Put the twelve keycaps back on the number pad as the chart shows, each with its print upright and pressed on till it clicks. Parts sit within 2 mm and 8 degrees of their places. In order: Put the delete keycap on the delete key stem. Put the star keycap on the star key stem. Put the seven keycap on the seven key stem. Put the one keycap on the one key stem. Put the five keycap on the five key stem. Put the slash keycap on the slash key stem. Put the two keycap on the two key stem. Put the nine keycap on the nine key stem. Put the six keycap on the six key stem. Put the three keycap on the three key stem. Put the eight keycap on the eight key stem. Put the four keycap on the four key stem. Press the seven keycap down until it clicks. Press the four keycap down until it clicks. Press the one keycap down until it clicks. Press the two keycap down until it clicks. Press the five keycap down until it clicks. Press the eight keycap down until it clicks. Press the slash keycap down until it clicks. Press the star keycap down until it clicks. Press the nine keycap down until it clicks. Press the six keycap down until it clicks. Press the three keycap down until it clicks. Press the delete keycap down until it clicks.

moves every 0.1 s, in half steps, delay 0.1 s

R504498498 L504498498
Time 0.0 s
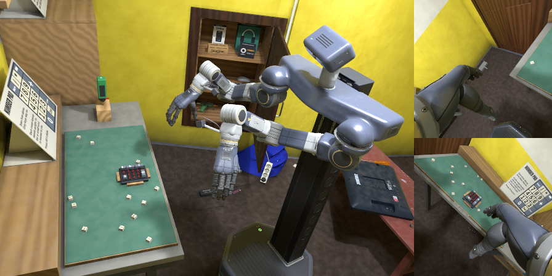C537 R500713561500600500414500449096t515488623i521606624m504606625r487607622l472604602e551710628 L534705461498600502509498600096t515512623i521394624m504394625r487393622l472396602e588696529

Lm500502500
Li498500500m500519499r500511501l500502501
Li496500500m500544485r500542494l502524507
L503500501i495500500m502555462r502563467l506554496
Lm502541456r503551448l507561468
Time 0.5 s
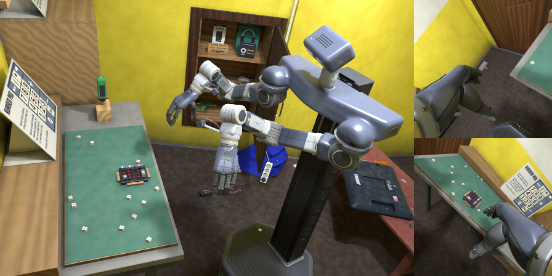C537 R500713561500600500414500449096t515488623i521606624m504606625r487607622l472604602e551710628 L534705461498600502509498600086t515512623i518395624m504428617r487423620l473411608e587696529

Li498500500m502518469l505539455
Ll501511465
Lm500501494l500499484
Lm500500495r500499495l500499494
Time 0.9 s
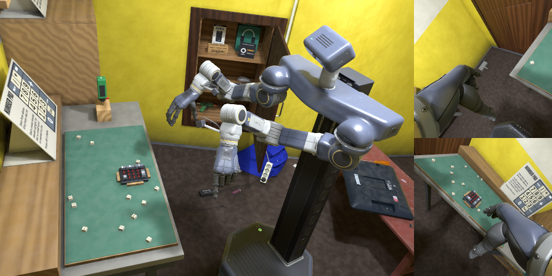C537 R500713561500600500414500449096t515488623i521606624m504606625r487607622l472604602e551710628 L534705462498600502509498600072t515512623i516395624m506457578r490461571l478461563e588696529

Rm500498500 Ll501500497
Ri498500500m500481499r500489501l500498501
Ri496500500m500456485r500458494l502476507
Ri495500500m502445462r502437467l506446496
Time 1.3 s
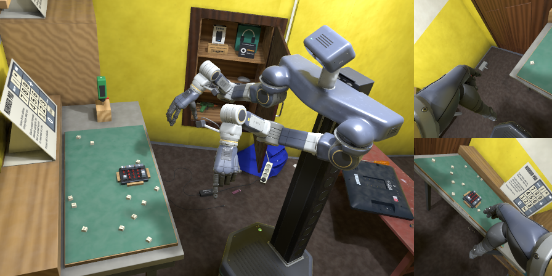C537 R500713561500600500414500449092t515488623i519606624m504584623r487590622l472598605e551710628 L534705462498600502509498600072t515512623i515394624m506456574r490460566l479461560e588696529

Rm502459456r503449447l507439468
Ri498500500m502482469r502477457l505461455
Rl501489465
Rm500499494r500500496l500501484
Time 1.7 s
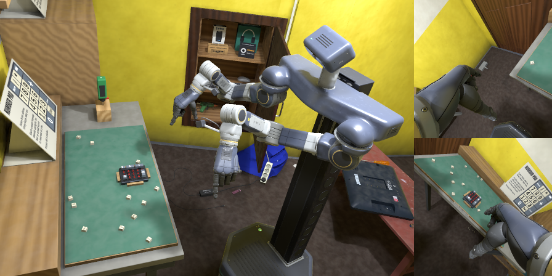C537 R500713561500600500414500449071t515488623i516604624m506544580r490540572l479537570e551710628 L534705462498600502509498600072t515512623i515394624m506456574r490460566l479461560e588696529

Rm500500495r500500498l500501494
R502492499r500501495l501500497 L504494498
R502478499r500501496e500482500 L504480498e499480498
R504464500r500500498e502466499 L504464498e500464500
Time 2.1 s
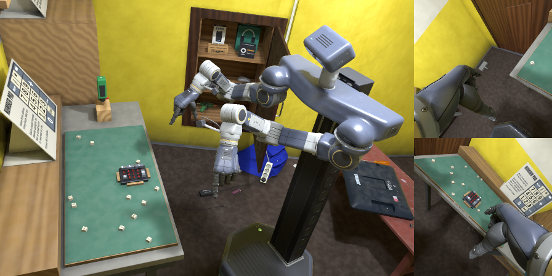C537 R500712561500600500414500449072t515488623i516605624m506544574r490540568l479539560e551710628 L534705462498600502509498600072t515512623i515394624m506456574r490460566l479461560e587696529

R504460500r500500499e504462500 L504458498e500458500
R504466500e502468499 L504466500e500466500
R502480499e500480500 L502480499e500480500
hold
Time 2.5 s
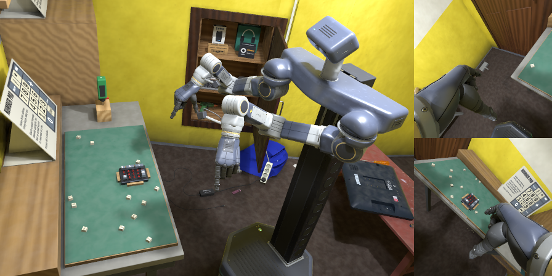C537 R500704562500600500414500449072t515488623i516605624m506544574r490540566l479539560e551701628 L534696461498600502509498600072t515512623i515394624m506456574r490460566l479461560e588687529

R502498499
hold
hold
hold
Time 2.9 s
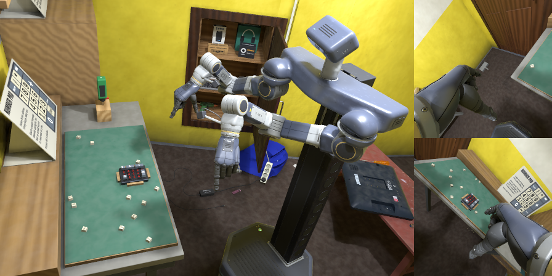C537 R500704562500600500414500449072t515488623i515605624m506544574r490540566l479539560e551701628 L533696461498600502509498600072t515512623i515394624m506456574r490460566l479461560e587687529

B503499499
B509497496
B518493493
B527489489
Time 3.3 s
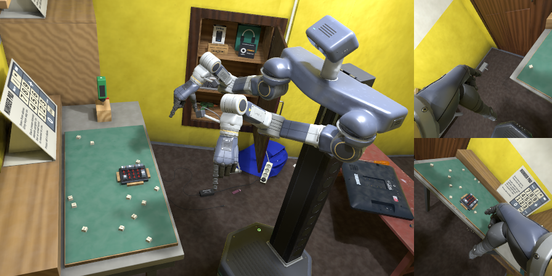C537 R497703562500600500413500450072t515488623i516605624m506544574r490540566l479539560e548701628 L530696462498600502510498599072t515512623i515394624m506456574r490460566l479461560e583687528

B535486486
B542483483
B547481480
B551479479
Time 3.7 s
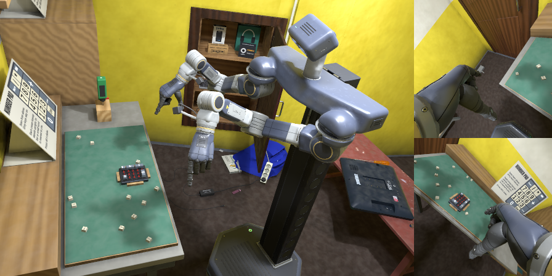C537 R481704566500600500411500454072t515488623i516605624m506544574r490540566l479539560e538701629 L509696464498600502515498599072t515512623i515394624m506456574r490460566l479461560e570687528

B554478478
B556478477
B556478477
B554478477
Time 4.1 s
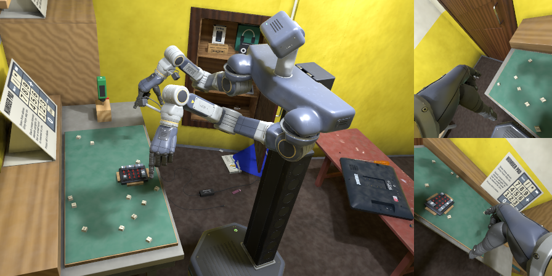C537 R458704573500600500408500460072t515488623i515605624m506544574r490540566l479539560e519701632 L479696469499600503521498598072t515512623i515394624m506456574r490460566l479461560e544687529

B551479479
L507498501 B547481481
B541483483
B534486485
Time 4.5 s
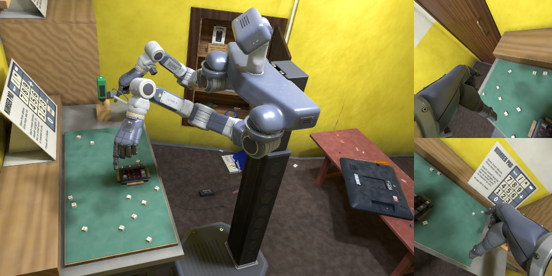C537 R435704582501600500406500467072t515488623i515605624m506544574r490540566l479539560e498701637 L448697477499600503528498596072t515512623i515394624m506456574r490460566l479461560e515687533

B526490489
B518494493
B509497496
hold
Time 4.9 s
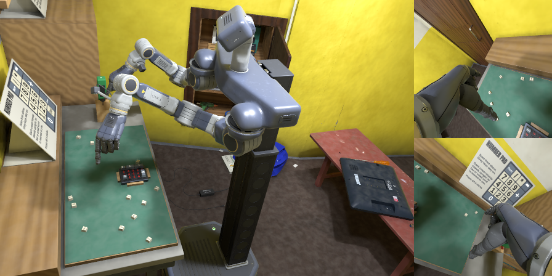C537 R427704585501600500405500469072t515488623i515605624m506544574r490540566l479539560e492701639 L438697480499600503531498595072t515512623i515394624m506456574r490460566l479461560e506687535

hold
hold
hold
hold
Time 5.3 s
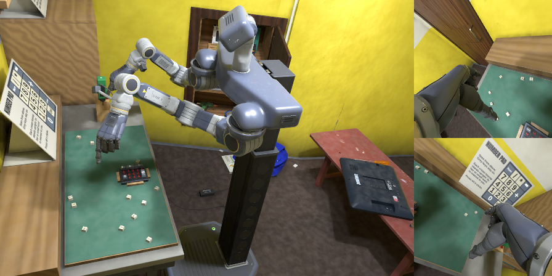C537 R428704585500600500405500469072t515488623i515605624m506544574r490540566l479539560e492701639 L439696480499600503531498595072t515512623i515394624m506456574r490460566l479461560e506687534

hold
hold
hold
hold
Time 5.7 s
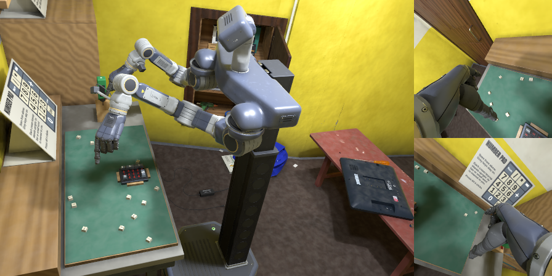C537 R427704585500600500405500469072t515488623i515605624m506544574r490540566l479539560e492701639 L438696480499600503531498595072t515512623i515394624m506456574r490460566l479461560e506687534

R502500499t500501500i500499500 L503500497t500499500i500501500
R492508497t500509501i500491501 L504508490t500491502i500509502
R482516494t500512501i500488501 L509516481t500488501i500512501
R467530494496504500500t500514500i500484496 L516530465500502504500t500486499i500515496
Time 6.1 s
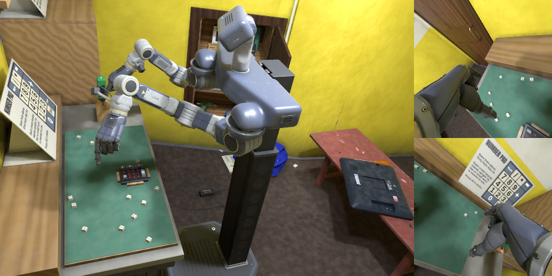C537 R426705585500600500405500469063t515493624i516599625m506544574r490540566l479539560e492702639 L439698479499600503531498595064t515507624i516400625m506456574r490460566l479461560e506688534

R452544494490510497500t500512494i500486489 L521542450499504509500t500489495i500512492
R439556493483518496500t500513487i500486483 L527558439500508515500t500489489i501514483
R427566491479524496500t501511484i501490487 L533568428500510522500t501488484i501511486e533564491
R421572492475526497500t501510488i501490494 L534572421500512526500t501489487i501510491e535568486
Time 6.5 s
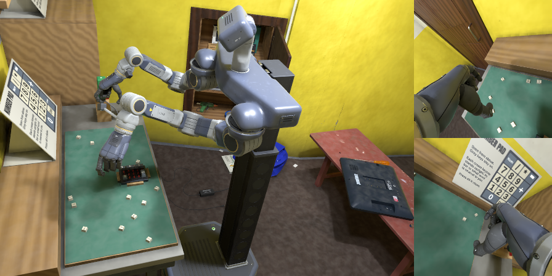C537 R414716584503599490402501479035t516511616i516579611m506544574r490540566l479539560e490707635 L443709468490599503535500594037t516490617i516420612m506456574r490460566l479461560e509697532

R421574492473528498500t501512494i501490499 L534570421500514526500t501488492i501510498e534570477
R423574493472530501500t501510498i501495500 L535570423500512526500t500490497i500505500
R428576493473530503500t500504499i500496500e496534465 L535570423501512528500t500496499i500505500
R432582493473528503500i500498500e498532464 L533568424502514525500
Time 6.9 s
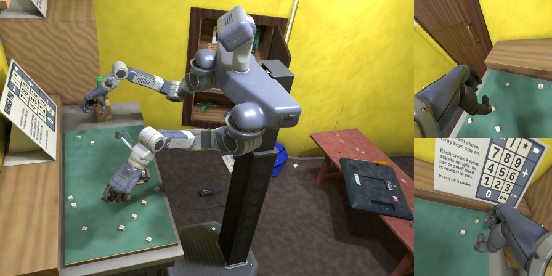C537 R396733581501595470400501499018t517524607i517569608m506544574r490540566l479539560e488716626 L449725451472596505543508590018t517477606i517430608m506456574r490460566l479461560e516712527

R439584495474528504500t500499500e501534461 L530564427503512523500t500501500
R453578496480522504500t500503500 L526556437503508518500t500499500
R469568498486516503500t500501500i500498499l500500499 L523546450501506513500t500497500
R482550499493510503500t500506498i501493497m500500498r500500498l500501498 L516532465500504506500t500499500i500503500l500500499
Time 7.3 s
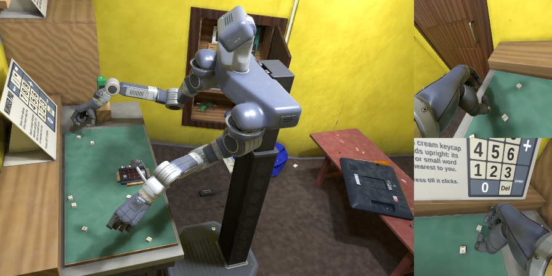C537 R383752579493588454402501517016t517525607i517567608m506543574r490540566l479539560e487724617 L455739435458590510549514586017t517476606i517432608m506457574r490460566l479461560e524728514

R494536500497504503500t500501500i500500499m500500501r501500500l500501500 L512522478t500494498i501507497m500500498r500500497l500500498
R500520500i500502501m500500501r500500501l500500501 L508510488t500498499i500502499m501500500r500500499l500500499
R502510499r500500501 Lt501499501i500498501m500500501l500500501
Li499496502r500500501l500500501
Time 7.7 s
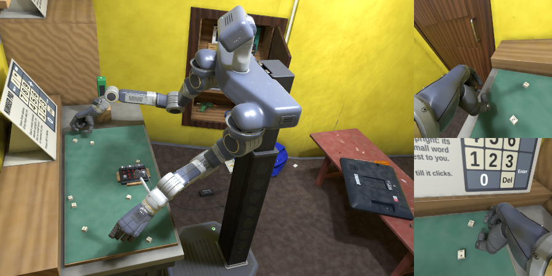C537 R382758580491588453402500519014t517526606i517567607m506543574r490540566l479539560e488725616 L456742431457590510550514586011t517472605i518436606m507457573r490460565l479461559e525730511

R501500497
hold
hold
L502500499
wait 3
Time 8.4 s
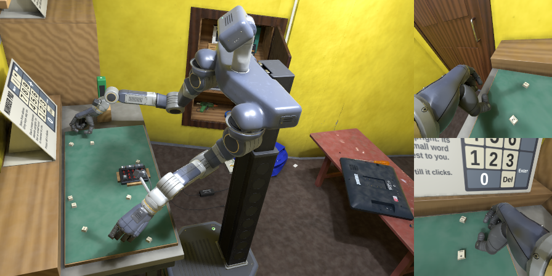C537 R381758579491588453402500519015t517526607i518567608m506543574r490540566l478539560e488725615 L456742432457590510550514586014t518473607i517433608m506457574r490460566l479461559e525730512

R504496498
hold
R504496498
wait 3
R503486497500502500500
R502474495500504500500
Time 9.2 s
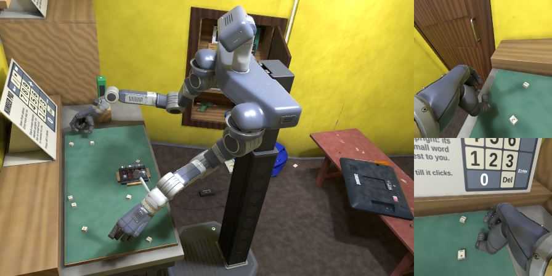C537 R382758579491588453402500519015t517526607i518567608m506543574r490540566l478539560e488725615 L456742432457590510550514586014t518473607i517433608m506457574r490460566l479461559e525730512

R501472491500514500500
R499474487500528500500
R499480481500544500500e495510478
R498482475500558500500
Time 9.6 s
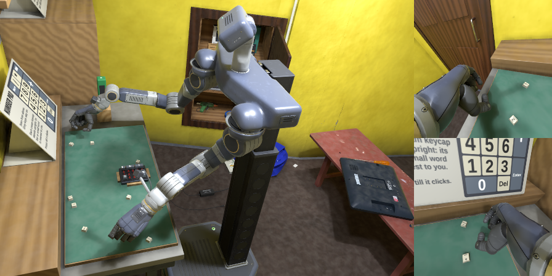C537 R381752578483588455406500535015t517526607i518567608m506543574r490540566l478539560e488727613 L456742432457590510550514586014t518473607i517433608m506457574r490460566l479461559e525730512

R496486469500566500500 L504500498
R495490467500568500500
R494494466502570499500e446492449
R494500466502570499500e436480444
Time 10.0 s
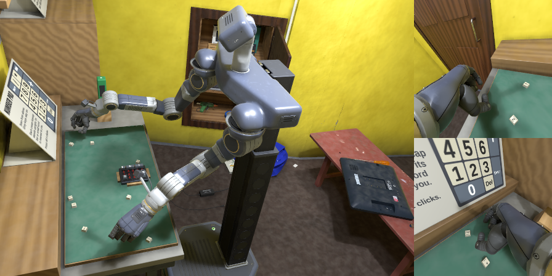C537 R379750572466587465429501570015t517526607i518567608m506543574r490540566l478539560e484729604 L456742431457590510550514586014t518473607i517433608m506457574r490460566l479461559e525730512

R493502466500570500500e430472436
R493506466500570500500e428464426
R495510467503570501500e431458416
R497514471503568501500
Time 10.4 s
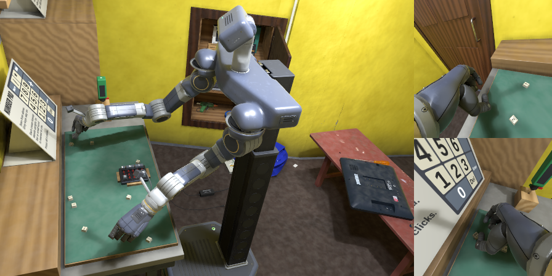C537 R376751566454588487475501597015t517526607i518567608m506543574r490540566l478539560e470723591 L456742432457590510550514586014t518473607i517433608m506457574r490460566l479461559e525730512

R497516477500554500500
R500518485500538500500
R501518493500524500500
R503516497
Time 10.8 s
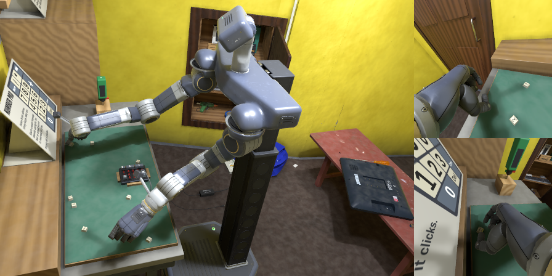C537 R375755562452587509518499598015t517526607i518567608m506543574r490540566l478539560e459714573 L456742431457590510550514586014t518473607i517433608m506457574r490460566l479461559e525730512

R502512499498502501500
R502510499
R502504499500500500500
hold
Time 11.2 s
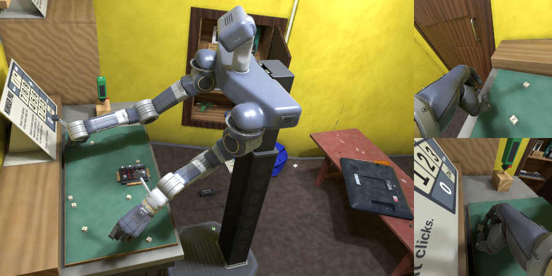C537 R375758561452587510521500598015t517526607i518567608m506543574r490540566l478539560e459714572 L456742431457590510550514586014t518473607i517433608m506457574r490460566l479461559e526730512

hold
R503498501
R502502504500502500500
R500506506500504500500
R499506507
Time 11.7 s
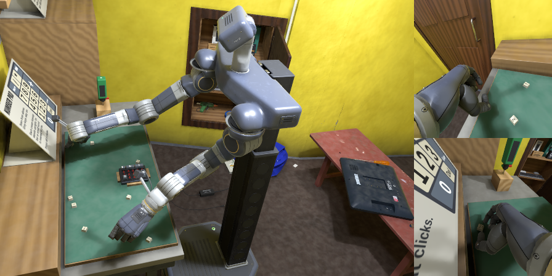C537 R375759562453587510521500598015t517526607i518567608m506543574r490540566l478539560e459714572 L456742431457590510550514586014t518473607i517433608m506457574r490460566l479461559e525730512

R499506507
R499506507
R499506507
R499506507
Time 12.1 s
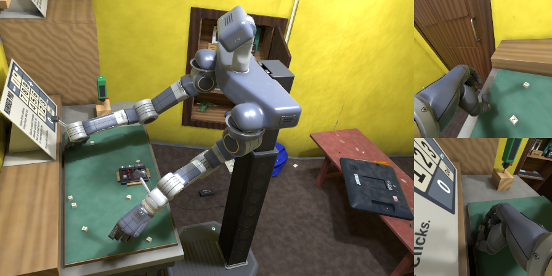C537 R374761563453587511522500597015t517526607i518567608m506543574r490540566l478539560e459713571 L456742431457590510550514586014t518473607i517433608m506457574r490460566l479461559e525730512

R500506506
R502506504
R501508502
R502508499
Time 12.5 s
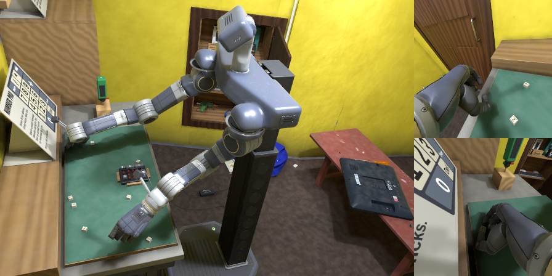C537 R374763565453587511522500597015t517526607i518567608m506543574r490540566l478539560e459713571 L456742431457590510550514586014t518473607i517433608m506457574r490460566l479461559e525730512

R502504499
R503504501
R503504501
R504504500
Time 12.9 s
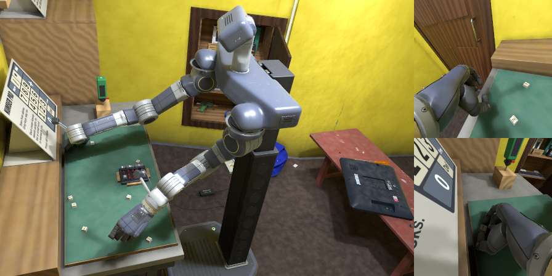C537 R374764565453587511522500597015t517526607i518567608m506543574r490540566l478539560e459713571 L456742431457590510550514586014t518473607i517433608m506457574r490460566l479461559e525730512

R504504500
R503504501
R503506501
R503498501
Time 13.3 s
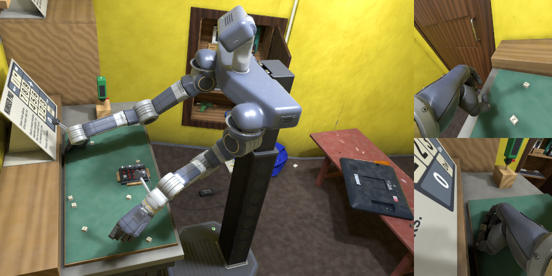C537 R374765564452587511522500598014t517526606i518567608m506543574r490540566l478539560e459713571 L456742431457590510550514586014t518473607i517433608m506457574r490460566l479461559e525730512

Ri499500500
hold
hold
hold
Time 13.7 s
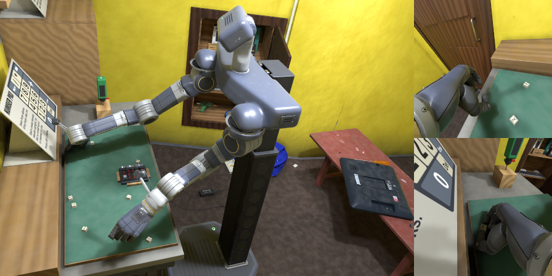C537 R374765564453587511522500597015t517526606i517568608m506543574r490540566l478539560e459714571 L456742431457590510550514586014t518473607i517433608m506457574r490460566l479461559e525730512

hold
R503494501t500501500
R503490501t501504500i501497500
R503490501500498500500t500502499i500498499m500500499r500500499l500500499
R503494501t500503499i500497499m500500497r500500497l501500497
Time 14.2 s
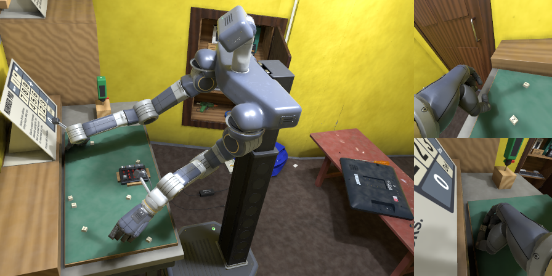C537 R374764565453588511522500598012t517528606i518566608m506543574r490540566l478539560e459714571 L456742431457590510550514586014t518473607i517433608m506457574r490460566l479461559e525730512

Rt500499500i500499500m500501500r499500500l501500500
Rt500501499i500497499m500500499r500500499l500500499
Rt500503501i500496501m500500502r500500502l500500502
Rl500500501
Rt500504501i500496501
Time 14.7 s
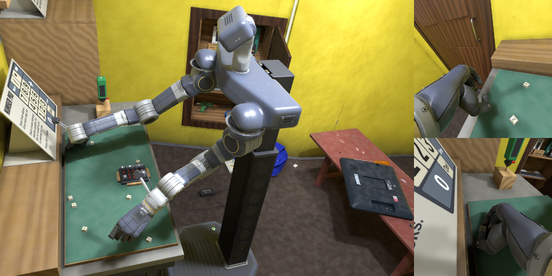C537 R374763565453588510521500598009t517530606i518563607m506543573r490540565l478539559e459714572 L456742431457590510550514586014t518473607i517433608m506457574r490460566l479461559e525730512

Ri501495500
Rt500503500i501494500
Rt500498499i500499499
Rt500501498i500497497m500500499r500500499l500500499
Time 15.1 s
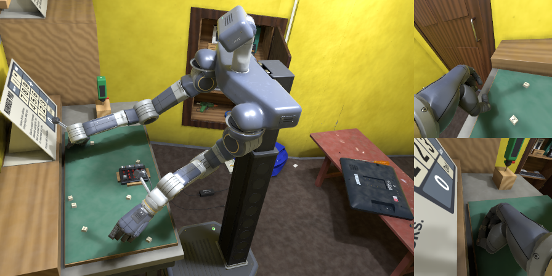C537 R374763565453588510522500598004t517532607i518559609m506543574r490540566l479539560e459714572 L456742431457590510550514586014t518473607i517433608m506457574r490460566l479461559e525730512

Rt501502498m500500497r500500497l501500497
Rt501504499i501497499
Rt500503499m500500497r500500497
Rm500500497r500500497l500500498
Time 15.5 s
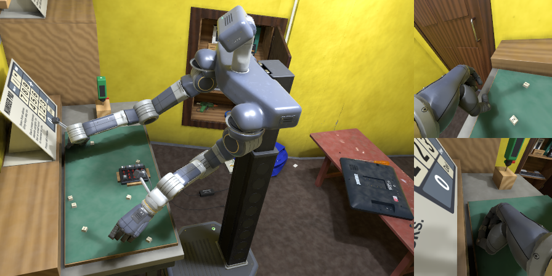C537 R374763565453588510521500598004t518532607i518559608m506543571r490540564l479539557e459714572 L456742431457590510550514586014t518473607i517433608m506457574r490460566l479461559e525730512

Rm500500497l500500498
Rm500500497r500501497l500501498
hold
hold
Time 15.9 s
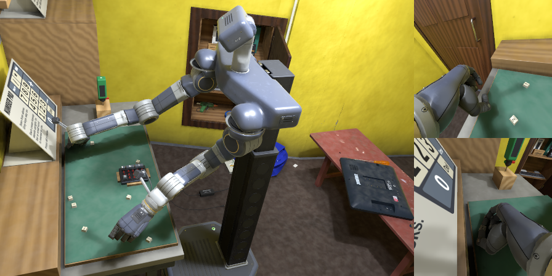C537 R374763565453588510521500598004t518532607i519559608m506544568r490541560l479540555e459714572 L456742431457590510550514586014t518473607i517433608m506457574r490460566l479461559e525730512

R503492501
R504480500
R512462497500498500500
R525448492500496500500
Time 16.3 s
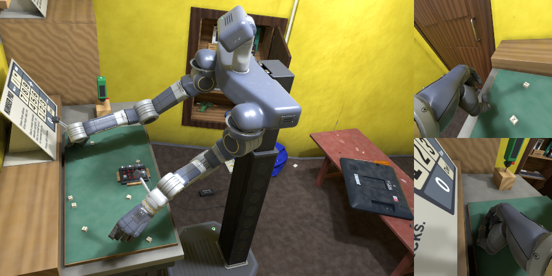C537 R374761565453588510521500598004t518533607i519559608m506544567r490541560l479540554e459714573 L456742431457590510550514586014t518473607i517433608m506457574r490460566l479461559e525730512

R549444482500492500500
R574448470500488500500
R592460462500484500500
R604474457500482500500e545542520
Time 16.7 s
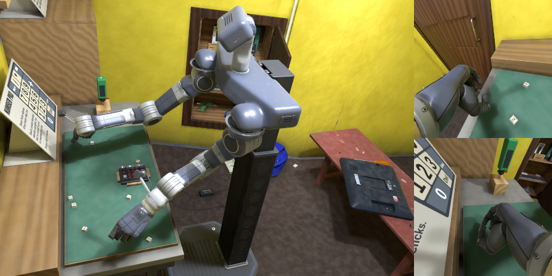C537 R384750560452587507515501599004t518533607i519559608m506544567r490541560l479540554e464720577 L456742431457590510550514586014t518473607i517433608m506457574r490460566l479461559e525730512

R604488457502480499500e551544507
R599496457500480500500e579558472
R602498454500480500500e607564445
R607500456502482499500e612554447
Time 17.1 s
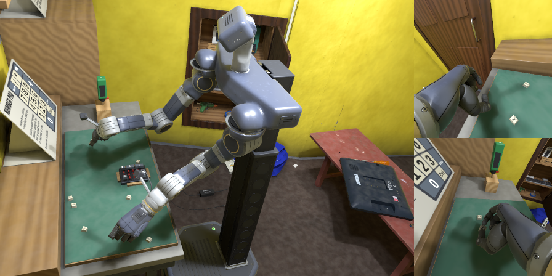C537 R405746551451587499500501600004t518533607i519559608m506544567r490541560l479540554e477731577 L456742431457590510550514586014t518473607i517433608m506457574r490460566l479461559e525730512

R606502458502482499500e605540461
R599502461502482499500e594528472
R586500467500484500500e579518482
R575502471500486500500e565512490
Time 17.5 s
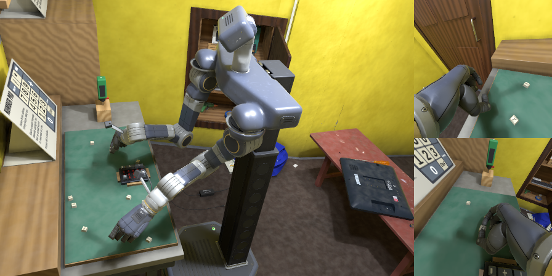C537 R430746540452588492484501599004t518533607i519559608m506544567r490541560l479540554e505741568 L456742431457590510550514586014t518473607i517433608m506457574r490460566l479461559e525730512

R565502473500488500500e554506495
R561502475500488500500e547504498
R557504476500490500500e543502500
R554506478500492500500e539502501
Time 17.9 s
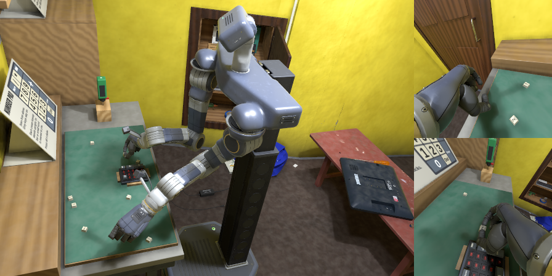C537 R444747534453587487475501597004t518533607i519559609m506544567r490541560l479540554e516742568 L456742431457590510550514586014t518473607i517433608m506457574r490460566l479461559e525730512

R550506479500492500500e537500500
R548510480502494499500e537498500
R543512482502496499500e530498500
R537514485e525498503
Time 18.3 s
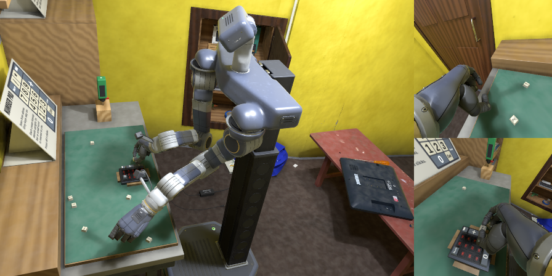C537 R455749530454587486471500596004t518533607i519559609m506544567r490541560l479540554e523742568 L456742431457590510550514586014t518473607i517433608m506457574r490460566l479461559e525730512

R529516490499498498500e517500504
R519516494e509500507
R509512496
R506508498
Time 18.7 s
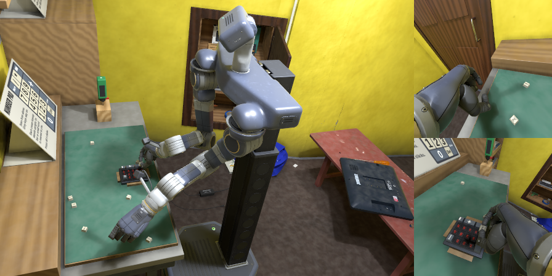C537 R460752528454588485470500595004t518533607i519559609m506544567r490541560l479540554e526742570 L456742431457590510550514586014t518473607i517433608m506457574r490460566l479461559e525730511

hold
R503502501
hold
hold
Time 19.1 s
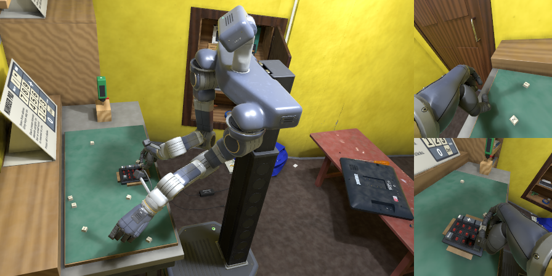C537 R460753527454588485469501595004t518533607i519559609m506544567r490541560l479540554e525742570 L456742431457590510550514586014t518473607i517433608m506457574r490460566l479461559e525730512

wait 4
R501500502
hold
hold
hold
R503502501
R503506501
R502508499
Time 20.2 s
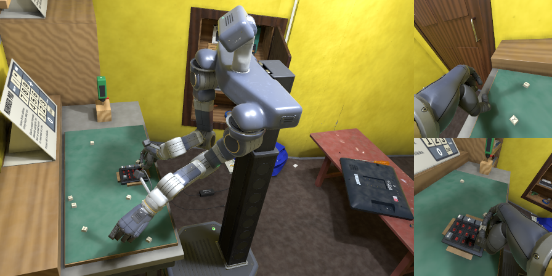C537 R460754527454588485470501595004t518533607i519559609m506544567r490541560l479540554e525742571 L456742431457590510550514586014t518473607i517433608m506457574r490460566l479461559e525730512

R502508499
R503508501
Rt501502499m500500499r500501499l500501499
R501502502t500501500i500499500r500500499l500500499
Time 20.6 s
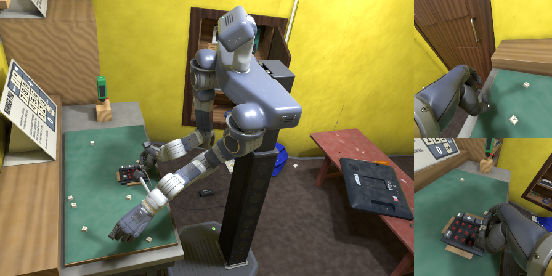C537 R460756527454588485470500595004t518533607i519559609m506544567r490541560l479540554e525742571 L456742431457590510550514586014t518473607i517433608m506457574r490460566l479461559e525730512

R501500502500502500500t500499500i500501500m500500501r500499500l500500501
R503500501t500497500i500503500m500500501r500500501l500499501
hold
Rt500499500i500503500m500500502r500500502l500500501
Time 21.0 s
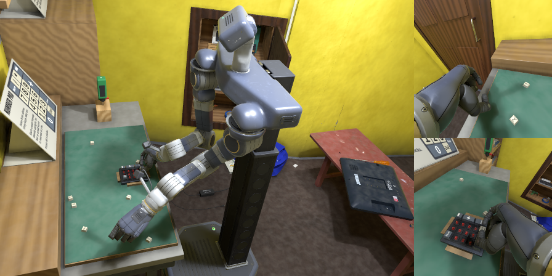C537 R460756527454588485470500596007t518531607i519561609m506544567r490541560l478540555e525742571 L456742431457590510550514586014t518473607i517433608m506457574r490460566l479461559e525730512

Rt500501500m500500504r500499503l501499502
Ri499500500m500500505r500499504l501499503
Ri499500499m500500504r500500504
Rm500500503r500500502l500500502
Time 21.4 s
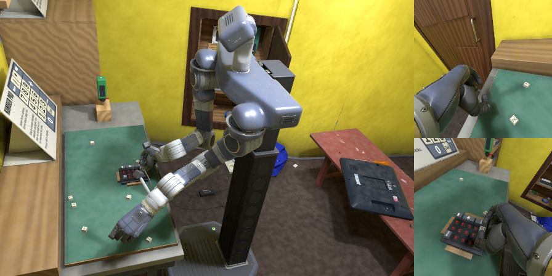C537 R460756527454588485470500596007t518531607i518563609m506543572r490540563l479539557e525742571 L456742431457590510550514586014t518473607i517433608m506457574r490460566l479461559e525730512

Rr500500502
R501496502l500500502
R497486503
R490476508t499496500i499504500
R472468520t499495500
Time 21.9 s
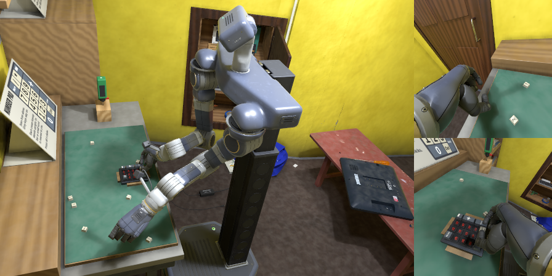C537 R460755528454588485470500595007t518531607i518563608m506543574r490540566l479539560e525742571 L456742431457590510550514586014t518473607i517433608m506457574r490460566l479461559e525730512

R447466535
R422472552
R405480563
R398488568
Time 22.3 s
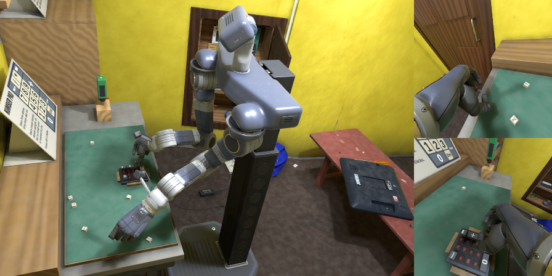C537 R448748535455588485470501596014t517526607i517567608m506543574r490540566l479539560e525742567 L456742431457590510550514586014t518473607i517433608m506457574r490460566l479461559e525730512

R397494570500500500500
R396498569
R396500569503500501500
R398508568
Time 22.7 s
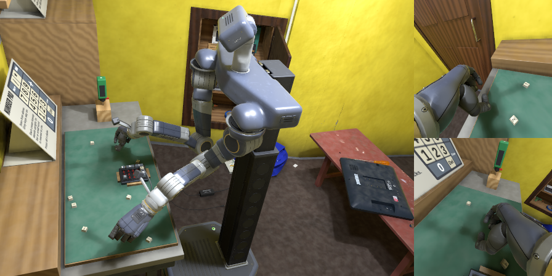C537 R423747552456589486470501596014t517526607i517567608m506543574r490540566l479539560e518739553 L456742431457590510550514586014t518473607i517433608m506457574r490460566l479461559e525730512

R401518565
R416528554
R438534543
R463536526
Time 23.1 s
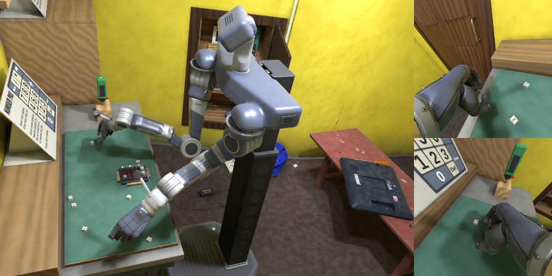C537 R403751565456589486470500596014t517526607i517567608m506543574r490540566l479539560e506735547 L456742431457590510550514586014t518473607i517433608m506457574r490460566l479461559e525730512

R481532512
R493524503500502500500
R500512500
R502504499
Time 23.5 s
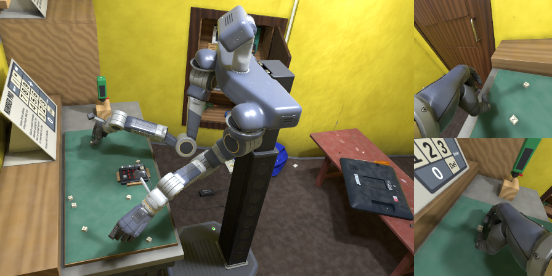C537 R398757568456589487471500596014t517526607i517567608m506543574r490540566l479539560e505735547 L456742431457590510550514586014t518473607i517433608m506457574r490460566l479461559e526730512

R502502499
hold
hold
R495508504t500503500i500497500
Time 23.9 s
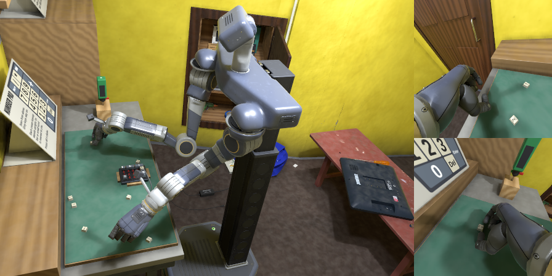C537 R398758568456589487471500596014t517526607i517567608m506543574r490540566l479539560e505735547 L456742431457590510550514586014t518473607i517433608m506457574r490460566l479461559e525730512

R489518509500502500500t500503499i500497499m500500499r500500499l500500499
R489520509i500498500m500500501r499500500l500501500
R492518508i500498499m500500499l500500499
R497512503t500501500i500497500m500500501l500500501
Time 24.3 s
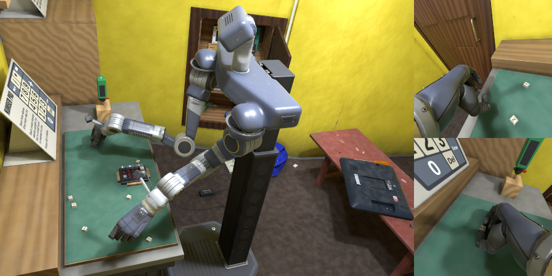C537 R396762569456589487472500596010t517529606i517565608m506543574r490540566l479539559e504735547 L456742431457590510550514586014t518473607i517433608m506457574r490460566l479461559e525730512

R503506501t501503500i501495500
Rt501504501
Ri500495500l501500500
Rt500503500i500495500
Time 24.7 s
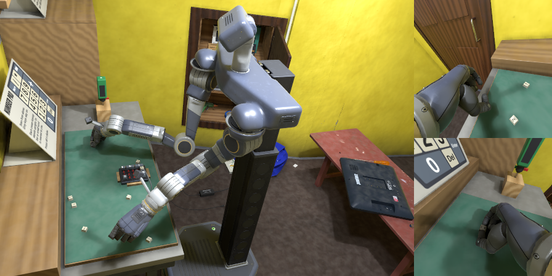C537 R396763570456589487472500596005t518532606i518560608m506543574r490540566l478539560e504735548 L456742431457590510550514586014t518473607i517433608m506457574r490460566l479461559e525730512

Rt500499500i500499500
Rt500501498i500498498m500500499r501500499l500500499
Rm500500497r501500497l500500497
Rt500503498i501496498
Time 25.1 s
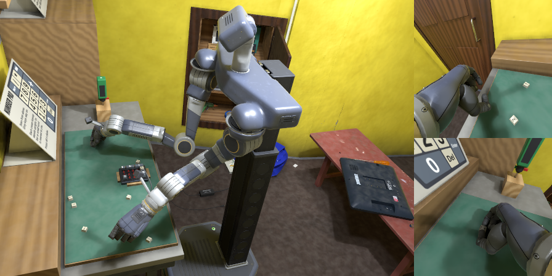C537 R396763570456589487472500596004t518532606i518559608m506543574r490540566l479539559e504735548 L456742431457590510550514586014t518473607i517433608m506457574r490460566l479461559e525730512

R502490499t500503499m500500497r500500497l501500497
R504480498m500500497r500500497l501501498
R508464494500490500500m500500497l501501498
R516452487500474500500m500500497r500501498l500501498
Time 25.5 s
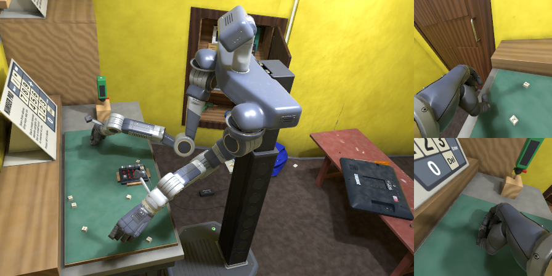C537 R396761569456589487471500596004t518532607i519559608m506543570r491540562l479540556e503735547 L456742431457590510550514586014t518473607i517433608m506457574r490460566l479461559e525730512

R524452479500452500500
R527460471500434500500
R531470470500426500500m500501499r499501499
R531478470498424501500
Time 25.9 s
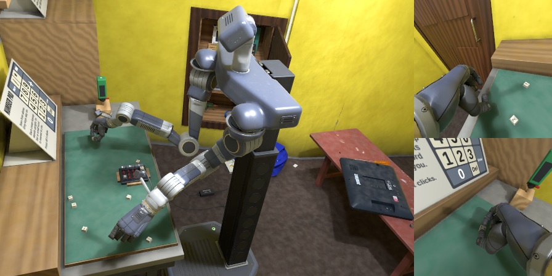C537 R401751563465589471437500577004t518532607i519559608m506543567r491541560l479540554e508738553 L456742431457590510550514586014t518473607i517433608m506457574r490460566l479461559e525730512

R532482467498424501500
R533486465498424501500
R533490465500424500500e480498499
R533492465500424500500e468494490
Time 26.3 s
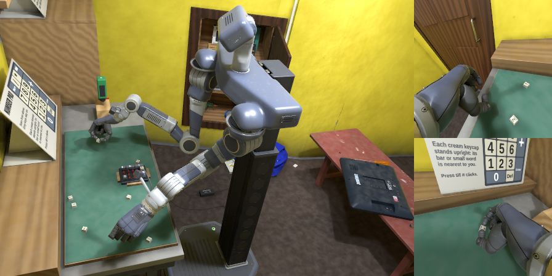C537 R410748554489589456403500523004t518532607i519559608m506544567r490541560l479540554e508740560 L456742431457590510550514586014t518473607i517433608m506457574r490460566l479461559e525730512

R532494463498424501500e458490487
R534496462498424501500e451486486
R534498462500424500500
R534498462500424500500
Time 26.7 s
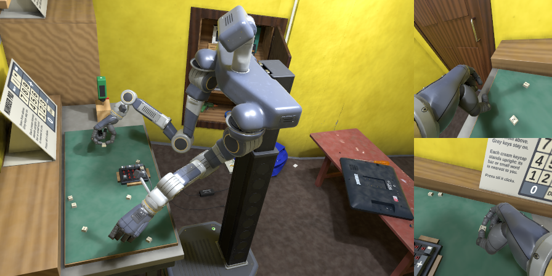C537 R417747547512589455404499473004t518532607i519559608m506544567r490541560l479540554e502739558 L456742431457590510550514586014t518473607i517433608m506457574r490460566l479461559e525730512

R534498462499426498500
R534500462499426498500
R534500462500426500500
R533500465500430500500
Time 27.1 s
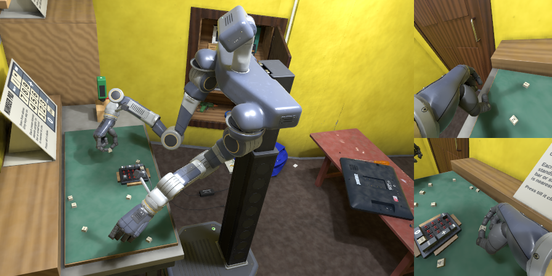C537 R426747538536589472439500421004t518532607i519559608m506544567r490541560l479540554e488734557 L456742431457590510550514586014t518473607i517433608m506457574r490460566l479461559e525730512

R528500469500442500500e468492528
R523500473500452500500e476502557
R524502479500456500500e475500565
R523502477498456501500e471494555
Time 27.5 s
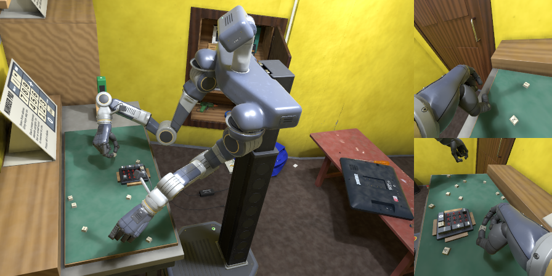C537 R431747533544589487472500404004t518532607i519559608m506544567r490541560l479540554e483733563 L456742431457590510550514586014t518473607i517433608m506457574r490460566l479461559e525730512

R527504471500450500500e464486549
R532506467500444500500e457476542
R534508467499446498500e462476524
R535512464499454498500e470480506
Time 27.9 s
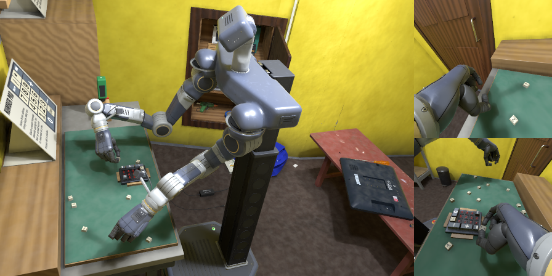C537 R438749527546589507516500401004t518532607i519559608m506544567r490541560l479540554e474729575 L456742431457590510550514586014t518473607i517433608m506457574r490460566l479461559e525730512

R532516467500470500500e486488502
R526518474498486501500e496496506
R516516487e499500509
R507510495500500500500e499500507
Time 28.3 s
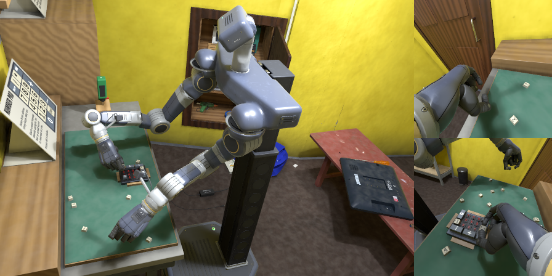C537 R443753521544589514531500405004t518532607i519559608m506544567r490541560l479540554e472727576 L456742431457590510550514586014t518473607i517433608m506457574r490460566l479461559e525730512

R504504498e498498505
hold
hold
R503502501
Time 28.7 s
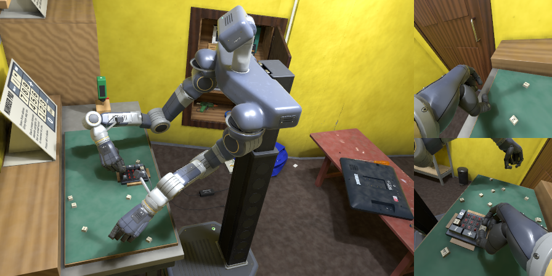C537 R443753521544589514530500405004t518532607i519559608m506544567r490541560l479540554e472727577 L456742431457590510550514586014t518473607i517433608m506457574r490460566l479461559e525730512

R504506500
R504508500
R502508499
R502506499
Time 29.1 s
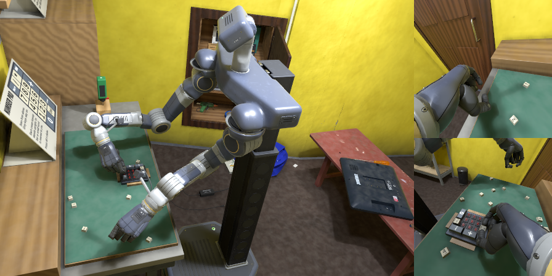C537 R443755521544589514530500405004t518532607i519559608m506544567r490541560l479540554e473728577 L456742431457590510550514586014t518473607i517433608m506457574r490460566l479461559e525730512

R502504499i500498499
Rt500501500i500499500
Rt500499500i500501500
Rt500497500i500502500
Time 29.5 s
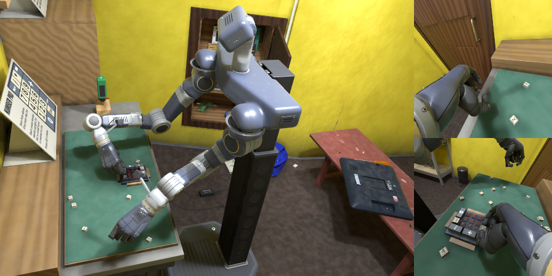C537 R443756521544589514530500405004t518532607i518559608m506544567r490541560l479540554e473728577 L456742431457590510550514586014t518473607i517433608m506457574r490460566l479461559e525730512

hold
Rt500499500i500503500m500500503r500500502l500500502
Rt500501500m500499505r500500503
Rm500500505r500501503l500500503
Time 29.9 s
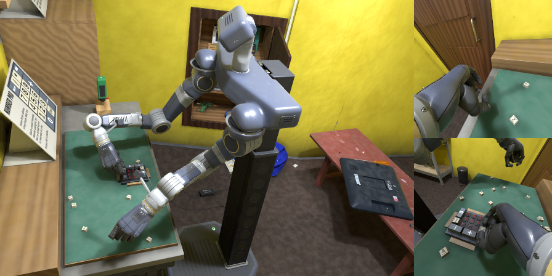C537 R443756521544589514530500405008t518530607i518562608m506544568r490541561l478540555e473728577 L456742431457590510550514586014t518473607i517433608m506457574r490460566l479461559e525730512

Rm500500504r500500502
Rm500500503r500500502l500500502
hold
Rr500500502
R505488496l500499501
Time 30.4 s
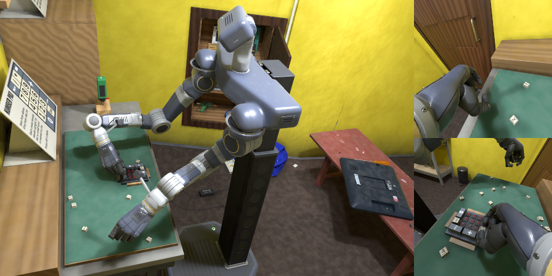C537 R443756521544589514530500405007t518531607i518563608m506543574r490541564l478540558e473728577 L456742431457590510550514586014t518473607i517433608m506457574r490460566l479461559e525730512

R507476491500504500500t500496500i499504500r500499501
R510472483500522500500t500495500i499505500r500499501l501499501e510508509
R514476477500542500500t499496500
R519484473499558503500
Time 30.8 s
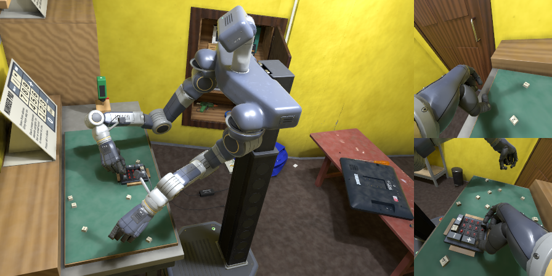C537 R445751517546589507514500401014t518527607i518567608m506543574r490540566l479539559e476730578 L456742431457590510550514586014t518473607i517433608m506457574r490460566l479461559e525730512

R518490471499570503500
R519492468500574500500
R519494468500576500500
R519498466500576500500
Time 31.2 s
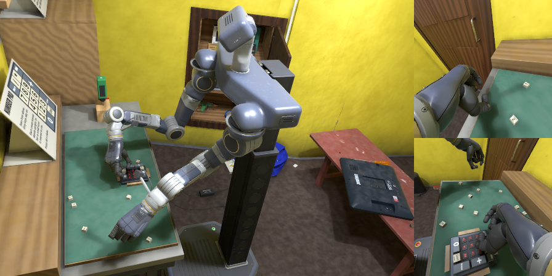C537 R448749510543589485467500406014t517526607i517568608m506543574r490540566l479539559e489737579 L456742431457590510550514586014t518473607i517433608m506457574r490460566l479461559e525730512

R521500467500576500500
R521502467500576500500
R521504467501576502500
R521506467503574501500
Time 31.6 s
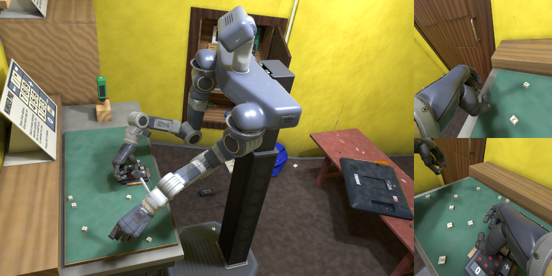C537 R452750501524589462416500446014t517526607i517568608m506543574r490540566l479539559e513743579 L456742431457590510550514586014t518473607i517433608m506457574r490460566l479461559e525730512

R519508468502570499500
R518510471500568500500
R515514474501564502500
R513516479501556502500
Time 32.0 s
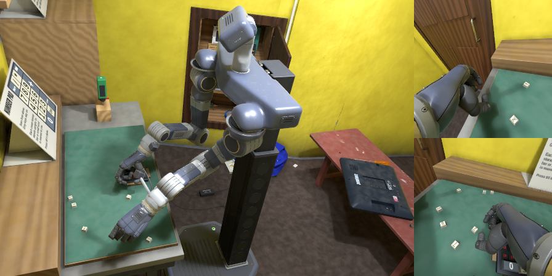C537 R455752494503590456400500493014t517526607i517568608m506543574r490540566l479539559e516743579 L456742431457590510550514586014t518473607i517433608m506457574r490460566l479461559e525730511

R509518485501544502500
R507522491500528500500
R506522493500516500500
R505518496
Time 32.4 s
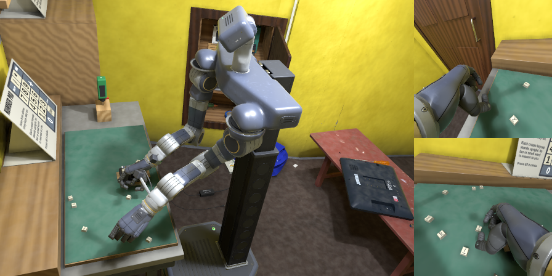C537 R456757492492590456401500517014t517526607i517568608m506543574r490540566l479539559e512743578 L456742431457590510550514586014t518473607i517433608m506457574r490460566l479461559e525730512

R502512499500502500500
hold
R501502502
hold
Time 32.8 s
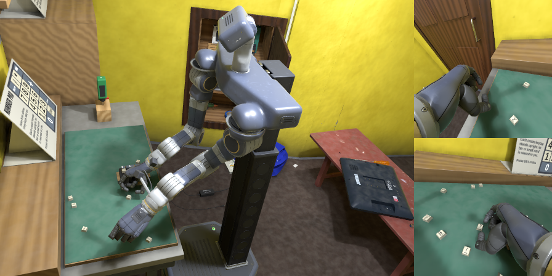C537 R456758492492590456402500518014t517526607i517568608m506543574r490540566l479539559e512743578 L456742431457590510550514586014t518473607i517433608m506457574r490460566l479461559e525730512

hold
hold
R494508496t501502499i500499499
R485518491t500504499i500497499m500500498r500500498l500500498
R485520491t500501500i500499500m499500500r500499500l501500500
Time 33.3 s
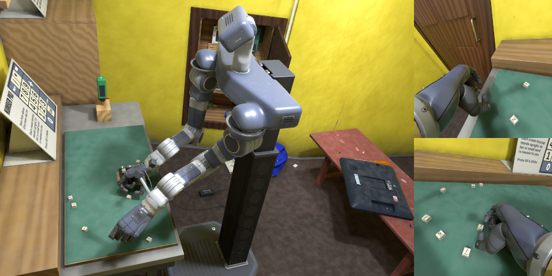C537 R455760491492590457402500518013t517527606i517567607m506543574r490540566l479539559e512743578 L456742431457590510550514586014t518473607i517433608m506457574r490460566l479461559e525730512

R491516495t500502499i500498499m500500499r500500499l500500499
R497510499t500503501i500496501m500500501r500500501l500500501
R500504500t500503500
Rt500503501i500496501m500500501
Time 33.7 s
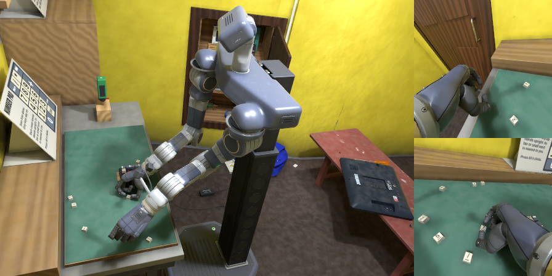C537 R453763490492590457402500518007t517531607i518563608m506543573r490540566l479539559e511743577 L456742431457590510550514586014t518473607i517433608m506457574r490460566l479461559e525730512

Ri501495500
Rt501502500i501494500
Rt501502500i501494500
R503500501t500499499i500499499
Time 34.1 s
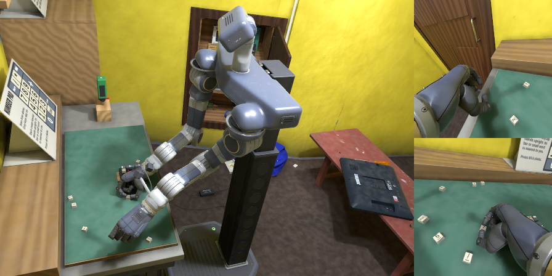C537 R453763490492590456402500518004t518532607i518559609m506543574r490540566l479539559e511743577 L456742431457590510550514586014t518473607i517433608m506457574r490460566l479461559e525730512

Rt500502497i500497497m500500498r500500498l500500499
R503500501m500500497r500500497l501500497
R503492501t500504499m500500497
R501482502500498500500m500500497r500500497l501501497
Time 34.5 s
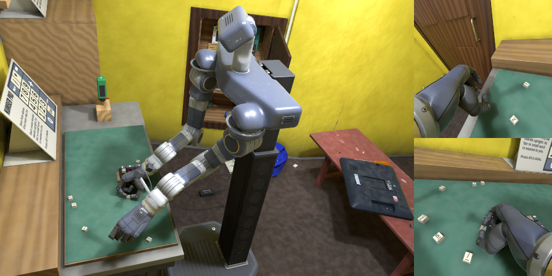C537 R453763490492590457402500518004t518532606i518559608m506543571r490540563l479539557e511743577 L456742431457590510550514586014t518473607i517433608m506457574r490460566l479461559e525730512

R500466506500492500500i501496499m500500497r500500497
R499454513500484500500t500503498m500500497l500501498
R496448532499472498500
R493452551499462498500m500501498r500501498l500501499
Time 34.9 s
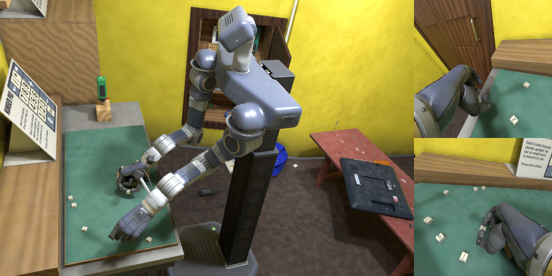C537 R453754493498590456400500505004t518533607i519559609m506543568r490540560l479540555e512743578 L456742431457590510550514586014t518473607i517433608m506457574r490460566l479461559e525730512

R492470564500458500500
R492488566501460502500
R492498560501466502500
R494504548500474500500
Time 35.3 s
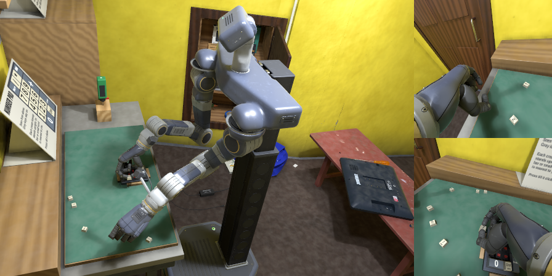C537 R451750507510590457403500477004t518533607i519559609m506544567r490541559l479541554e523743581 L456742431457590510550514586014t518473607i517433608m506457574r490460566l479461559e525730511

R497512536500484500500
R498514527500492500500
R500512515
R502510506
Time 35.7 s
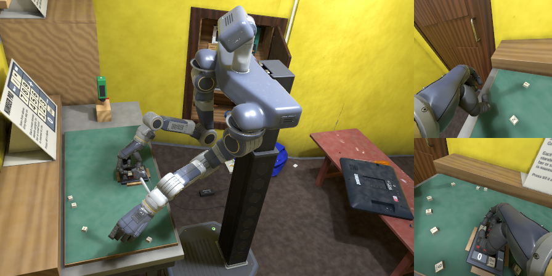C537 R450752513514590458405500469004t518533607i519559609m506544566r490541559l479541554e526743580 L456742431457590510550514586014t518473607i517433608m506457574r490460566l479461559e525730511

hold
hold
hold
R503502501
R503506503
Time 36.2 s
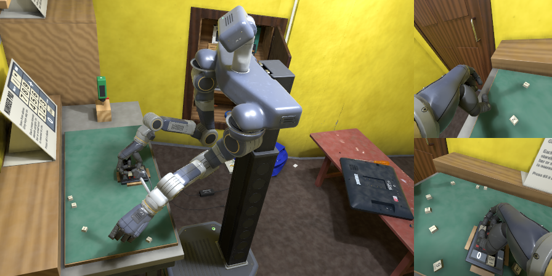C537 R450753513514590458405501469004t518533607i519559609m506544567r490541559l479541554e527742581 L456742431457590510550514586014t518473607i517433608m506457574r490460566l479461559e525730512

R502510504
R501512502
R502510499t500502499i501495497r500501500
R502506499i500496498
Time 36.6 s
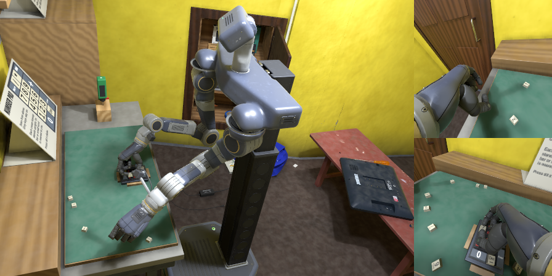C537 R451756513514590458405501469004t518533607i519559609m506544567r490541559l479541554e529742581 L456742431457590510550514586014t518473607i517433608m506457574r490460566l479461559e525730512

Rt500501500i500499500r499500500
Rt500499500i500501501r500499500
Rt500498500i500503500
Rt500497500
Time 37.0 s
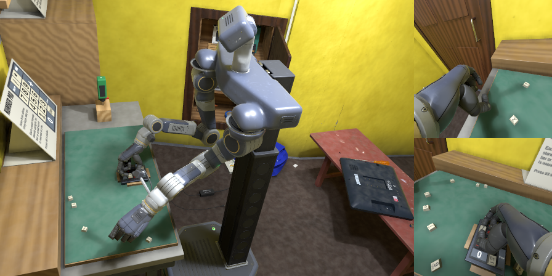C537 R450756513514590458405500469005t518532607i519559609m506544566r490541559l479541554e529742581 L456742431457590510550514586014t518473607i517433608m506457574r490460566l479461559e525730512

Rt500499500
Rt500501500
Ri500502501
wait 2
R497488499
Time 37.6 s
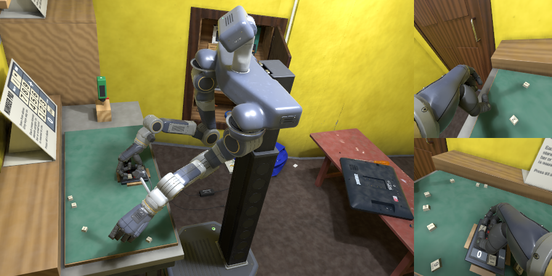C537 R451756513514590458405501469007t518531607i519562608m506544566r490541559l479541554e529742581 L456742431457590510550514586014t518473607i517433608m506457574r490460566l479461559e525730511

R491476493500504500500t500496500i499506501
R475466480500514500500t500495499i499506499m500499504r500500502l500500502
R457466470504526498500t500495500m500499505
R445474460507544495500i499501499m500500506
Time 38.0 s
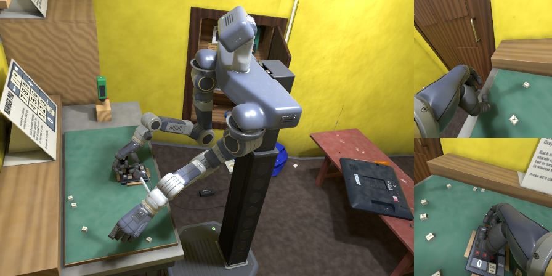C537 R444750509510590458402501479014t518527606i518568608m506543570r490541561l478541555e518743580 L456742431457590510550514586014t518473607i517433608m506457574r490460566l479461559e525730511

R433482454508560492500m500500504r500500502l500500502
R428488452506568493500e378476455
R427492450506570493500r500500502
R427496450503568492500m500500501r500500502l500499501
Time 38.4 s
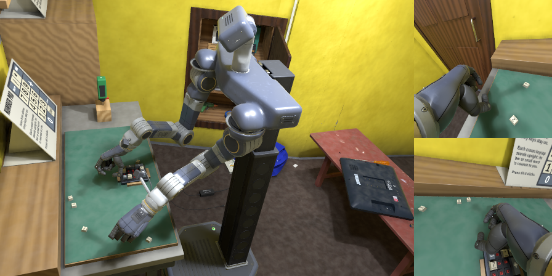C537 R428748499496592461404507528015t518526607i517568608m506543574r490541563l478541557e493738570 L456742431457590510550514586014t518473607i517433608m506457574r490460566l479461559e525730512

R427498450503568492500
R433502452501566491500r500500502
R439506456499560492500l500500501
R444514463499554492500
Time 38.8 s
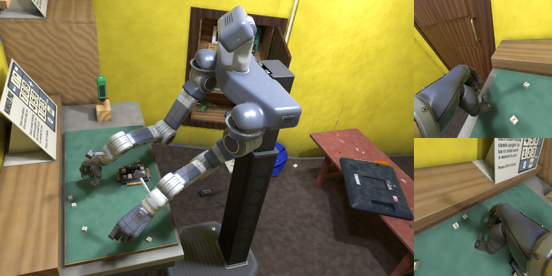C537 R412749489484593467429512570015t518526607i517568608m506543574r490541565l478540558e477725550 L456742431457590510550514586014t518473607i517433608m506457574r490460566l479461559e525730512

R450520469500546494500l501499501
R464524476500534496500l501499501
R475526482498520496500
R484526492497510499500
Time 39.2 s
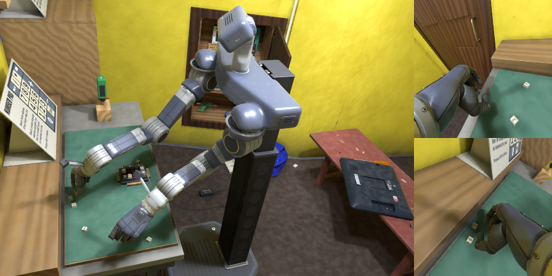C537 R404753483480594472450515585015t518526607i517568608m506543574r490541566l479539559e473713539 L456742431457590510550514586014t518473607i517433608m506457574r490460566l479461559e525730512

R492524497500504500500
R497518499
R499512503
R501504502
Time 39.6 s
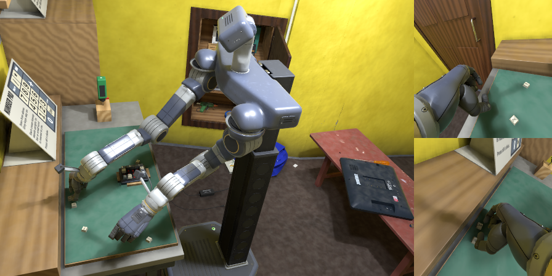C537 R401758482480594472453515587015t518526607i517568608m506543574r490541566l479539559e472709535 L456742431457590510550514586014t518473607i517433608m506457574r490460566l479461559e526730512

hold
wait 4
R502498504
hold
hold
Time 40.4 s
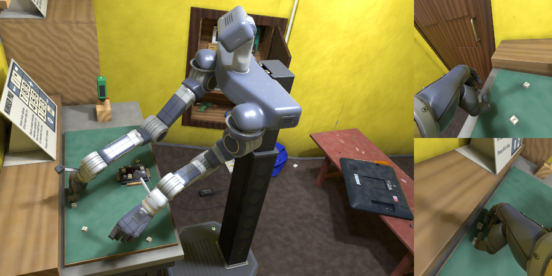C537 R401759482480594472453515587015t518526607i517568608m506543574r490541566l479539559e472710535 L456742431457590510550514586014t518473607i517433608m506457574r490460566l479461559e525730512

hold
R493508505t499501499i500499499
R486518508t500504499i501496499m500500498r500500499l500500499
R486520508500498500500t500501500i500499500m499500500r500500501l500500501
R490516506t500503499i500498499m500500499r500500499l500500499
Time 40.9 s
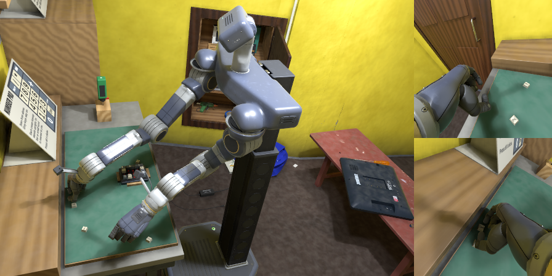C537 R399762483480594472452515586012t517528606i518565607m506543573r491540565l479539559e471708535 L456742431457590510550514586014t518473607i517433608m506457574r490460566l479461559e525730512

R496510506t500502500i500497500m500500501r500500501l500500501
R502504504t500503500i500496500
Rt500503501i500496501
Rt500503500i500496500
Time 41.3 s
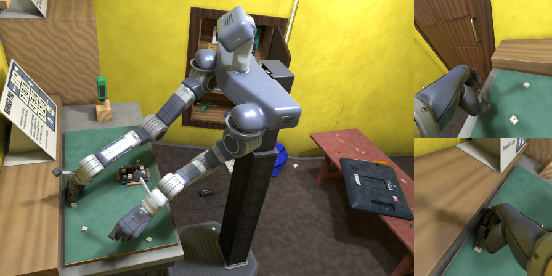C537 R398764483480594472452515586007t517531606i518562608m506543574r491540566l479539560e471708535 L456742431457590510550514586014t518473607i517433608m506457574r490460566l479461559e525730512

Rt500503500i501495500
Rt500503500i501495500
Rt500501500i500499500
Rt500501498i500498498m500500499r500500499l500500499
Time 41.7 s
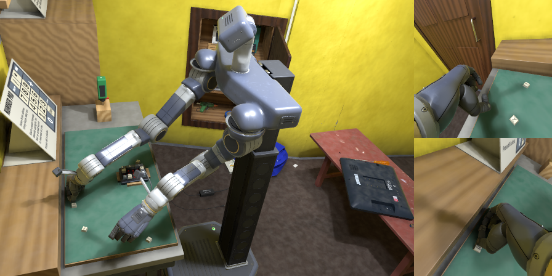C537 R398763483480594472452515586004t517533607i518559609m506543574r491540566l479539560e471708535 L456742431457590510550514586014t518473607i517433608m506457574r490460566l479461559e525730512

Ri500497498m500500497r500500497l500500497
R503492501t501503498i501496498l501500497
R503482503m500500497r499500497
R506472504498496501500t500503499m500500497r499500497l501500498
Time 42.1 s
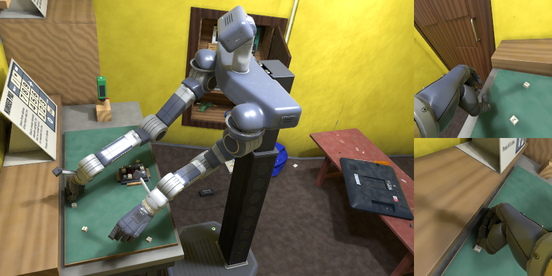C537 R398763483480594472452515586004t518533606i518560608m506543571r491540564l479539557e471708535 L456742431457590510550514586014t518473607i517433608m506457574r490460566l479461559e525730512

R512462508498488501500m500500497l500500498
R521458513500474500500m500500497r500500497l500500498
R527460519500458500500
R535466522500442500500m500501498r500501498l500501499
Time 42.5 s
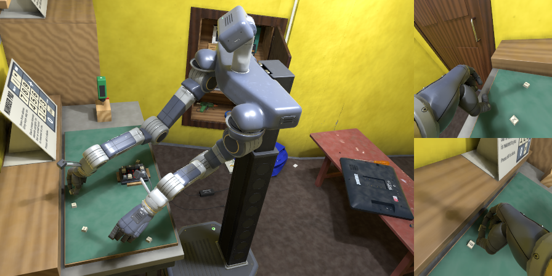C537 R402754486486594468436516575004t518533606i519559608m506543567r490540560l479539555e473717544 L456742431457590510550514586014t518473607i517433608m506457574r490460566l479461559e525730512

R540472524500432500500e515554574
R543478526500426500500e517546573
R545484525500426500500e521540567
R547488524500426500500
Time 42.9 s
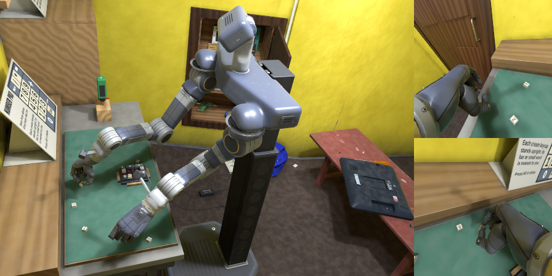C537 R412749491504594466406515532004t518533606i519559608m506544566r490541559l478540554e477728559 L456742431457590510550514586014t518473607i517433608m506457574r490460566l479461559e525730512

R547490526500426500500
R547492526500426500500
R547494526500426500500
R547496526500426500500
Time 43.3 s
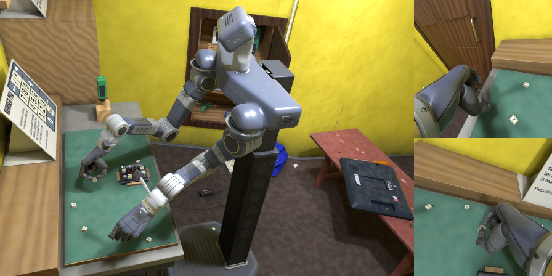C537 R423747497521594473404515477004t518533606i519559608m506544566r490541559l478540554e482733569 L456742431457590510550514586014t518473607i517433608m506457574r490460566l479461559e525730511

R549498525500426500500
R549500525500426500500
R549500525500426500500
R549500525500426500500
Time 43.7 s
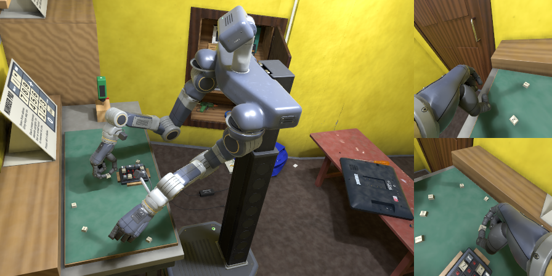C537 R434747502532594488431515429004t518533606i519559608m506544566r490541559l478540554e483734574 L456742431457590510550514586014t518473607i517433608m506457574r490460566l479461559e525730512

R549500525500426500500
R549502525502426499500
R549502525502426499500
R552504526499426498500
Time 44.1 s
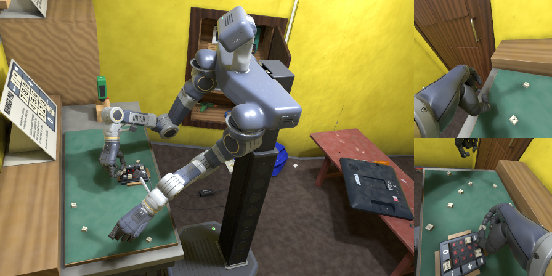C537 R445748509533594508480515403004t518533606i519559608m506544566r490541559l478540554e480733576 L456742431457590510550514586014t518473607i517433608m506457574r490460566l479461559e525730512

R552506526499428498500e482488508
R550510527500438500500
R547512526502452499500
R541516522502472499500
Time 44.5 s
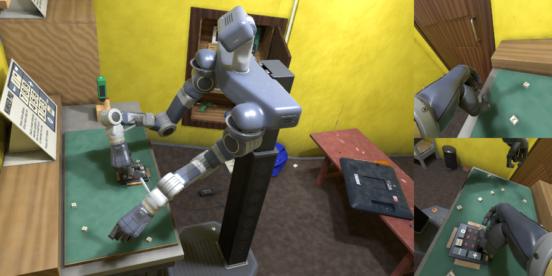C537 R454749514527594520522514404004t518533606i519559608m506544566r490541559l478540554e479732577 L456742431457590510550514586014t518473607i517433608m506457574r490460566l479461559e525730512

R530520516500488500500
R516516508
R508510503
R503506501
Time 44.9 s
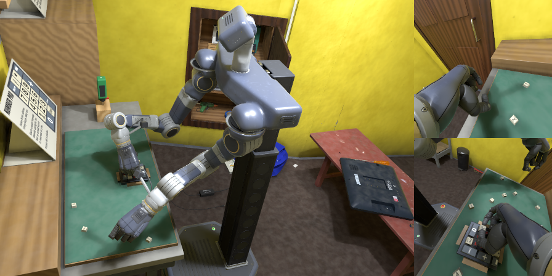C537 R460753517525594523531515406004t518533606i519559608m506544566r490541559l478540554e483734579 L456742431457590510550514586014t518473607i517433608m506457574r490460566l479461559e525730512

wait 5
R502498499
hold
hold
hold
R502504499
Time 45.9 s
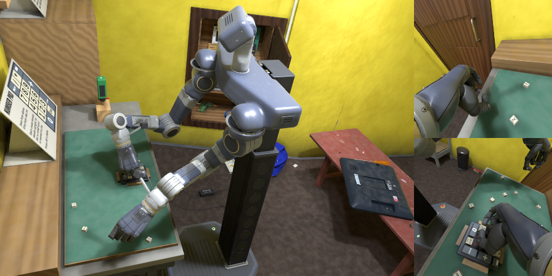C537 R460754517525594523531515406004t518533606i519559608m506544566r490541559l478540554e483734579 L456742431457590510550514586014t518473607i517433608m506457574r490460566l479461559e525730512

R501508497
R502510499
R502512499
R502510499
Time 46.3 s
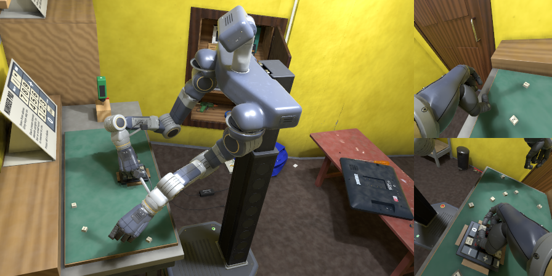C537 R460756517525594523531515406004t518533606i519559608m506544566r490541559l478540554e484735579 L456742431457590510550514586014t518473607i517433608m506457574r490460566l479461559e525730512

R503506501t500502499i500497499l500500499
Rt500501500i500499500l500500499
Rt500499500i500501500l500500501
Rt500498500i500502500l500500501
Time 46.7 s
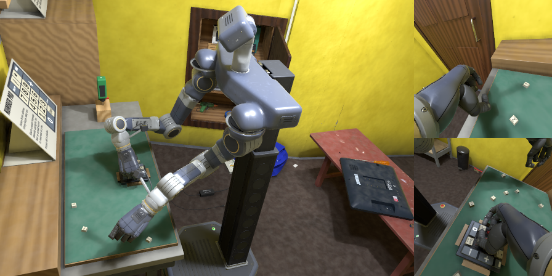C537 R460757517525594523531515406004t518533607i518559608m506544566r490541559l478540554e484735579 L456742431457590510550514586014t518473607i517433608m506457574r490460566l479461559e525730512

Ri500503500m500500501r500500501
Rt500499500m500499504r500499504l501499502
Rm500500506r500499504l501498503
Rm500500506r500500504
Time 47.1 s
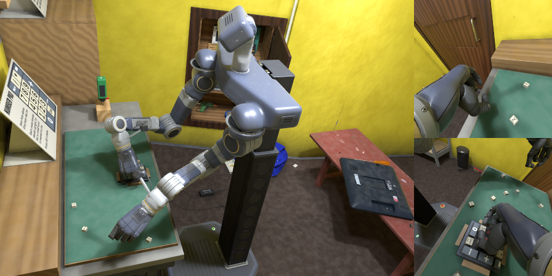C537 R460757517525594523531515406007t518531607i518562608m506544569r490540561l478540555e484735579 L456742431457590510550514586014t518473607i517433608m506457574r490460566l479461559e525730512

Rm500500504r500500502l500500502
Rr500500502
Rt500501500r500500502l501500502
R502498499m500500501l501500502
R501486502 L504500509
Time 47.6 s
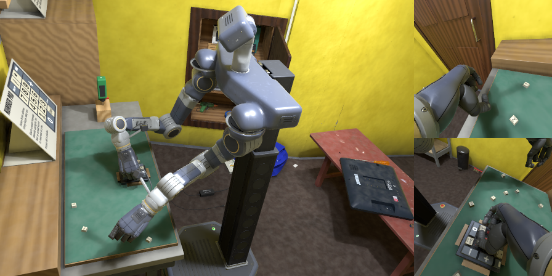C537 R460757517525594523531515406007t518531607i518562608m506544574r490540566l479539559e484735579 L456742431457590510550514586014t518473607i517433608m506457574r490460566l479461559e525730512

R497472508t499496500i499504500 L506502519
R484458524500506500500t499495500i499505500e477488518 L511504537502500499500
R471452544499516498500e473482539 L517506556504500498500
R459458562495538498500e490488560 L519512577507500495500
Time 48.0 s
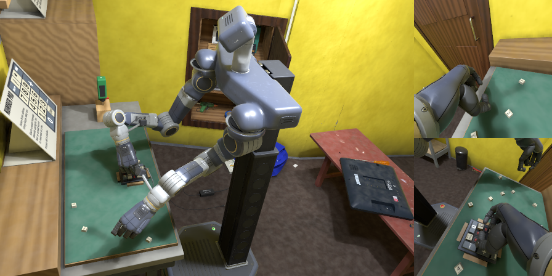C537 R456749522527594521525514404013t517527606i518567608m506544574r490540566l479539560e480732583 L458743439457590511550513586014t518473607i517433608m506457574r490460566l479461559e531728518

R451470576494558496500t500499500e514498572 L520518591508500494500
R450482579491568495500e535506564 L524526596510498494500
R451490574490570497500 L524534590510498494500e543430578
R450494573491570499500 L519538572508500494500e518422570
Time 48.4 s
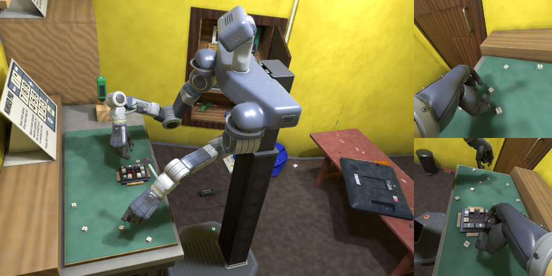C537 R445744538534594499477507403014t517527606i517567608m506544574r490540566l479539560e487734595 L463749459461590517549505587014t518473607i517433608m506457574r490460566l479461559e543717534

R451498574491570499500 L513540553508500494500e501428554
R451498574492570501500 L508536531e491448532
R452498572493570503500 L505530513e490468517
R454496573493570505500 L504520505e492486508
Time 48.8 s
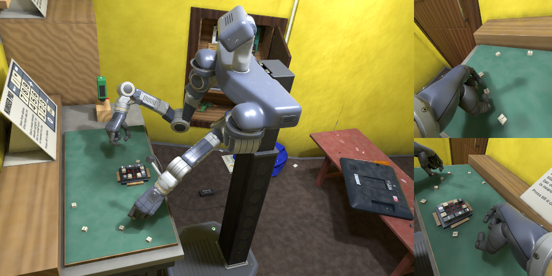C537 R433744553527593475430501428014t517527606i517567608m506544574r490540566l479539560e499738595 L465757468463591521549500587014t518473607i517433608m506457574r490460566l479461559e543705542

R454496573493568505500 L503510501e498498501
R454496573494568507500 L502504499e499502498
R456496572494570507500 Le497500499
R455496570495570509500
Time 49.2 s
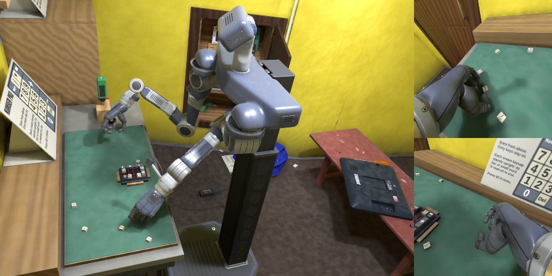C537 R422743570506592461404495474014t517527606i517567608m506544574r490540566l479539560e507741591 L465758468463591520549500587014t518473607i517433608m506457574r490460566l479461559e543705542

R454498571497570510500
R454498571499570509500
R454496571499566509500
R456494566499550509500
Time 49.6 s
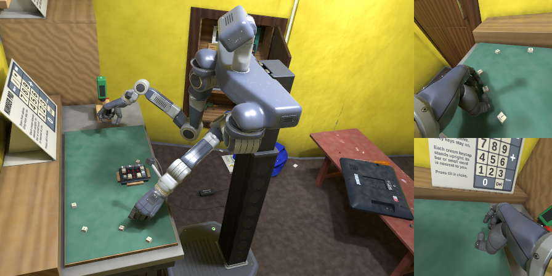C537 R410743586479590462404489526014t517526606i517567608m506544574r490540566l479539560e511742587 L465758468463591520549500587014t518473607i517433608m506457574r490460566l479461559e542704543

R458496561500532506500
R467498546502516504500
R479498528
R492496512
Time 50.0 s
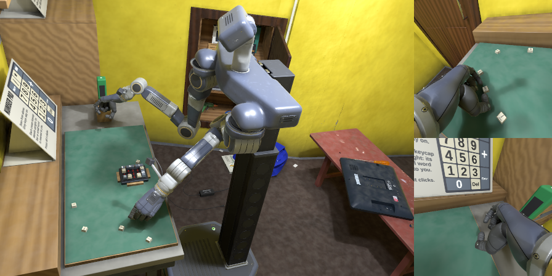C537 R403742597471590466409486540014t517526606i517567608m506544574r490540566l479539560e507741590 L465758468463591520549500587014t518473607i517433608m506457574r490460566l479461559e542704543

R501496502
hold
hold
hold
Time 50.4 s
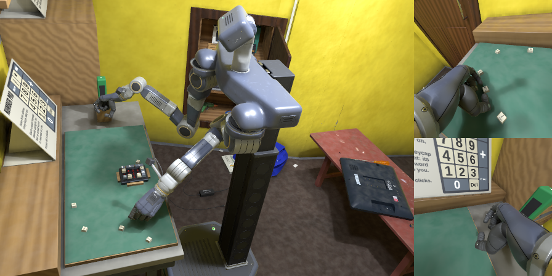C537 R402742598471590466409486540014t517526606i517567608m506544574r490540566l479539560e506741591 L465758468463591520549500587014t518473607i517433608m506457574r490460566l479461559e543705543

hold
hold
R503498497
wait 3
L502502499
L498504496
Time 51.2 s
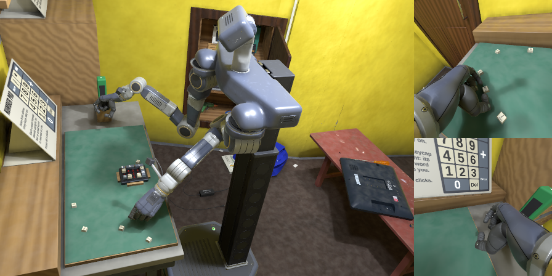C537 R402742597471590466409486540014t517526606i517567608m506544574r490540566l479539560e506741590 L465758468463591520549500587014t518473607i517433608m506457574r490460566l479461559e543705543

L496506495
L496508495
L496508495
L496508495
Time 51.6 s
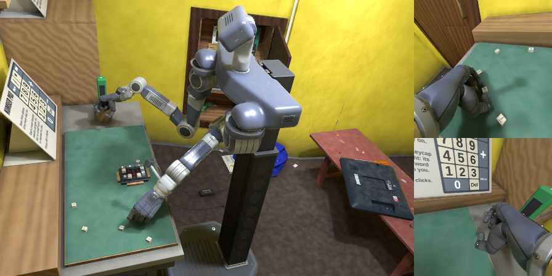C537 R402742597471590466409486540014t517526606i517567608m506544574r490540566l479539560e506741590 L464760467463591521549500587014t518473607i517433608m506457574r490460566l479461559e541706542

L496506495
L496508495
L497508497
L498508496
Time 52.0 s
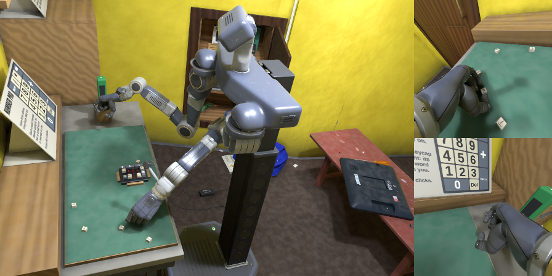C537 R402742597471590466409486540014t517526606i517567608m506544574r490540566l479539560e506741590 L462762467463591521549500587014t518473607i517433608m506457574r490460566l479461559e540707541

L501510497
L502510499
L502508499
L502506499
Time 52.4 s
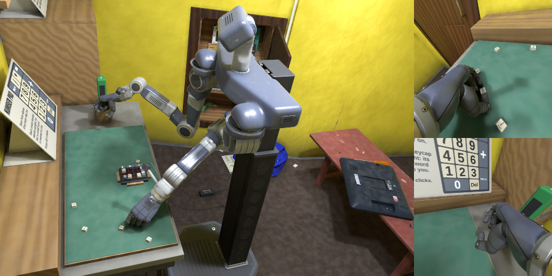C537 R402742597471590466409486540014t517526606i517567608m506544574r490540566l479539560e506741590 L462764466463591521549500587014t518473607i517433608m506457574r490460566l479461559e540708540

L502504499
L502504499
L504506498
L504508498
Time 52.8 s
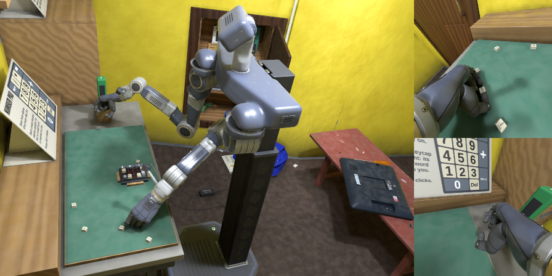C537 R402742597471590466409486540014t517526606i517567608m506544574r490540566l479539560e506741590 L462765466463591520549500587014t518473607i517433608m506457574r490460566l479461559e540708540

L502500499t499501500
hold
hold
Lt499500500
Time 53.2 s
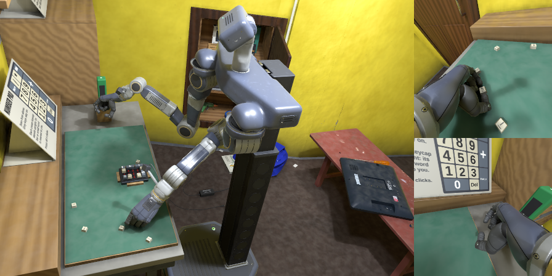C537 R402742597471590466409486540014t517526606i517567608m506544574r490540566l479539560e506741590 L462765466463591521549500587014t518474606i517433608m506457574r490460566l479461559e540709540

hold
Li500499500
Lt499500500
L504494498
L504490498t499497500i500503500
Lt500498499i500502499m500500499
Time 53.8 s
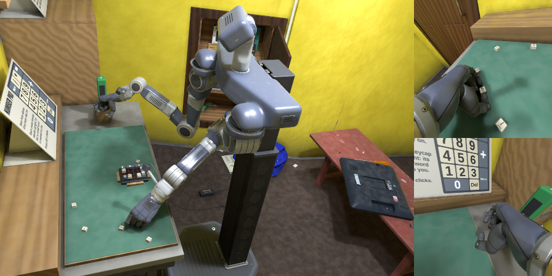C537 R402742597471590466409486540014t517526606i517567608m506544574r490540566l479539560e506741590 L462764466463591520549500587014t517473606i517432608m506457574r490460566l479461559e540708540

Lt501497499i501503499m500500497r500500497l500499498
L502500499503500501500t501497500i501505500m500499500r500500501l500499500
Lm500500501r500500501l500500501
L504498498500500500500t500498501i500504501
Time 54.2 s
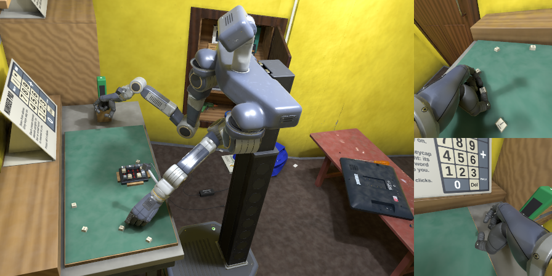C537 R402742597471590466409486540014t517526606i517567608m506544574r490540566l479539560e506741590 L462764466463590521549499587009t517470606i518437607m506456573r490460565l479460559e540708540

Lt500498500i500505500
L502500499t500497500i500505500
Lt500497500i500505500
Lt500500499i500501499
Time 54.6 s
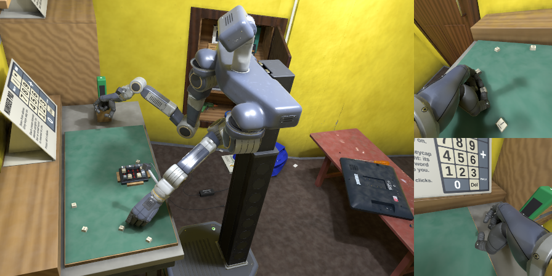C537 R402742597471590466409486540014t517526606i517567608m506544574r490540566l479539560e506741590 L462763466463591521549500587004t517468607i518441609m506457574r490460566l478461560e540708540

Lt501498499i501503498m500500498r500500498l501500498
Lm500500497r500500497l501500497
L502500499t500497499m500500497
Lm500500497r500500497l500500497
Li500504498m500500497r500500497
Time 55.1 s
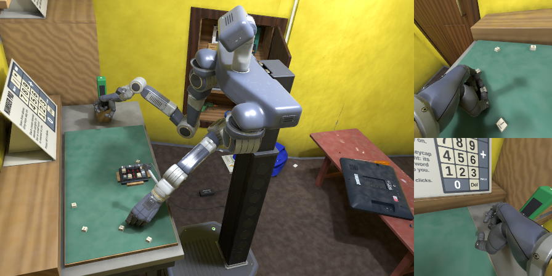C537 R402742597471590466409486540014t517526606i517567608m506544574r490540566l479539560e506741590 L462763466463591521549500587004t518468606i519441608m506457570r490460563l479461557e540708540

Lm500500497l500500498
hold
L502492499m500499498r499499498l500499499
L501482502
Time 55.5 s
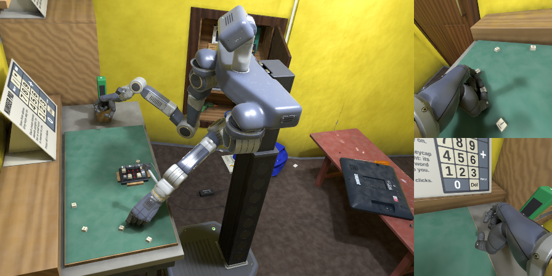C537 R402742597471590466409486540014t517526606i517567608m506544574r490540566l479539560e506741590 L462763466463591521549500587004t518468607i518441608m506457568r490460561l479461555e540708540

L500462511500504500500
L497446525500512500500
L489442558500530500500
L485448589500544500500
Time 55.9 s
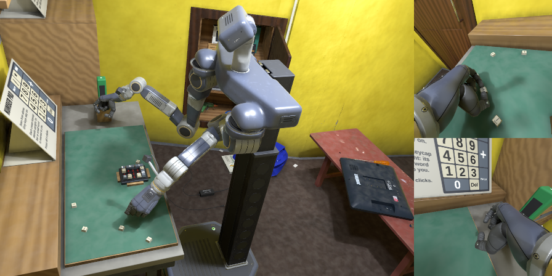C537 R402742597471590466409486540014t517526606i517567608m506544574r490540566l479539560e506741590 L461754471465591523555500583004t518468607i518441608m506456566r490459559l478460554e540705542

L481466607501550502500e529482514
L480484614501550502500e522478512
L478496615502550499500e521494504
L479502612502550499500e520510496
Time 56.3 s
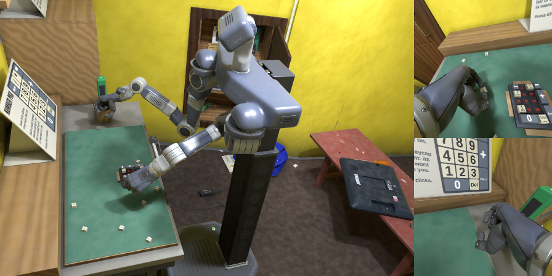C537 R402742597471590466409486540014t517526606i517567608m506544574r490540566l479539560e506741591 L456748499478591536585499553004t518468607i518441608m506456566r490459559l478460554e548701545

L484508597501540502500
L487512579501530502500
L491516556501518502500
L496518536
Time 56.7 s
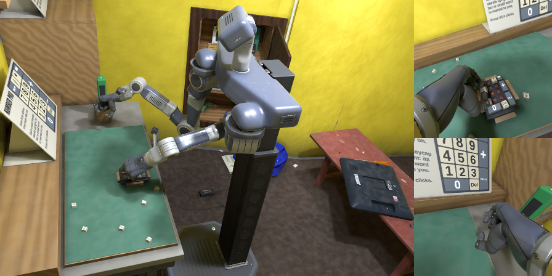C537 R402742597471590466409486540014t517526606i517567608m506544574r490540566l479539560e506741590 L454750516486591540595500533004t518468607i518441608m506456566r490459559l478460554e551703544

L499516518502502499500
L502510504
L502504499
hold
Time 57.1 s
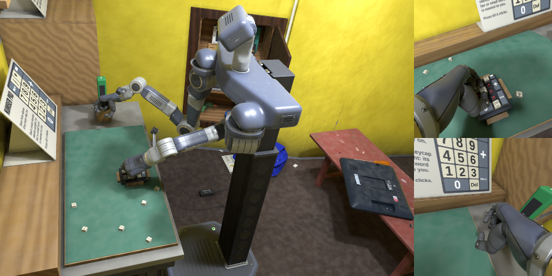C537 R402742597471590466409486540014t517526606i517567608m506544574r490540566l479539560e506741590 L453754520487590541595499531004t518468607i518441608m506456566r490459559l478460554e552704543

hold
L502502499e496490506
L501506497e493486509
L501508497e492486508
L502510499e494488507
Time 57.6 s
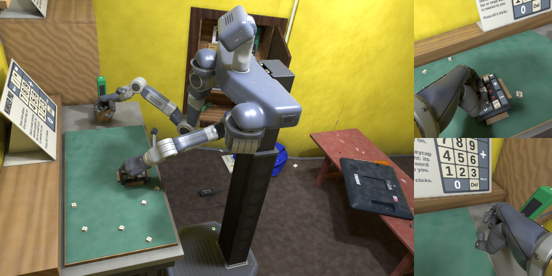C537 R402742597471590466409486540014t517526606i517567608m506544574r490540566l479539560e506741590 L453755520487590541595499531004t518468607i518441608m506456566r490459559l478460554e551702545

L502508499e492486508
L504506498i501503499l500500499e495486509
Lt500499500i500501500l500500499
Lt500501500i500499500l500500501
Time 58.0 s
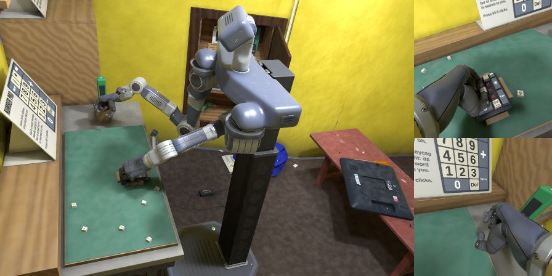C537 R402742597471590466409486540014t517526606i517567608m506544574r490540566l479539560e506741590 L453756520487590541595499531004t518467607i518441608m506456566r490459559l478460554e549699546

Lt500503501i499498500l500500501
Lt500502500
Lt500500499i500497500m500500502r500500502l501500501
Lt500499499m500501505r500499503l501501503
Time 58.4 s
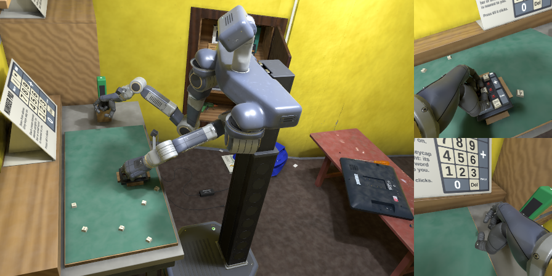C537 R402742597471590466409486540014t517526606i517567608m506544574r490540566l479539560e506741590 L453756520487590541595499531007t518470607i518439608m506456566r490459559l478460554e549699546

Lm500500505r500500504
Li500500499m500500505l501501503
Lm500500503r500500502
Lr500500502l500500502
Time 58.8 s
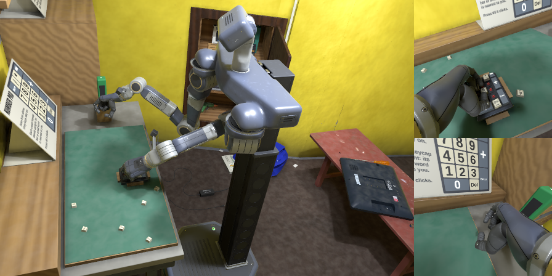C537 R402742597471590466409486540014t517526606i517567608m506544574r490540566l479539560e506741590 L453756520487590541595499531007t518469606i518437608m506456572r490459563l478461557e549699546

L502496499m500500501
L503488497l500500501
L508476488t499505500i499496500r500501501
L518468469500506500500i499495500
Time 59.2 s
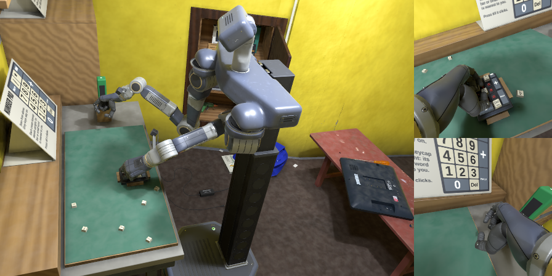C537 R402742597471590466409486540014t517526606i517567608m506544574r490540566l479539560e506741590 L453755519487590541595499531007t518469606i518437607m506456574r490459565l478461559e549699546

L526468448500516500500t500504500
L537476422500526500500
L547486405501534502500
L551498397501538502500e423576434
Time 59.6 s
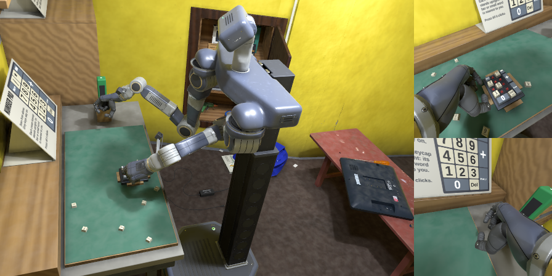C537 R402742597471590466409486540014t517526606i517567608m506544574r490540566l479539560e506741590 L460749506493591542598500517014t517474606i517432608m506456574r490460566l478461560e545705543

L549510400500536500500e420572421
L544522417500530500500e440562423
L535532438502524499500e464548435
L523534460502514499500e482528457
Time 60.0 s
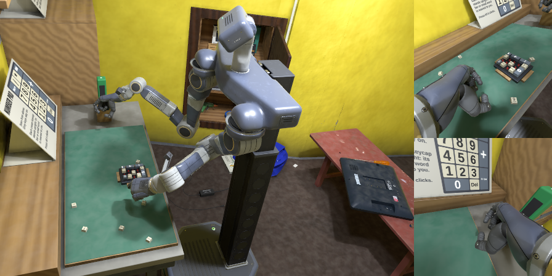C537 R402742597471590466409486540014t517526606i517567608m506544574r490540566l479539560e506741591 L469752487503591542600500493014t517474606i517432608m506456574r490460566l478461560e530720527

L511532480500506500500
L505522491
L503512497
hold
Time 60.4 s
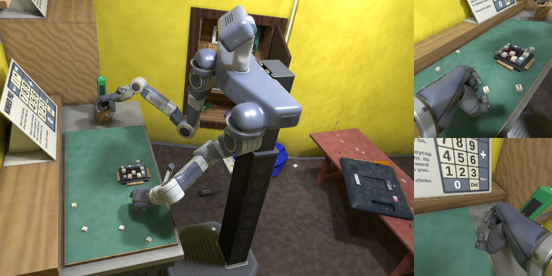C537 R402742597471590466409486540014t517526606i517567608m506544574r490540566l479539560e506741590 L471758483505591542599500488014t517474606i517432608m506456574r490460566l478461560e528725521

L502502499
hold
hold
hold
L496508506t500499500i500501500
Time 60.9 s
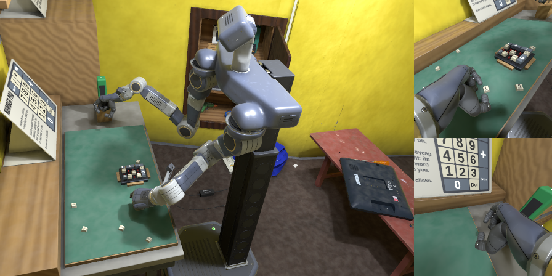C537 R402742597471590466409486540014t517526606i517567608m506544574r490540566l479539560e506741590 L471758483505591542599500488014t517474606i517432608m506456574r490460566l478461560e528725521

L490518513t500497499i500503499m500500498r500500498l501500498
L490520513t500499500i500501500m500500501r500500501l501500500
L495518509t500498499i500502499m500500499r500500499l500500499
L499512503t500498501i500503501m500500501r500500501l500500501
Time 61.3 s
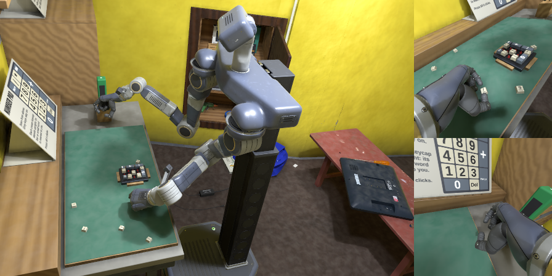C537 R402742597471590466409486540014t517526606i517567608m506544574r490540566l479539560e506741590 L469763485505591542599500488012t517472606i517434607m506456574r490460565l479461559e530724523

L502506499t500497501i500504501
Lt500497501i500504501m500500501
L502500499t500497500i501505500
Lt500497500i501506500
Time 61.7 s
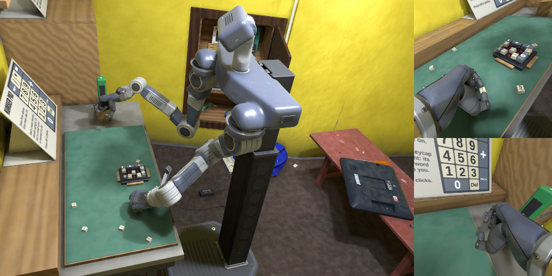C537 R402742597471590466409486540014t517526606i517567608m506544574r490540566l479539560e506741590 L469764485505591542599500488006t517468607i518439608m506457574r490460566l479461559e530724523

Li501506500
Lt500501499i500501499
Lt500499498i500503497m500500499r500500499l500500499
Lt500498498m500500497r500500497l501500497
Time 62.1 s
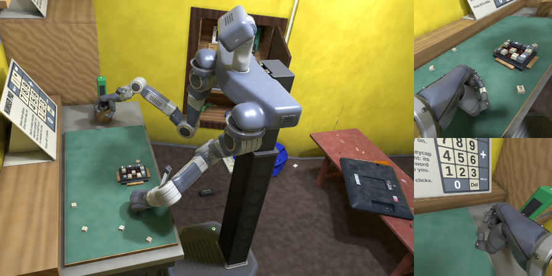C537 R402742597471590466409486540014t517526606i517567608m506544574r490540566l479539560e506741590 L469763485505591542599500488005t517469606i518441608m506456574r490460566l478461559e530724523

L502492499t501496499i501503499
L501480502500498500500t500497499m500500497r500500497l501499497
L496460506500494500500m500500497r500500497
L486444519500490500500i500504498m500500497l500499498
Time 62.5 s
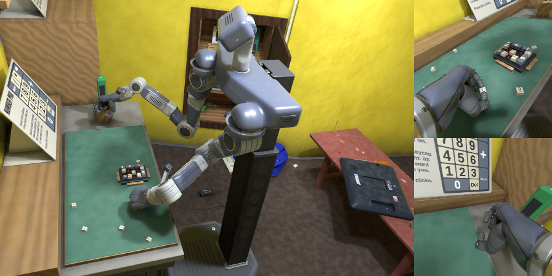C537 R402742597471590466409486540014t517526606i517567608m506544574r490540566l479539560e506741590 L468759486504591542600500490004t518468607i519441608m506456570r490460562l479460556e530723524

L465442547500478500500
L446450574502466499500m500500498r500499498l500499498
L435468589500462500500e542424576
L431488591500462500500e546426565
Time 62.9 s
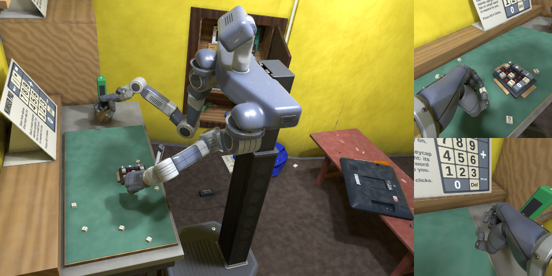C537 R402742597471590466409486540014t517526606i517567608m506544574r490540566l479539560e506741590 L457749500496591542599499512004t518468607i518441608m506456567r490459559l479459554e535711537

L440502581500468500500e539440547
L451510564498474501500e526456531
L464516545499484503500e513474516
L479518528
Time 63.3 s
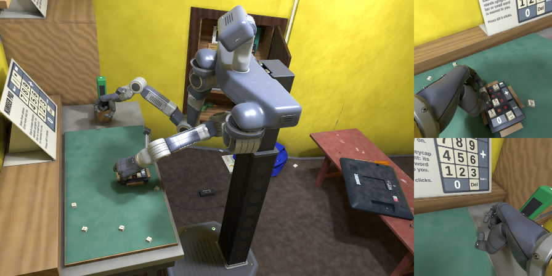C537 R402742597471590466409486540014t517526606i517567608m506544574r490540566l479539560e506741590 L445751515487591541595499531004t518468607i518441608m506456567r490459559l478459553e540700544

L493516514
L500512504
hold
hold
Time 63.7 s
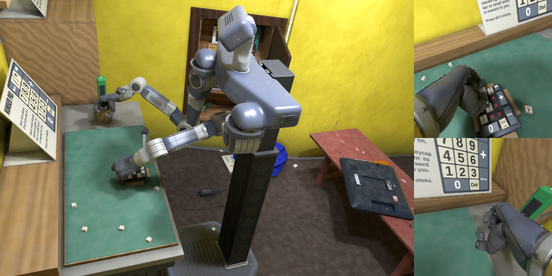C537 R402742597471590466409486540014t517526606i517567608m506544574r490540566l479539560e506741590 L444753517487591540595500531004t518468607i518441608m506456567r490459559l479459553e541701544

hold
L502504499
L501508502
L501510502
L503510501
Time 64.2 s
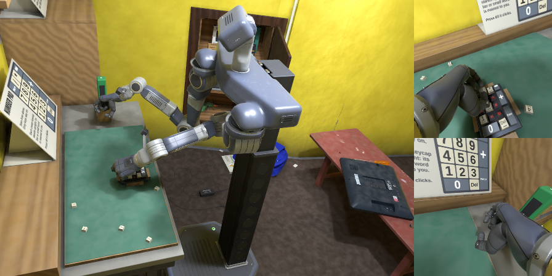C537 R402742597471590466409486540014t517526606i517567608m506544574r490540566l479539560e506741590 L444754517487591540595500531004t518468607i518441608m506456567r490459559l478459553e541701544

L504510498
L502506499t500498499i501503499r500499500
L502502499t500499500i500501500r500499500
Lt500501500i500499500r500501500
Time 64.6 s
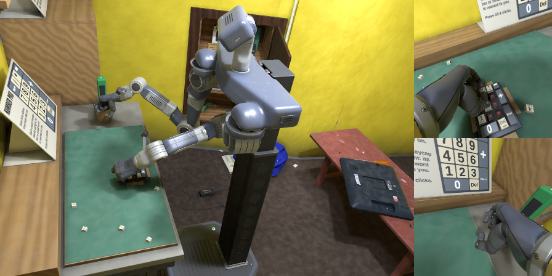C537 R402742597471590466409486540014t517526606i517567608m506544574r490540566l479539560e506741590 L444756518487591540595500531004t518468607i518441608m506456567r490459559l479459553e541703543

Lt500503500i499498500r500501500
hold
Lt500501500i500497500m500500502r500500501l500501501
Lt500499500m500500504r500500503l500500503
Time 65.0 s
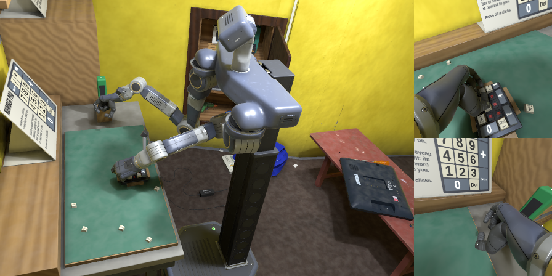C537 R402742597471590466409486540014t517526606i517567608m506544574r490540566l479539560e506741590 L444757518487591540595500531007t518470607i518439609m506456567r490459559l479459553e541703543

Li500499499m500500505r500500504
Lm500500505r500500504l500500503
hold
Lr500500502l500500502
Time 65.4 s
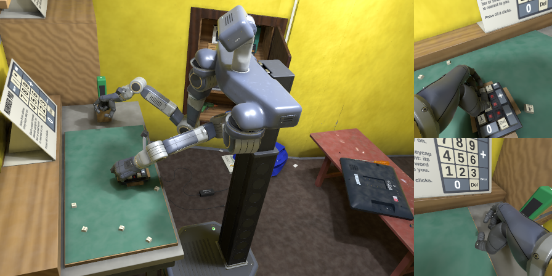C537 R402742597471590466409486540014t517526606i517567608m506544574r490540566l479539560e506741590 L444757518487591540595500531007t518469607i518438608m506457572r490460563l478459556e541703543

L503498497r500500502l500500501
L504488494
L504476488500498500500t499504500i499496500l500501501
L508466466500490500500t499505500i499495500m500500501l501501502
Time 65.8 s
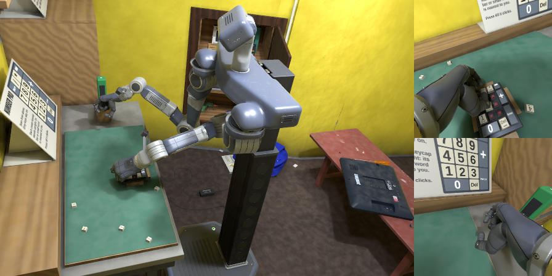C537 R402742597471590466409486540014t517526606i517567608m506544574r490540566l479539560e506741590 L444755517487591540595500531007t518469607i518437608m506457574r490460566l478460558e541702543

L514464445500482500500l501501501
L521470420500466500500e489474511
L525478403500452500500e486466512
L525486397500448500500e482470509
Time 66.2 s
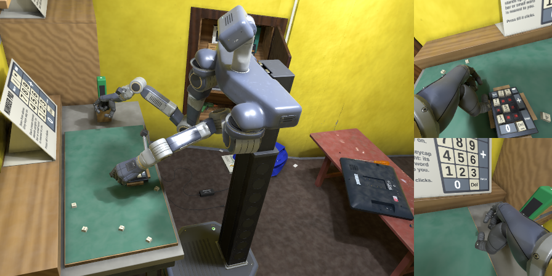C537 R402742597471590466409486540014t517526606i517567608m506544574r490540566l479539560e506741590 L447748500477591536584500554014t517474607i517433608m507457574r490460566l479461559e539697546

L526494394500446500500e474470506
L526500394500444500500e465466504
L524504395500446500500e452466500
L525510397498446501500e446468494
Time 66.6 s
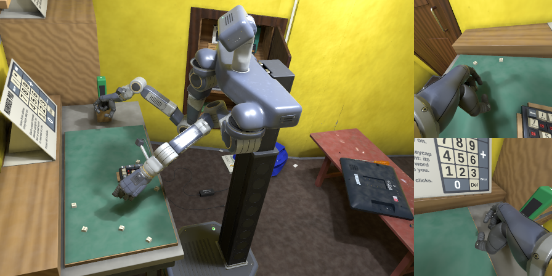C537 R402742597471590466409486540014t517526606i517567608m506544574r490540566l479539560e506741590 L451747476465590524555499583014t517474607i517432608m507457574r490460566l479461559e531690546

L525518399498448501500e439470488
L521526415500458500500e443484482
L516532435500470500500
L510534457498482501500
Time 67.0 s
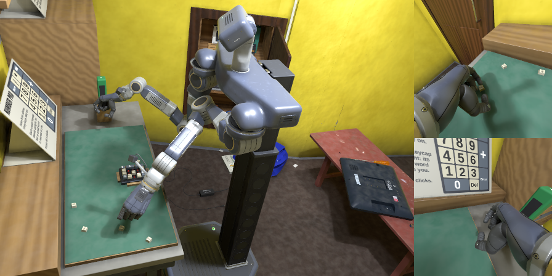C537 R402742597471590466409486540014t517526606i517567608m506544574r490540566l479539560e506741590 L455752459459590513528499596014t517474607i517432608m507457574r490460566l479461559e521687544

L508532477
L504522490500498500500
L503512497
hold
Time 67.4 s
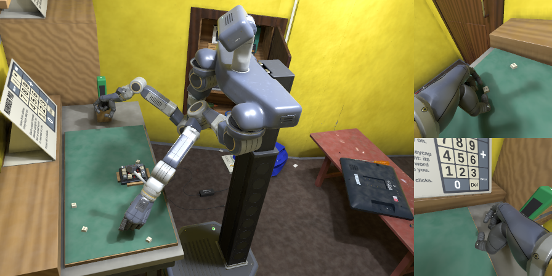C537 R402742597471590466409486540014t517526606i517567608m506544574r490540566l479539560e507741590 L456758454458590510523500597014t517474607i517432608m506457574r490460566l479461559e518691541

hold
L502500499
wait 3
L495508493t500498499i500501499
L489518489t501496499i501503499m500500497r500500498l500500498
L489520489t500499500i500501500m499500500r499500500l500500501
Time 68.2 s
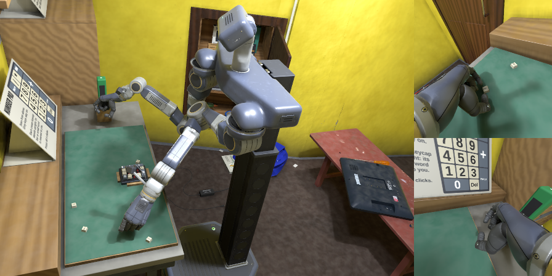C537 R402742597471590466409486540014t517526606i517567608m506544574r490540566l479539560e507741590 L455759454458590510523500597014t517474607i517433608m506457574r490460566l479461559e518692540

L494518492t500498499i500502499m500500498r500500499l500500499
L498512494t500497500i500504501m500500501r500500501l500500501
L501506497m500500501
Lt500497501i500504501
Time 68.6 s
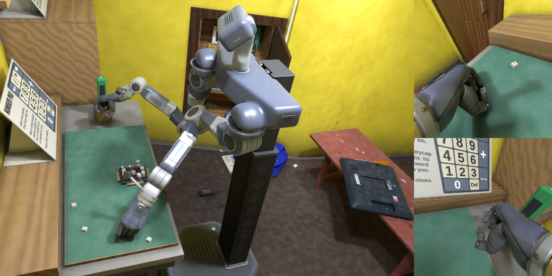C537 R402742597471590466409486540014t517526606i517567608m506544574r490540566l479539560e507741590 L453763452459590510523500597008t517470606i518436608m506457573r490460565l479461559e516695538

Lt500497500i500505500
Li501505500
Lt501498500i501505500
Lt500501499i500502499
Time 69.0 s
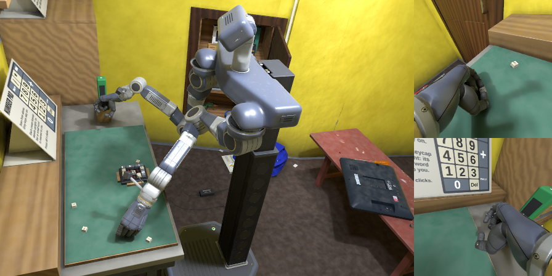C537 R402742597471590466409486540014t517526606i517567608m506544574r490540566l479539560e507741590 L453763452458590510523500597004t517468607i518440609m506457574r490460566l479461559e516695538

Lt500498498i500503497m500500498r500500498l500500498
Lt500498498m500500497r500500497
L502492499t501496499i501504499m500500497l501500497
L503480501i501504499m500500497r500500497
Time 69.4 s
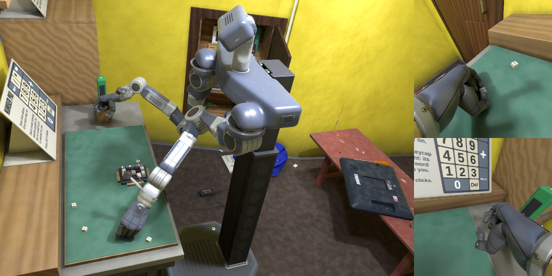C537 R402742597471590466409486540014t517526606i517567608m506544574r490540566l479539560e507741590 L453763452459590510523500597004t518468606i518441608m506457572r490460564l478461558e516695538

L504464509500508500500m500500497r500500497l501499498
L504452520500520500500t500497498m500500497l500499498
L505452533500542500500
L503458544500560500500m500499498r500499498l500499498
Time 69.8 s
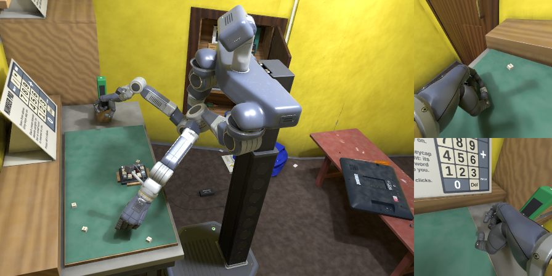C537 R402742597471590466409486540014t517526606i517567608m506544574r490540566l479539560e507741590 L453756455459590513530500596004t518468607i519441609m506457569r490460561l479460555e519694540

L502466551501570502500
L501474556501574502500e517570463
L502482558500574500500
L502488558502572499500
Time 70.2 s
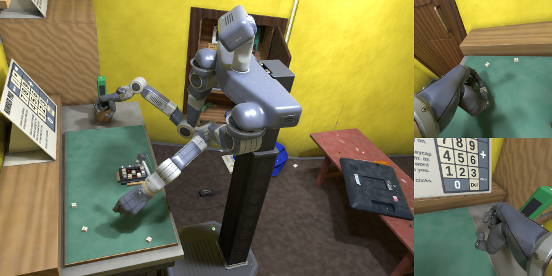C537 R402742597471590466409486540014t517526606i517567608m506544574r490540566l479539560e506741590 L454748468472591532576501565004t518467607i519441609m506456567r490459559l479459553e527713533

L503494559503572501500
L505496559503572501500
L505496559502572499500e475526456
L503498559500572500500e471518460
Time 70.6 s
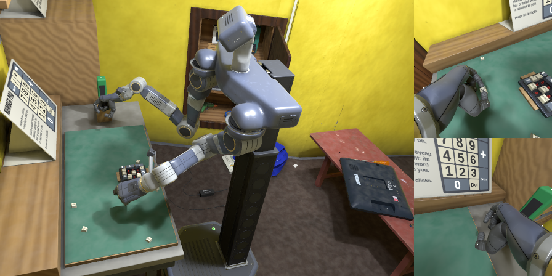C537 R402742597471590466409486540014t517526606i517567608m506544574r490540566l479539560e506741591 L455747480490591541597500523004t518467607i519441609m506456567r490459559l479459553e525720525

L501500560500572500500e470512465
L503502559502572499500e469506467
L503502559502572499500e470502474
L503502559503570501500e470498480
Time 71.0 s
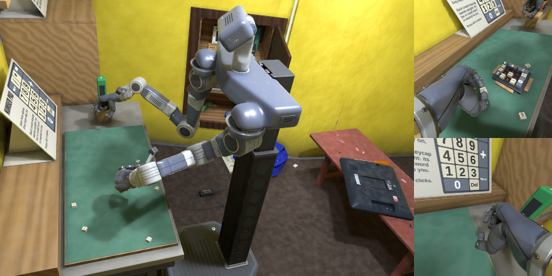C537 R402742597471590466409486540014t517526606i517567608m506544574r490540566l479539560e506741590 L456747495516591539592499462004t518467607i519441609m506456567r490459559l479459553e518723516

L503502550503560501500
L502500540501548502500e485508474
L499498529499534503500e506540437
L504502520500526500500e514548425
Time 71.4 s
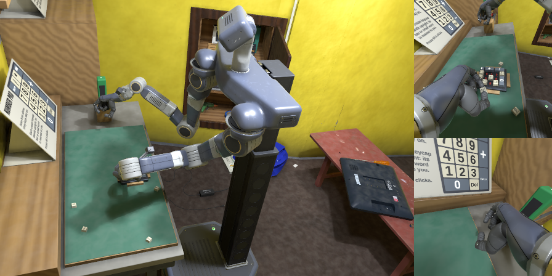C537 R402742597471590466409486540014t517526606i517567608m506544574r490540566l479539560e506741590 L456747506530591528568500427004t518467607i519441609m506456567r490459559l479459553e516727509

L509504522501524497500e507530439
L506504530502532499500e495518446
L503506540502538499500e487508453
L504512546502536499500
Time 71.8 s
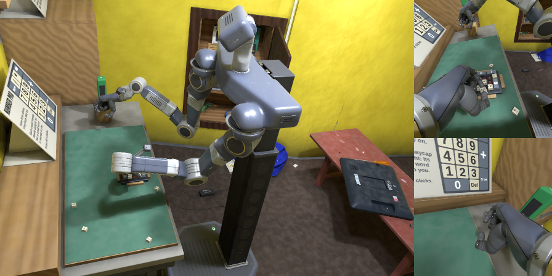C537 R402742597471590466409486540014t517526606i517567608m506544574r490540566l479539560e506741590 L458748511537591520549499413004t518467607i519441609m506456567r490459559l479459553e515731496

L504514546503530501500
L505518539501518502500
L504518524
L502514510500502500500
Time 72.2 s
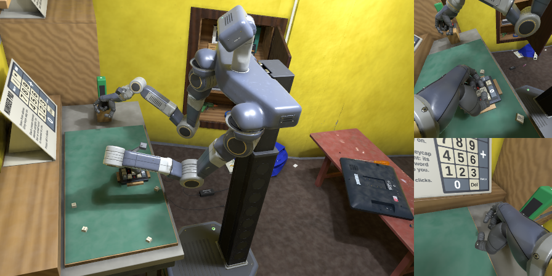C537 R402742597471590466409486540014t517526606i517567608m506544574r490540566l479539560e506741590 L458751520540590513532500405004t518467607i519441609m506456567r490459559l479459553e514730497

L503508503
hold
L502500499
hold
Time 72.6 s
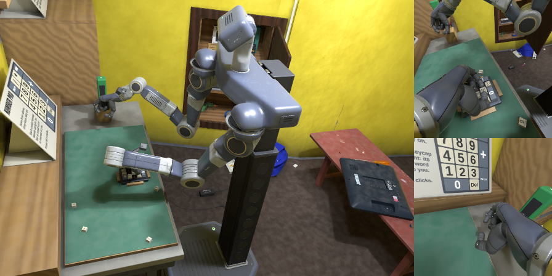C537 R402742597471590466409486540014t517526606i517567608m506544574r490540566l479539560e507741590 L458754521541590513532499405004t518467607i519441609m506456567r490459559l479459553e514730497

hold
L502500499
L502504499501498502500
L502506499
L504508498
L504506498t499498499i500505497r499499500
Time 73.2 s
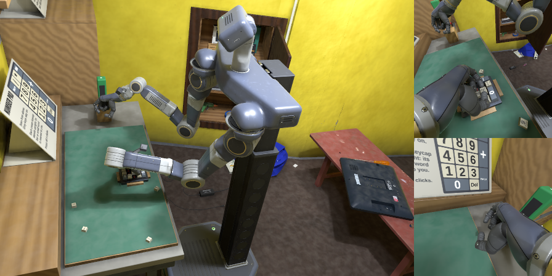C537 R402742597471590466409486540014t517526606i517567608m506544574r490540566l479539560e506741590 L458755522540591514532500405004t518467607i519441609m506456567r490459559l479459553e515731497

L501504497i500504498r500499500
Lt500499500i500501500r500499500
L502500499t500501500i500499500r500501500
Lt500502500i500497500r500501500
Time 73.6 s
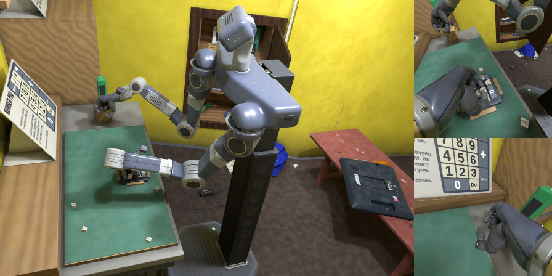C537 R402742597471590466409486540014t517526606i517567608m506544574r490540566l479539560e506741590 L458756521540591514532500405005t518468607i518441609m506456567r490458559l479459553e515731497

Lt500503500
Lt500501500i500497500m500500502r500500502l500500502
Lt500499500m500501505r500501503l500500503
Li500499499m500500505r500502503
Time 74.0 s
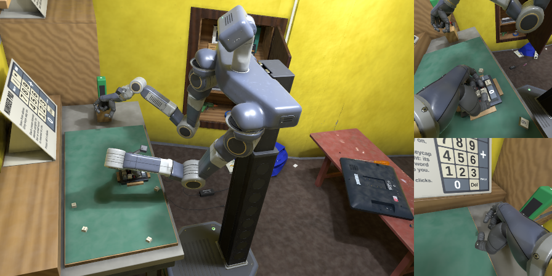C537 R402742597471590466409486540014t517526606i517567608m506544574r490540566l479539560e506741590 L458756521540591514532500405008t518470607i518437609m506456569r490459561l478459555e515731497

Li500500499m500500505r500501503
Lm500500503l500500502
Lr500500502
L504496498m500500501r500500502
L505486496r500499502l501502502
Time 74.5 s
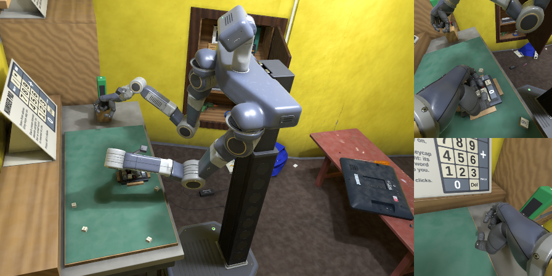C537 R402742597471590466409486540014t517526606i517567608m506544574r490540566l479539560e506741590 L458756521540591514532500405007t518469607i518437608m506456574r490461564l478459557e515731497

L510476492500498500500t499505500i499496500
L523472482500486500500i499495500l500501501
L538474471500472500500i499496500
L553482456502454499500
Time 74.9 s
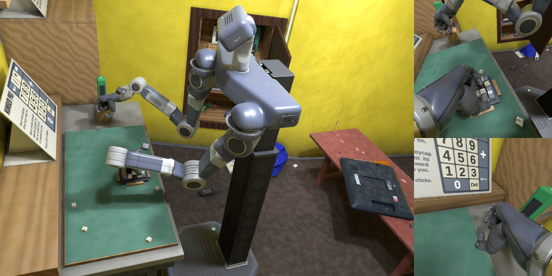C537 R402742597471590466409486540014t517526606i517567608m506544574r490540566l479539560e506741590 L461751519539591516539500408013t517473607i517433608m506456574r490460566l479461559e520734496

L565492447502438499500
L568502444499434498500
L564510445499436498500
L550520458500448500500
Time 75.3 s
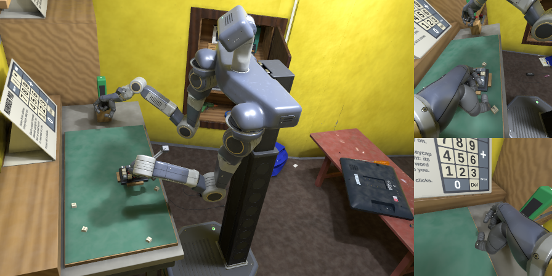C537 R402742597471590466409486540014t517526606i517567608m506544574r490540566l479539560e506741590 L472750510530591530572500430014t517473607i517432608m506456574r490460566l478461559e539741489

L535526470500462500500
L523530482502478499500
L513528490502490499500
L507522495500496500500
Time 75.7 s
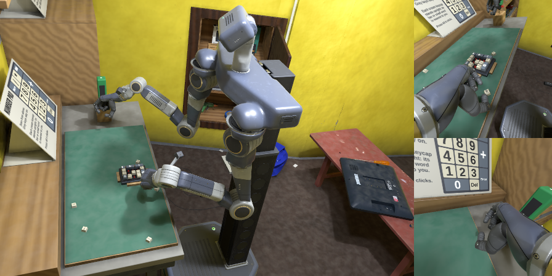C537 R402742597471590466409486540014t517526606i517567608m506544574r490540566l479539560e506741590 L480756503519590538590500456014t517473607i517432608m506456574r490460566l478461559e564741472

L504514498
hold
hold
hold
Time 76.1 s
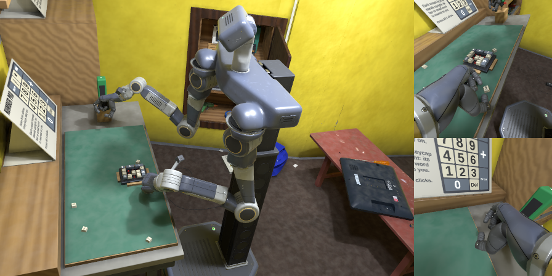C537 R402742597471590466409486540014t517526606i517567608m506544574r490540566l479539560e506741590 L481758502519591538590500457014t517473607i517432608m506456574r490460566l478461559e565741471

L499510509500498500500t500498499i500501499
L495520519t501496499i501503499m500500498r500500498l500500499
L496524517t500499500i500501500m500500501r499500500l501500500
L498520512499498503500t500498499i500502499m500500499r500500499l501500499
L500512506t500497500i500504500m500500501r500500501l500500501
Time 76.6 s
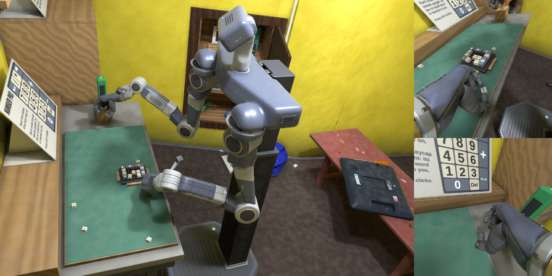C537 R402742597471590466409486540014t517526606i517567608m506544574r490540566l479539560e506741590 L480762505519591538590499457011t517471606i518434607m506456573r490460565l479461559e566741469

L501506502r500500501
Lt500497501i500504501
L502500499i500504501
Lt500498500i500504500
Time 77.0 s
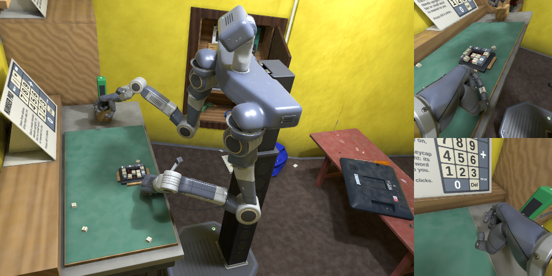C537 R402742597471590466409486540014t517526606i517567608m506544574r490540566l479539560e506741590 L479764506517591538591500458006t517468606i518438607m506457574r490460566l478461560e567741468

Lt500498500i500505500
Lt500501499i500502499
Lt501499498i501503498m500500498r500500498l501500498
Lt501498498m500500497r500500497
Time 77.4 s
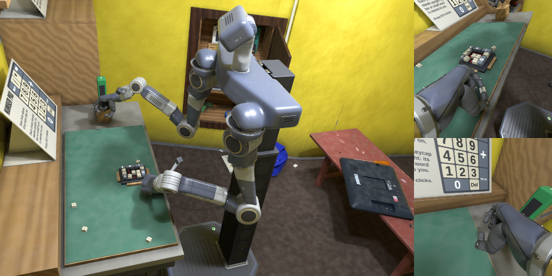C537 R402742597471590466409486540014t517526606i517567608m506544574r490540566l479539560e506741590 L479764506517591538591500458004t517468607i518440609m506457574r490460566l478461560e567740468

L502492499t501496499i501503499m500500497l501500497
L500480500t500497499m500500497r500500497
L493460505500492500500m500500497r500500497l500500498
L483446511500480500500m500500497l500500498
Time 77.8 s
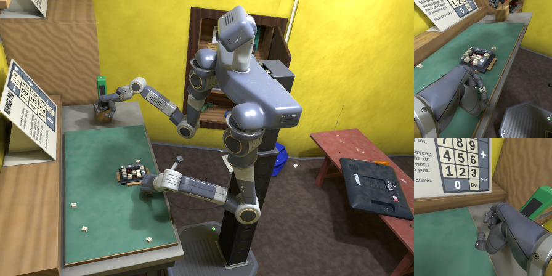C537 R402742597471590466409486540014t517526606i517567608m506544574r490540566l479539560e506741590 L479761506517591538591500459004t518468607i519440608m506456570r490460562l479460556e565741470

L458442524500460500500
L434450538499444498500m500499498r500499498l500499498
L418468547500436500500
L413488551500436500500
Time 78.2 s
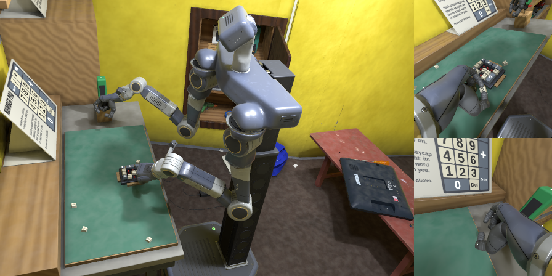C537 R402742597471590467409486540014t517526606i517567608m506544574r490540566l479539560e506741590 L469750511507591541599499485004t518468607i519440608m506456567r490460560l479460555e558742474

L421502545501446502500
L435510537501458502500e462496550
L457516526499474503500
L473520518498488501500
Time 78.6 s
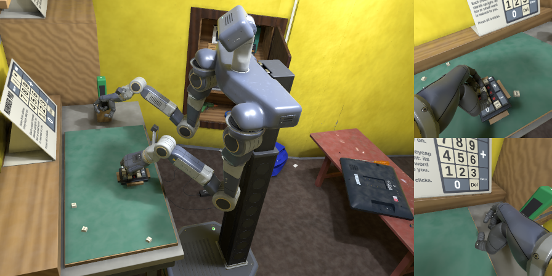C537 R402742597471590466409486540014t517526606i517567608m506544574r490540566l479539560e506741590 L450750522489591541596499528005t518468607i519440608m506455566r490459559l478459554e547742487

L487518505500494500500
L496512502
L502506499
hold
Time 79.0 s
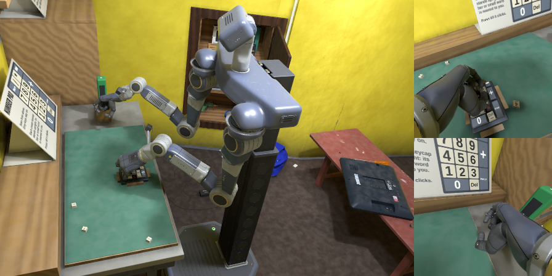C537 R402742597471590466409486540014t517526606i517567608m506544574r490540566l479539560e506741590 L447754524487591540595500532005t518468607i519440608m506455566r490459559l478459554e546742488

L502500499
hold
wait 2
L504502498
L503504497
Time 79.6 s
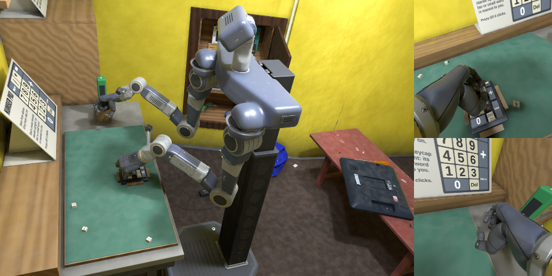C537 R402742597471590466409486540014t517526606i517567608m506544574r490540566l479539560e506741590 L447754524487591540595500532005t518468607i519440608m506455566r490459559l478459554e546742488

L503506497
L501508497
L502508499
L502506499t500498499r500499500
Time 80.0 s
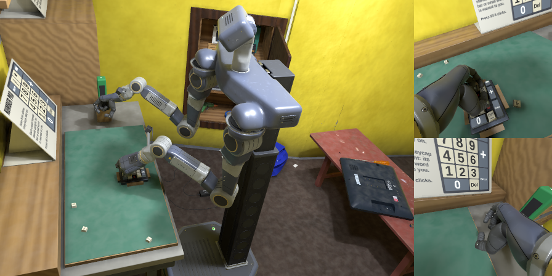C537 R402742597471590466409486540014t517526606i517567608m506544574r490540566l479539560e506741590 L447755523487591540595500532005t518468607i519440608m506455566r490459559l478459554e547742487

Lt500499500i500501500r500499500
Lt500501500i500499500r500501500
Lt500502500i500498500r500501500
Lt500502500
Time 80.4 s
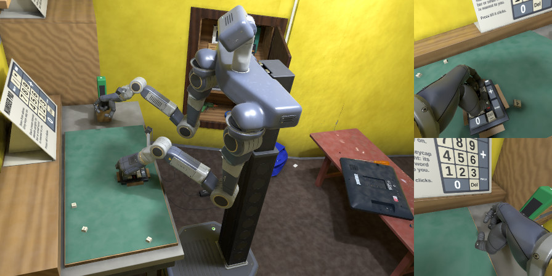C537 R402742597471590466409486540014t517526606i517567608m506544574r490540566l479539560e506741590 L447756523487591540595500532005t518468607i519440608m506455566r490459559l478459554e547742487

hold
Lt500499500i500499500
Lt500499500
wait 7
L502488495
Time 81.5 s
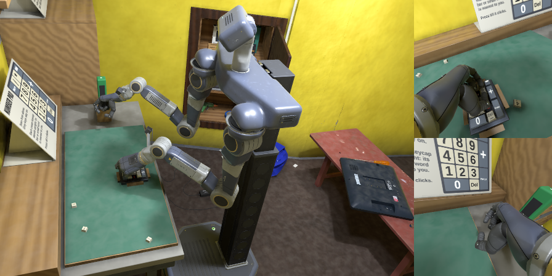C537 R402742597471590466409486540014t517526606i517567608m506544574r490540566l479539560e506741590 L447756523487591540595500532007t518469607i519438608m506455566r490459559l478459554e547742487

L500474489500498500500t500504500i499495500
L493466468500494500500t500505500i499494500m500501504r500500502l500500502
L486464445501486502500m500501505r500501503
L479470422501470502500t499502500m500500505r500502503
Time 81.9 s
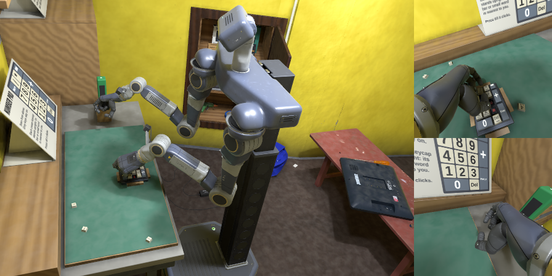C537 R402742597471590466409486540014t517526606i517567608m506544574r490540566l479539560e506741590 L445750517484591539593500537014t518473607i518433608m506456570r490460561l478460555e544742489

L476478404503458501500m500500504r500501503l500500502
L473486397503452501500
L473492397501450502500l500500502
L473498397501450502500m500500501r500500502
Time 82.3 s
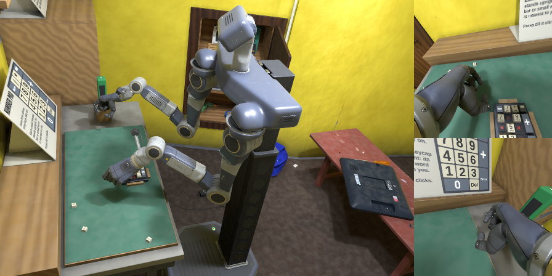C537 R402742597471590466409486540014t517526606i517567608m506544574r490540566l479539560e506741590 L439746498473590534578500563014t517474607i518432608m506456573r490461564l478460557e542741490

L473498397502450504500r500499502l501501503
L473500397502450504500e465488525
L473504399502450504500l500501501
L472510401499450503500
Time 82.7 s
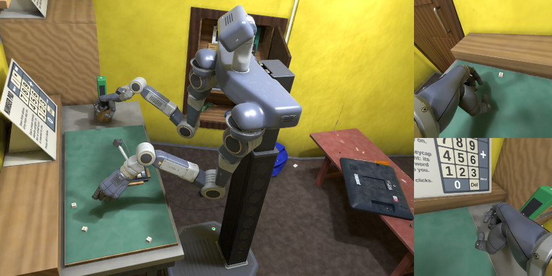C537 R402742597471590466409486540014t517526606i517567608m506544574r490540566l479539560e506741590 L431747475460589523549500587015t517474607i518432608m506456574r490460566l479461560e536739494

L473518403499452503500
L477528419499462503500
L483534438501474502500
L490534461501486502500
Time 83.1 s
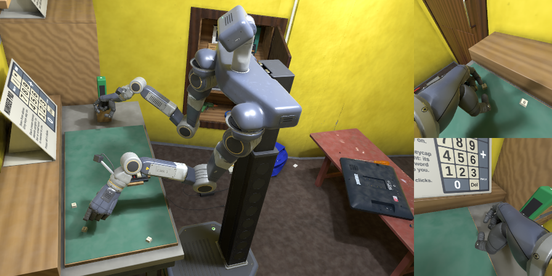C537 R402742597471590466409486540014t517526606i517567608m506544574r490540566l479539560e506741590 L425752455454588509519500598015t517474607i518432608m506456574r490460566l478461559e526736497

L496530480
L501522491
L503512497498500501500
hold
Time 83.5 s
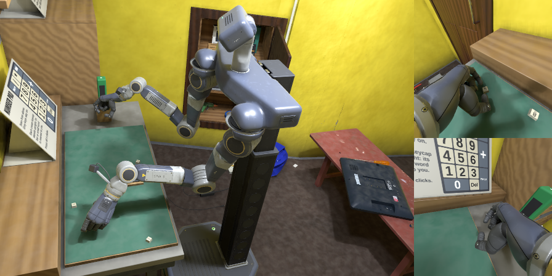C537 R402742597471590466409486540014t517526606i517567608m506544574r490540566l479539560e506741590 L424758451453588508515500599015t517474607i518432608m506456574r490460566l478461559e525736496

hold
hold
L494510492500502500500t501496500i500504500
L488520486502506499500t500497499i500503499m500500499
L490522487502506499500t500497500m499500500
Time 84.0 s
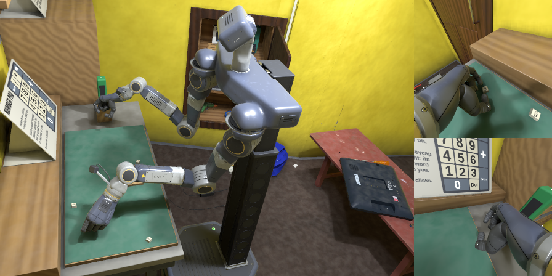C537 R402742597471590466409486540014t517526606i517567608m506544574r490540566l479539560e506741590 L423760450453588508517500599012t517472607i518434608m506456574r490460566l478461559e524736496

L494518492500504500500t500499499i500502499m500500499
L498512494t500499500i500503500m500500501
L501506497t500497500i500505500
Lt500496500m500500501
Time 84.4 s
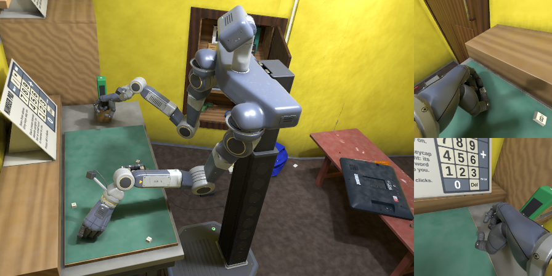C537 R402742597471590466409486540014t517526606i517567608m506544574r490540566l479539560e506741590 L421763448454588509519500598009t517470606i518436607m506456574r490460566l478461559e523736495

Li500505500
Lt500497500i500505500
Lt500502500i500501500
Lt501499498i501502498m500500498r500500498l501500499
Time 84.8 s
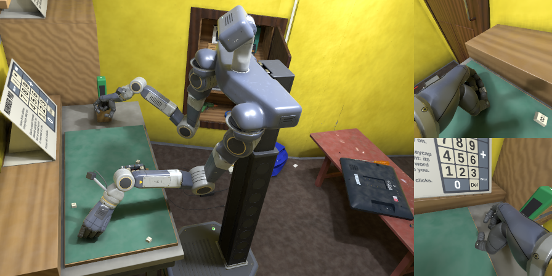C537 R402742597471590466409486540014t517526606i517567608m506544574r490540566l479539560e506741590 L421763448454588509519500598005t517468607i518441608m506457574r490460566l478461559e524736495

Lm500500497r500500497l501500497
L503498501t500497499i500503499m500500497
L503490501m500500497r500500497l500500497
L503480503i500504499m500500497r500500497
L506460510500504500500m500500497l500499498
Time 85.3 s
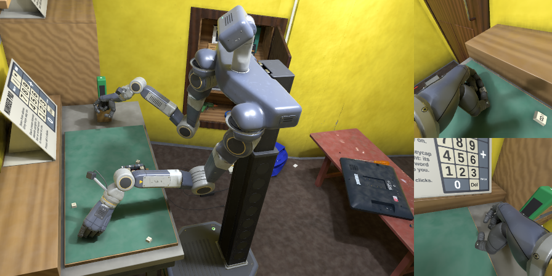C537 R402742597471590466409486540014t517526606i517567608m506544574r490540566l479539560e506741590 L421762448454588509519500598004t518468606i518441608m506457570r491460562l479461556e523736495

L513444525500510500500m500500497r499499498
L525440557500524500500
L538446586500540500500
L543462604500548500500
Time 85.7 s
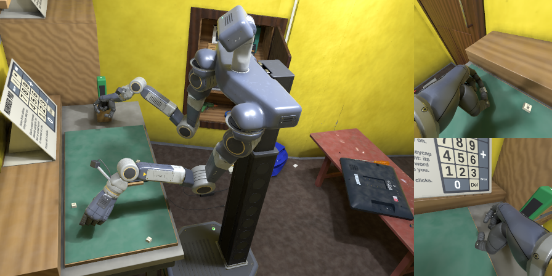C537 R402742597471590466409486540014t517526606i517567608m506544574r490540566l479539560e506741590 L425751458455588515532500595004t518468607i518441608m506456567r490459560l479460554e529737495

L545480609500550500500
L544492612500552500500
L544498612502552499500
L544500612502552499500
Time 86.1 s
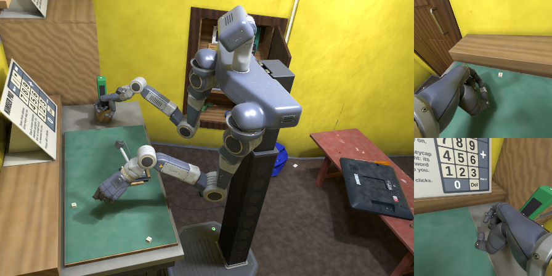C537 R402742597471590466409486540014t517526606i517567608m506544574r490540566l479539560e506741590 L435747483464588530565501576004t518468607i518441608m506457567r490459560l479460554e541741490

L545502614502552499500
L546504613502550499500
L545508609500548500500
L538512597500538500500
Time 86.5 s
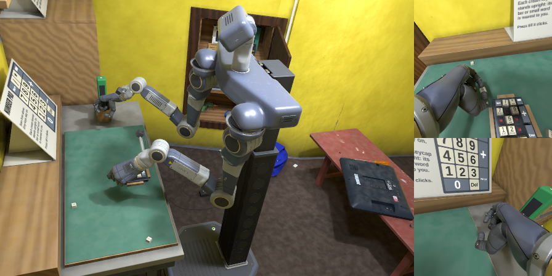C537 R402742597471590466409486540014t517526606i517567608m506544574r490540566l479539560e506741590 L444747505476588541586500550004t518468607i518441608m506457567r490459560l478460554e546742486

L532518578502526499500
L523522555502514499500
L516522533
L508516514500502500500
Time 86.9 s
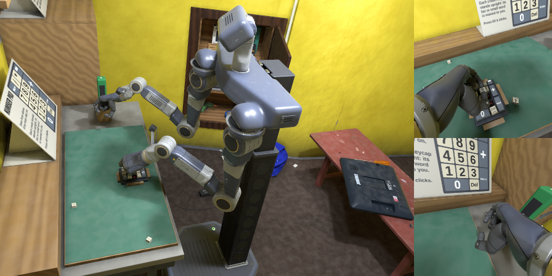C537 R402742597471590466409486540014t517526606i517567608m506544574r490540566l479539560e506741590 L451751523485588545595500531004t518468607i518441608m506457567r490459560l479460554e549743483

L504510505
L503504501
hold
hold
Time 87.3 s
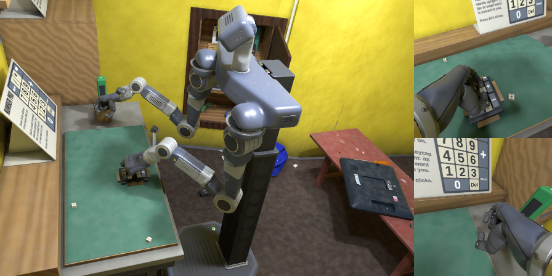C537 R402742597471590466409486540014t517526606i517567608m506544574r490540566l479539560e506741590 L452754525486588545595500530004t518468607i518441608m506457567r490459560l478460554e550743482

L501502497
L501504497
L501506497
L502508499
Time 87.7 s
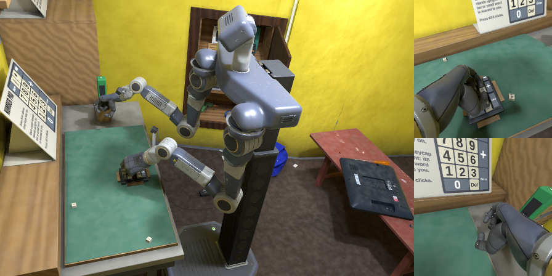C537 R402742597471590466409486540014t517526606i517567608m506544574r490540566l479539560e506741590 L451755525486588545595500530004t518468607i518441608m506457567r490459560l478460554e550743481

L502508499
Lt500498499i501503499r500499499l500500499
L504502498t500499500i500501500l500500499
Lt500501500i500499500r500501500l500500501
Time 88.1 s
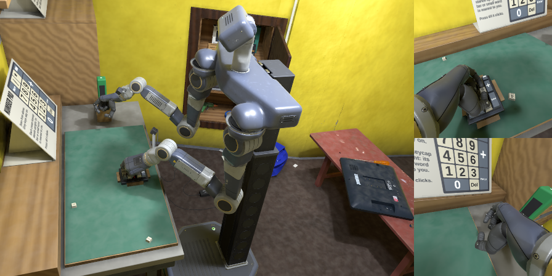C537 R402742597471590466409486540014t517526606i517567608m506544574r490540566l479539560e506741590 L451756525486588545595500530004t518468607i518441608m506457567r490459559l478460554e550743481

Lt500503500i499497500r500501501l500500501
hold
Lt500501500
Lt500499500
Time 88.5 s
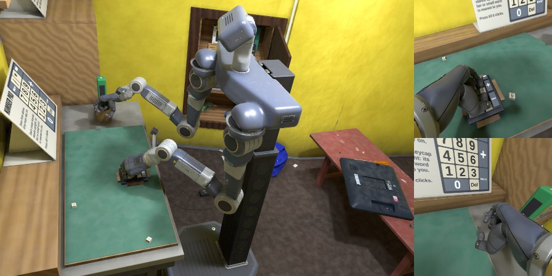C537 R402742597471590466409486540014t517526606i517567608m506544574r490540566l479539560e506741590 L452756525486588545595500530007t518469607i518438608m506457567r490460560l478460555e551743481

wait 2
L504486494
L507474486t500503500i500495500
L516466465500496500500t500505500i500494499m500500504r500500502l501501502
L525464440500490500500m500500505r500500504l501501503
L537472411500478500500m500500506r500500504l501501504
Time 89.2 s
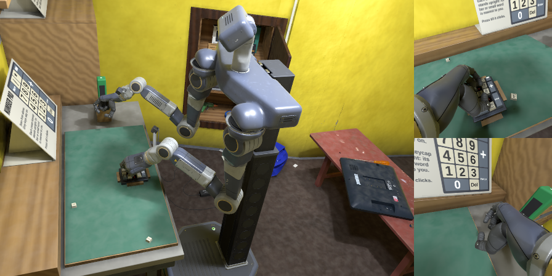C537 R402742597471590466409486540014t517526606i517567608m506544574r490540566l479539560e506741590 L454750520485588544595500532013t518473607i518433608m506457569r490460561l478460556e552743479

L545480393497470499500l500500502
L548488385497466499500r500500502l500500502e552492442
L548496385497464499500m500500501r500500502
L548498385497464499500
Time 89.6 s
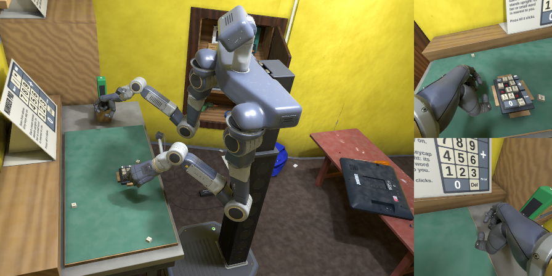C537 R402742597471590466409486540014t517526606i517567608m506544574r490540566l479539560e506741591 L462747496476589539585500553015t518474607i518432608m506457573r490460565l478461559e564741466

L548500385499464498500
L549502387499464498500
L549504387497464497500e561472475
L547510388497464497500e558470483
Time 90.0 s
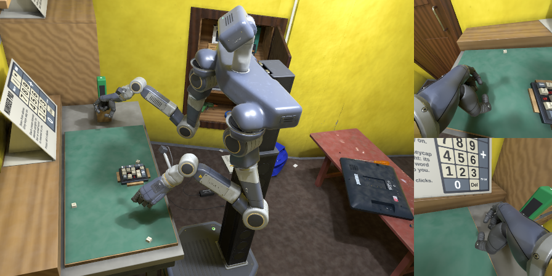C537 R402742597471590466409486540014t517526606i517567608m506544574r490540566l479539560e506741591 L472747470467590530567500574015t518474607i518432608m506457574r490460566l478461560e578735458

L546518390499464498500e555470492
L538528409499472498500e550474497
L530536431499484498500
L518536456500492500500
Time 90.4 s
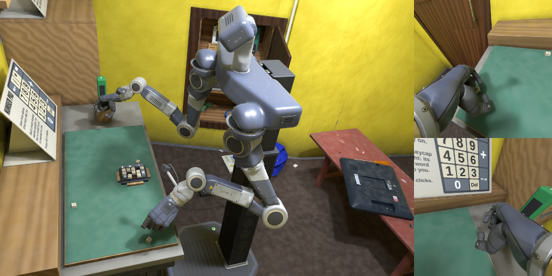C537 R402742597471590466409486540014t517526606i517567608m506544574r490540566l479539560e506741590 L481752448463590521548500588015t518474607i518432608m506457574r490460566l478461560e589729457

L511532478498496501500
L506524493
L503514497
hold
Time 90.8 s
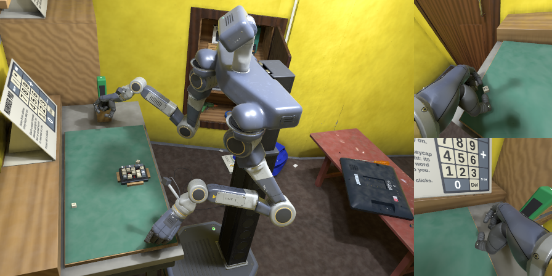C537 R402742597471590467409486540014t517526606i517567608m506544574r490540566l479539560e506741591 L483758444462590520546500589015t518474607i518432608m506457574r490460566l478461560e592727457

hold
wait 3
L502498504
hold
hold
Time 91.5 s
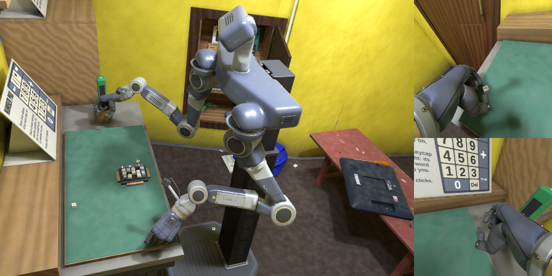C537 R402742597471590467409486540014t517526606i517567608m506544574r490540566l479539560e506741590 L482758444462591520546500589015t518474607i518432608m506457574r490460566l478461560e592727457

hold
L492510497t500499499i500501500
L484518493t500496499i500503499m500500498r500500498l501500498
L484520493t500499500i499500500m500500501r501500500l501500500
L490516496t500497499i500502499m500500499r500500499l501500499
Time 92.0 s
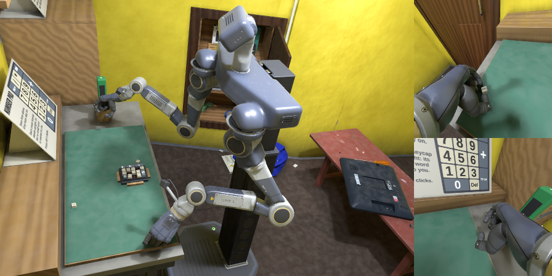C537 R402742597471590467409486540014t517526606i517567608m506544574r490540566l479539560e506741590 L481761443462591520546500589013t518473606i518433607m506457574r490460566l478461559e590729458

L497510497t500499501i500503501m500500501r500500501l500500501
L502506499t500497500i501504500
Lt500497501i501504501
Lt500497500i501505500
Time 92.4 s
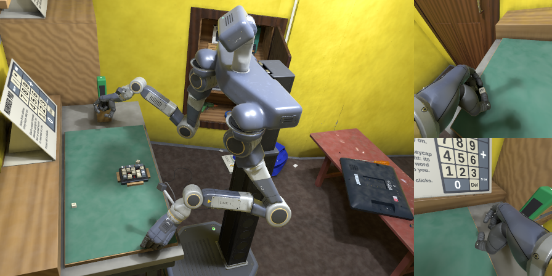C537 R402742597471590467409486540014t517526606i517567608m506544574r490540566l479539560e506741590 L479763443462590520546500589009t518470606i518437608m506457574r490460566l479461559e589729458

Lt500497500i500505500
Li500505500
Li500502500
Lt500500499i500502499r500500499l500500499
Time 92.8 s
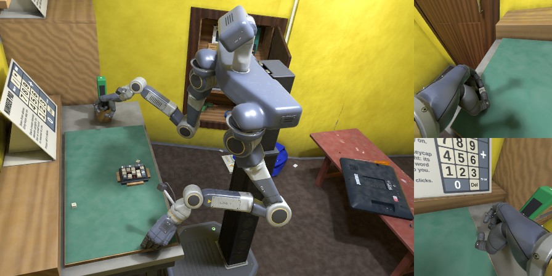C537 R402742597471590467409486540014t517526606i517567608m506544574r490540566l479539560e506741590 L479763442462590519546500589004t518468607i518441608m506457574r490460566l479461559e589729458

Lt500499498i500503498m500500497r500500497l500500497
Lt500497498i501504498l501500497e497508519
Lm500500497r500500497e493516542
Lm500500497r500500497l501499498e490518554
Lm500500497e488516555
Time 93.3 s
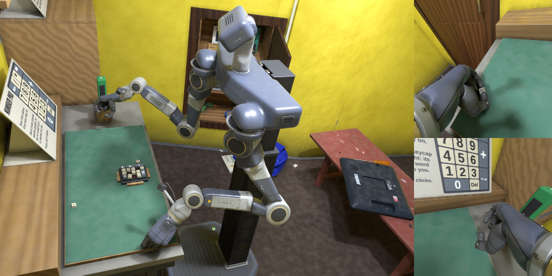C537 R402742597471590467409486540014t517526606i517567608m506544574r490540566l479539560e506741591 L479763442462591519546500589004t518468607i519441608m506457571r490460562l479461556e588732466

Lm500500497r500499498l500499498e486512551
Le485510547
Le483510544
Lm500499499r499499499l500500499e484510541
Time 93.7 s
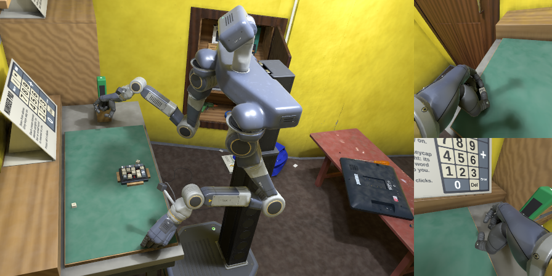C537 R402742597471590467409486540014t517526606i517567608m506544574r490540566l479539560e506741590 L479763442462591519546500589004t518468607i519441608m506457567r490459560l479460554e585734477

Le484508539
Le483504537
Le483504537
Le482504535
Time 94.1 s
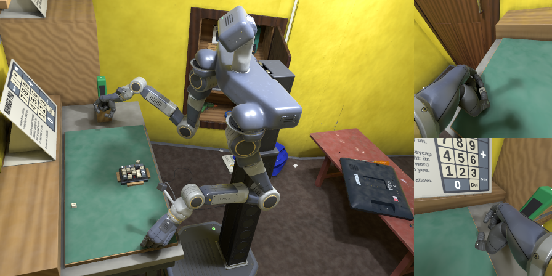C537 R402742597471590467409486540014t517526606i517567608m506544574r490540566l479539560e506741591 L479763443462591519546500589004t518468607i519441608m506456567r490458559l478460554e583735483

Le481502534
Le481502532
Le480502530
Le480500530
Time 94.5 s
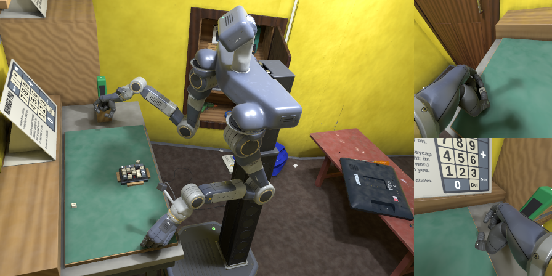C537 R402742597471590467409486540014t517526606i517567608m506544574r490540566l479539560e506741591 L479763443462591519546500589004t518468607i519441608m506456566r490458559l478460554e579736491

Le480498530
Le480498530
Le477498529
Le477498529
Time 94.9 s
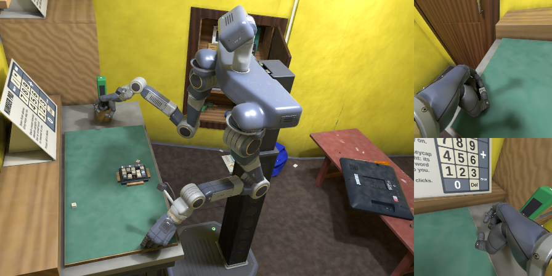C537 R402742597471590467409486540014t517526606i517567608m506544574r490540566l479539560e506741590 L479763443462591519546500589004t518468607i519441608m506456566r490458559l478460554e575736498

Le475498530
Le474496530
L502496499e478496524
L502488499e487498510
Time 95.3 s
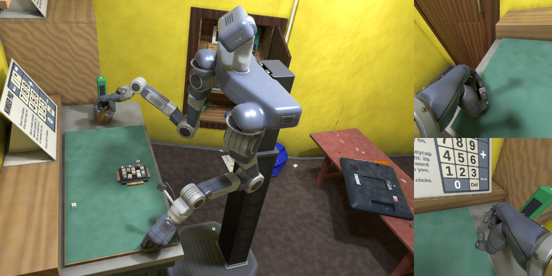C537 R402742597471590466409486540014t517526606i517567608m506544574r490540566l479539560e506741591 L479763443462591520546500589004t518468607i519441608m506456566r490458559l478460554e569735506

L500474506500504500500
L498456516500510500500
L491446532500524500500
L485446554500546500500
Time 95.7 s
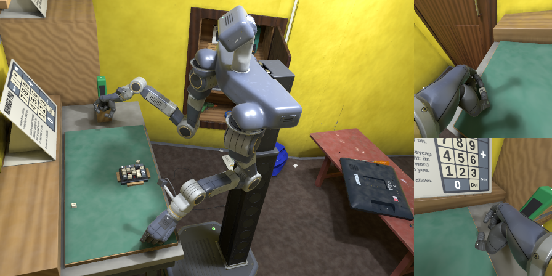C537 R402742597471590466409486540014t517526606i517567608m506544574r490540566l479539560e506741590 L478758444463591521549500587004t518468607i519441608m506456566r490458559l478460554e568736505

L479456569502564499500
L478470574502570499500
L477480576501572502500
L476490579501572502500
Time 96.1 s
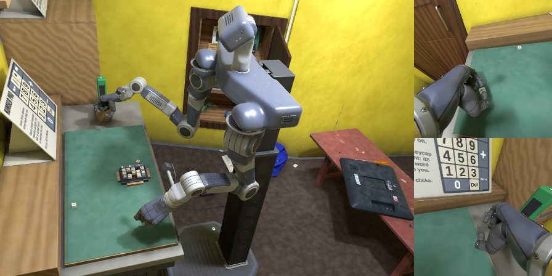C537 R402742597471590466409486540014t517526606i517567608m506544574r490540566l479539560e506741590 L475748459475591534581500559004t518468607i519441608m506456566r490458559l478460554e565739495

L477494576502570499500
L478496574502568499500
L480498571502566499500
L478500572503564501500
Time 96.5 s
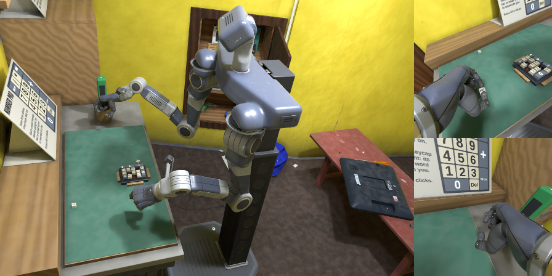C537 R402742597471590467409486540014t517526606i517567608m506544574r490540566l479539560e506741590 L470747478499591542600500504004t518468607i519441608m506456566r490458559l478460554e555743479

L478500574501566502500
L478500578500568500500
L478500578502568499500
L478500574503564501500e422478441
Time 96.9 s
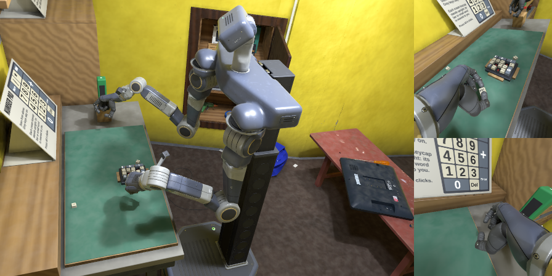C537 R402742597471590467409486540014t517526606i517567608m506544574r490540566l479539560e506741590 L465747495520591537589499454004t518468607i519441608m506456566r490458559l478460554e540741465

L483500563501554502500
L490500543501538502500
L493500531503524501500
L497500523502518499500
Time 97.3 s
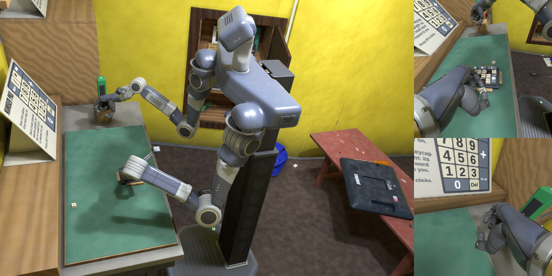C537 R402742597471590467409486540014t517526606i517567608m506544574r490540566l479539560e506741590 L462747506532591528566500425004t518468607i519441608m506456566r490458559l478460554e528737459

L496500521500520500500
L492502527501524502500
L491502532501526502500
L494502528500524500500
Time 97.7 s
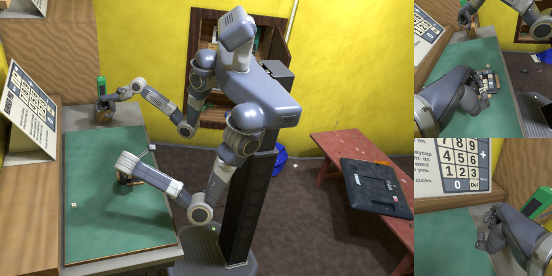C537 R402742597471590467409486540014t517526606i517567608m506544574r490540566l479539560e506741590 L461747511536591523555500416004t518468607i519441608m506456566r490458559l478460554e522734458

L497502523500518500500
L497502519501514502500
L498502516501510502500
L497500514500508500500
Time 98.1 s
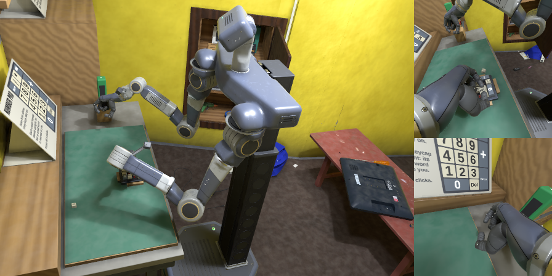C537 R402742597471590466409486540014t517526606i517567608m506544574r490540566l479539560e506741590 L460748516539591517541500409004t518468607i519441608m506456566r490458559l478460554e515731458

L498502512500506500500
L499502509500506500500
L500502511500506500500
L498502512500506500500
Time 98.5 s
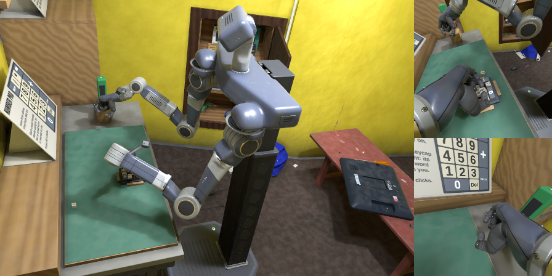C537 R402742597471590466409486540014t517526606i517567608m506544574r490540566l479539560e506741590 L459749520540591515535499407004t518468607i519441608m506456566r490458559l478460554e511729459

L499504513
L499504513501504502500
L498508516501504502500
L496514521500504500500
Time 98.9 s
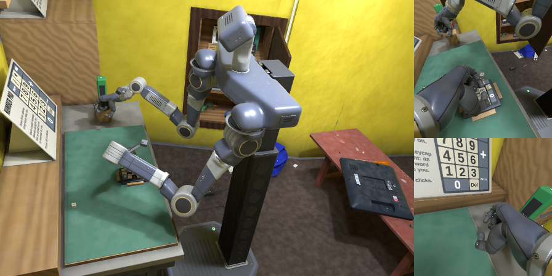C537 R402742597471590466409486540014t517526606i517567608m506544574r490540566l479539560e506741590 L458750523540591513532500405004t518468607i519441608m506456566r490458559l478460554e509728461

L495518519
L499514509
L503508503
hold
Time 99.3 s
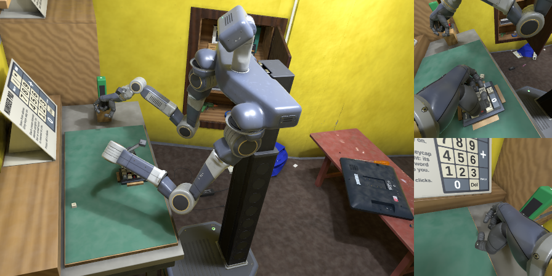C537 R402742597471590466409486540014t517526606i517567608m506544574r490540566l479539560e506741590 L457753526541590513531499405004t518468607i519441608m506456566r490458559l478460554e508728462

L502500499
hold
hold
hold
Lt500498499i501505497
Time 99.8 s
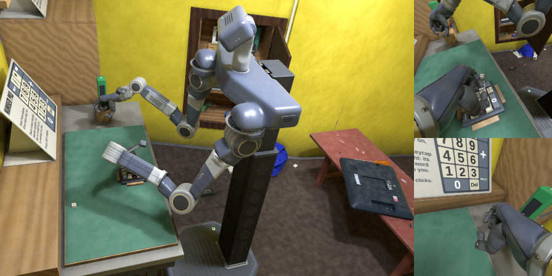C537 R402742597471590466409486540014t517526606i517567608m506544574r490540566l479539560e506741590 L457754526540591513531500405004t518468607i519441608m506456566r490458559l478460554e508728462

hold
L503498497
L505498496
hold
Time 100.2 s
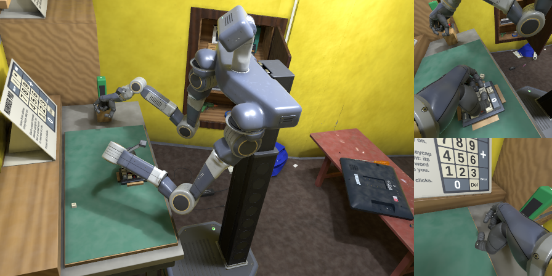C537 R402742597471590466409486540014t517526606i517567608m506544574r490540566l479539560e506741590 L457753526540591513531500405004t518468607i519441608m506456566r490458559l478460554e509728462

hold
hold
L503502501500502500500
L503506501
L503508501
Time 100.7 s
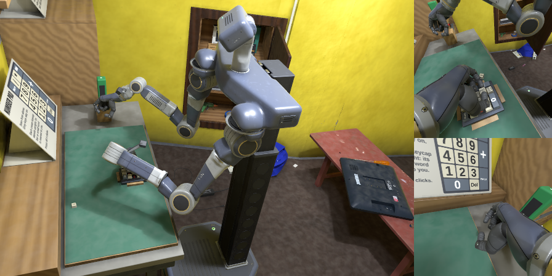C537 R402742597471590466409486540014t517526606i517567608m506544574r490540566l479539560e506741590 L457754526541591512530500405004t518468607i519441608m506456566r490458559l478460554e509728462

L502508499
L504508498
L504506498t500498499i500503499
Lt500499500i500501500
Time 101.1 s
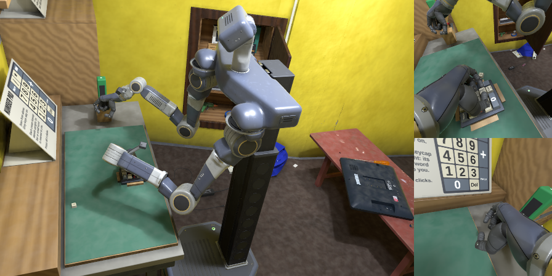C537 R402742597471590466409486540014t517526606i517567608m506544574r490540566l479539560e506741590 L457756526541591512530500405004t518468607i519441608m506456566r490458559l478460554e509729462

Lt500501500i500499500
Lt500503500i500498499
Li500498500
hold
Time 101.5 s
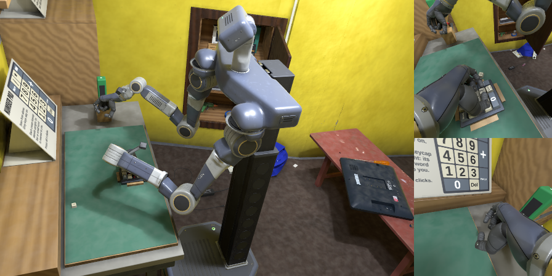C537 R402742597471590466409486540014t517526606i517567608m506544574r490540566l479539560e506741590 L457756526541591512530499405007t518470607i519440607m506456566r490458559l478460554e509729462

hold
hold
L498486496
L494474490502498499500t500504500i500495500
L482468477502484499500i499493500m500501504r500501503l500501502
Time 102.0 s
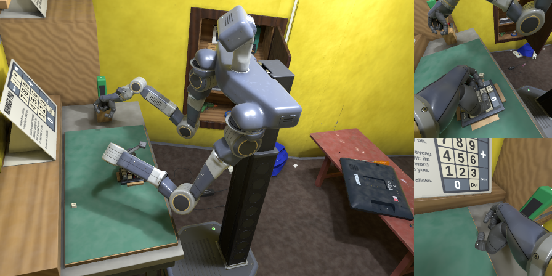C537 R402742597471590466409486540014t517526606i517567608m506544574r490540566l479539560e506741590 L457754526541591513530500405008t518471607i519439608m506456566r490458559l478460554e509728462

L469470467500466500500m500501505r500501505l501502503
L465476462500448500500t499500500m500500506l501502503
L467484462502434499500r500501503l501501502
L469488461502428499500i499500500m500500503r500500502l500500502
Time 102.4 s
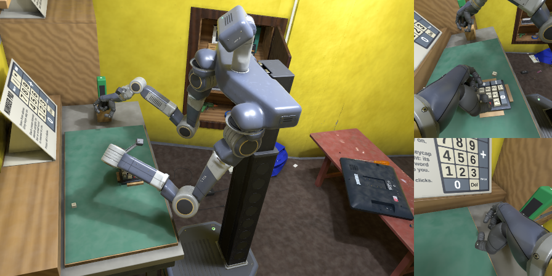C537 R402742597471590466409486540014t517526606i517567608m506544574r490540566l479539560e506741590 L448748518534590528563500423015t517474607i518432608m506456573r490460564l479462557e514731460

L470492463502426499500r500500502
L468494464500426500500
L468496465500428500500l500499501
L468498464502428499500e535516512
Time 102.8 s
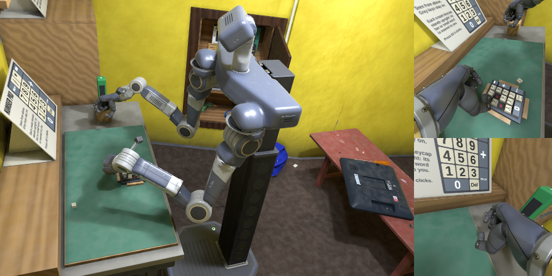C537 R402742597471590466409486540014t517526606i517567608m506544574r490540566l479539560e506741590 L440747511514590542595500468014t517474607i517432608m506457574r490460566l478461559e524737462

L468498465502428499500
L470498465500428500500
L471498466500428500500
L469500467501426502500
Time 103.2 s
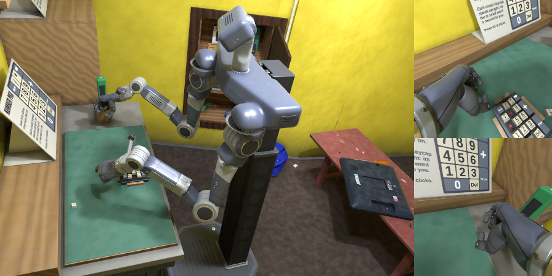C537 R402742597471590466409486540014t517526606i517567608m506544574r490540566l479539560e506741590 L432747503490589545597500523014t517474607i517432608m506457574r490460566l478461559e529739466

L467500468501426502500
L470500469500426500500
L470502469502426499500
L467504468500426500500
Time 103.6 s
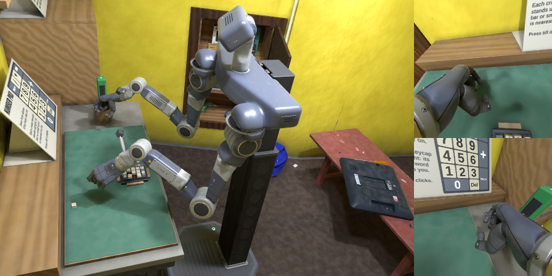C537 R402742597471590467409486540014t517526606i517567608m506544574r490540566l479539560e506741590 L424747495467588533570499571014t517474607i517432608m506457574r490460566l478461559e524738469

L467504468500428500500
L468504470501428502500
L468506470501426502500e426460526
L468508470500426500500
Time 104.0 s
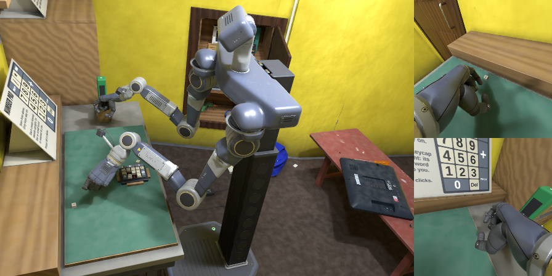C537 R402742597471590467409486540014t517526606i517567608m506544574r490540566l479539560e506741590 L416748489455588514529499596014t517474607i517432608m506457574r490460566l478461559e515734473

L470510469498428501500
L471514471499434503500
L471518473501444502500
L477522477500460500500
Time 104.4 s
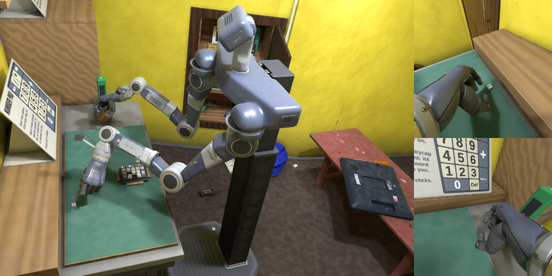C537 R402742597471590466409486540014t517526606i517567608m506544574r490540566l479539560e506741590 L408752481453587487473500596014t517474607i517432608m506457574r490460566l478461559e496718484

L486524482500476500500
L492524486500488500500
L498522490500494500500
L500516496
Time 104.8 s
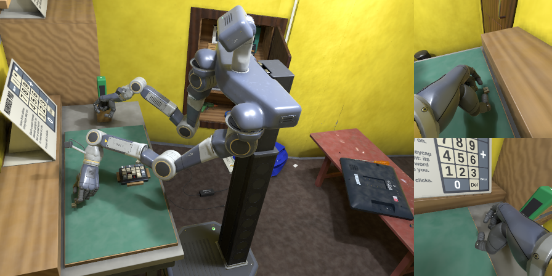C537 R402742597471590466409486540014t517526606i517567608m506544574r490540566l479539560e507741590 L405757477456587481461500592014t517474607i517432608m506457574r490460566l478461559e491712487

L502510499
L502504499
hold
hold
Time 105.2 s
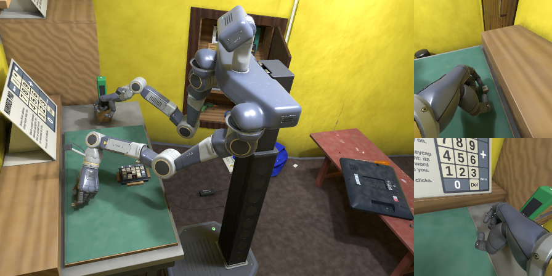C537 R402742597471590466409486540014t517526606i517567608m506544574r490540566l479539560e507741590 L405759478456587481461500592014t517474607i517432608m506457574r490460566l478461559e490712488

L502508488501504502500t500497500i500503500
L498518479501506502500t500497499i500503499m500500499r500500499
L499520481500504500500i500503500m500499500r501500500
L501514487i500502499m500500499r500500499
L501510493500502500500t500499500i500503500m500500501r500500501
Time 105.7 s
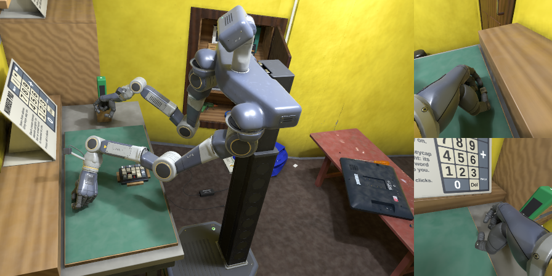C537 R402742597471590466409486540014t517526606i517567608m506544574r490540566l479539560e506741590 L404762474455587482463500593010t517471606i517435608m506456574r490460566l478461559e491713486

Lt501497500i501505500
Lt500497500
L504500498t500496500i500505500
Li500505500
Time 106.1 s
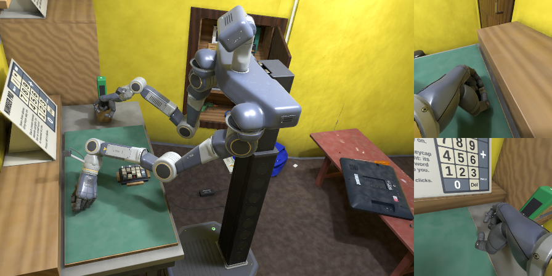C537 R402742597471590466409486540014t517526606i517567608m506544574r490540566l479539560e506741590 L404763474455587483464500593005t517468606i518440608m506457574r490460567l478461559e492714485

Lt500499500i500501500
Lt501499498i501502498m500500499r500500499
Li501503498m500500497r500500497l501500497
L502498499t500497498i500504498
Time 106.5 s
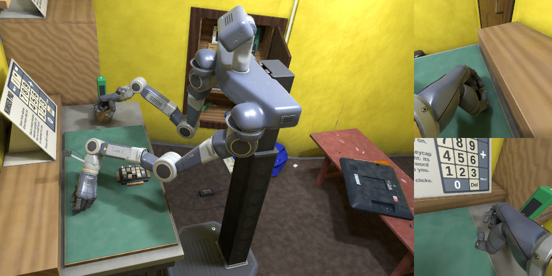C537 R402742597471590466409486540014t517526606i517567608m506544574r490540566l479539560e506741590 L404763474455587483464500593004t518468606i518441608m507457574r490460566l478461559e492714485

L504492500i500504499m500500497r500500497
L504484500t500497499m500500497r500500497l500500498
L507472501500504500500m500500497r500500497l500500498
L509464505500512500500
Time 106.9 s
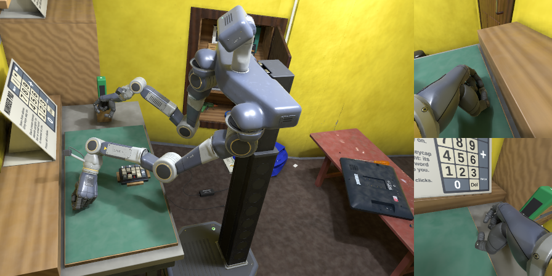C537 R402742597471590466409486540014t517526606i517567608m506544574r490540566l479539560e506741590 L404761474455587483464500593004t518467606i518441608m507457570r490460562l479461556e492715485

L515464509500526500500m500500497r500499498l500499498
L521466513500540500500
L525468518500554500500
L526472522501566502500
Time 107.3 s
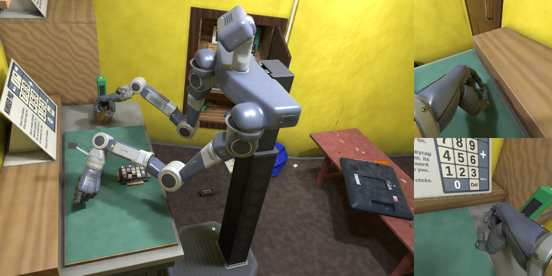C537 R402742597471590466409486540014t517526606i517567608m506544574r490540566l479539560e506741590 L407754477452588494488500599004t518467607i518441608m507457567r490459560l478460553e502725478

L530478525501572502500
L532482526500572500500e568540459
L531486528500572500500
L531488528500574500500
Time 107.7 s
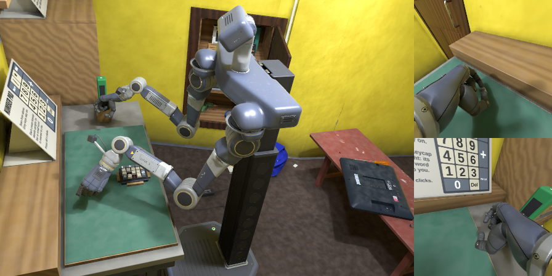C537 R402742597471590466409486540014t517526606i517567608m506544574r490540566l479539560e506741590 L414749484456588520540499592004t518467607i518441608m507457566r490459560l478460553e517734470

L531490528501574502500
L531492528501574502500
L532494530500574500500
L530496531500572500500
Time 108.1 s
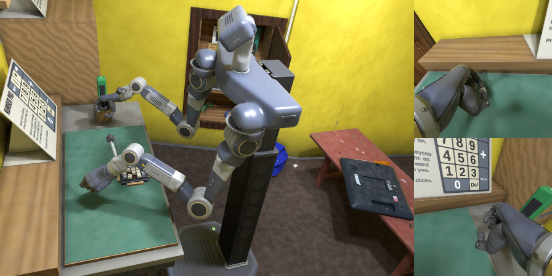C537 R402742597471590466409486540014t517526606i517567608m506544574r490540566l479539560e506741590 L421747492473587541583499556004t518467607i518441608m507457566r490459560l478460553e526738466

L530498531501572502500
L532498530501574502500
L532500530500574500500
L531500533499574498500
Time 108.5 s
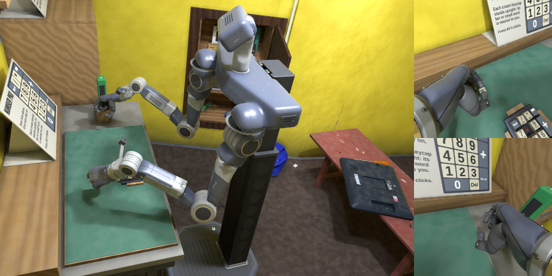C537 R402742597471590466409486540014t517526606i517567608m506544574r490540566l479539560e506741590 L427747498494587548599500511004t518467607i518441608m507457566r490459560l478460553e526737463

L531500533499574498500e457472468
L533502532500574500500t499498499i501505498m500499500r500499499
L533502532500574500500
L533502534502574499500
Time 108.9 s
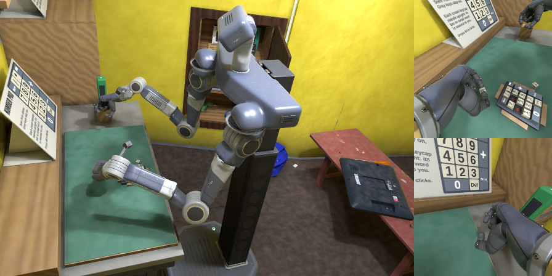C537 R402742597471590467409486540014t517526606i517567608m506544574r490540566l479539560e506741590 L436748506524588542587500450004t518467607i518441608m507456566r490459559l478460553e515730456

L534504536500574500500
L534506536500572500500
L533508534500560500500
L533510532500548500500
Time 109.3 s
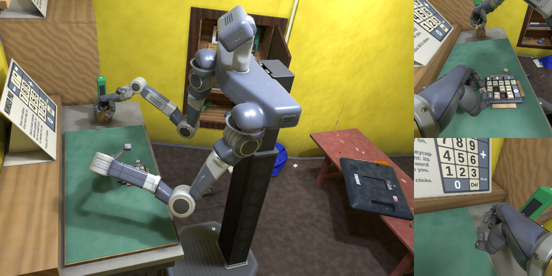C537 R402742597471590467409486540014t517526606i517567608m506544574r490540566l479539560e507741590 L443749512541588526553500415004t517468607i518441608m507456566r490458559l478460553e505724457

L531514528500530500500
L524516521500514500500
L515516511
L508512503
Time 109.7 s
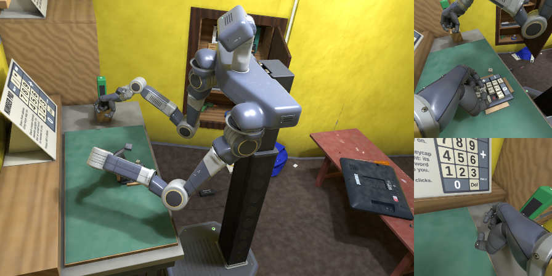C537 R402742597471590466409486540014t517526606i517567608m506544574r490540566l479539560e507741590 L449752518546588514530500405004t517468607i518441608m507456566r490458559l478460553e502722461

hold
hold
hold
L502502499
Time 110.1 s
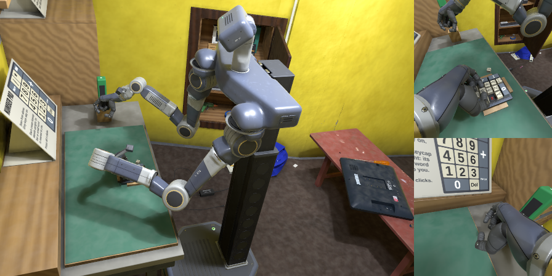C537 R402742597471590466409486540014t517526606i517567608m506544574r490540566l479539560e507741590 L450753519546587514530500405004t517468607i518441608m507456566r490458559l478460553e502723461

L502504499
L504508498
L504510498
L502508499
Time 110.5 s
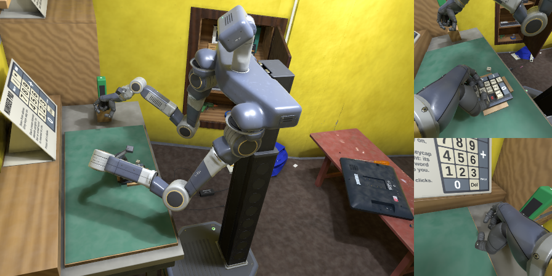C537 R402742597471590466409486540014t517526606i517567608m506544574r490540566l479539560e507741590 L450755519546587515530500405004t517468607i518441608m507456566r490458559l478460553e503723461

L502506499i501503498
Lt500499499i500501499
Lt500501500i500499500
Lt500503500i499498500
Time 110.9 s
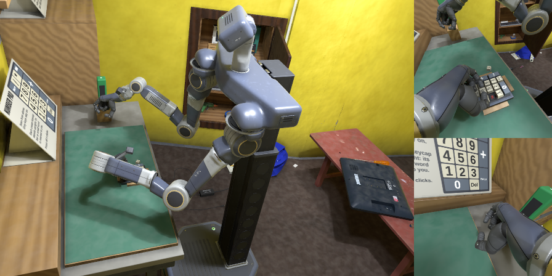C537 R402742597471590466409486540014t517526606i517567608m506544574r490540566l479539560e507741590 L449756519546587515530500405004t517468607i518441608m507456566r490458559l478460553e503723461

Lt500503501i500497500
Lt500502500
Lt500501500
Lt500501500
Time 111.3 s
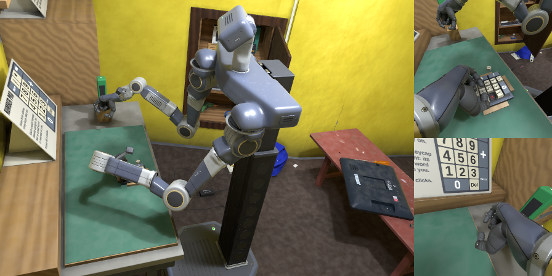C537 R402742597471590466409486540014t517526606i517567608m506544574r490540566l479539560e507741590 L449756519546587515530500405008t517470607i518438608m507456566r490458559l478460553e503723461

hold
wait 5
L503488503
L505478507500496500500t500506501i499494500m500500501r500500501l500500501
L506474510501484502500t500504500m500501504r500500502l500500503
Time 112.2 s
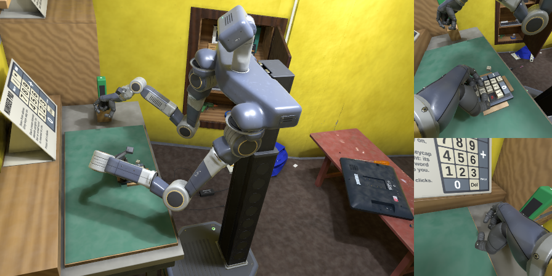C537 R402742597471590466409486540014t517526606i517567608m506544574r490540566l479539560e507741590 L450755519546587515531500405009t517471607i518438608m507456566r490458559l478460553e503723461

L509480516500468506500t500502499m500501505
L512486519499450509500t500499499m500500505r500500502l500500503
L513488521497436510500m500500504r500500502
L512490523497430510500l500500502
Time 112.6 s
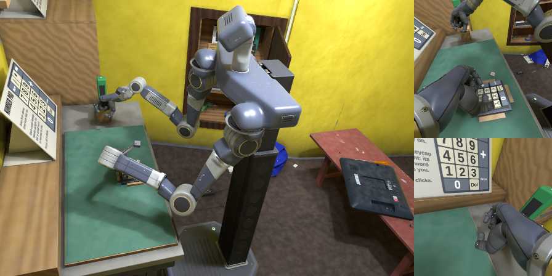C537 R402742597471590466409486540014t517526606i517567608m506544574r490540566l479539560e507741590 L451751524536590526557501418015t517474607i517432608m507456572r490458561l478460557e516732461

L512494523496428510500r499500502
L512496523494428511500
L511496526493428509500r500500502
L513498525492430508500l501501501
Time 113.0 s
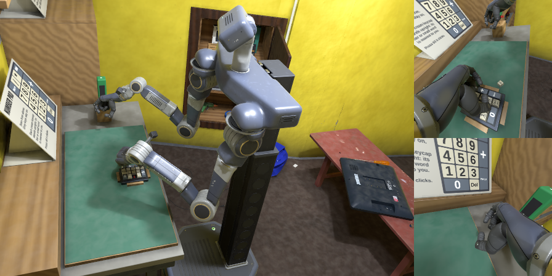C537 R402742597471590466409486540014t517526606i517567608m506544574r490540566l479539560e506741590 L452750529511593536592505460015t517474607i517432608m507457574r490458564l478460558e533740468

L513500525490430508500r500501501
L511500526490430506500r500501501
L511502526489428505500e456492518
L509504527488428503500r500501501
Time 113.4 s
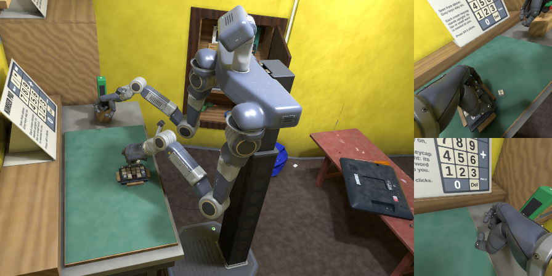C537 R402742597471590466409486540014t517526606i517567608m506544574r490540566l479539560e506741590 L453750534491594531600508505015t517474607i517432608m507457574r490459565l479461559e536741472

L509504527487426501500
L509504527487426499500
L509504527487428499500
L507506523488434496500
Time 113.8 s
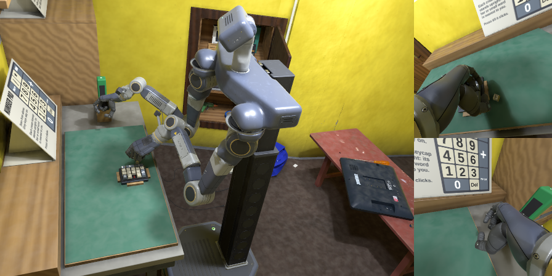C537 R402742597471590467409486540014t517526606i517567608m506544574r490540566l479539560e506741591 L454751539477596514582512556015t517474607i517432608m507457574r490460566l479461559e520736482

L505504517492444497500e477466585
L505502513494456496500e519484587
L508506510496464495500e541492585
L508510508496468495500e538486575
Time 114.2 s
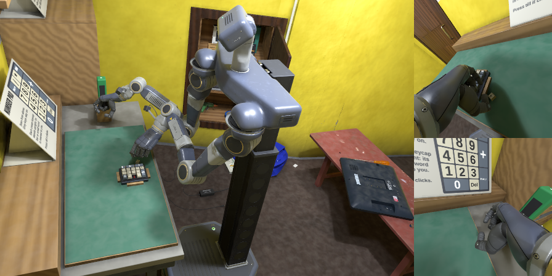C537 R402742597471590467409486540014t517526606i517567608m506544574r490540566l479539560e506741590 L455752543477597496548515586015t517474607i517432608m507457574r490460566l479461559e518729505

L505510507497470497500e527478567
L505512507497474497500e517476556
L505514507497476499500e508474544
L504516505497484499500e501480528
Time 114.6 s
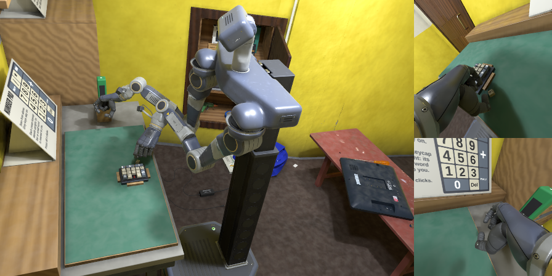C537 R402742597471590466409486540014t517526606i517567608m506544574r490540566l479539560e506741590 L456755545481598488529517594015t517474607i517432608m507457574r490460566l479461559e522724518

L503516503500492500500
L503514501500496500500
L503508501
L502504499
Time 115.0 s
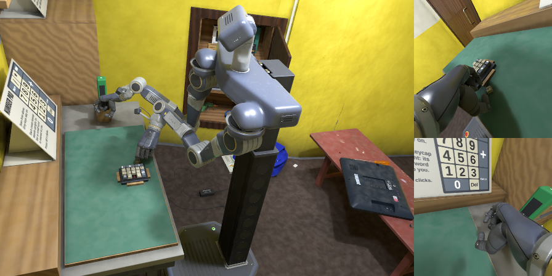C537 R402742597471590466409486540014t517526606i517567608m506544574r490540566l479539560e506741590 L456758545482597486523518596015t517474607i517432608m507457574r490460566l479461559e522723519

hold
hold
hold
L492508492t500499499i500502499
L487516488501498502500t500497499i500504498m500500498r500499498l500500499
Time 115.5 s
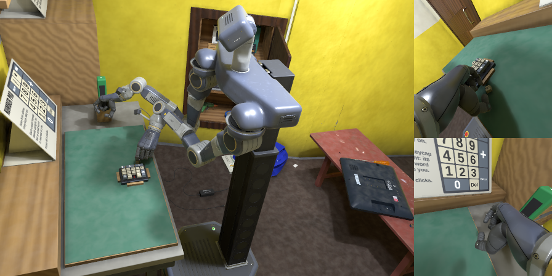C537 R402742597471590466409486540014t517526606i517567608m506544574r490540566l479539560e506741590 L456759545483597486523518596015t517474607i517432608m507457574r490460566l479461559e522723519

L487518488t500499500i500501500m499500500r500499500l500501500
L491516493t500497500i500502500m500500499r500500499l500500499
L497510497t500497501i500504501m500500502r500500501l500500501
L501504497t500496500m500500501
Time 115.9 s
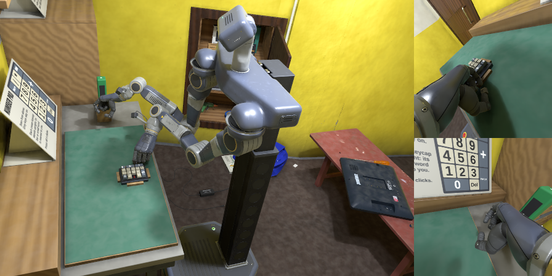C537 R402742597471590466409486540014t517526606i517567608m506544574r490540566l479539560e506741590 L453763543482597486522518596012t517472606i517434608m506457573r490459565l479461559e520723519

Lt500497500i501505500r500500501
L504500498t500497500i501505500
Li501505500
Lt500499500i500501500
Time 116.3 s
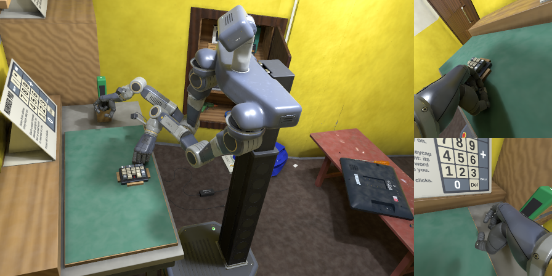C537 R402742597471590466409486540014t517526606i517567608m506544574r490540566l479539560e506741590 L453763543482597486522518596004t517468607i518440608m506457574r490460566l478461560e521723519

Lt500500499i500502498m500500499r500500499l501500499
Lt500499498i500503497m500500497r500500497l501500497
Lt500497498i500505498
Lm500500497r500500497
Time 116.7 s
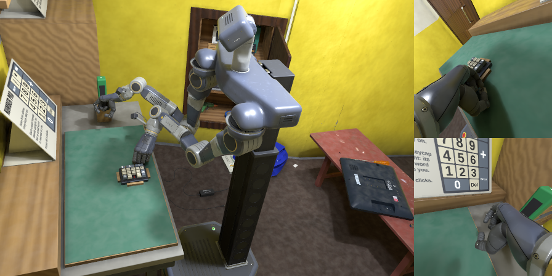C537 R402742597471590466409486540014t517526606i517567608m506544574r490540566l479539560e506741590 L453763543482597486522517596004t517468606i518441608m506457573r490460565l479461559e521723519

L502494499m500500497r500500497l500500498
L501486497i501505498m500500497l500500498
L503478497500506500500m500500497r500499498l500499498
L504472494500514500500
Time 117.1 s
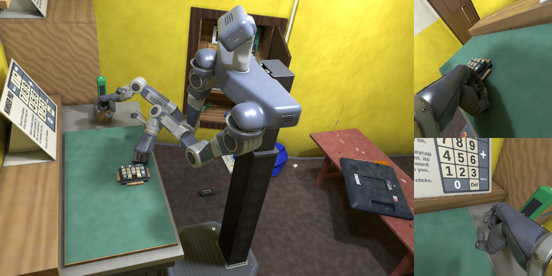C537 R402742597471590466409486540014t517526606i517567608m506544574r490540566l479539560e506741590 L453762543482597487523517596004t517468607i518441608m506457568r490460561l479461555e521723518

L503470490500532500500
L501470487500554500500m500499499r500499498l500499499
L502472484500568500500
L505474481500574500500
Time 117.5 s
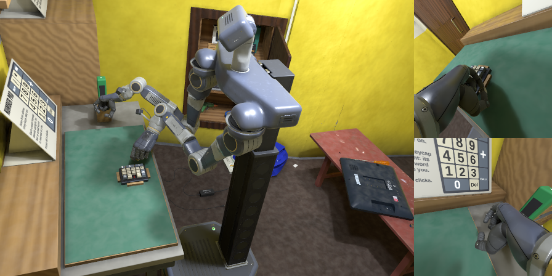C537 R402742597471590466409486540014t517526606i517567608m506544574r490540566l479539560e506741590 L453755542479598493551517584004t517467607i518441608m506456566r490458559l478459554e526732507

L504478479501576502500
L503482475501576502500
L504484472500574500500
L503488471500574500500
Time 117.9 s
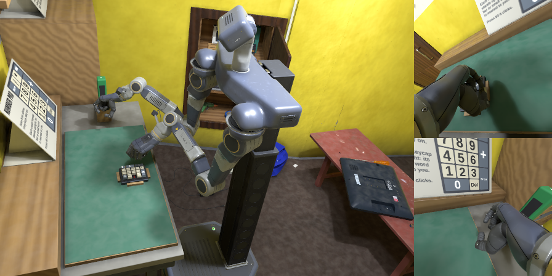C537 R402742597471590466409486540014t517526606i517567608m506544574r490540566l479539560e506741590 L453751537479598506589517543004t517467607i518441608m506456566r490458559l478459554e536740490

L503492471500576500500
L504494468501576502500
L504496468501572502500
L503498471500570500500
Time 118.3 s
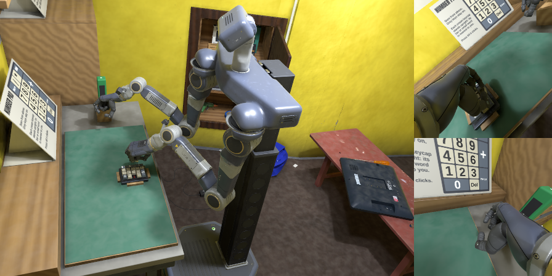C537 R402742597471590466409486540014t517526606i517567608m506544574r490540566l479539560e506741590 L454750532485598515599516495004t517467607i518441608m506456566r490458559l478459554e543742482

L501500471500570500500
L503500471503572501500
L503500471503574501500
L503502471500576500500
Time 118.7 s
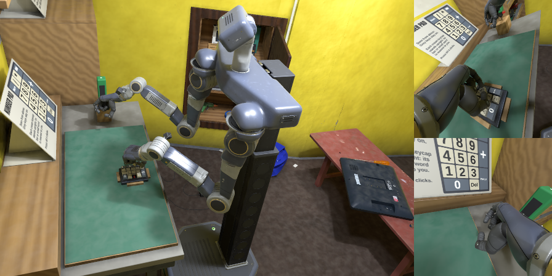C537 R402742597471590466409486540014t517526606i517567608m506544574r490540566l479539560e506741590 L454750525495597522578517440004t517467607i518441608m506456566r490458559l478459554e539742481

L503502471500572500500
L504502472500560500500e437484504
L505506474500544500500
L504512479500528500500
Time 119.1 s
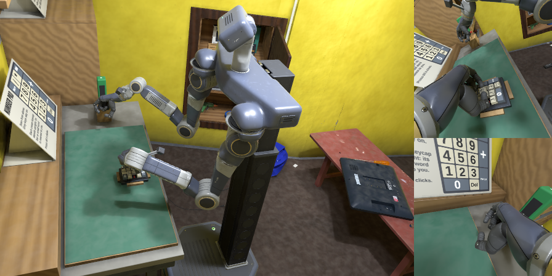C537 R402742597471590466409486540014t517526606i517567608m506544574r490540566l479539560e506741590 L455750519506597521541517410004t517467607i518441608m506456566r490458559l478459554e527739481

L503514481500516500500
L504512490
L502508495
hold
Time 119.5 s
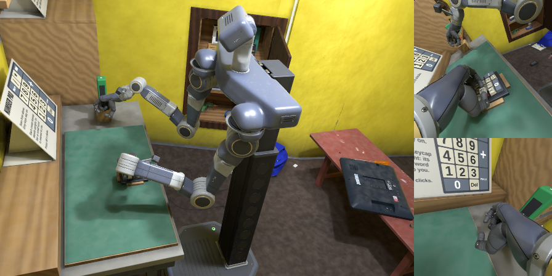C537 R402742597471590466409486540014t517526606i517567608m506544574r490540566l479539560e506741590 L455753516508597521531518406004t517467607i518441608m506456566r490458559l478459554e525738481

hold
hold
L504502498
L506508498500498500500
L506512498
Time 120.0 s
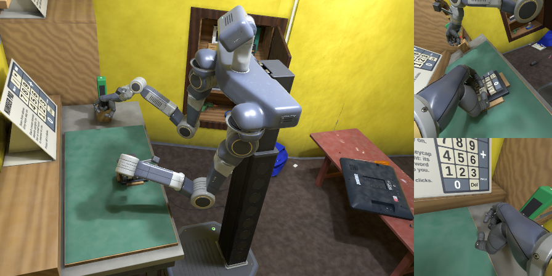C537 R402742597471590466409486540014t517526606i517567608m506544574r490540566l479539560e506741590 L455754516508597521531517407004t517467607i518441608m506456566r490458559l478459554e526739481

L504514498
L502512499
L502508499t500498499i500503498
Lt500499500i500501500
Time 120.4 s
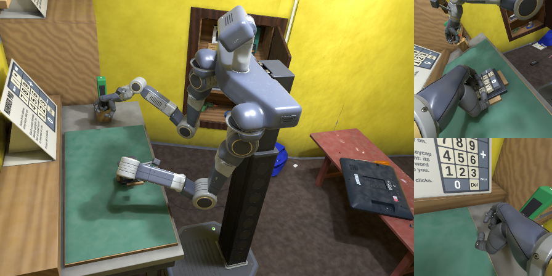C537 R402742597471590466409486540014t517526606i517567608m506544574r490540566l479539560e506741590 L455757516508597521532517407004t517467606i518441608m506456566r490458559l478459554e527739481

L501500497t500501500i500499500
Lt500503500i500497500
hold
Lt500501500
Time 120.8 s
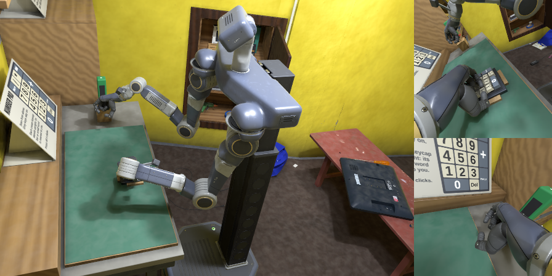C537 R402742597471590466409486540014t517526606i517567608m506544574r490540566l479539560e506741590 L455757516508597521532517407006t517469606i518440608m506456566r490458559l478459554e527739480

hold
hold
L503486501
L504476498500498500500t500504500i499494500
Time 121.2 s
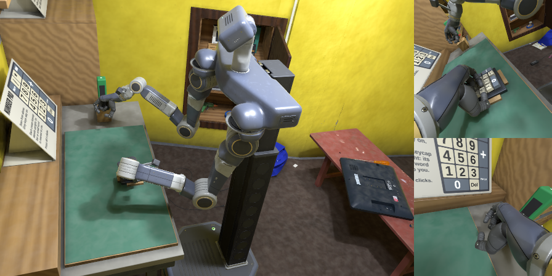C537 R402742597471590466409486540014t517526606i517567608m506544574r490540566l479539560e506741590 L455757515508597521532517407007t517469606i518439608m506456566r490458559l478459554e527739480

L504474498505482502500t500505500i499493500m500501504r500500502l500501502
L501478497509464505500i499495500m500500505r500500504l500501504
L504484498511448506500m500500506l500500503
L504486498513438510500m500500504r499500503l500500502
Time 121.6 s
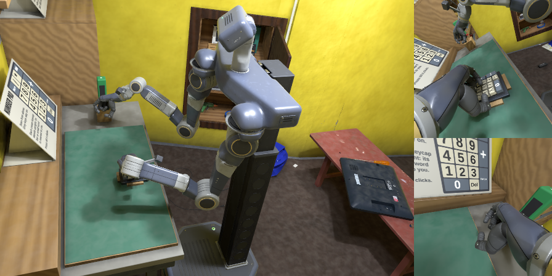C537 R402742597471590466409486540014t517526606i517567608m506544574r490540566l479539560e506741590 L455752516503597525544521413014t517473606i517432608m506456569r490458561l478460555e531740481

L503484497513434512500m500500503l500500502
L502484495512432513500r500500502
L500488496509432516500
L498490494507434517500r500501501l501501501
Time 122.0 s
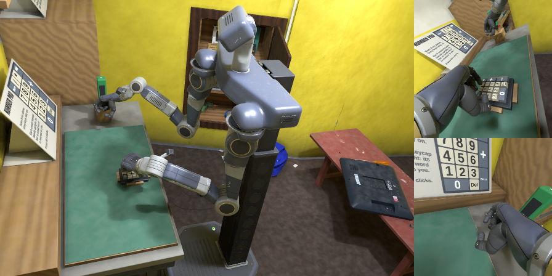C537 R402742597471590466409486540014t517526606i517567608m506544574r490540566l479539560e506741590 L454749515479593529581533452015t517474606i517432608m506456574r490458564l478460558e556743477

L496490495504442516500r500501501
L494492496503454514500
L494498496502468510500r500501501
L496500495500480506500
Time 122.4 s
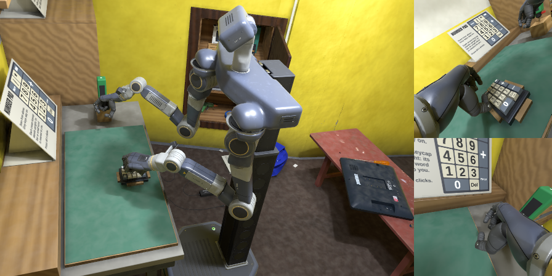C537 R402742597471590466409486540014t517526606i517567608m506544574r490540566l479539560e506741591 L452747514459589520589544487015t517474606i517432608m506456574r490459565l479461559e564742473

L498500496499490503500
L502500499500496500500
L502500499
hold
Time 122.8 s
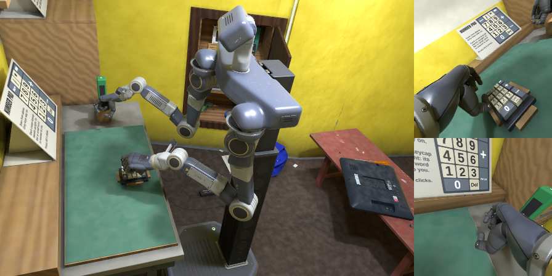C537 R402742597471590466409486540014t517526606i517567608m506544574r490540566l479539560e506741591 L451747513456588517589545493015t517474606i517432608m506456574r490460566l479461559e564742473

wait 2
Lt503498501i500497502m500500501
Lt525485503i499483509m499501515r500501505l500500501
Lt543467496i500456508m497471546r498491535l500501513
Lt544450482i506437492m497419544r494449554l492479540
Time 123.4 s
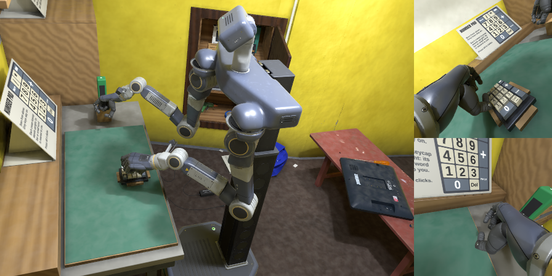C537 R402742597471590466409486540014t517526606i517567608m506544574r490540566l479539560e506741590 L451747513456588517589545493014t524471608i517427612m506457578r490460567l479461560e564742473

Lt522443469i510446481m499398514r493405531l481436537
Lt496451468m501424486r493411501l480419510
Lt490472480i505489491r499449482l485441488
Lt494490493i501501501m500493494r501487491l496478487
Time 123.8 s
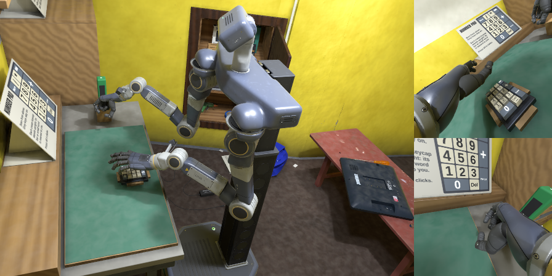C537 R402742597471590466409486540014t517526606i517567608m506544574r490540566l479539560e506741590 L451747513456588517589545493031t564403577i525359600m504356611r482368609l459392597e564742473

Lt499507506i494523519m499519511r501505503
Lt494522513i491555529m499567515r502542516l502517510
Lt482536513i492580522m501596483r505585497l512559510
Lt470544502i497570507m503578457r507585461l518574483
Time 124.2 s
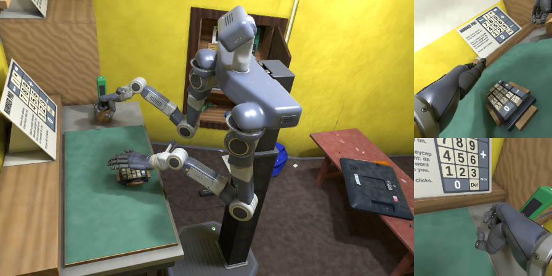C537 R402742597471590466409486540014t517526606i517567608m506544574r490540566l479539560e506741590 L451747513456588517589545493011t558406582i520381618m503379622r483376613l458386592e564742473

Lt471535494i501542497m502536457r505551451l515557459
Lt479523493i501514497r502514467l510521462
Lt490510496i500504499m500502493
Lm500500495r500500494l501500495
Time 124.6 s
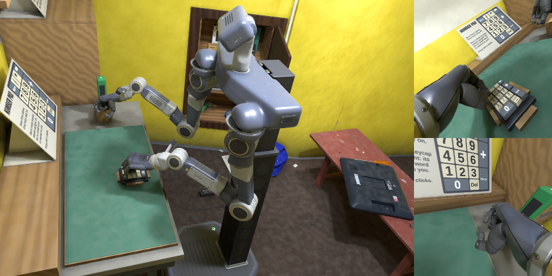C537 R402742597471590466409486540014t517526606i517567608m506544574r490540566l479539560e506741590 L451747513456588517589545493000t525454583i517449625m506456579r490460571l477461562e564742473

L502508499t499501499
L502522499t499501499
L502530499501500502500r500500499
L504534498
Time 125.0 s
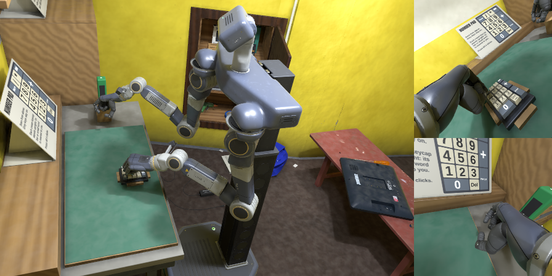C537 R402742597471590466409486540014t517526606i517567608m506544574r490540566l479539560e506741590 L451750513456588517589545493000t522455581i517452625m506456574r490460567l478461560e565741472

L506534498
L507534497
L507532497
hold
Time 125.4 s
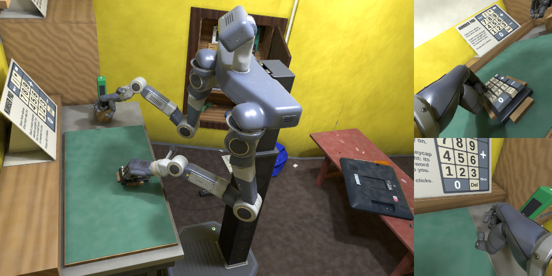C537 R403742597471590466409486540014t517526606i517567608m506544574r490540566l479539560e506741590 L452754513454587518588548494000t521456581i517449625m506456574r490460567l478461560e568741472

L501528497498500494500i501504499
Li501505498
L501528497i501506498
L501514497
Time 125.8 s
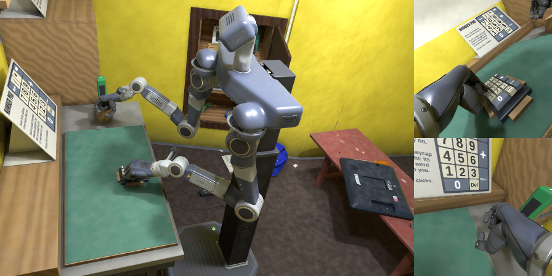C537 R403742597471590466409486540014t517526606i517567608m506544574r490540566l479539560e506741590 L452754513453586518587549493000t521456581i517449626m506456574r490460567l478461560e568741471

L503486497
L509472501i501506498
L522474511i501505498
L527498513i500501500
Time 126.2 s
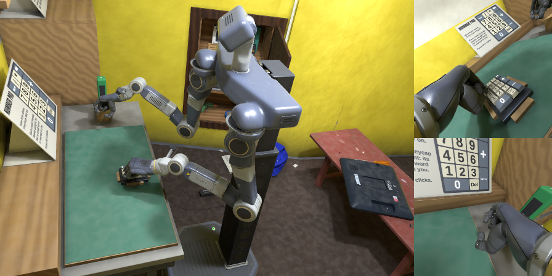C537 R402742597471590466409486540014t517526606i517567608m506544574r490540566l479539560e506741591 L453751513456588517589546493000t521456581i518454624m506456574r490460567l478461560e568741471

L518520506i500499501
L508532499
L505534496i500498501
L507534497
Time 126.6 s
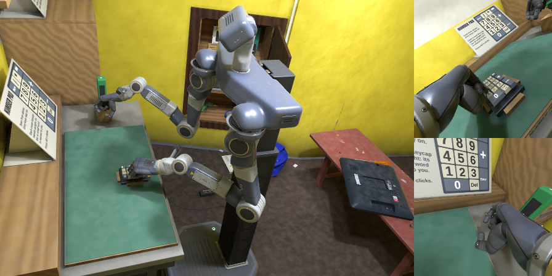C537 R403742597471590466409486540014t517526606i517567608m506544574r490540566l479539560e506741591 L456754515455587518588547493000t521456580i518453624m506456574r490460567l478461560e571740470

Li499499500
hold
L498530496i500502499
hold
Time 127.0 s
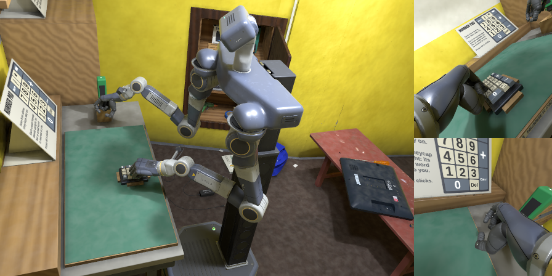C537 R403742597471590466409486540014t517526606i517567608m506544574r490540566l479539560e506741590 L457754515453587518587548493000t521456581i517449625m506456574r490460567l478461560e572739470

L500514496
L500486496i500503499
L506472500
L521476509i500504499
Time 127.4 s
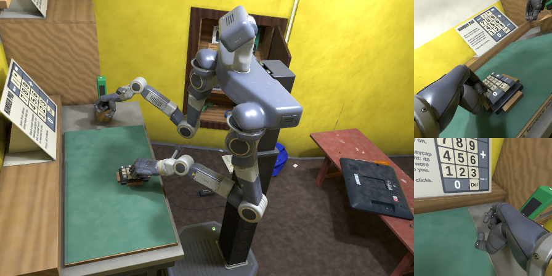C537 R403742597471590466409486540014t517526606i517567608m506544574r490540566l479539560e506741591 L457753514455588517588546493000t521456581i517450625m506456574r490460567l478461560e571740470

L526500511i500503499
L518520506i500501500
L508532499i500499500
L506534498i500499500
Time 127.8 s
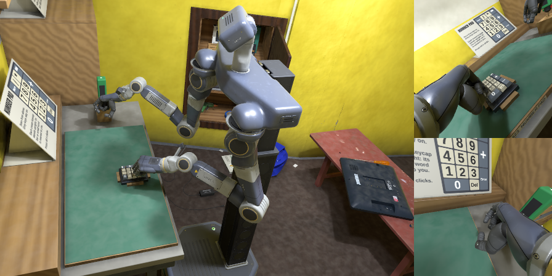C537 R403742597471590466409486540014t517526606i517567608m506544574r490540566l479539560e506741591 L460754516456588517588546493000t521456581i517453624m506456574r490460567l478461560e574739469

L506534498i500499500
Li500498501
L503530497i499498501
hold
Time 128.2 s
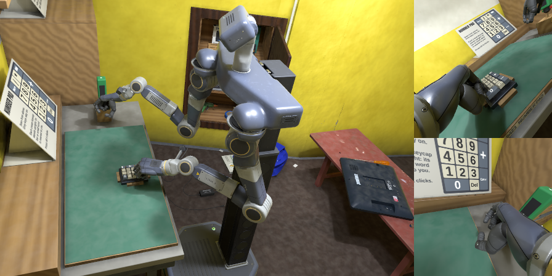C537 R403742597471590466409486540014t517526606i517567608m506544574r490540566l479539560e506741590 L461754516453587518587548493000t521456580i517451625m506456574r490460567l478461560e575738469

Li500501500
L498514496
L498486496
L492472508i500503499
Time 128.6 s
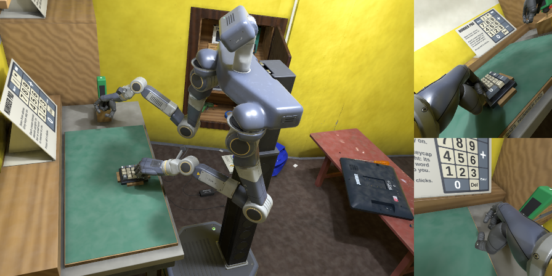C537 R403742597471590466409486540014t517526606i517567608m506544574r490540566l479539560e506741591 L461754516455587518588547493000t521456580i517450625m506456574r490460567l478461560e575739469

L485476528i500502499
L489498531
L498520516
L505532502
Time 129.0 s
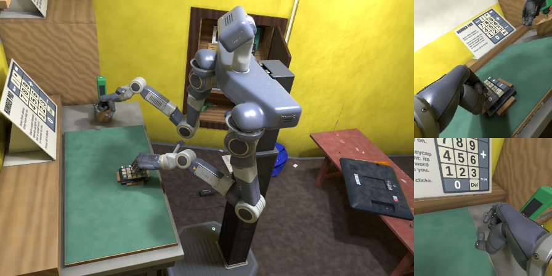C537 R402742597471590466409486540014t517526606i517567608m506544574r490540566l479539560e506741591 L458752521456588517589546493000t521456580i517453624m506456574r490460567l478461560e569740470

L507534497i499497501
L508534494i499497501
L505532496i500498501
hold
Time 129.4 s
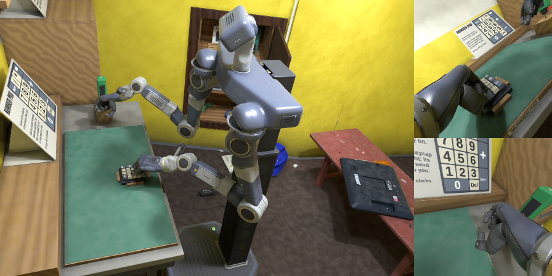C537 R403742597471590466409486540014t517526606i517567608m506544574r490540566l479539560e506741591 L460754521454587518587548493000t521456580i517449625m506456574r490460567l478461560e572739470

hold
L498500494i501504499
L496474495i501506498
L475470493
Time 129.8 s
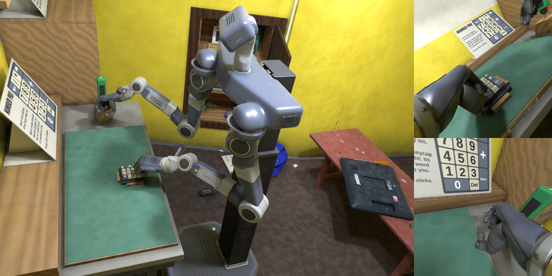C537 R403742597471590466409486540014t517526606i517567608m506544574r490540566l479539560e506741591 L460754520455588517588546493000t521456580i517449625m506456574r490460567l478461560e570740470

L466486492
L478510494i499499500
L497528497
L505534496
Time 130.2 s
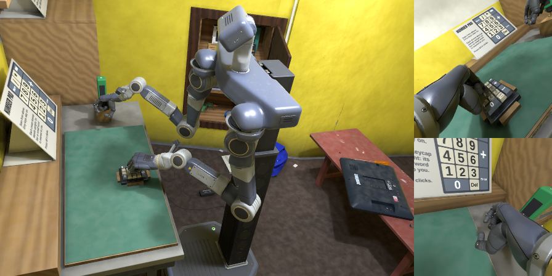C537 R402742597471590466409486540014t517526606i517567608m506544574r490540566l479539560e506741591 L454753519456588517589546493000t521456580i517454624m506456574r490460567l478461560e567741472

L509532496i500498501
L507532497i500498501
L503530497
Li500503499
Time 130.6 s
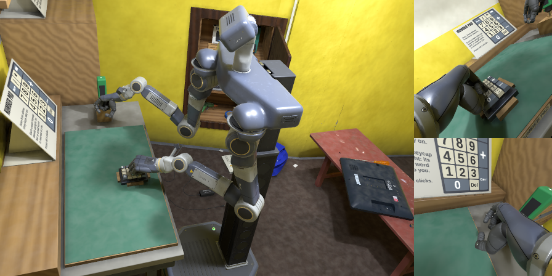C537 R403742597471590466409486540014t517526606i517567608m506544574r490540566l479539560e506741590 L455754519454587518587548493000t521456580i517449626m506456574r490460567l478461560e569740471

Li500504499
L498524496i501505498
L500500496
L498474496
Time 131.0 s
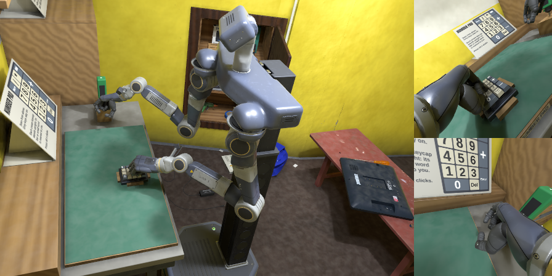C537 R403742597471590466409486540014t517526606i517567608m506544574r490540566l479539560e506741591 L455754519454587518587548493000t521456580i517450625m506456574r490460567l478461560e569740471

L481470495
L466486492i500501500
L477512492i499496501
L496528495i500499501
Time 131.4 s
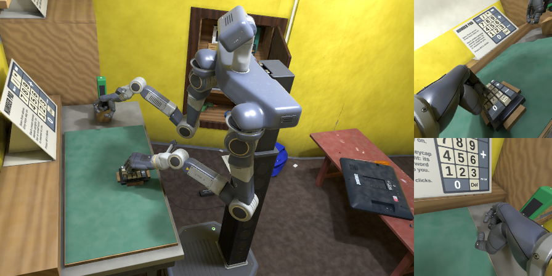C537 R402742597471590466409486540014t517526606i517567608m506544574r490540566l479539560e506741591 L450751518456588517589546493000t521456580i518455624m506456574r490460567l478461560e563742473

L506532498i499497501
L509532496i500501500
L507534497
Li500501500
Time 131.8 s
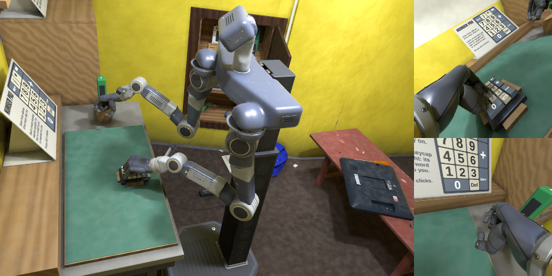C537 R403742597471590466409486540014t517526606i517567608m506544574r490540566l479539560e506741590 L450754518454587518587548493000t521456580i517451625m506456574r490460567l478461560e565741473

hold
Li500502499
L501524497
L501500497i500501500
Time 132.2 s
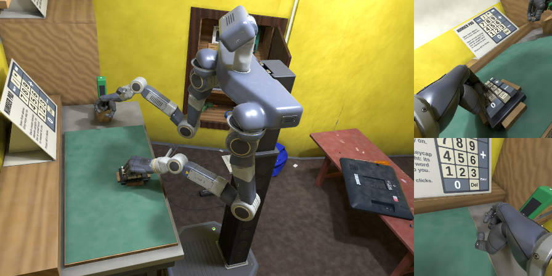C537 R403742597471590466409486540014t517526606i517567608m506544574r490540566l479539560e506741590 L450754518454587518587548493000t521456580i517452625m506456574r490460567l478461560e565741473

L498476496i500499500
L480472493i500500501
L468486491i500499500
L478510494
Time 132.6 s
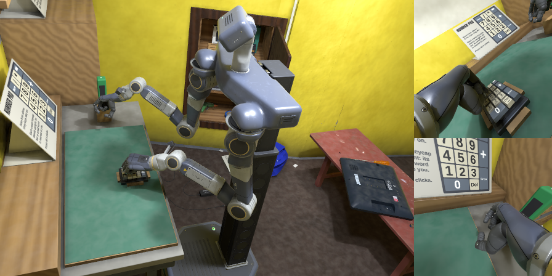C537 R402742597471590466409486540014t517526606i517567608m506544574r490540566l479539560e506741591 L447751517456588517589546493000t521456580i517453624m506456574r490460567l478461560e560742474

L495526498i500501500
L506534498i500502500
L509532496i500501500
L509532496i500501500
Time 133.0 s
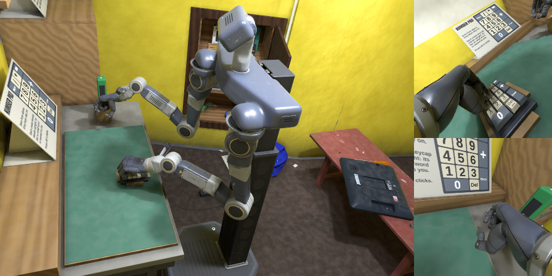C537 R403742597471590466409486540014t517526606i517567608m506544574r490540566l479539560e506741590 L445754516454587518588547493000t521456580i517451625m506456574r490460567l478461560e561742474

L505530496
hold
hold
L503498497i501504499
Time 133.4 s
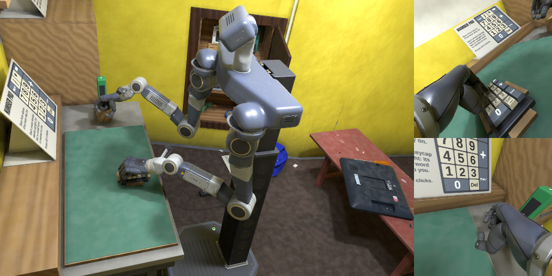C537 R403742597471590466409486540014t517526606i517567608m506544574r490540566l479539560e506741591 L446754516453587518587548493000t521456580i517450625m506456574r490460567l478461560e562742474

L502474499
L492472516i501505498
L487486531i500502499
L493510525i499499500
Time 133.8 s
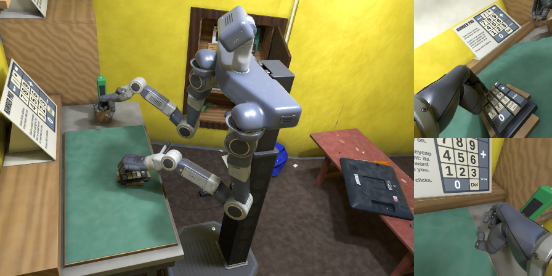C537 R402742597471590467409486540014t517526606i517567608m506544574r490540566l479539560e506741591 L444751518456588517589546493000t521456580i518455624m506456574r490460567l478461560e557743475

L501526508
L506532500i500498501
L507532497i500498501
L507534497
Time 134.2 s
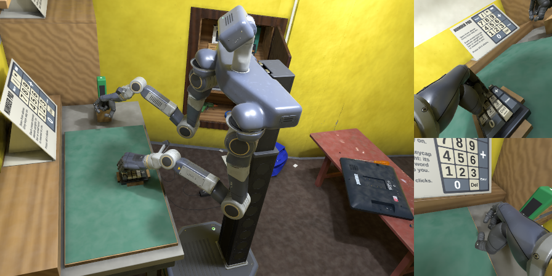C537 R403742597471590466409486540014t517526606i517567608m506544574r490540566l479539560e506741591 L444754521455587518588547493000t521456580i517453624m506456574r490460567l478461560e557743475

hold
Li500502499
hold
L498524496i500503499
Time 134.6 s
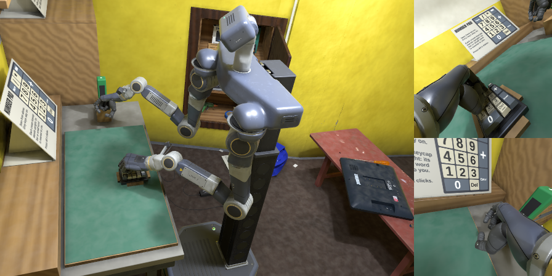C537 R403742597471590466409486540014t517526606i517567608m506544574r490540566l479539560e506741590 L445754521453587518587548493000t521456580i517450625m506456574r490460567l478461560e558742474

L500500496i501506498
L503476497
L513472505i500503499
L527486513
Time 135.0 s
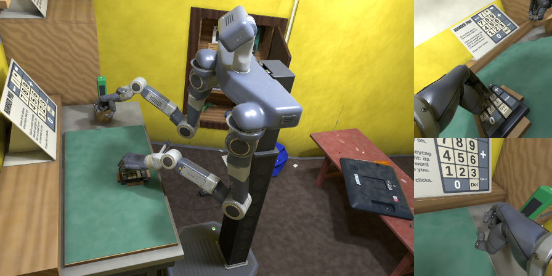C537 R402742597471590466409486540014t517526606i517567608m506544574r490540566l479539560e506741591 L445752520456588517589546493000t521456580i518454624m506456574r490460567l478461560e557743475

L525510507i500498501
L513526501i500499500
L506534498i500499500
L506532498
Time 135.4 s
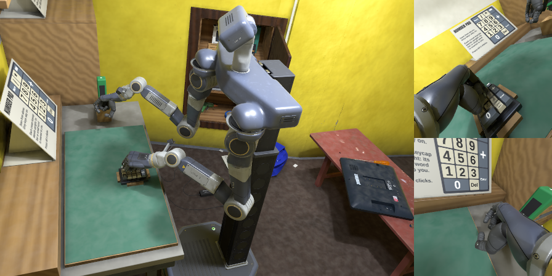C537 R403742597471590466409486540014t517526606i517567608m506544574r490540566l479539560e506741591 L448754522455588518588547493000t521456580i518453624m506456574r490460567l478461560e561742473

L507532497i499498501
Li499498501
hold
Li500502500
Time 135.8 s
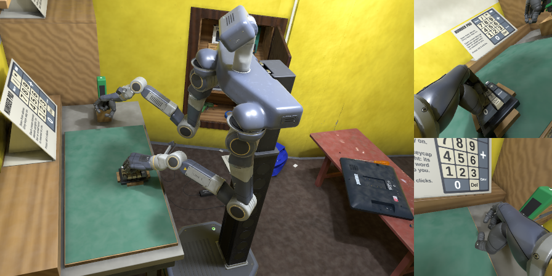C537 R403742597471590466409486540014t517526606i517567608m506544574r490540566l479539560e506741590 L449754522454587518587548493000t521456580i517450625m506456574r490460567l478461560e562742473

L498524496
L498500496i501504499
L501474497
L513472505i501504499
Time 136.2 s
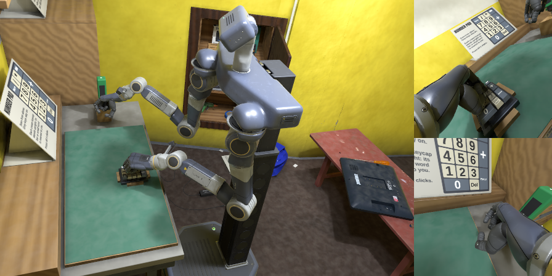C537 R402742597471590466409486540014t517526606i517567608m506544574r490540566l479539560e506741591 L449754522456588517588546493000t521456580i517451625m506456574r490460567l478461560e561742473

L526486511
L525506507i499500500
L512520504i499499500
L503518501500496500500
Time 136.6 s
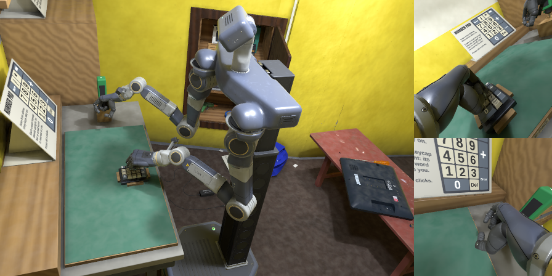C537 R403742597471590466409486540014t517526606i517567608m506544574r490540566l479539560e506741591 L453752524456588517589546493000t521456580i517453624m506456574r490460567l478461560e563742472

L500508500500490500500i500499500
L502504499500488500500
L504506498500490500500
L506518498500494500500
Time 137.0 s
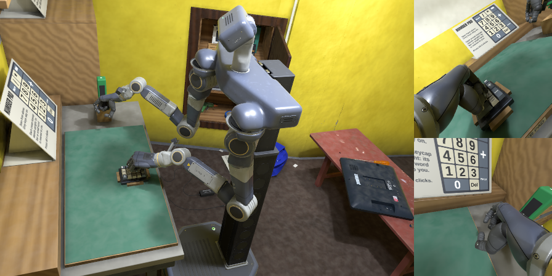C537 R402742597471590466409486540014t517526606i517567608m506544574r490540566l479539560e506741591 L453754524454588515589546499000t521456580i518454624m506456574r490460567l478461560e562742472

L507532497i499497501
L507532497i500498501
Li500498501
hold
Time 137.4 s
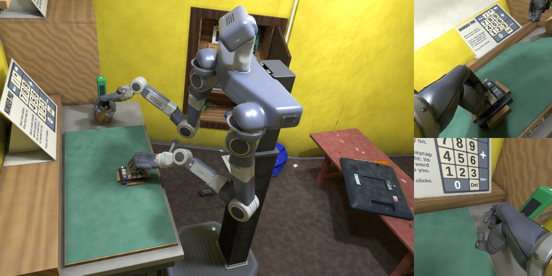C537 R403742597471590466409486540014t517526606i517567608m506544574r490540566l479539560e506741590 L454754524452587515588548501000t521456580i517451625m506456574r490460567l478461560e563742472

L498530496i500501500
L498524496i500502499
L498500496
L501476497498500494500
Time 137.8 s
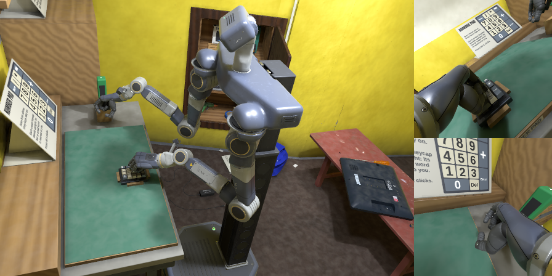C537 R403742597471590466409486540014t517526606i517567608m506544574r490540566l479539560e506741591 L454754524453587514588547501000t521456580i517449625m506456574r490460567l478461560e563742472

L512472504499508498500i501507498
L526486511500516500500i501504499e514496488
L525510507500514500500i500501500
L513528501i500498501
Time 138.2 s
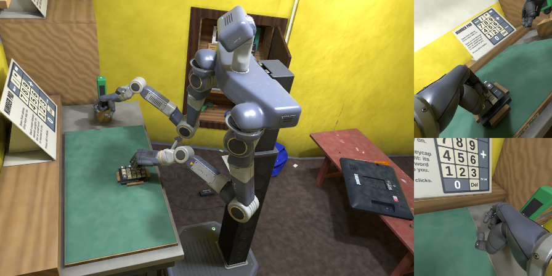C537 R402742597471590466409486540014t517526606i517567608m506544574r490540566l479539560e506741591 L457751525455588517589546494000t521456580i518454624m506456574r490460567l478461560e564742471

L505534496
L506532498
L506532498
L503530497i499500500
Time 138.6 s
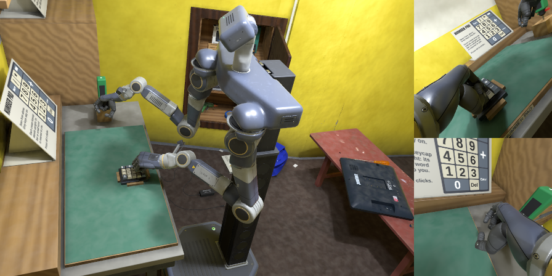C537 R403742597471590466409486540014t517526606i517567608m506544574r490540566l479539560e506741591 L458754525454587518587548493000t521456580i517451625m506456574r490460567l478461560e567741470

hold
hold
L498500496i500502499
L501476497i500503499
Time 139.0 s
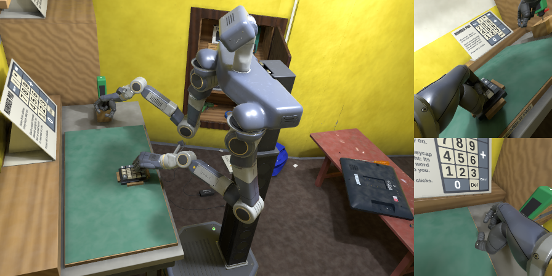C537 R403742597471590466409486540014t517526606i517567608m506544574r490540566l479539560e506741591 L459754525455588518588547493000t521456580i517450625m506456574r490460567l478461560e567741469

L512472504
L527486513
L525510509
L514528503i500499500
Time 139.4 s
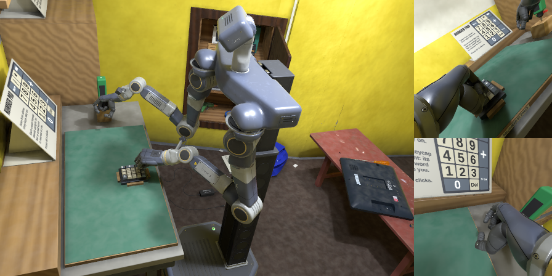C537 R402742597471590466409486540014t517526606i517567608m506544574r490540566l479539560e506741591 L462752527456588517589546493000t521456580i517453624m506456574r490460567l478461560e568741469

L506534498
L505532496
L505532496
L503532497i500503499
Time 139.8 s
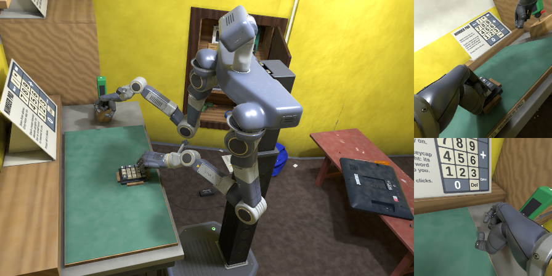C537 R403742597471590466409486540014t517526606i517567608m506544574r490540566l479539560e506741591 L463754526454587518587548493000t521456580i517449625m506456574r490460567l478461560e570740468

hold
hold
L498508496i501506498
L500484496i501506498
L498454490500498496500i501507498
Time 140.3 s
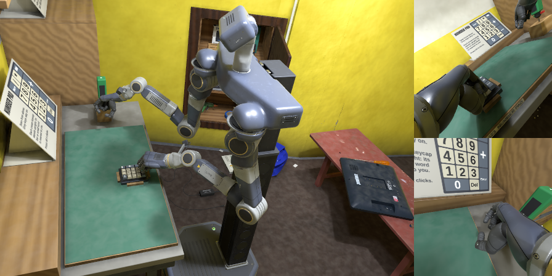C537 R403742597471590466409486540014t517526606i517567608m506544574r490540566l479539560e506741591 L463754526455588518588547493000t521456580i517450625m506456574r490460567l478461560e569740468

L500428478502496495500
L499430446503494490500i500499500
L500442416504492488500i500498501
L499456397505490487500
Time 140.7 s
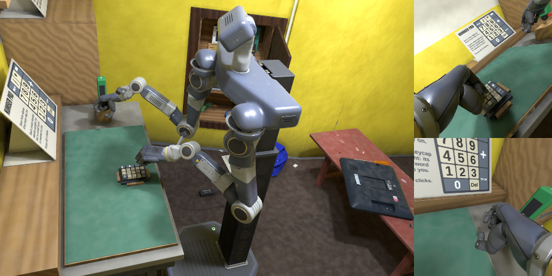C537 R402742597471590466409486540014t517526606i517567608m506544574r490540566l479539560e506741591 L462741518460590517591541497000t521456580i518454624m506456574r490460567l478461560e567741471

L497470393507490486500
L497478404506492489500
L498482423503494492500
L501488445
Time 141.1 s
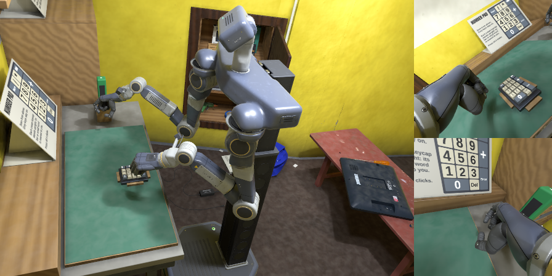C537 R402742597471590466409486540014t517526606i517567608m506544574r490540566l479539560e506741591 L461735496467592519594533505000t521456580i518453624m506456574r490460567l478461560e565742475

L502494467499498498500
L502498484
hold
hold
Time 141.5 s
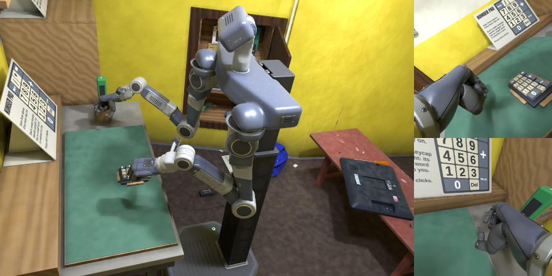C537 R402742597471590466409486540014t517526606i517567608m506544574r490540566l479539560e506741591 L461733490468593519595532506000t521456580i518453624m506456574r490460567l478461560e564742476

hold
L502498499
Li499498501
Lt499499507i499490503m500500504
L502500499t498507527i499473505m499499520r500501513l501502505
Lt495530542i500460503m498478542r499492537l500499527
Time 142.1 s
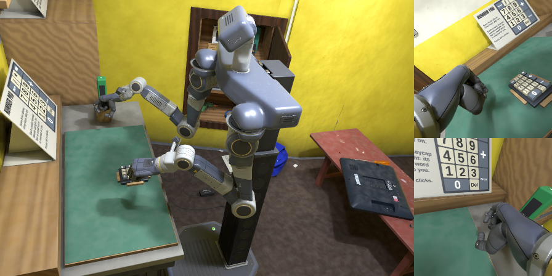C537 R402742597471590466409486540014t517526606i517567608m506544574r490540566l479539560e506741591 L461733490468593518595532506000t521455585i517447626m506457577r490460567l478461560e564742476

Lt495553534i503454497m498445544r498456553l497475546
Lt496548516i502470496m499447528r498439541l493439538
Li502481496m500464509r499449517l494438515
Lt499511497i503491497m500482500r500474501l498463497
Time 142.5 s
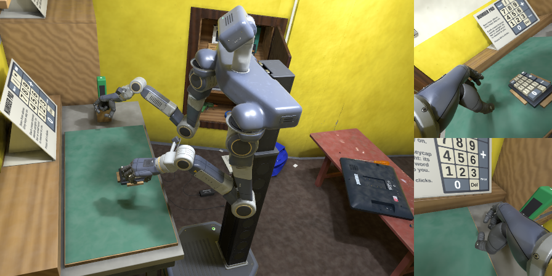C537 R402742597471590466409486540014t517526606i517567608m506544574r490540566l479539560e506741591 L461733490468593518595532506087t515506625i518402626m504406625r488413624l473421610e564742476

Lt500504499r500487498l500486493
hold
Li500499500
hold
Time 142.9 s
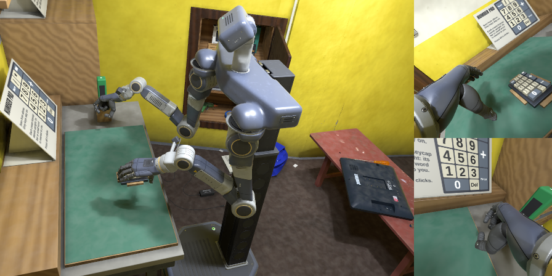C537 R402742597471590466409486540014t517526606i517567608m506544574r490540566l479539560e506741591 L461733490468593518595532506096t515512623i521395624m504394625r488394622l473400604e564742476

L502506499
L502518499
L502536504501502502500t500492501i500513501m500509500r500508500l500508504
L500554511498504505500t500488501i500516501m500512500r500512500l500511505
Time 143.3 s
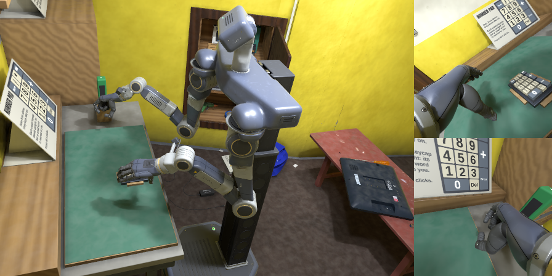C537 R402742597471590466409486540014t517526606i517567608m506544574r490540566l479539560e506741591 L461736490468593519595532506096t515512623i521395624m504394625r488393622l473399604e567741476

L488554533496506510500t500486501i500513500m500512500r500511500l500511504
L472538568493510516500t500487500i500512500m500512500r500511500l500511502
L464520586493512516500t500487500i500513500m500512500r500511500l500512500
L468506580495510515500t500487500i500513500m500512500r500511500l500511500
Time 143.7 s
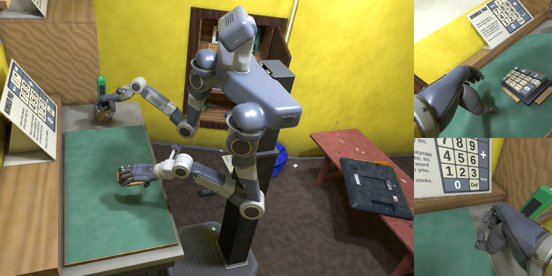C537 R403742597471590467409486540014t517526606i517567608m506544574r490540566l479539560e506741591 L458746498462591518592538500072t515497624i521412625m504408625r488407622l473413609e571740474

L476502562496508512500t500488500i500512500m500512500r500511500l500510500
L484500541t500490500i500511500m500512500r500512500l500505500
L494500522t500491500i500505500m500512500r500512500l500504500
Lt500491500i500504500m500505500r500511500l500504500
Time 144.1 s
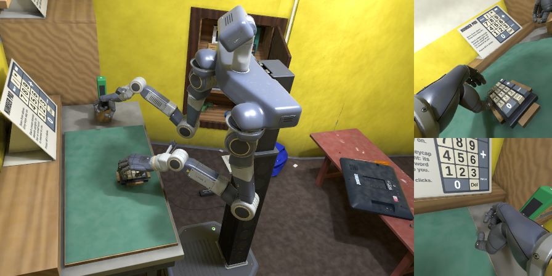C537 R402742597471590466409486540014t517526606i517567608m506544574r490540566l479539560e506741591 L451747512456588517589545493041t515482624i521428625m504424625r488422622l473426609e565742473

Lt500497500m500505500r500506500
L502498499t500497500
Li500502500m500502500
Lt504496500i500497500m500499500
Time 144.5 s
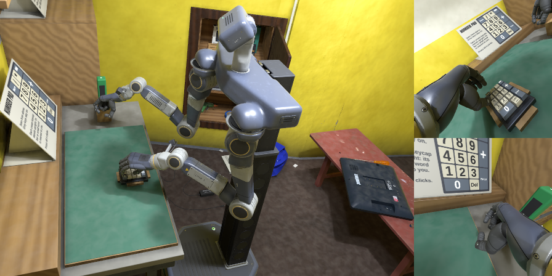C537 R402742597471590466409486540014t517526606i517567608m506544574r490540566l479539560e506741591 L451747513456588517589545493028t515475624i521433625m504432625r488432622l473430609e564742473

Lt527485497i502477500m500488503r499495501l500499500
Lt546466485i503452493m500456502r498474502l496489499
Lt546450469i505436477m500438492r496446493l493476496
Lt521442458m500433475r496436478l490460485
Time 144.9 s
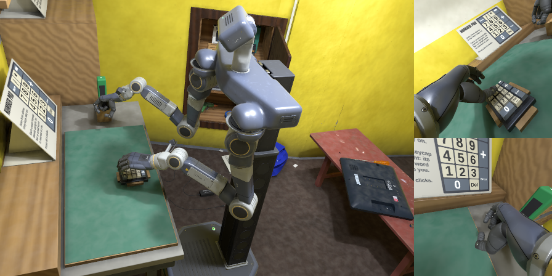C537 R402742597471590466409486540014t517526606i517567608m506544574r490540566l479539560e506741591 L451747513456588517589545493038t552453618i523398623m504403630r486415625l471424609e564742473

Lt495452463i502475483l492463481
Lt487472477i501491492l495476484
Lt491490492i499500500m501497496
Lt498506505i494522517m500522515r500508506l500499499
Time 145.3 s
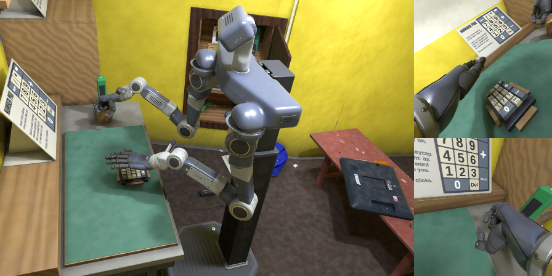C537 R402742597471590466409486540014t517526606i517567608m506544574r490540566l479539560e506741591 L451747513456588517589545493029t559398575i526360601m504349605r483360602l461383590e564742473

Lt495521513i490555527m500570518r502544519l502518511
Lt484535513i493579520m501598486r505587500l510560509
Lt471544502i497568506m502579458r507585463l515575481
Lt472536494m502537457r506552446l513555459
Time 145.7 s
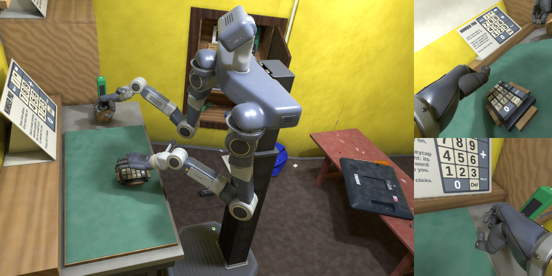C537 R402742597471590466409486540014t517526606i517567608m506544574r490540566l479539560e506741591 L451747513456588517589545493000t547423588i516426629m504438611r486429615l468424603e564742473

Lt481523494i501514497m501508479l509521465
hold
Lt495503496i501503499m500500495l501500495
Lt497502497i500503499
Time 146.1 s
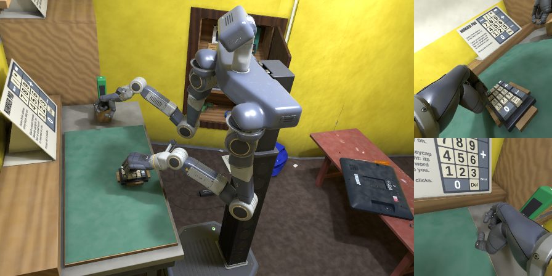C537 R402742597471590466409486540014t517526606i517567608m506544574r490540566l479539560e506741591 L451747513456588517589545493000t523454583i517450625m506456578r490460566l478462562e564742473

L502498499l500499497
Ll500500499
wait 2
L503500497
hold
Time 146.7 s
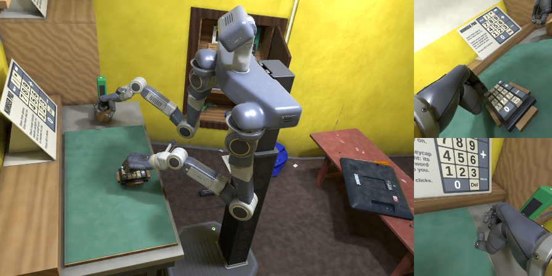C537 R402742597471590466409486540014t517526606i517567608m506544574r490540566l479539560e506741591 L451746513456588517589545493000t521456581i517452625m506456575r490460566l478461560e564742473

L502500499
hold
hold
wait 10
L508478488
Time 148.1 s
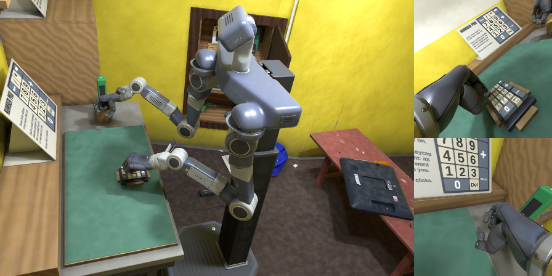C537 R402742597471590466409486540014t517526606i517567608m506544574r490540566l479539560e506741591 L451747513456588517589545493000t521456581i517452625m506456575r490460566l478461560e564742473

L515456472
L524452449502496495500
L532460431505490487500
L533468424508486482500
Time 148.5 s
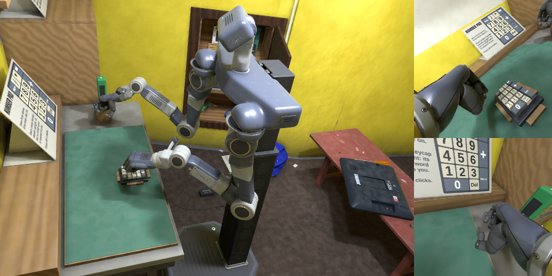C537 R402742597471590466409486540014t517526606i517567608m506544574r490540566l479539560e506741591 L454739505458589517590543496000t521456581i517452625m506456575r490460566l478461560e565742474

L532474426507486480500
L525480444505490487500
L518486465502496495500
L509494481
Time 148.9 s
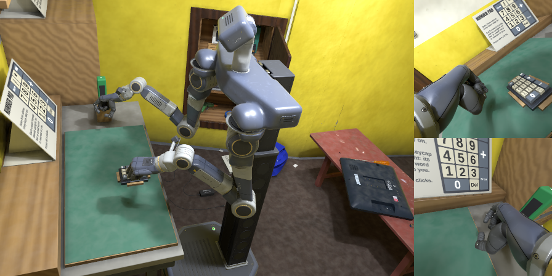C537 R402742597471590466409486540014t517526606i517567608m506544574r490540566l479539560e506741591 L460734491467593519594533506000t521456581i517452625m506456575r490460566l478461560e564742476

hold
L502500499
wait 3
Lt500500502i500497501
Lt499502517i499483504m500499511r500501505l500500501
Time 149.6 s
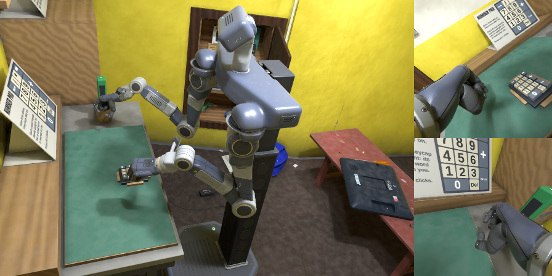C537 R402742597471590466409486540014t517526606i517567608m506544574r490540566l479539560e506741591 L461733490467593518595532506000t521456581i517452625m506456575r490460566l478461560e564742477

Lt497519537i500468504m499491531r499499524l501503514
Lt495542540i502451499m498462546r497473550l499490538
Lt495552524i504463497m498441537r496446550l495457546
Lt497537507i504473496m499448518r498437528l493435527
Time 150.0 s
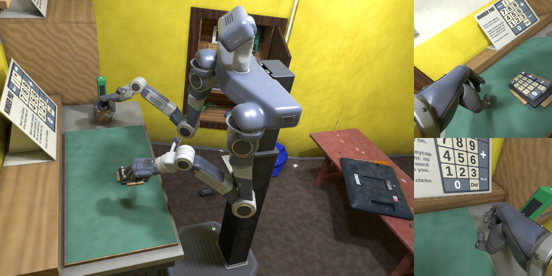C537 R402742597471590466409486540014t517526606i517567608m506544574r490540566l479539560e506741591 L461733490467593518595532506062t516492625i518408628m504423623r488437617l477451599e564742477

Lt499519499i503486497m500475502l496446504
Lt500507498m500490499r501482498l499477495
Lt500503499r500493499l500491496
Lr500497499
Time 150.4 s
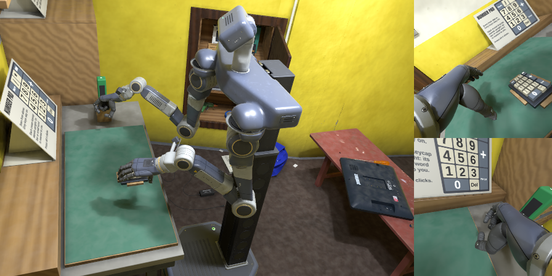C537 R402742597471590466409486540014t517526606i517567608m506544574r490540566l479539560e506741591 L461733490467593518595532506096t515511623i521395624m504395625r487395622l472399604e564742477

Lt499501500
Lt500501500
hold
hold
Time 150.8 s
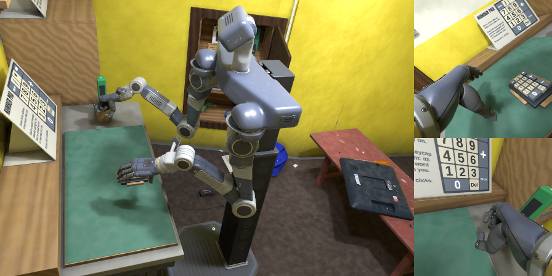C537 R402742597471590466409486540014t517526606i517567608m506544574r490540566l479539560e506741591 L461733490467593518595532506096t515513623i521394624m504393625r487393621l472397603e564742477

hold
hold
hold
hold
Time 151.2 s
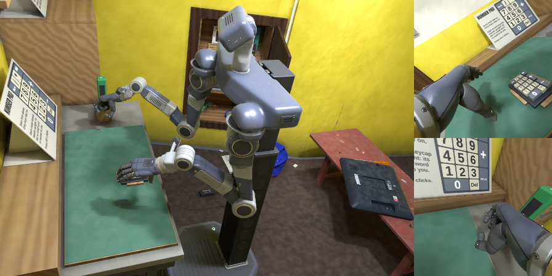C537 R402742597471590466409486540014t517526606i517567608m506544574r490540566l479539560e506741591 L461733490467593518595532506096t515513623i521394624m504393625r487393621l472397603e564742477

hold
hold
hold
hold
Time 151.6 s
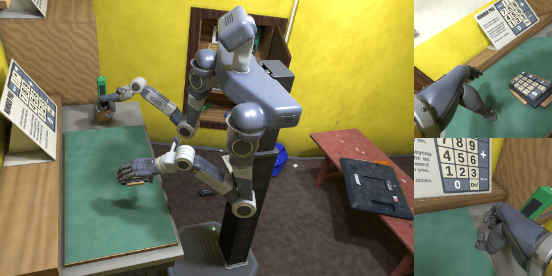C537 R402742597471590466409486540014t517526606i517567608m506544574r490540566l479539560e506741591 L461733490467593518595532506096t515513623i521394624m504393625r487393621l472397603e564742477

done
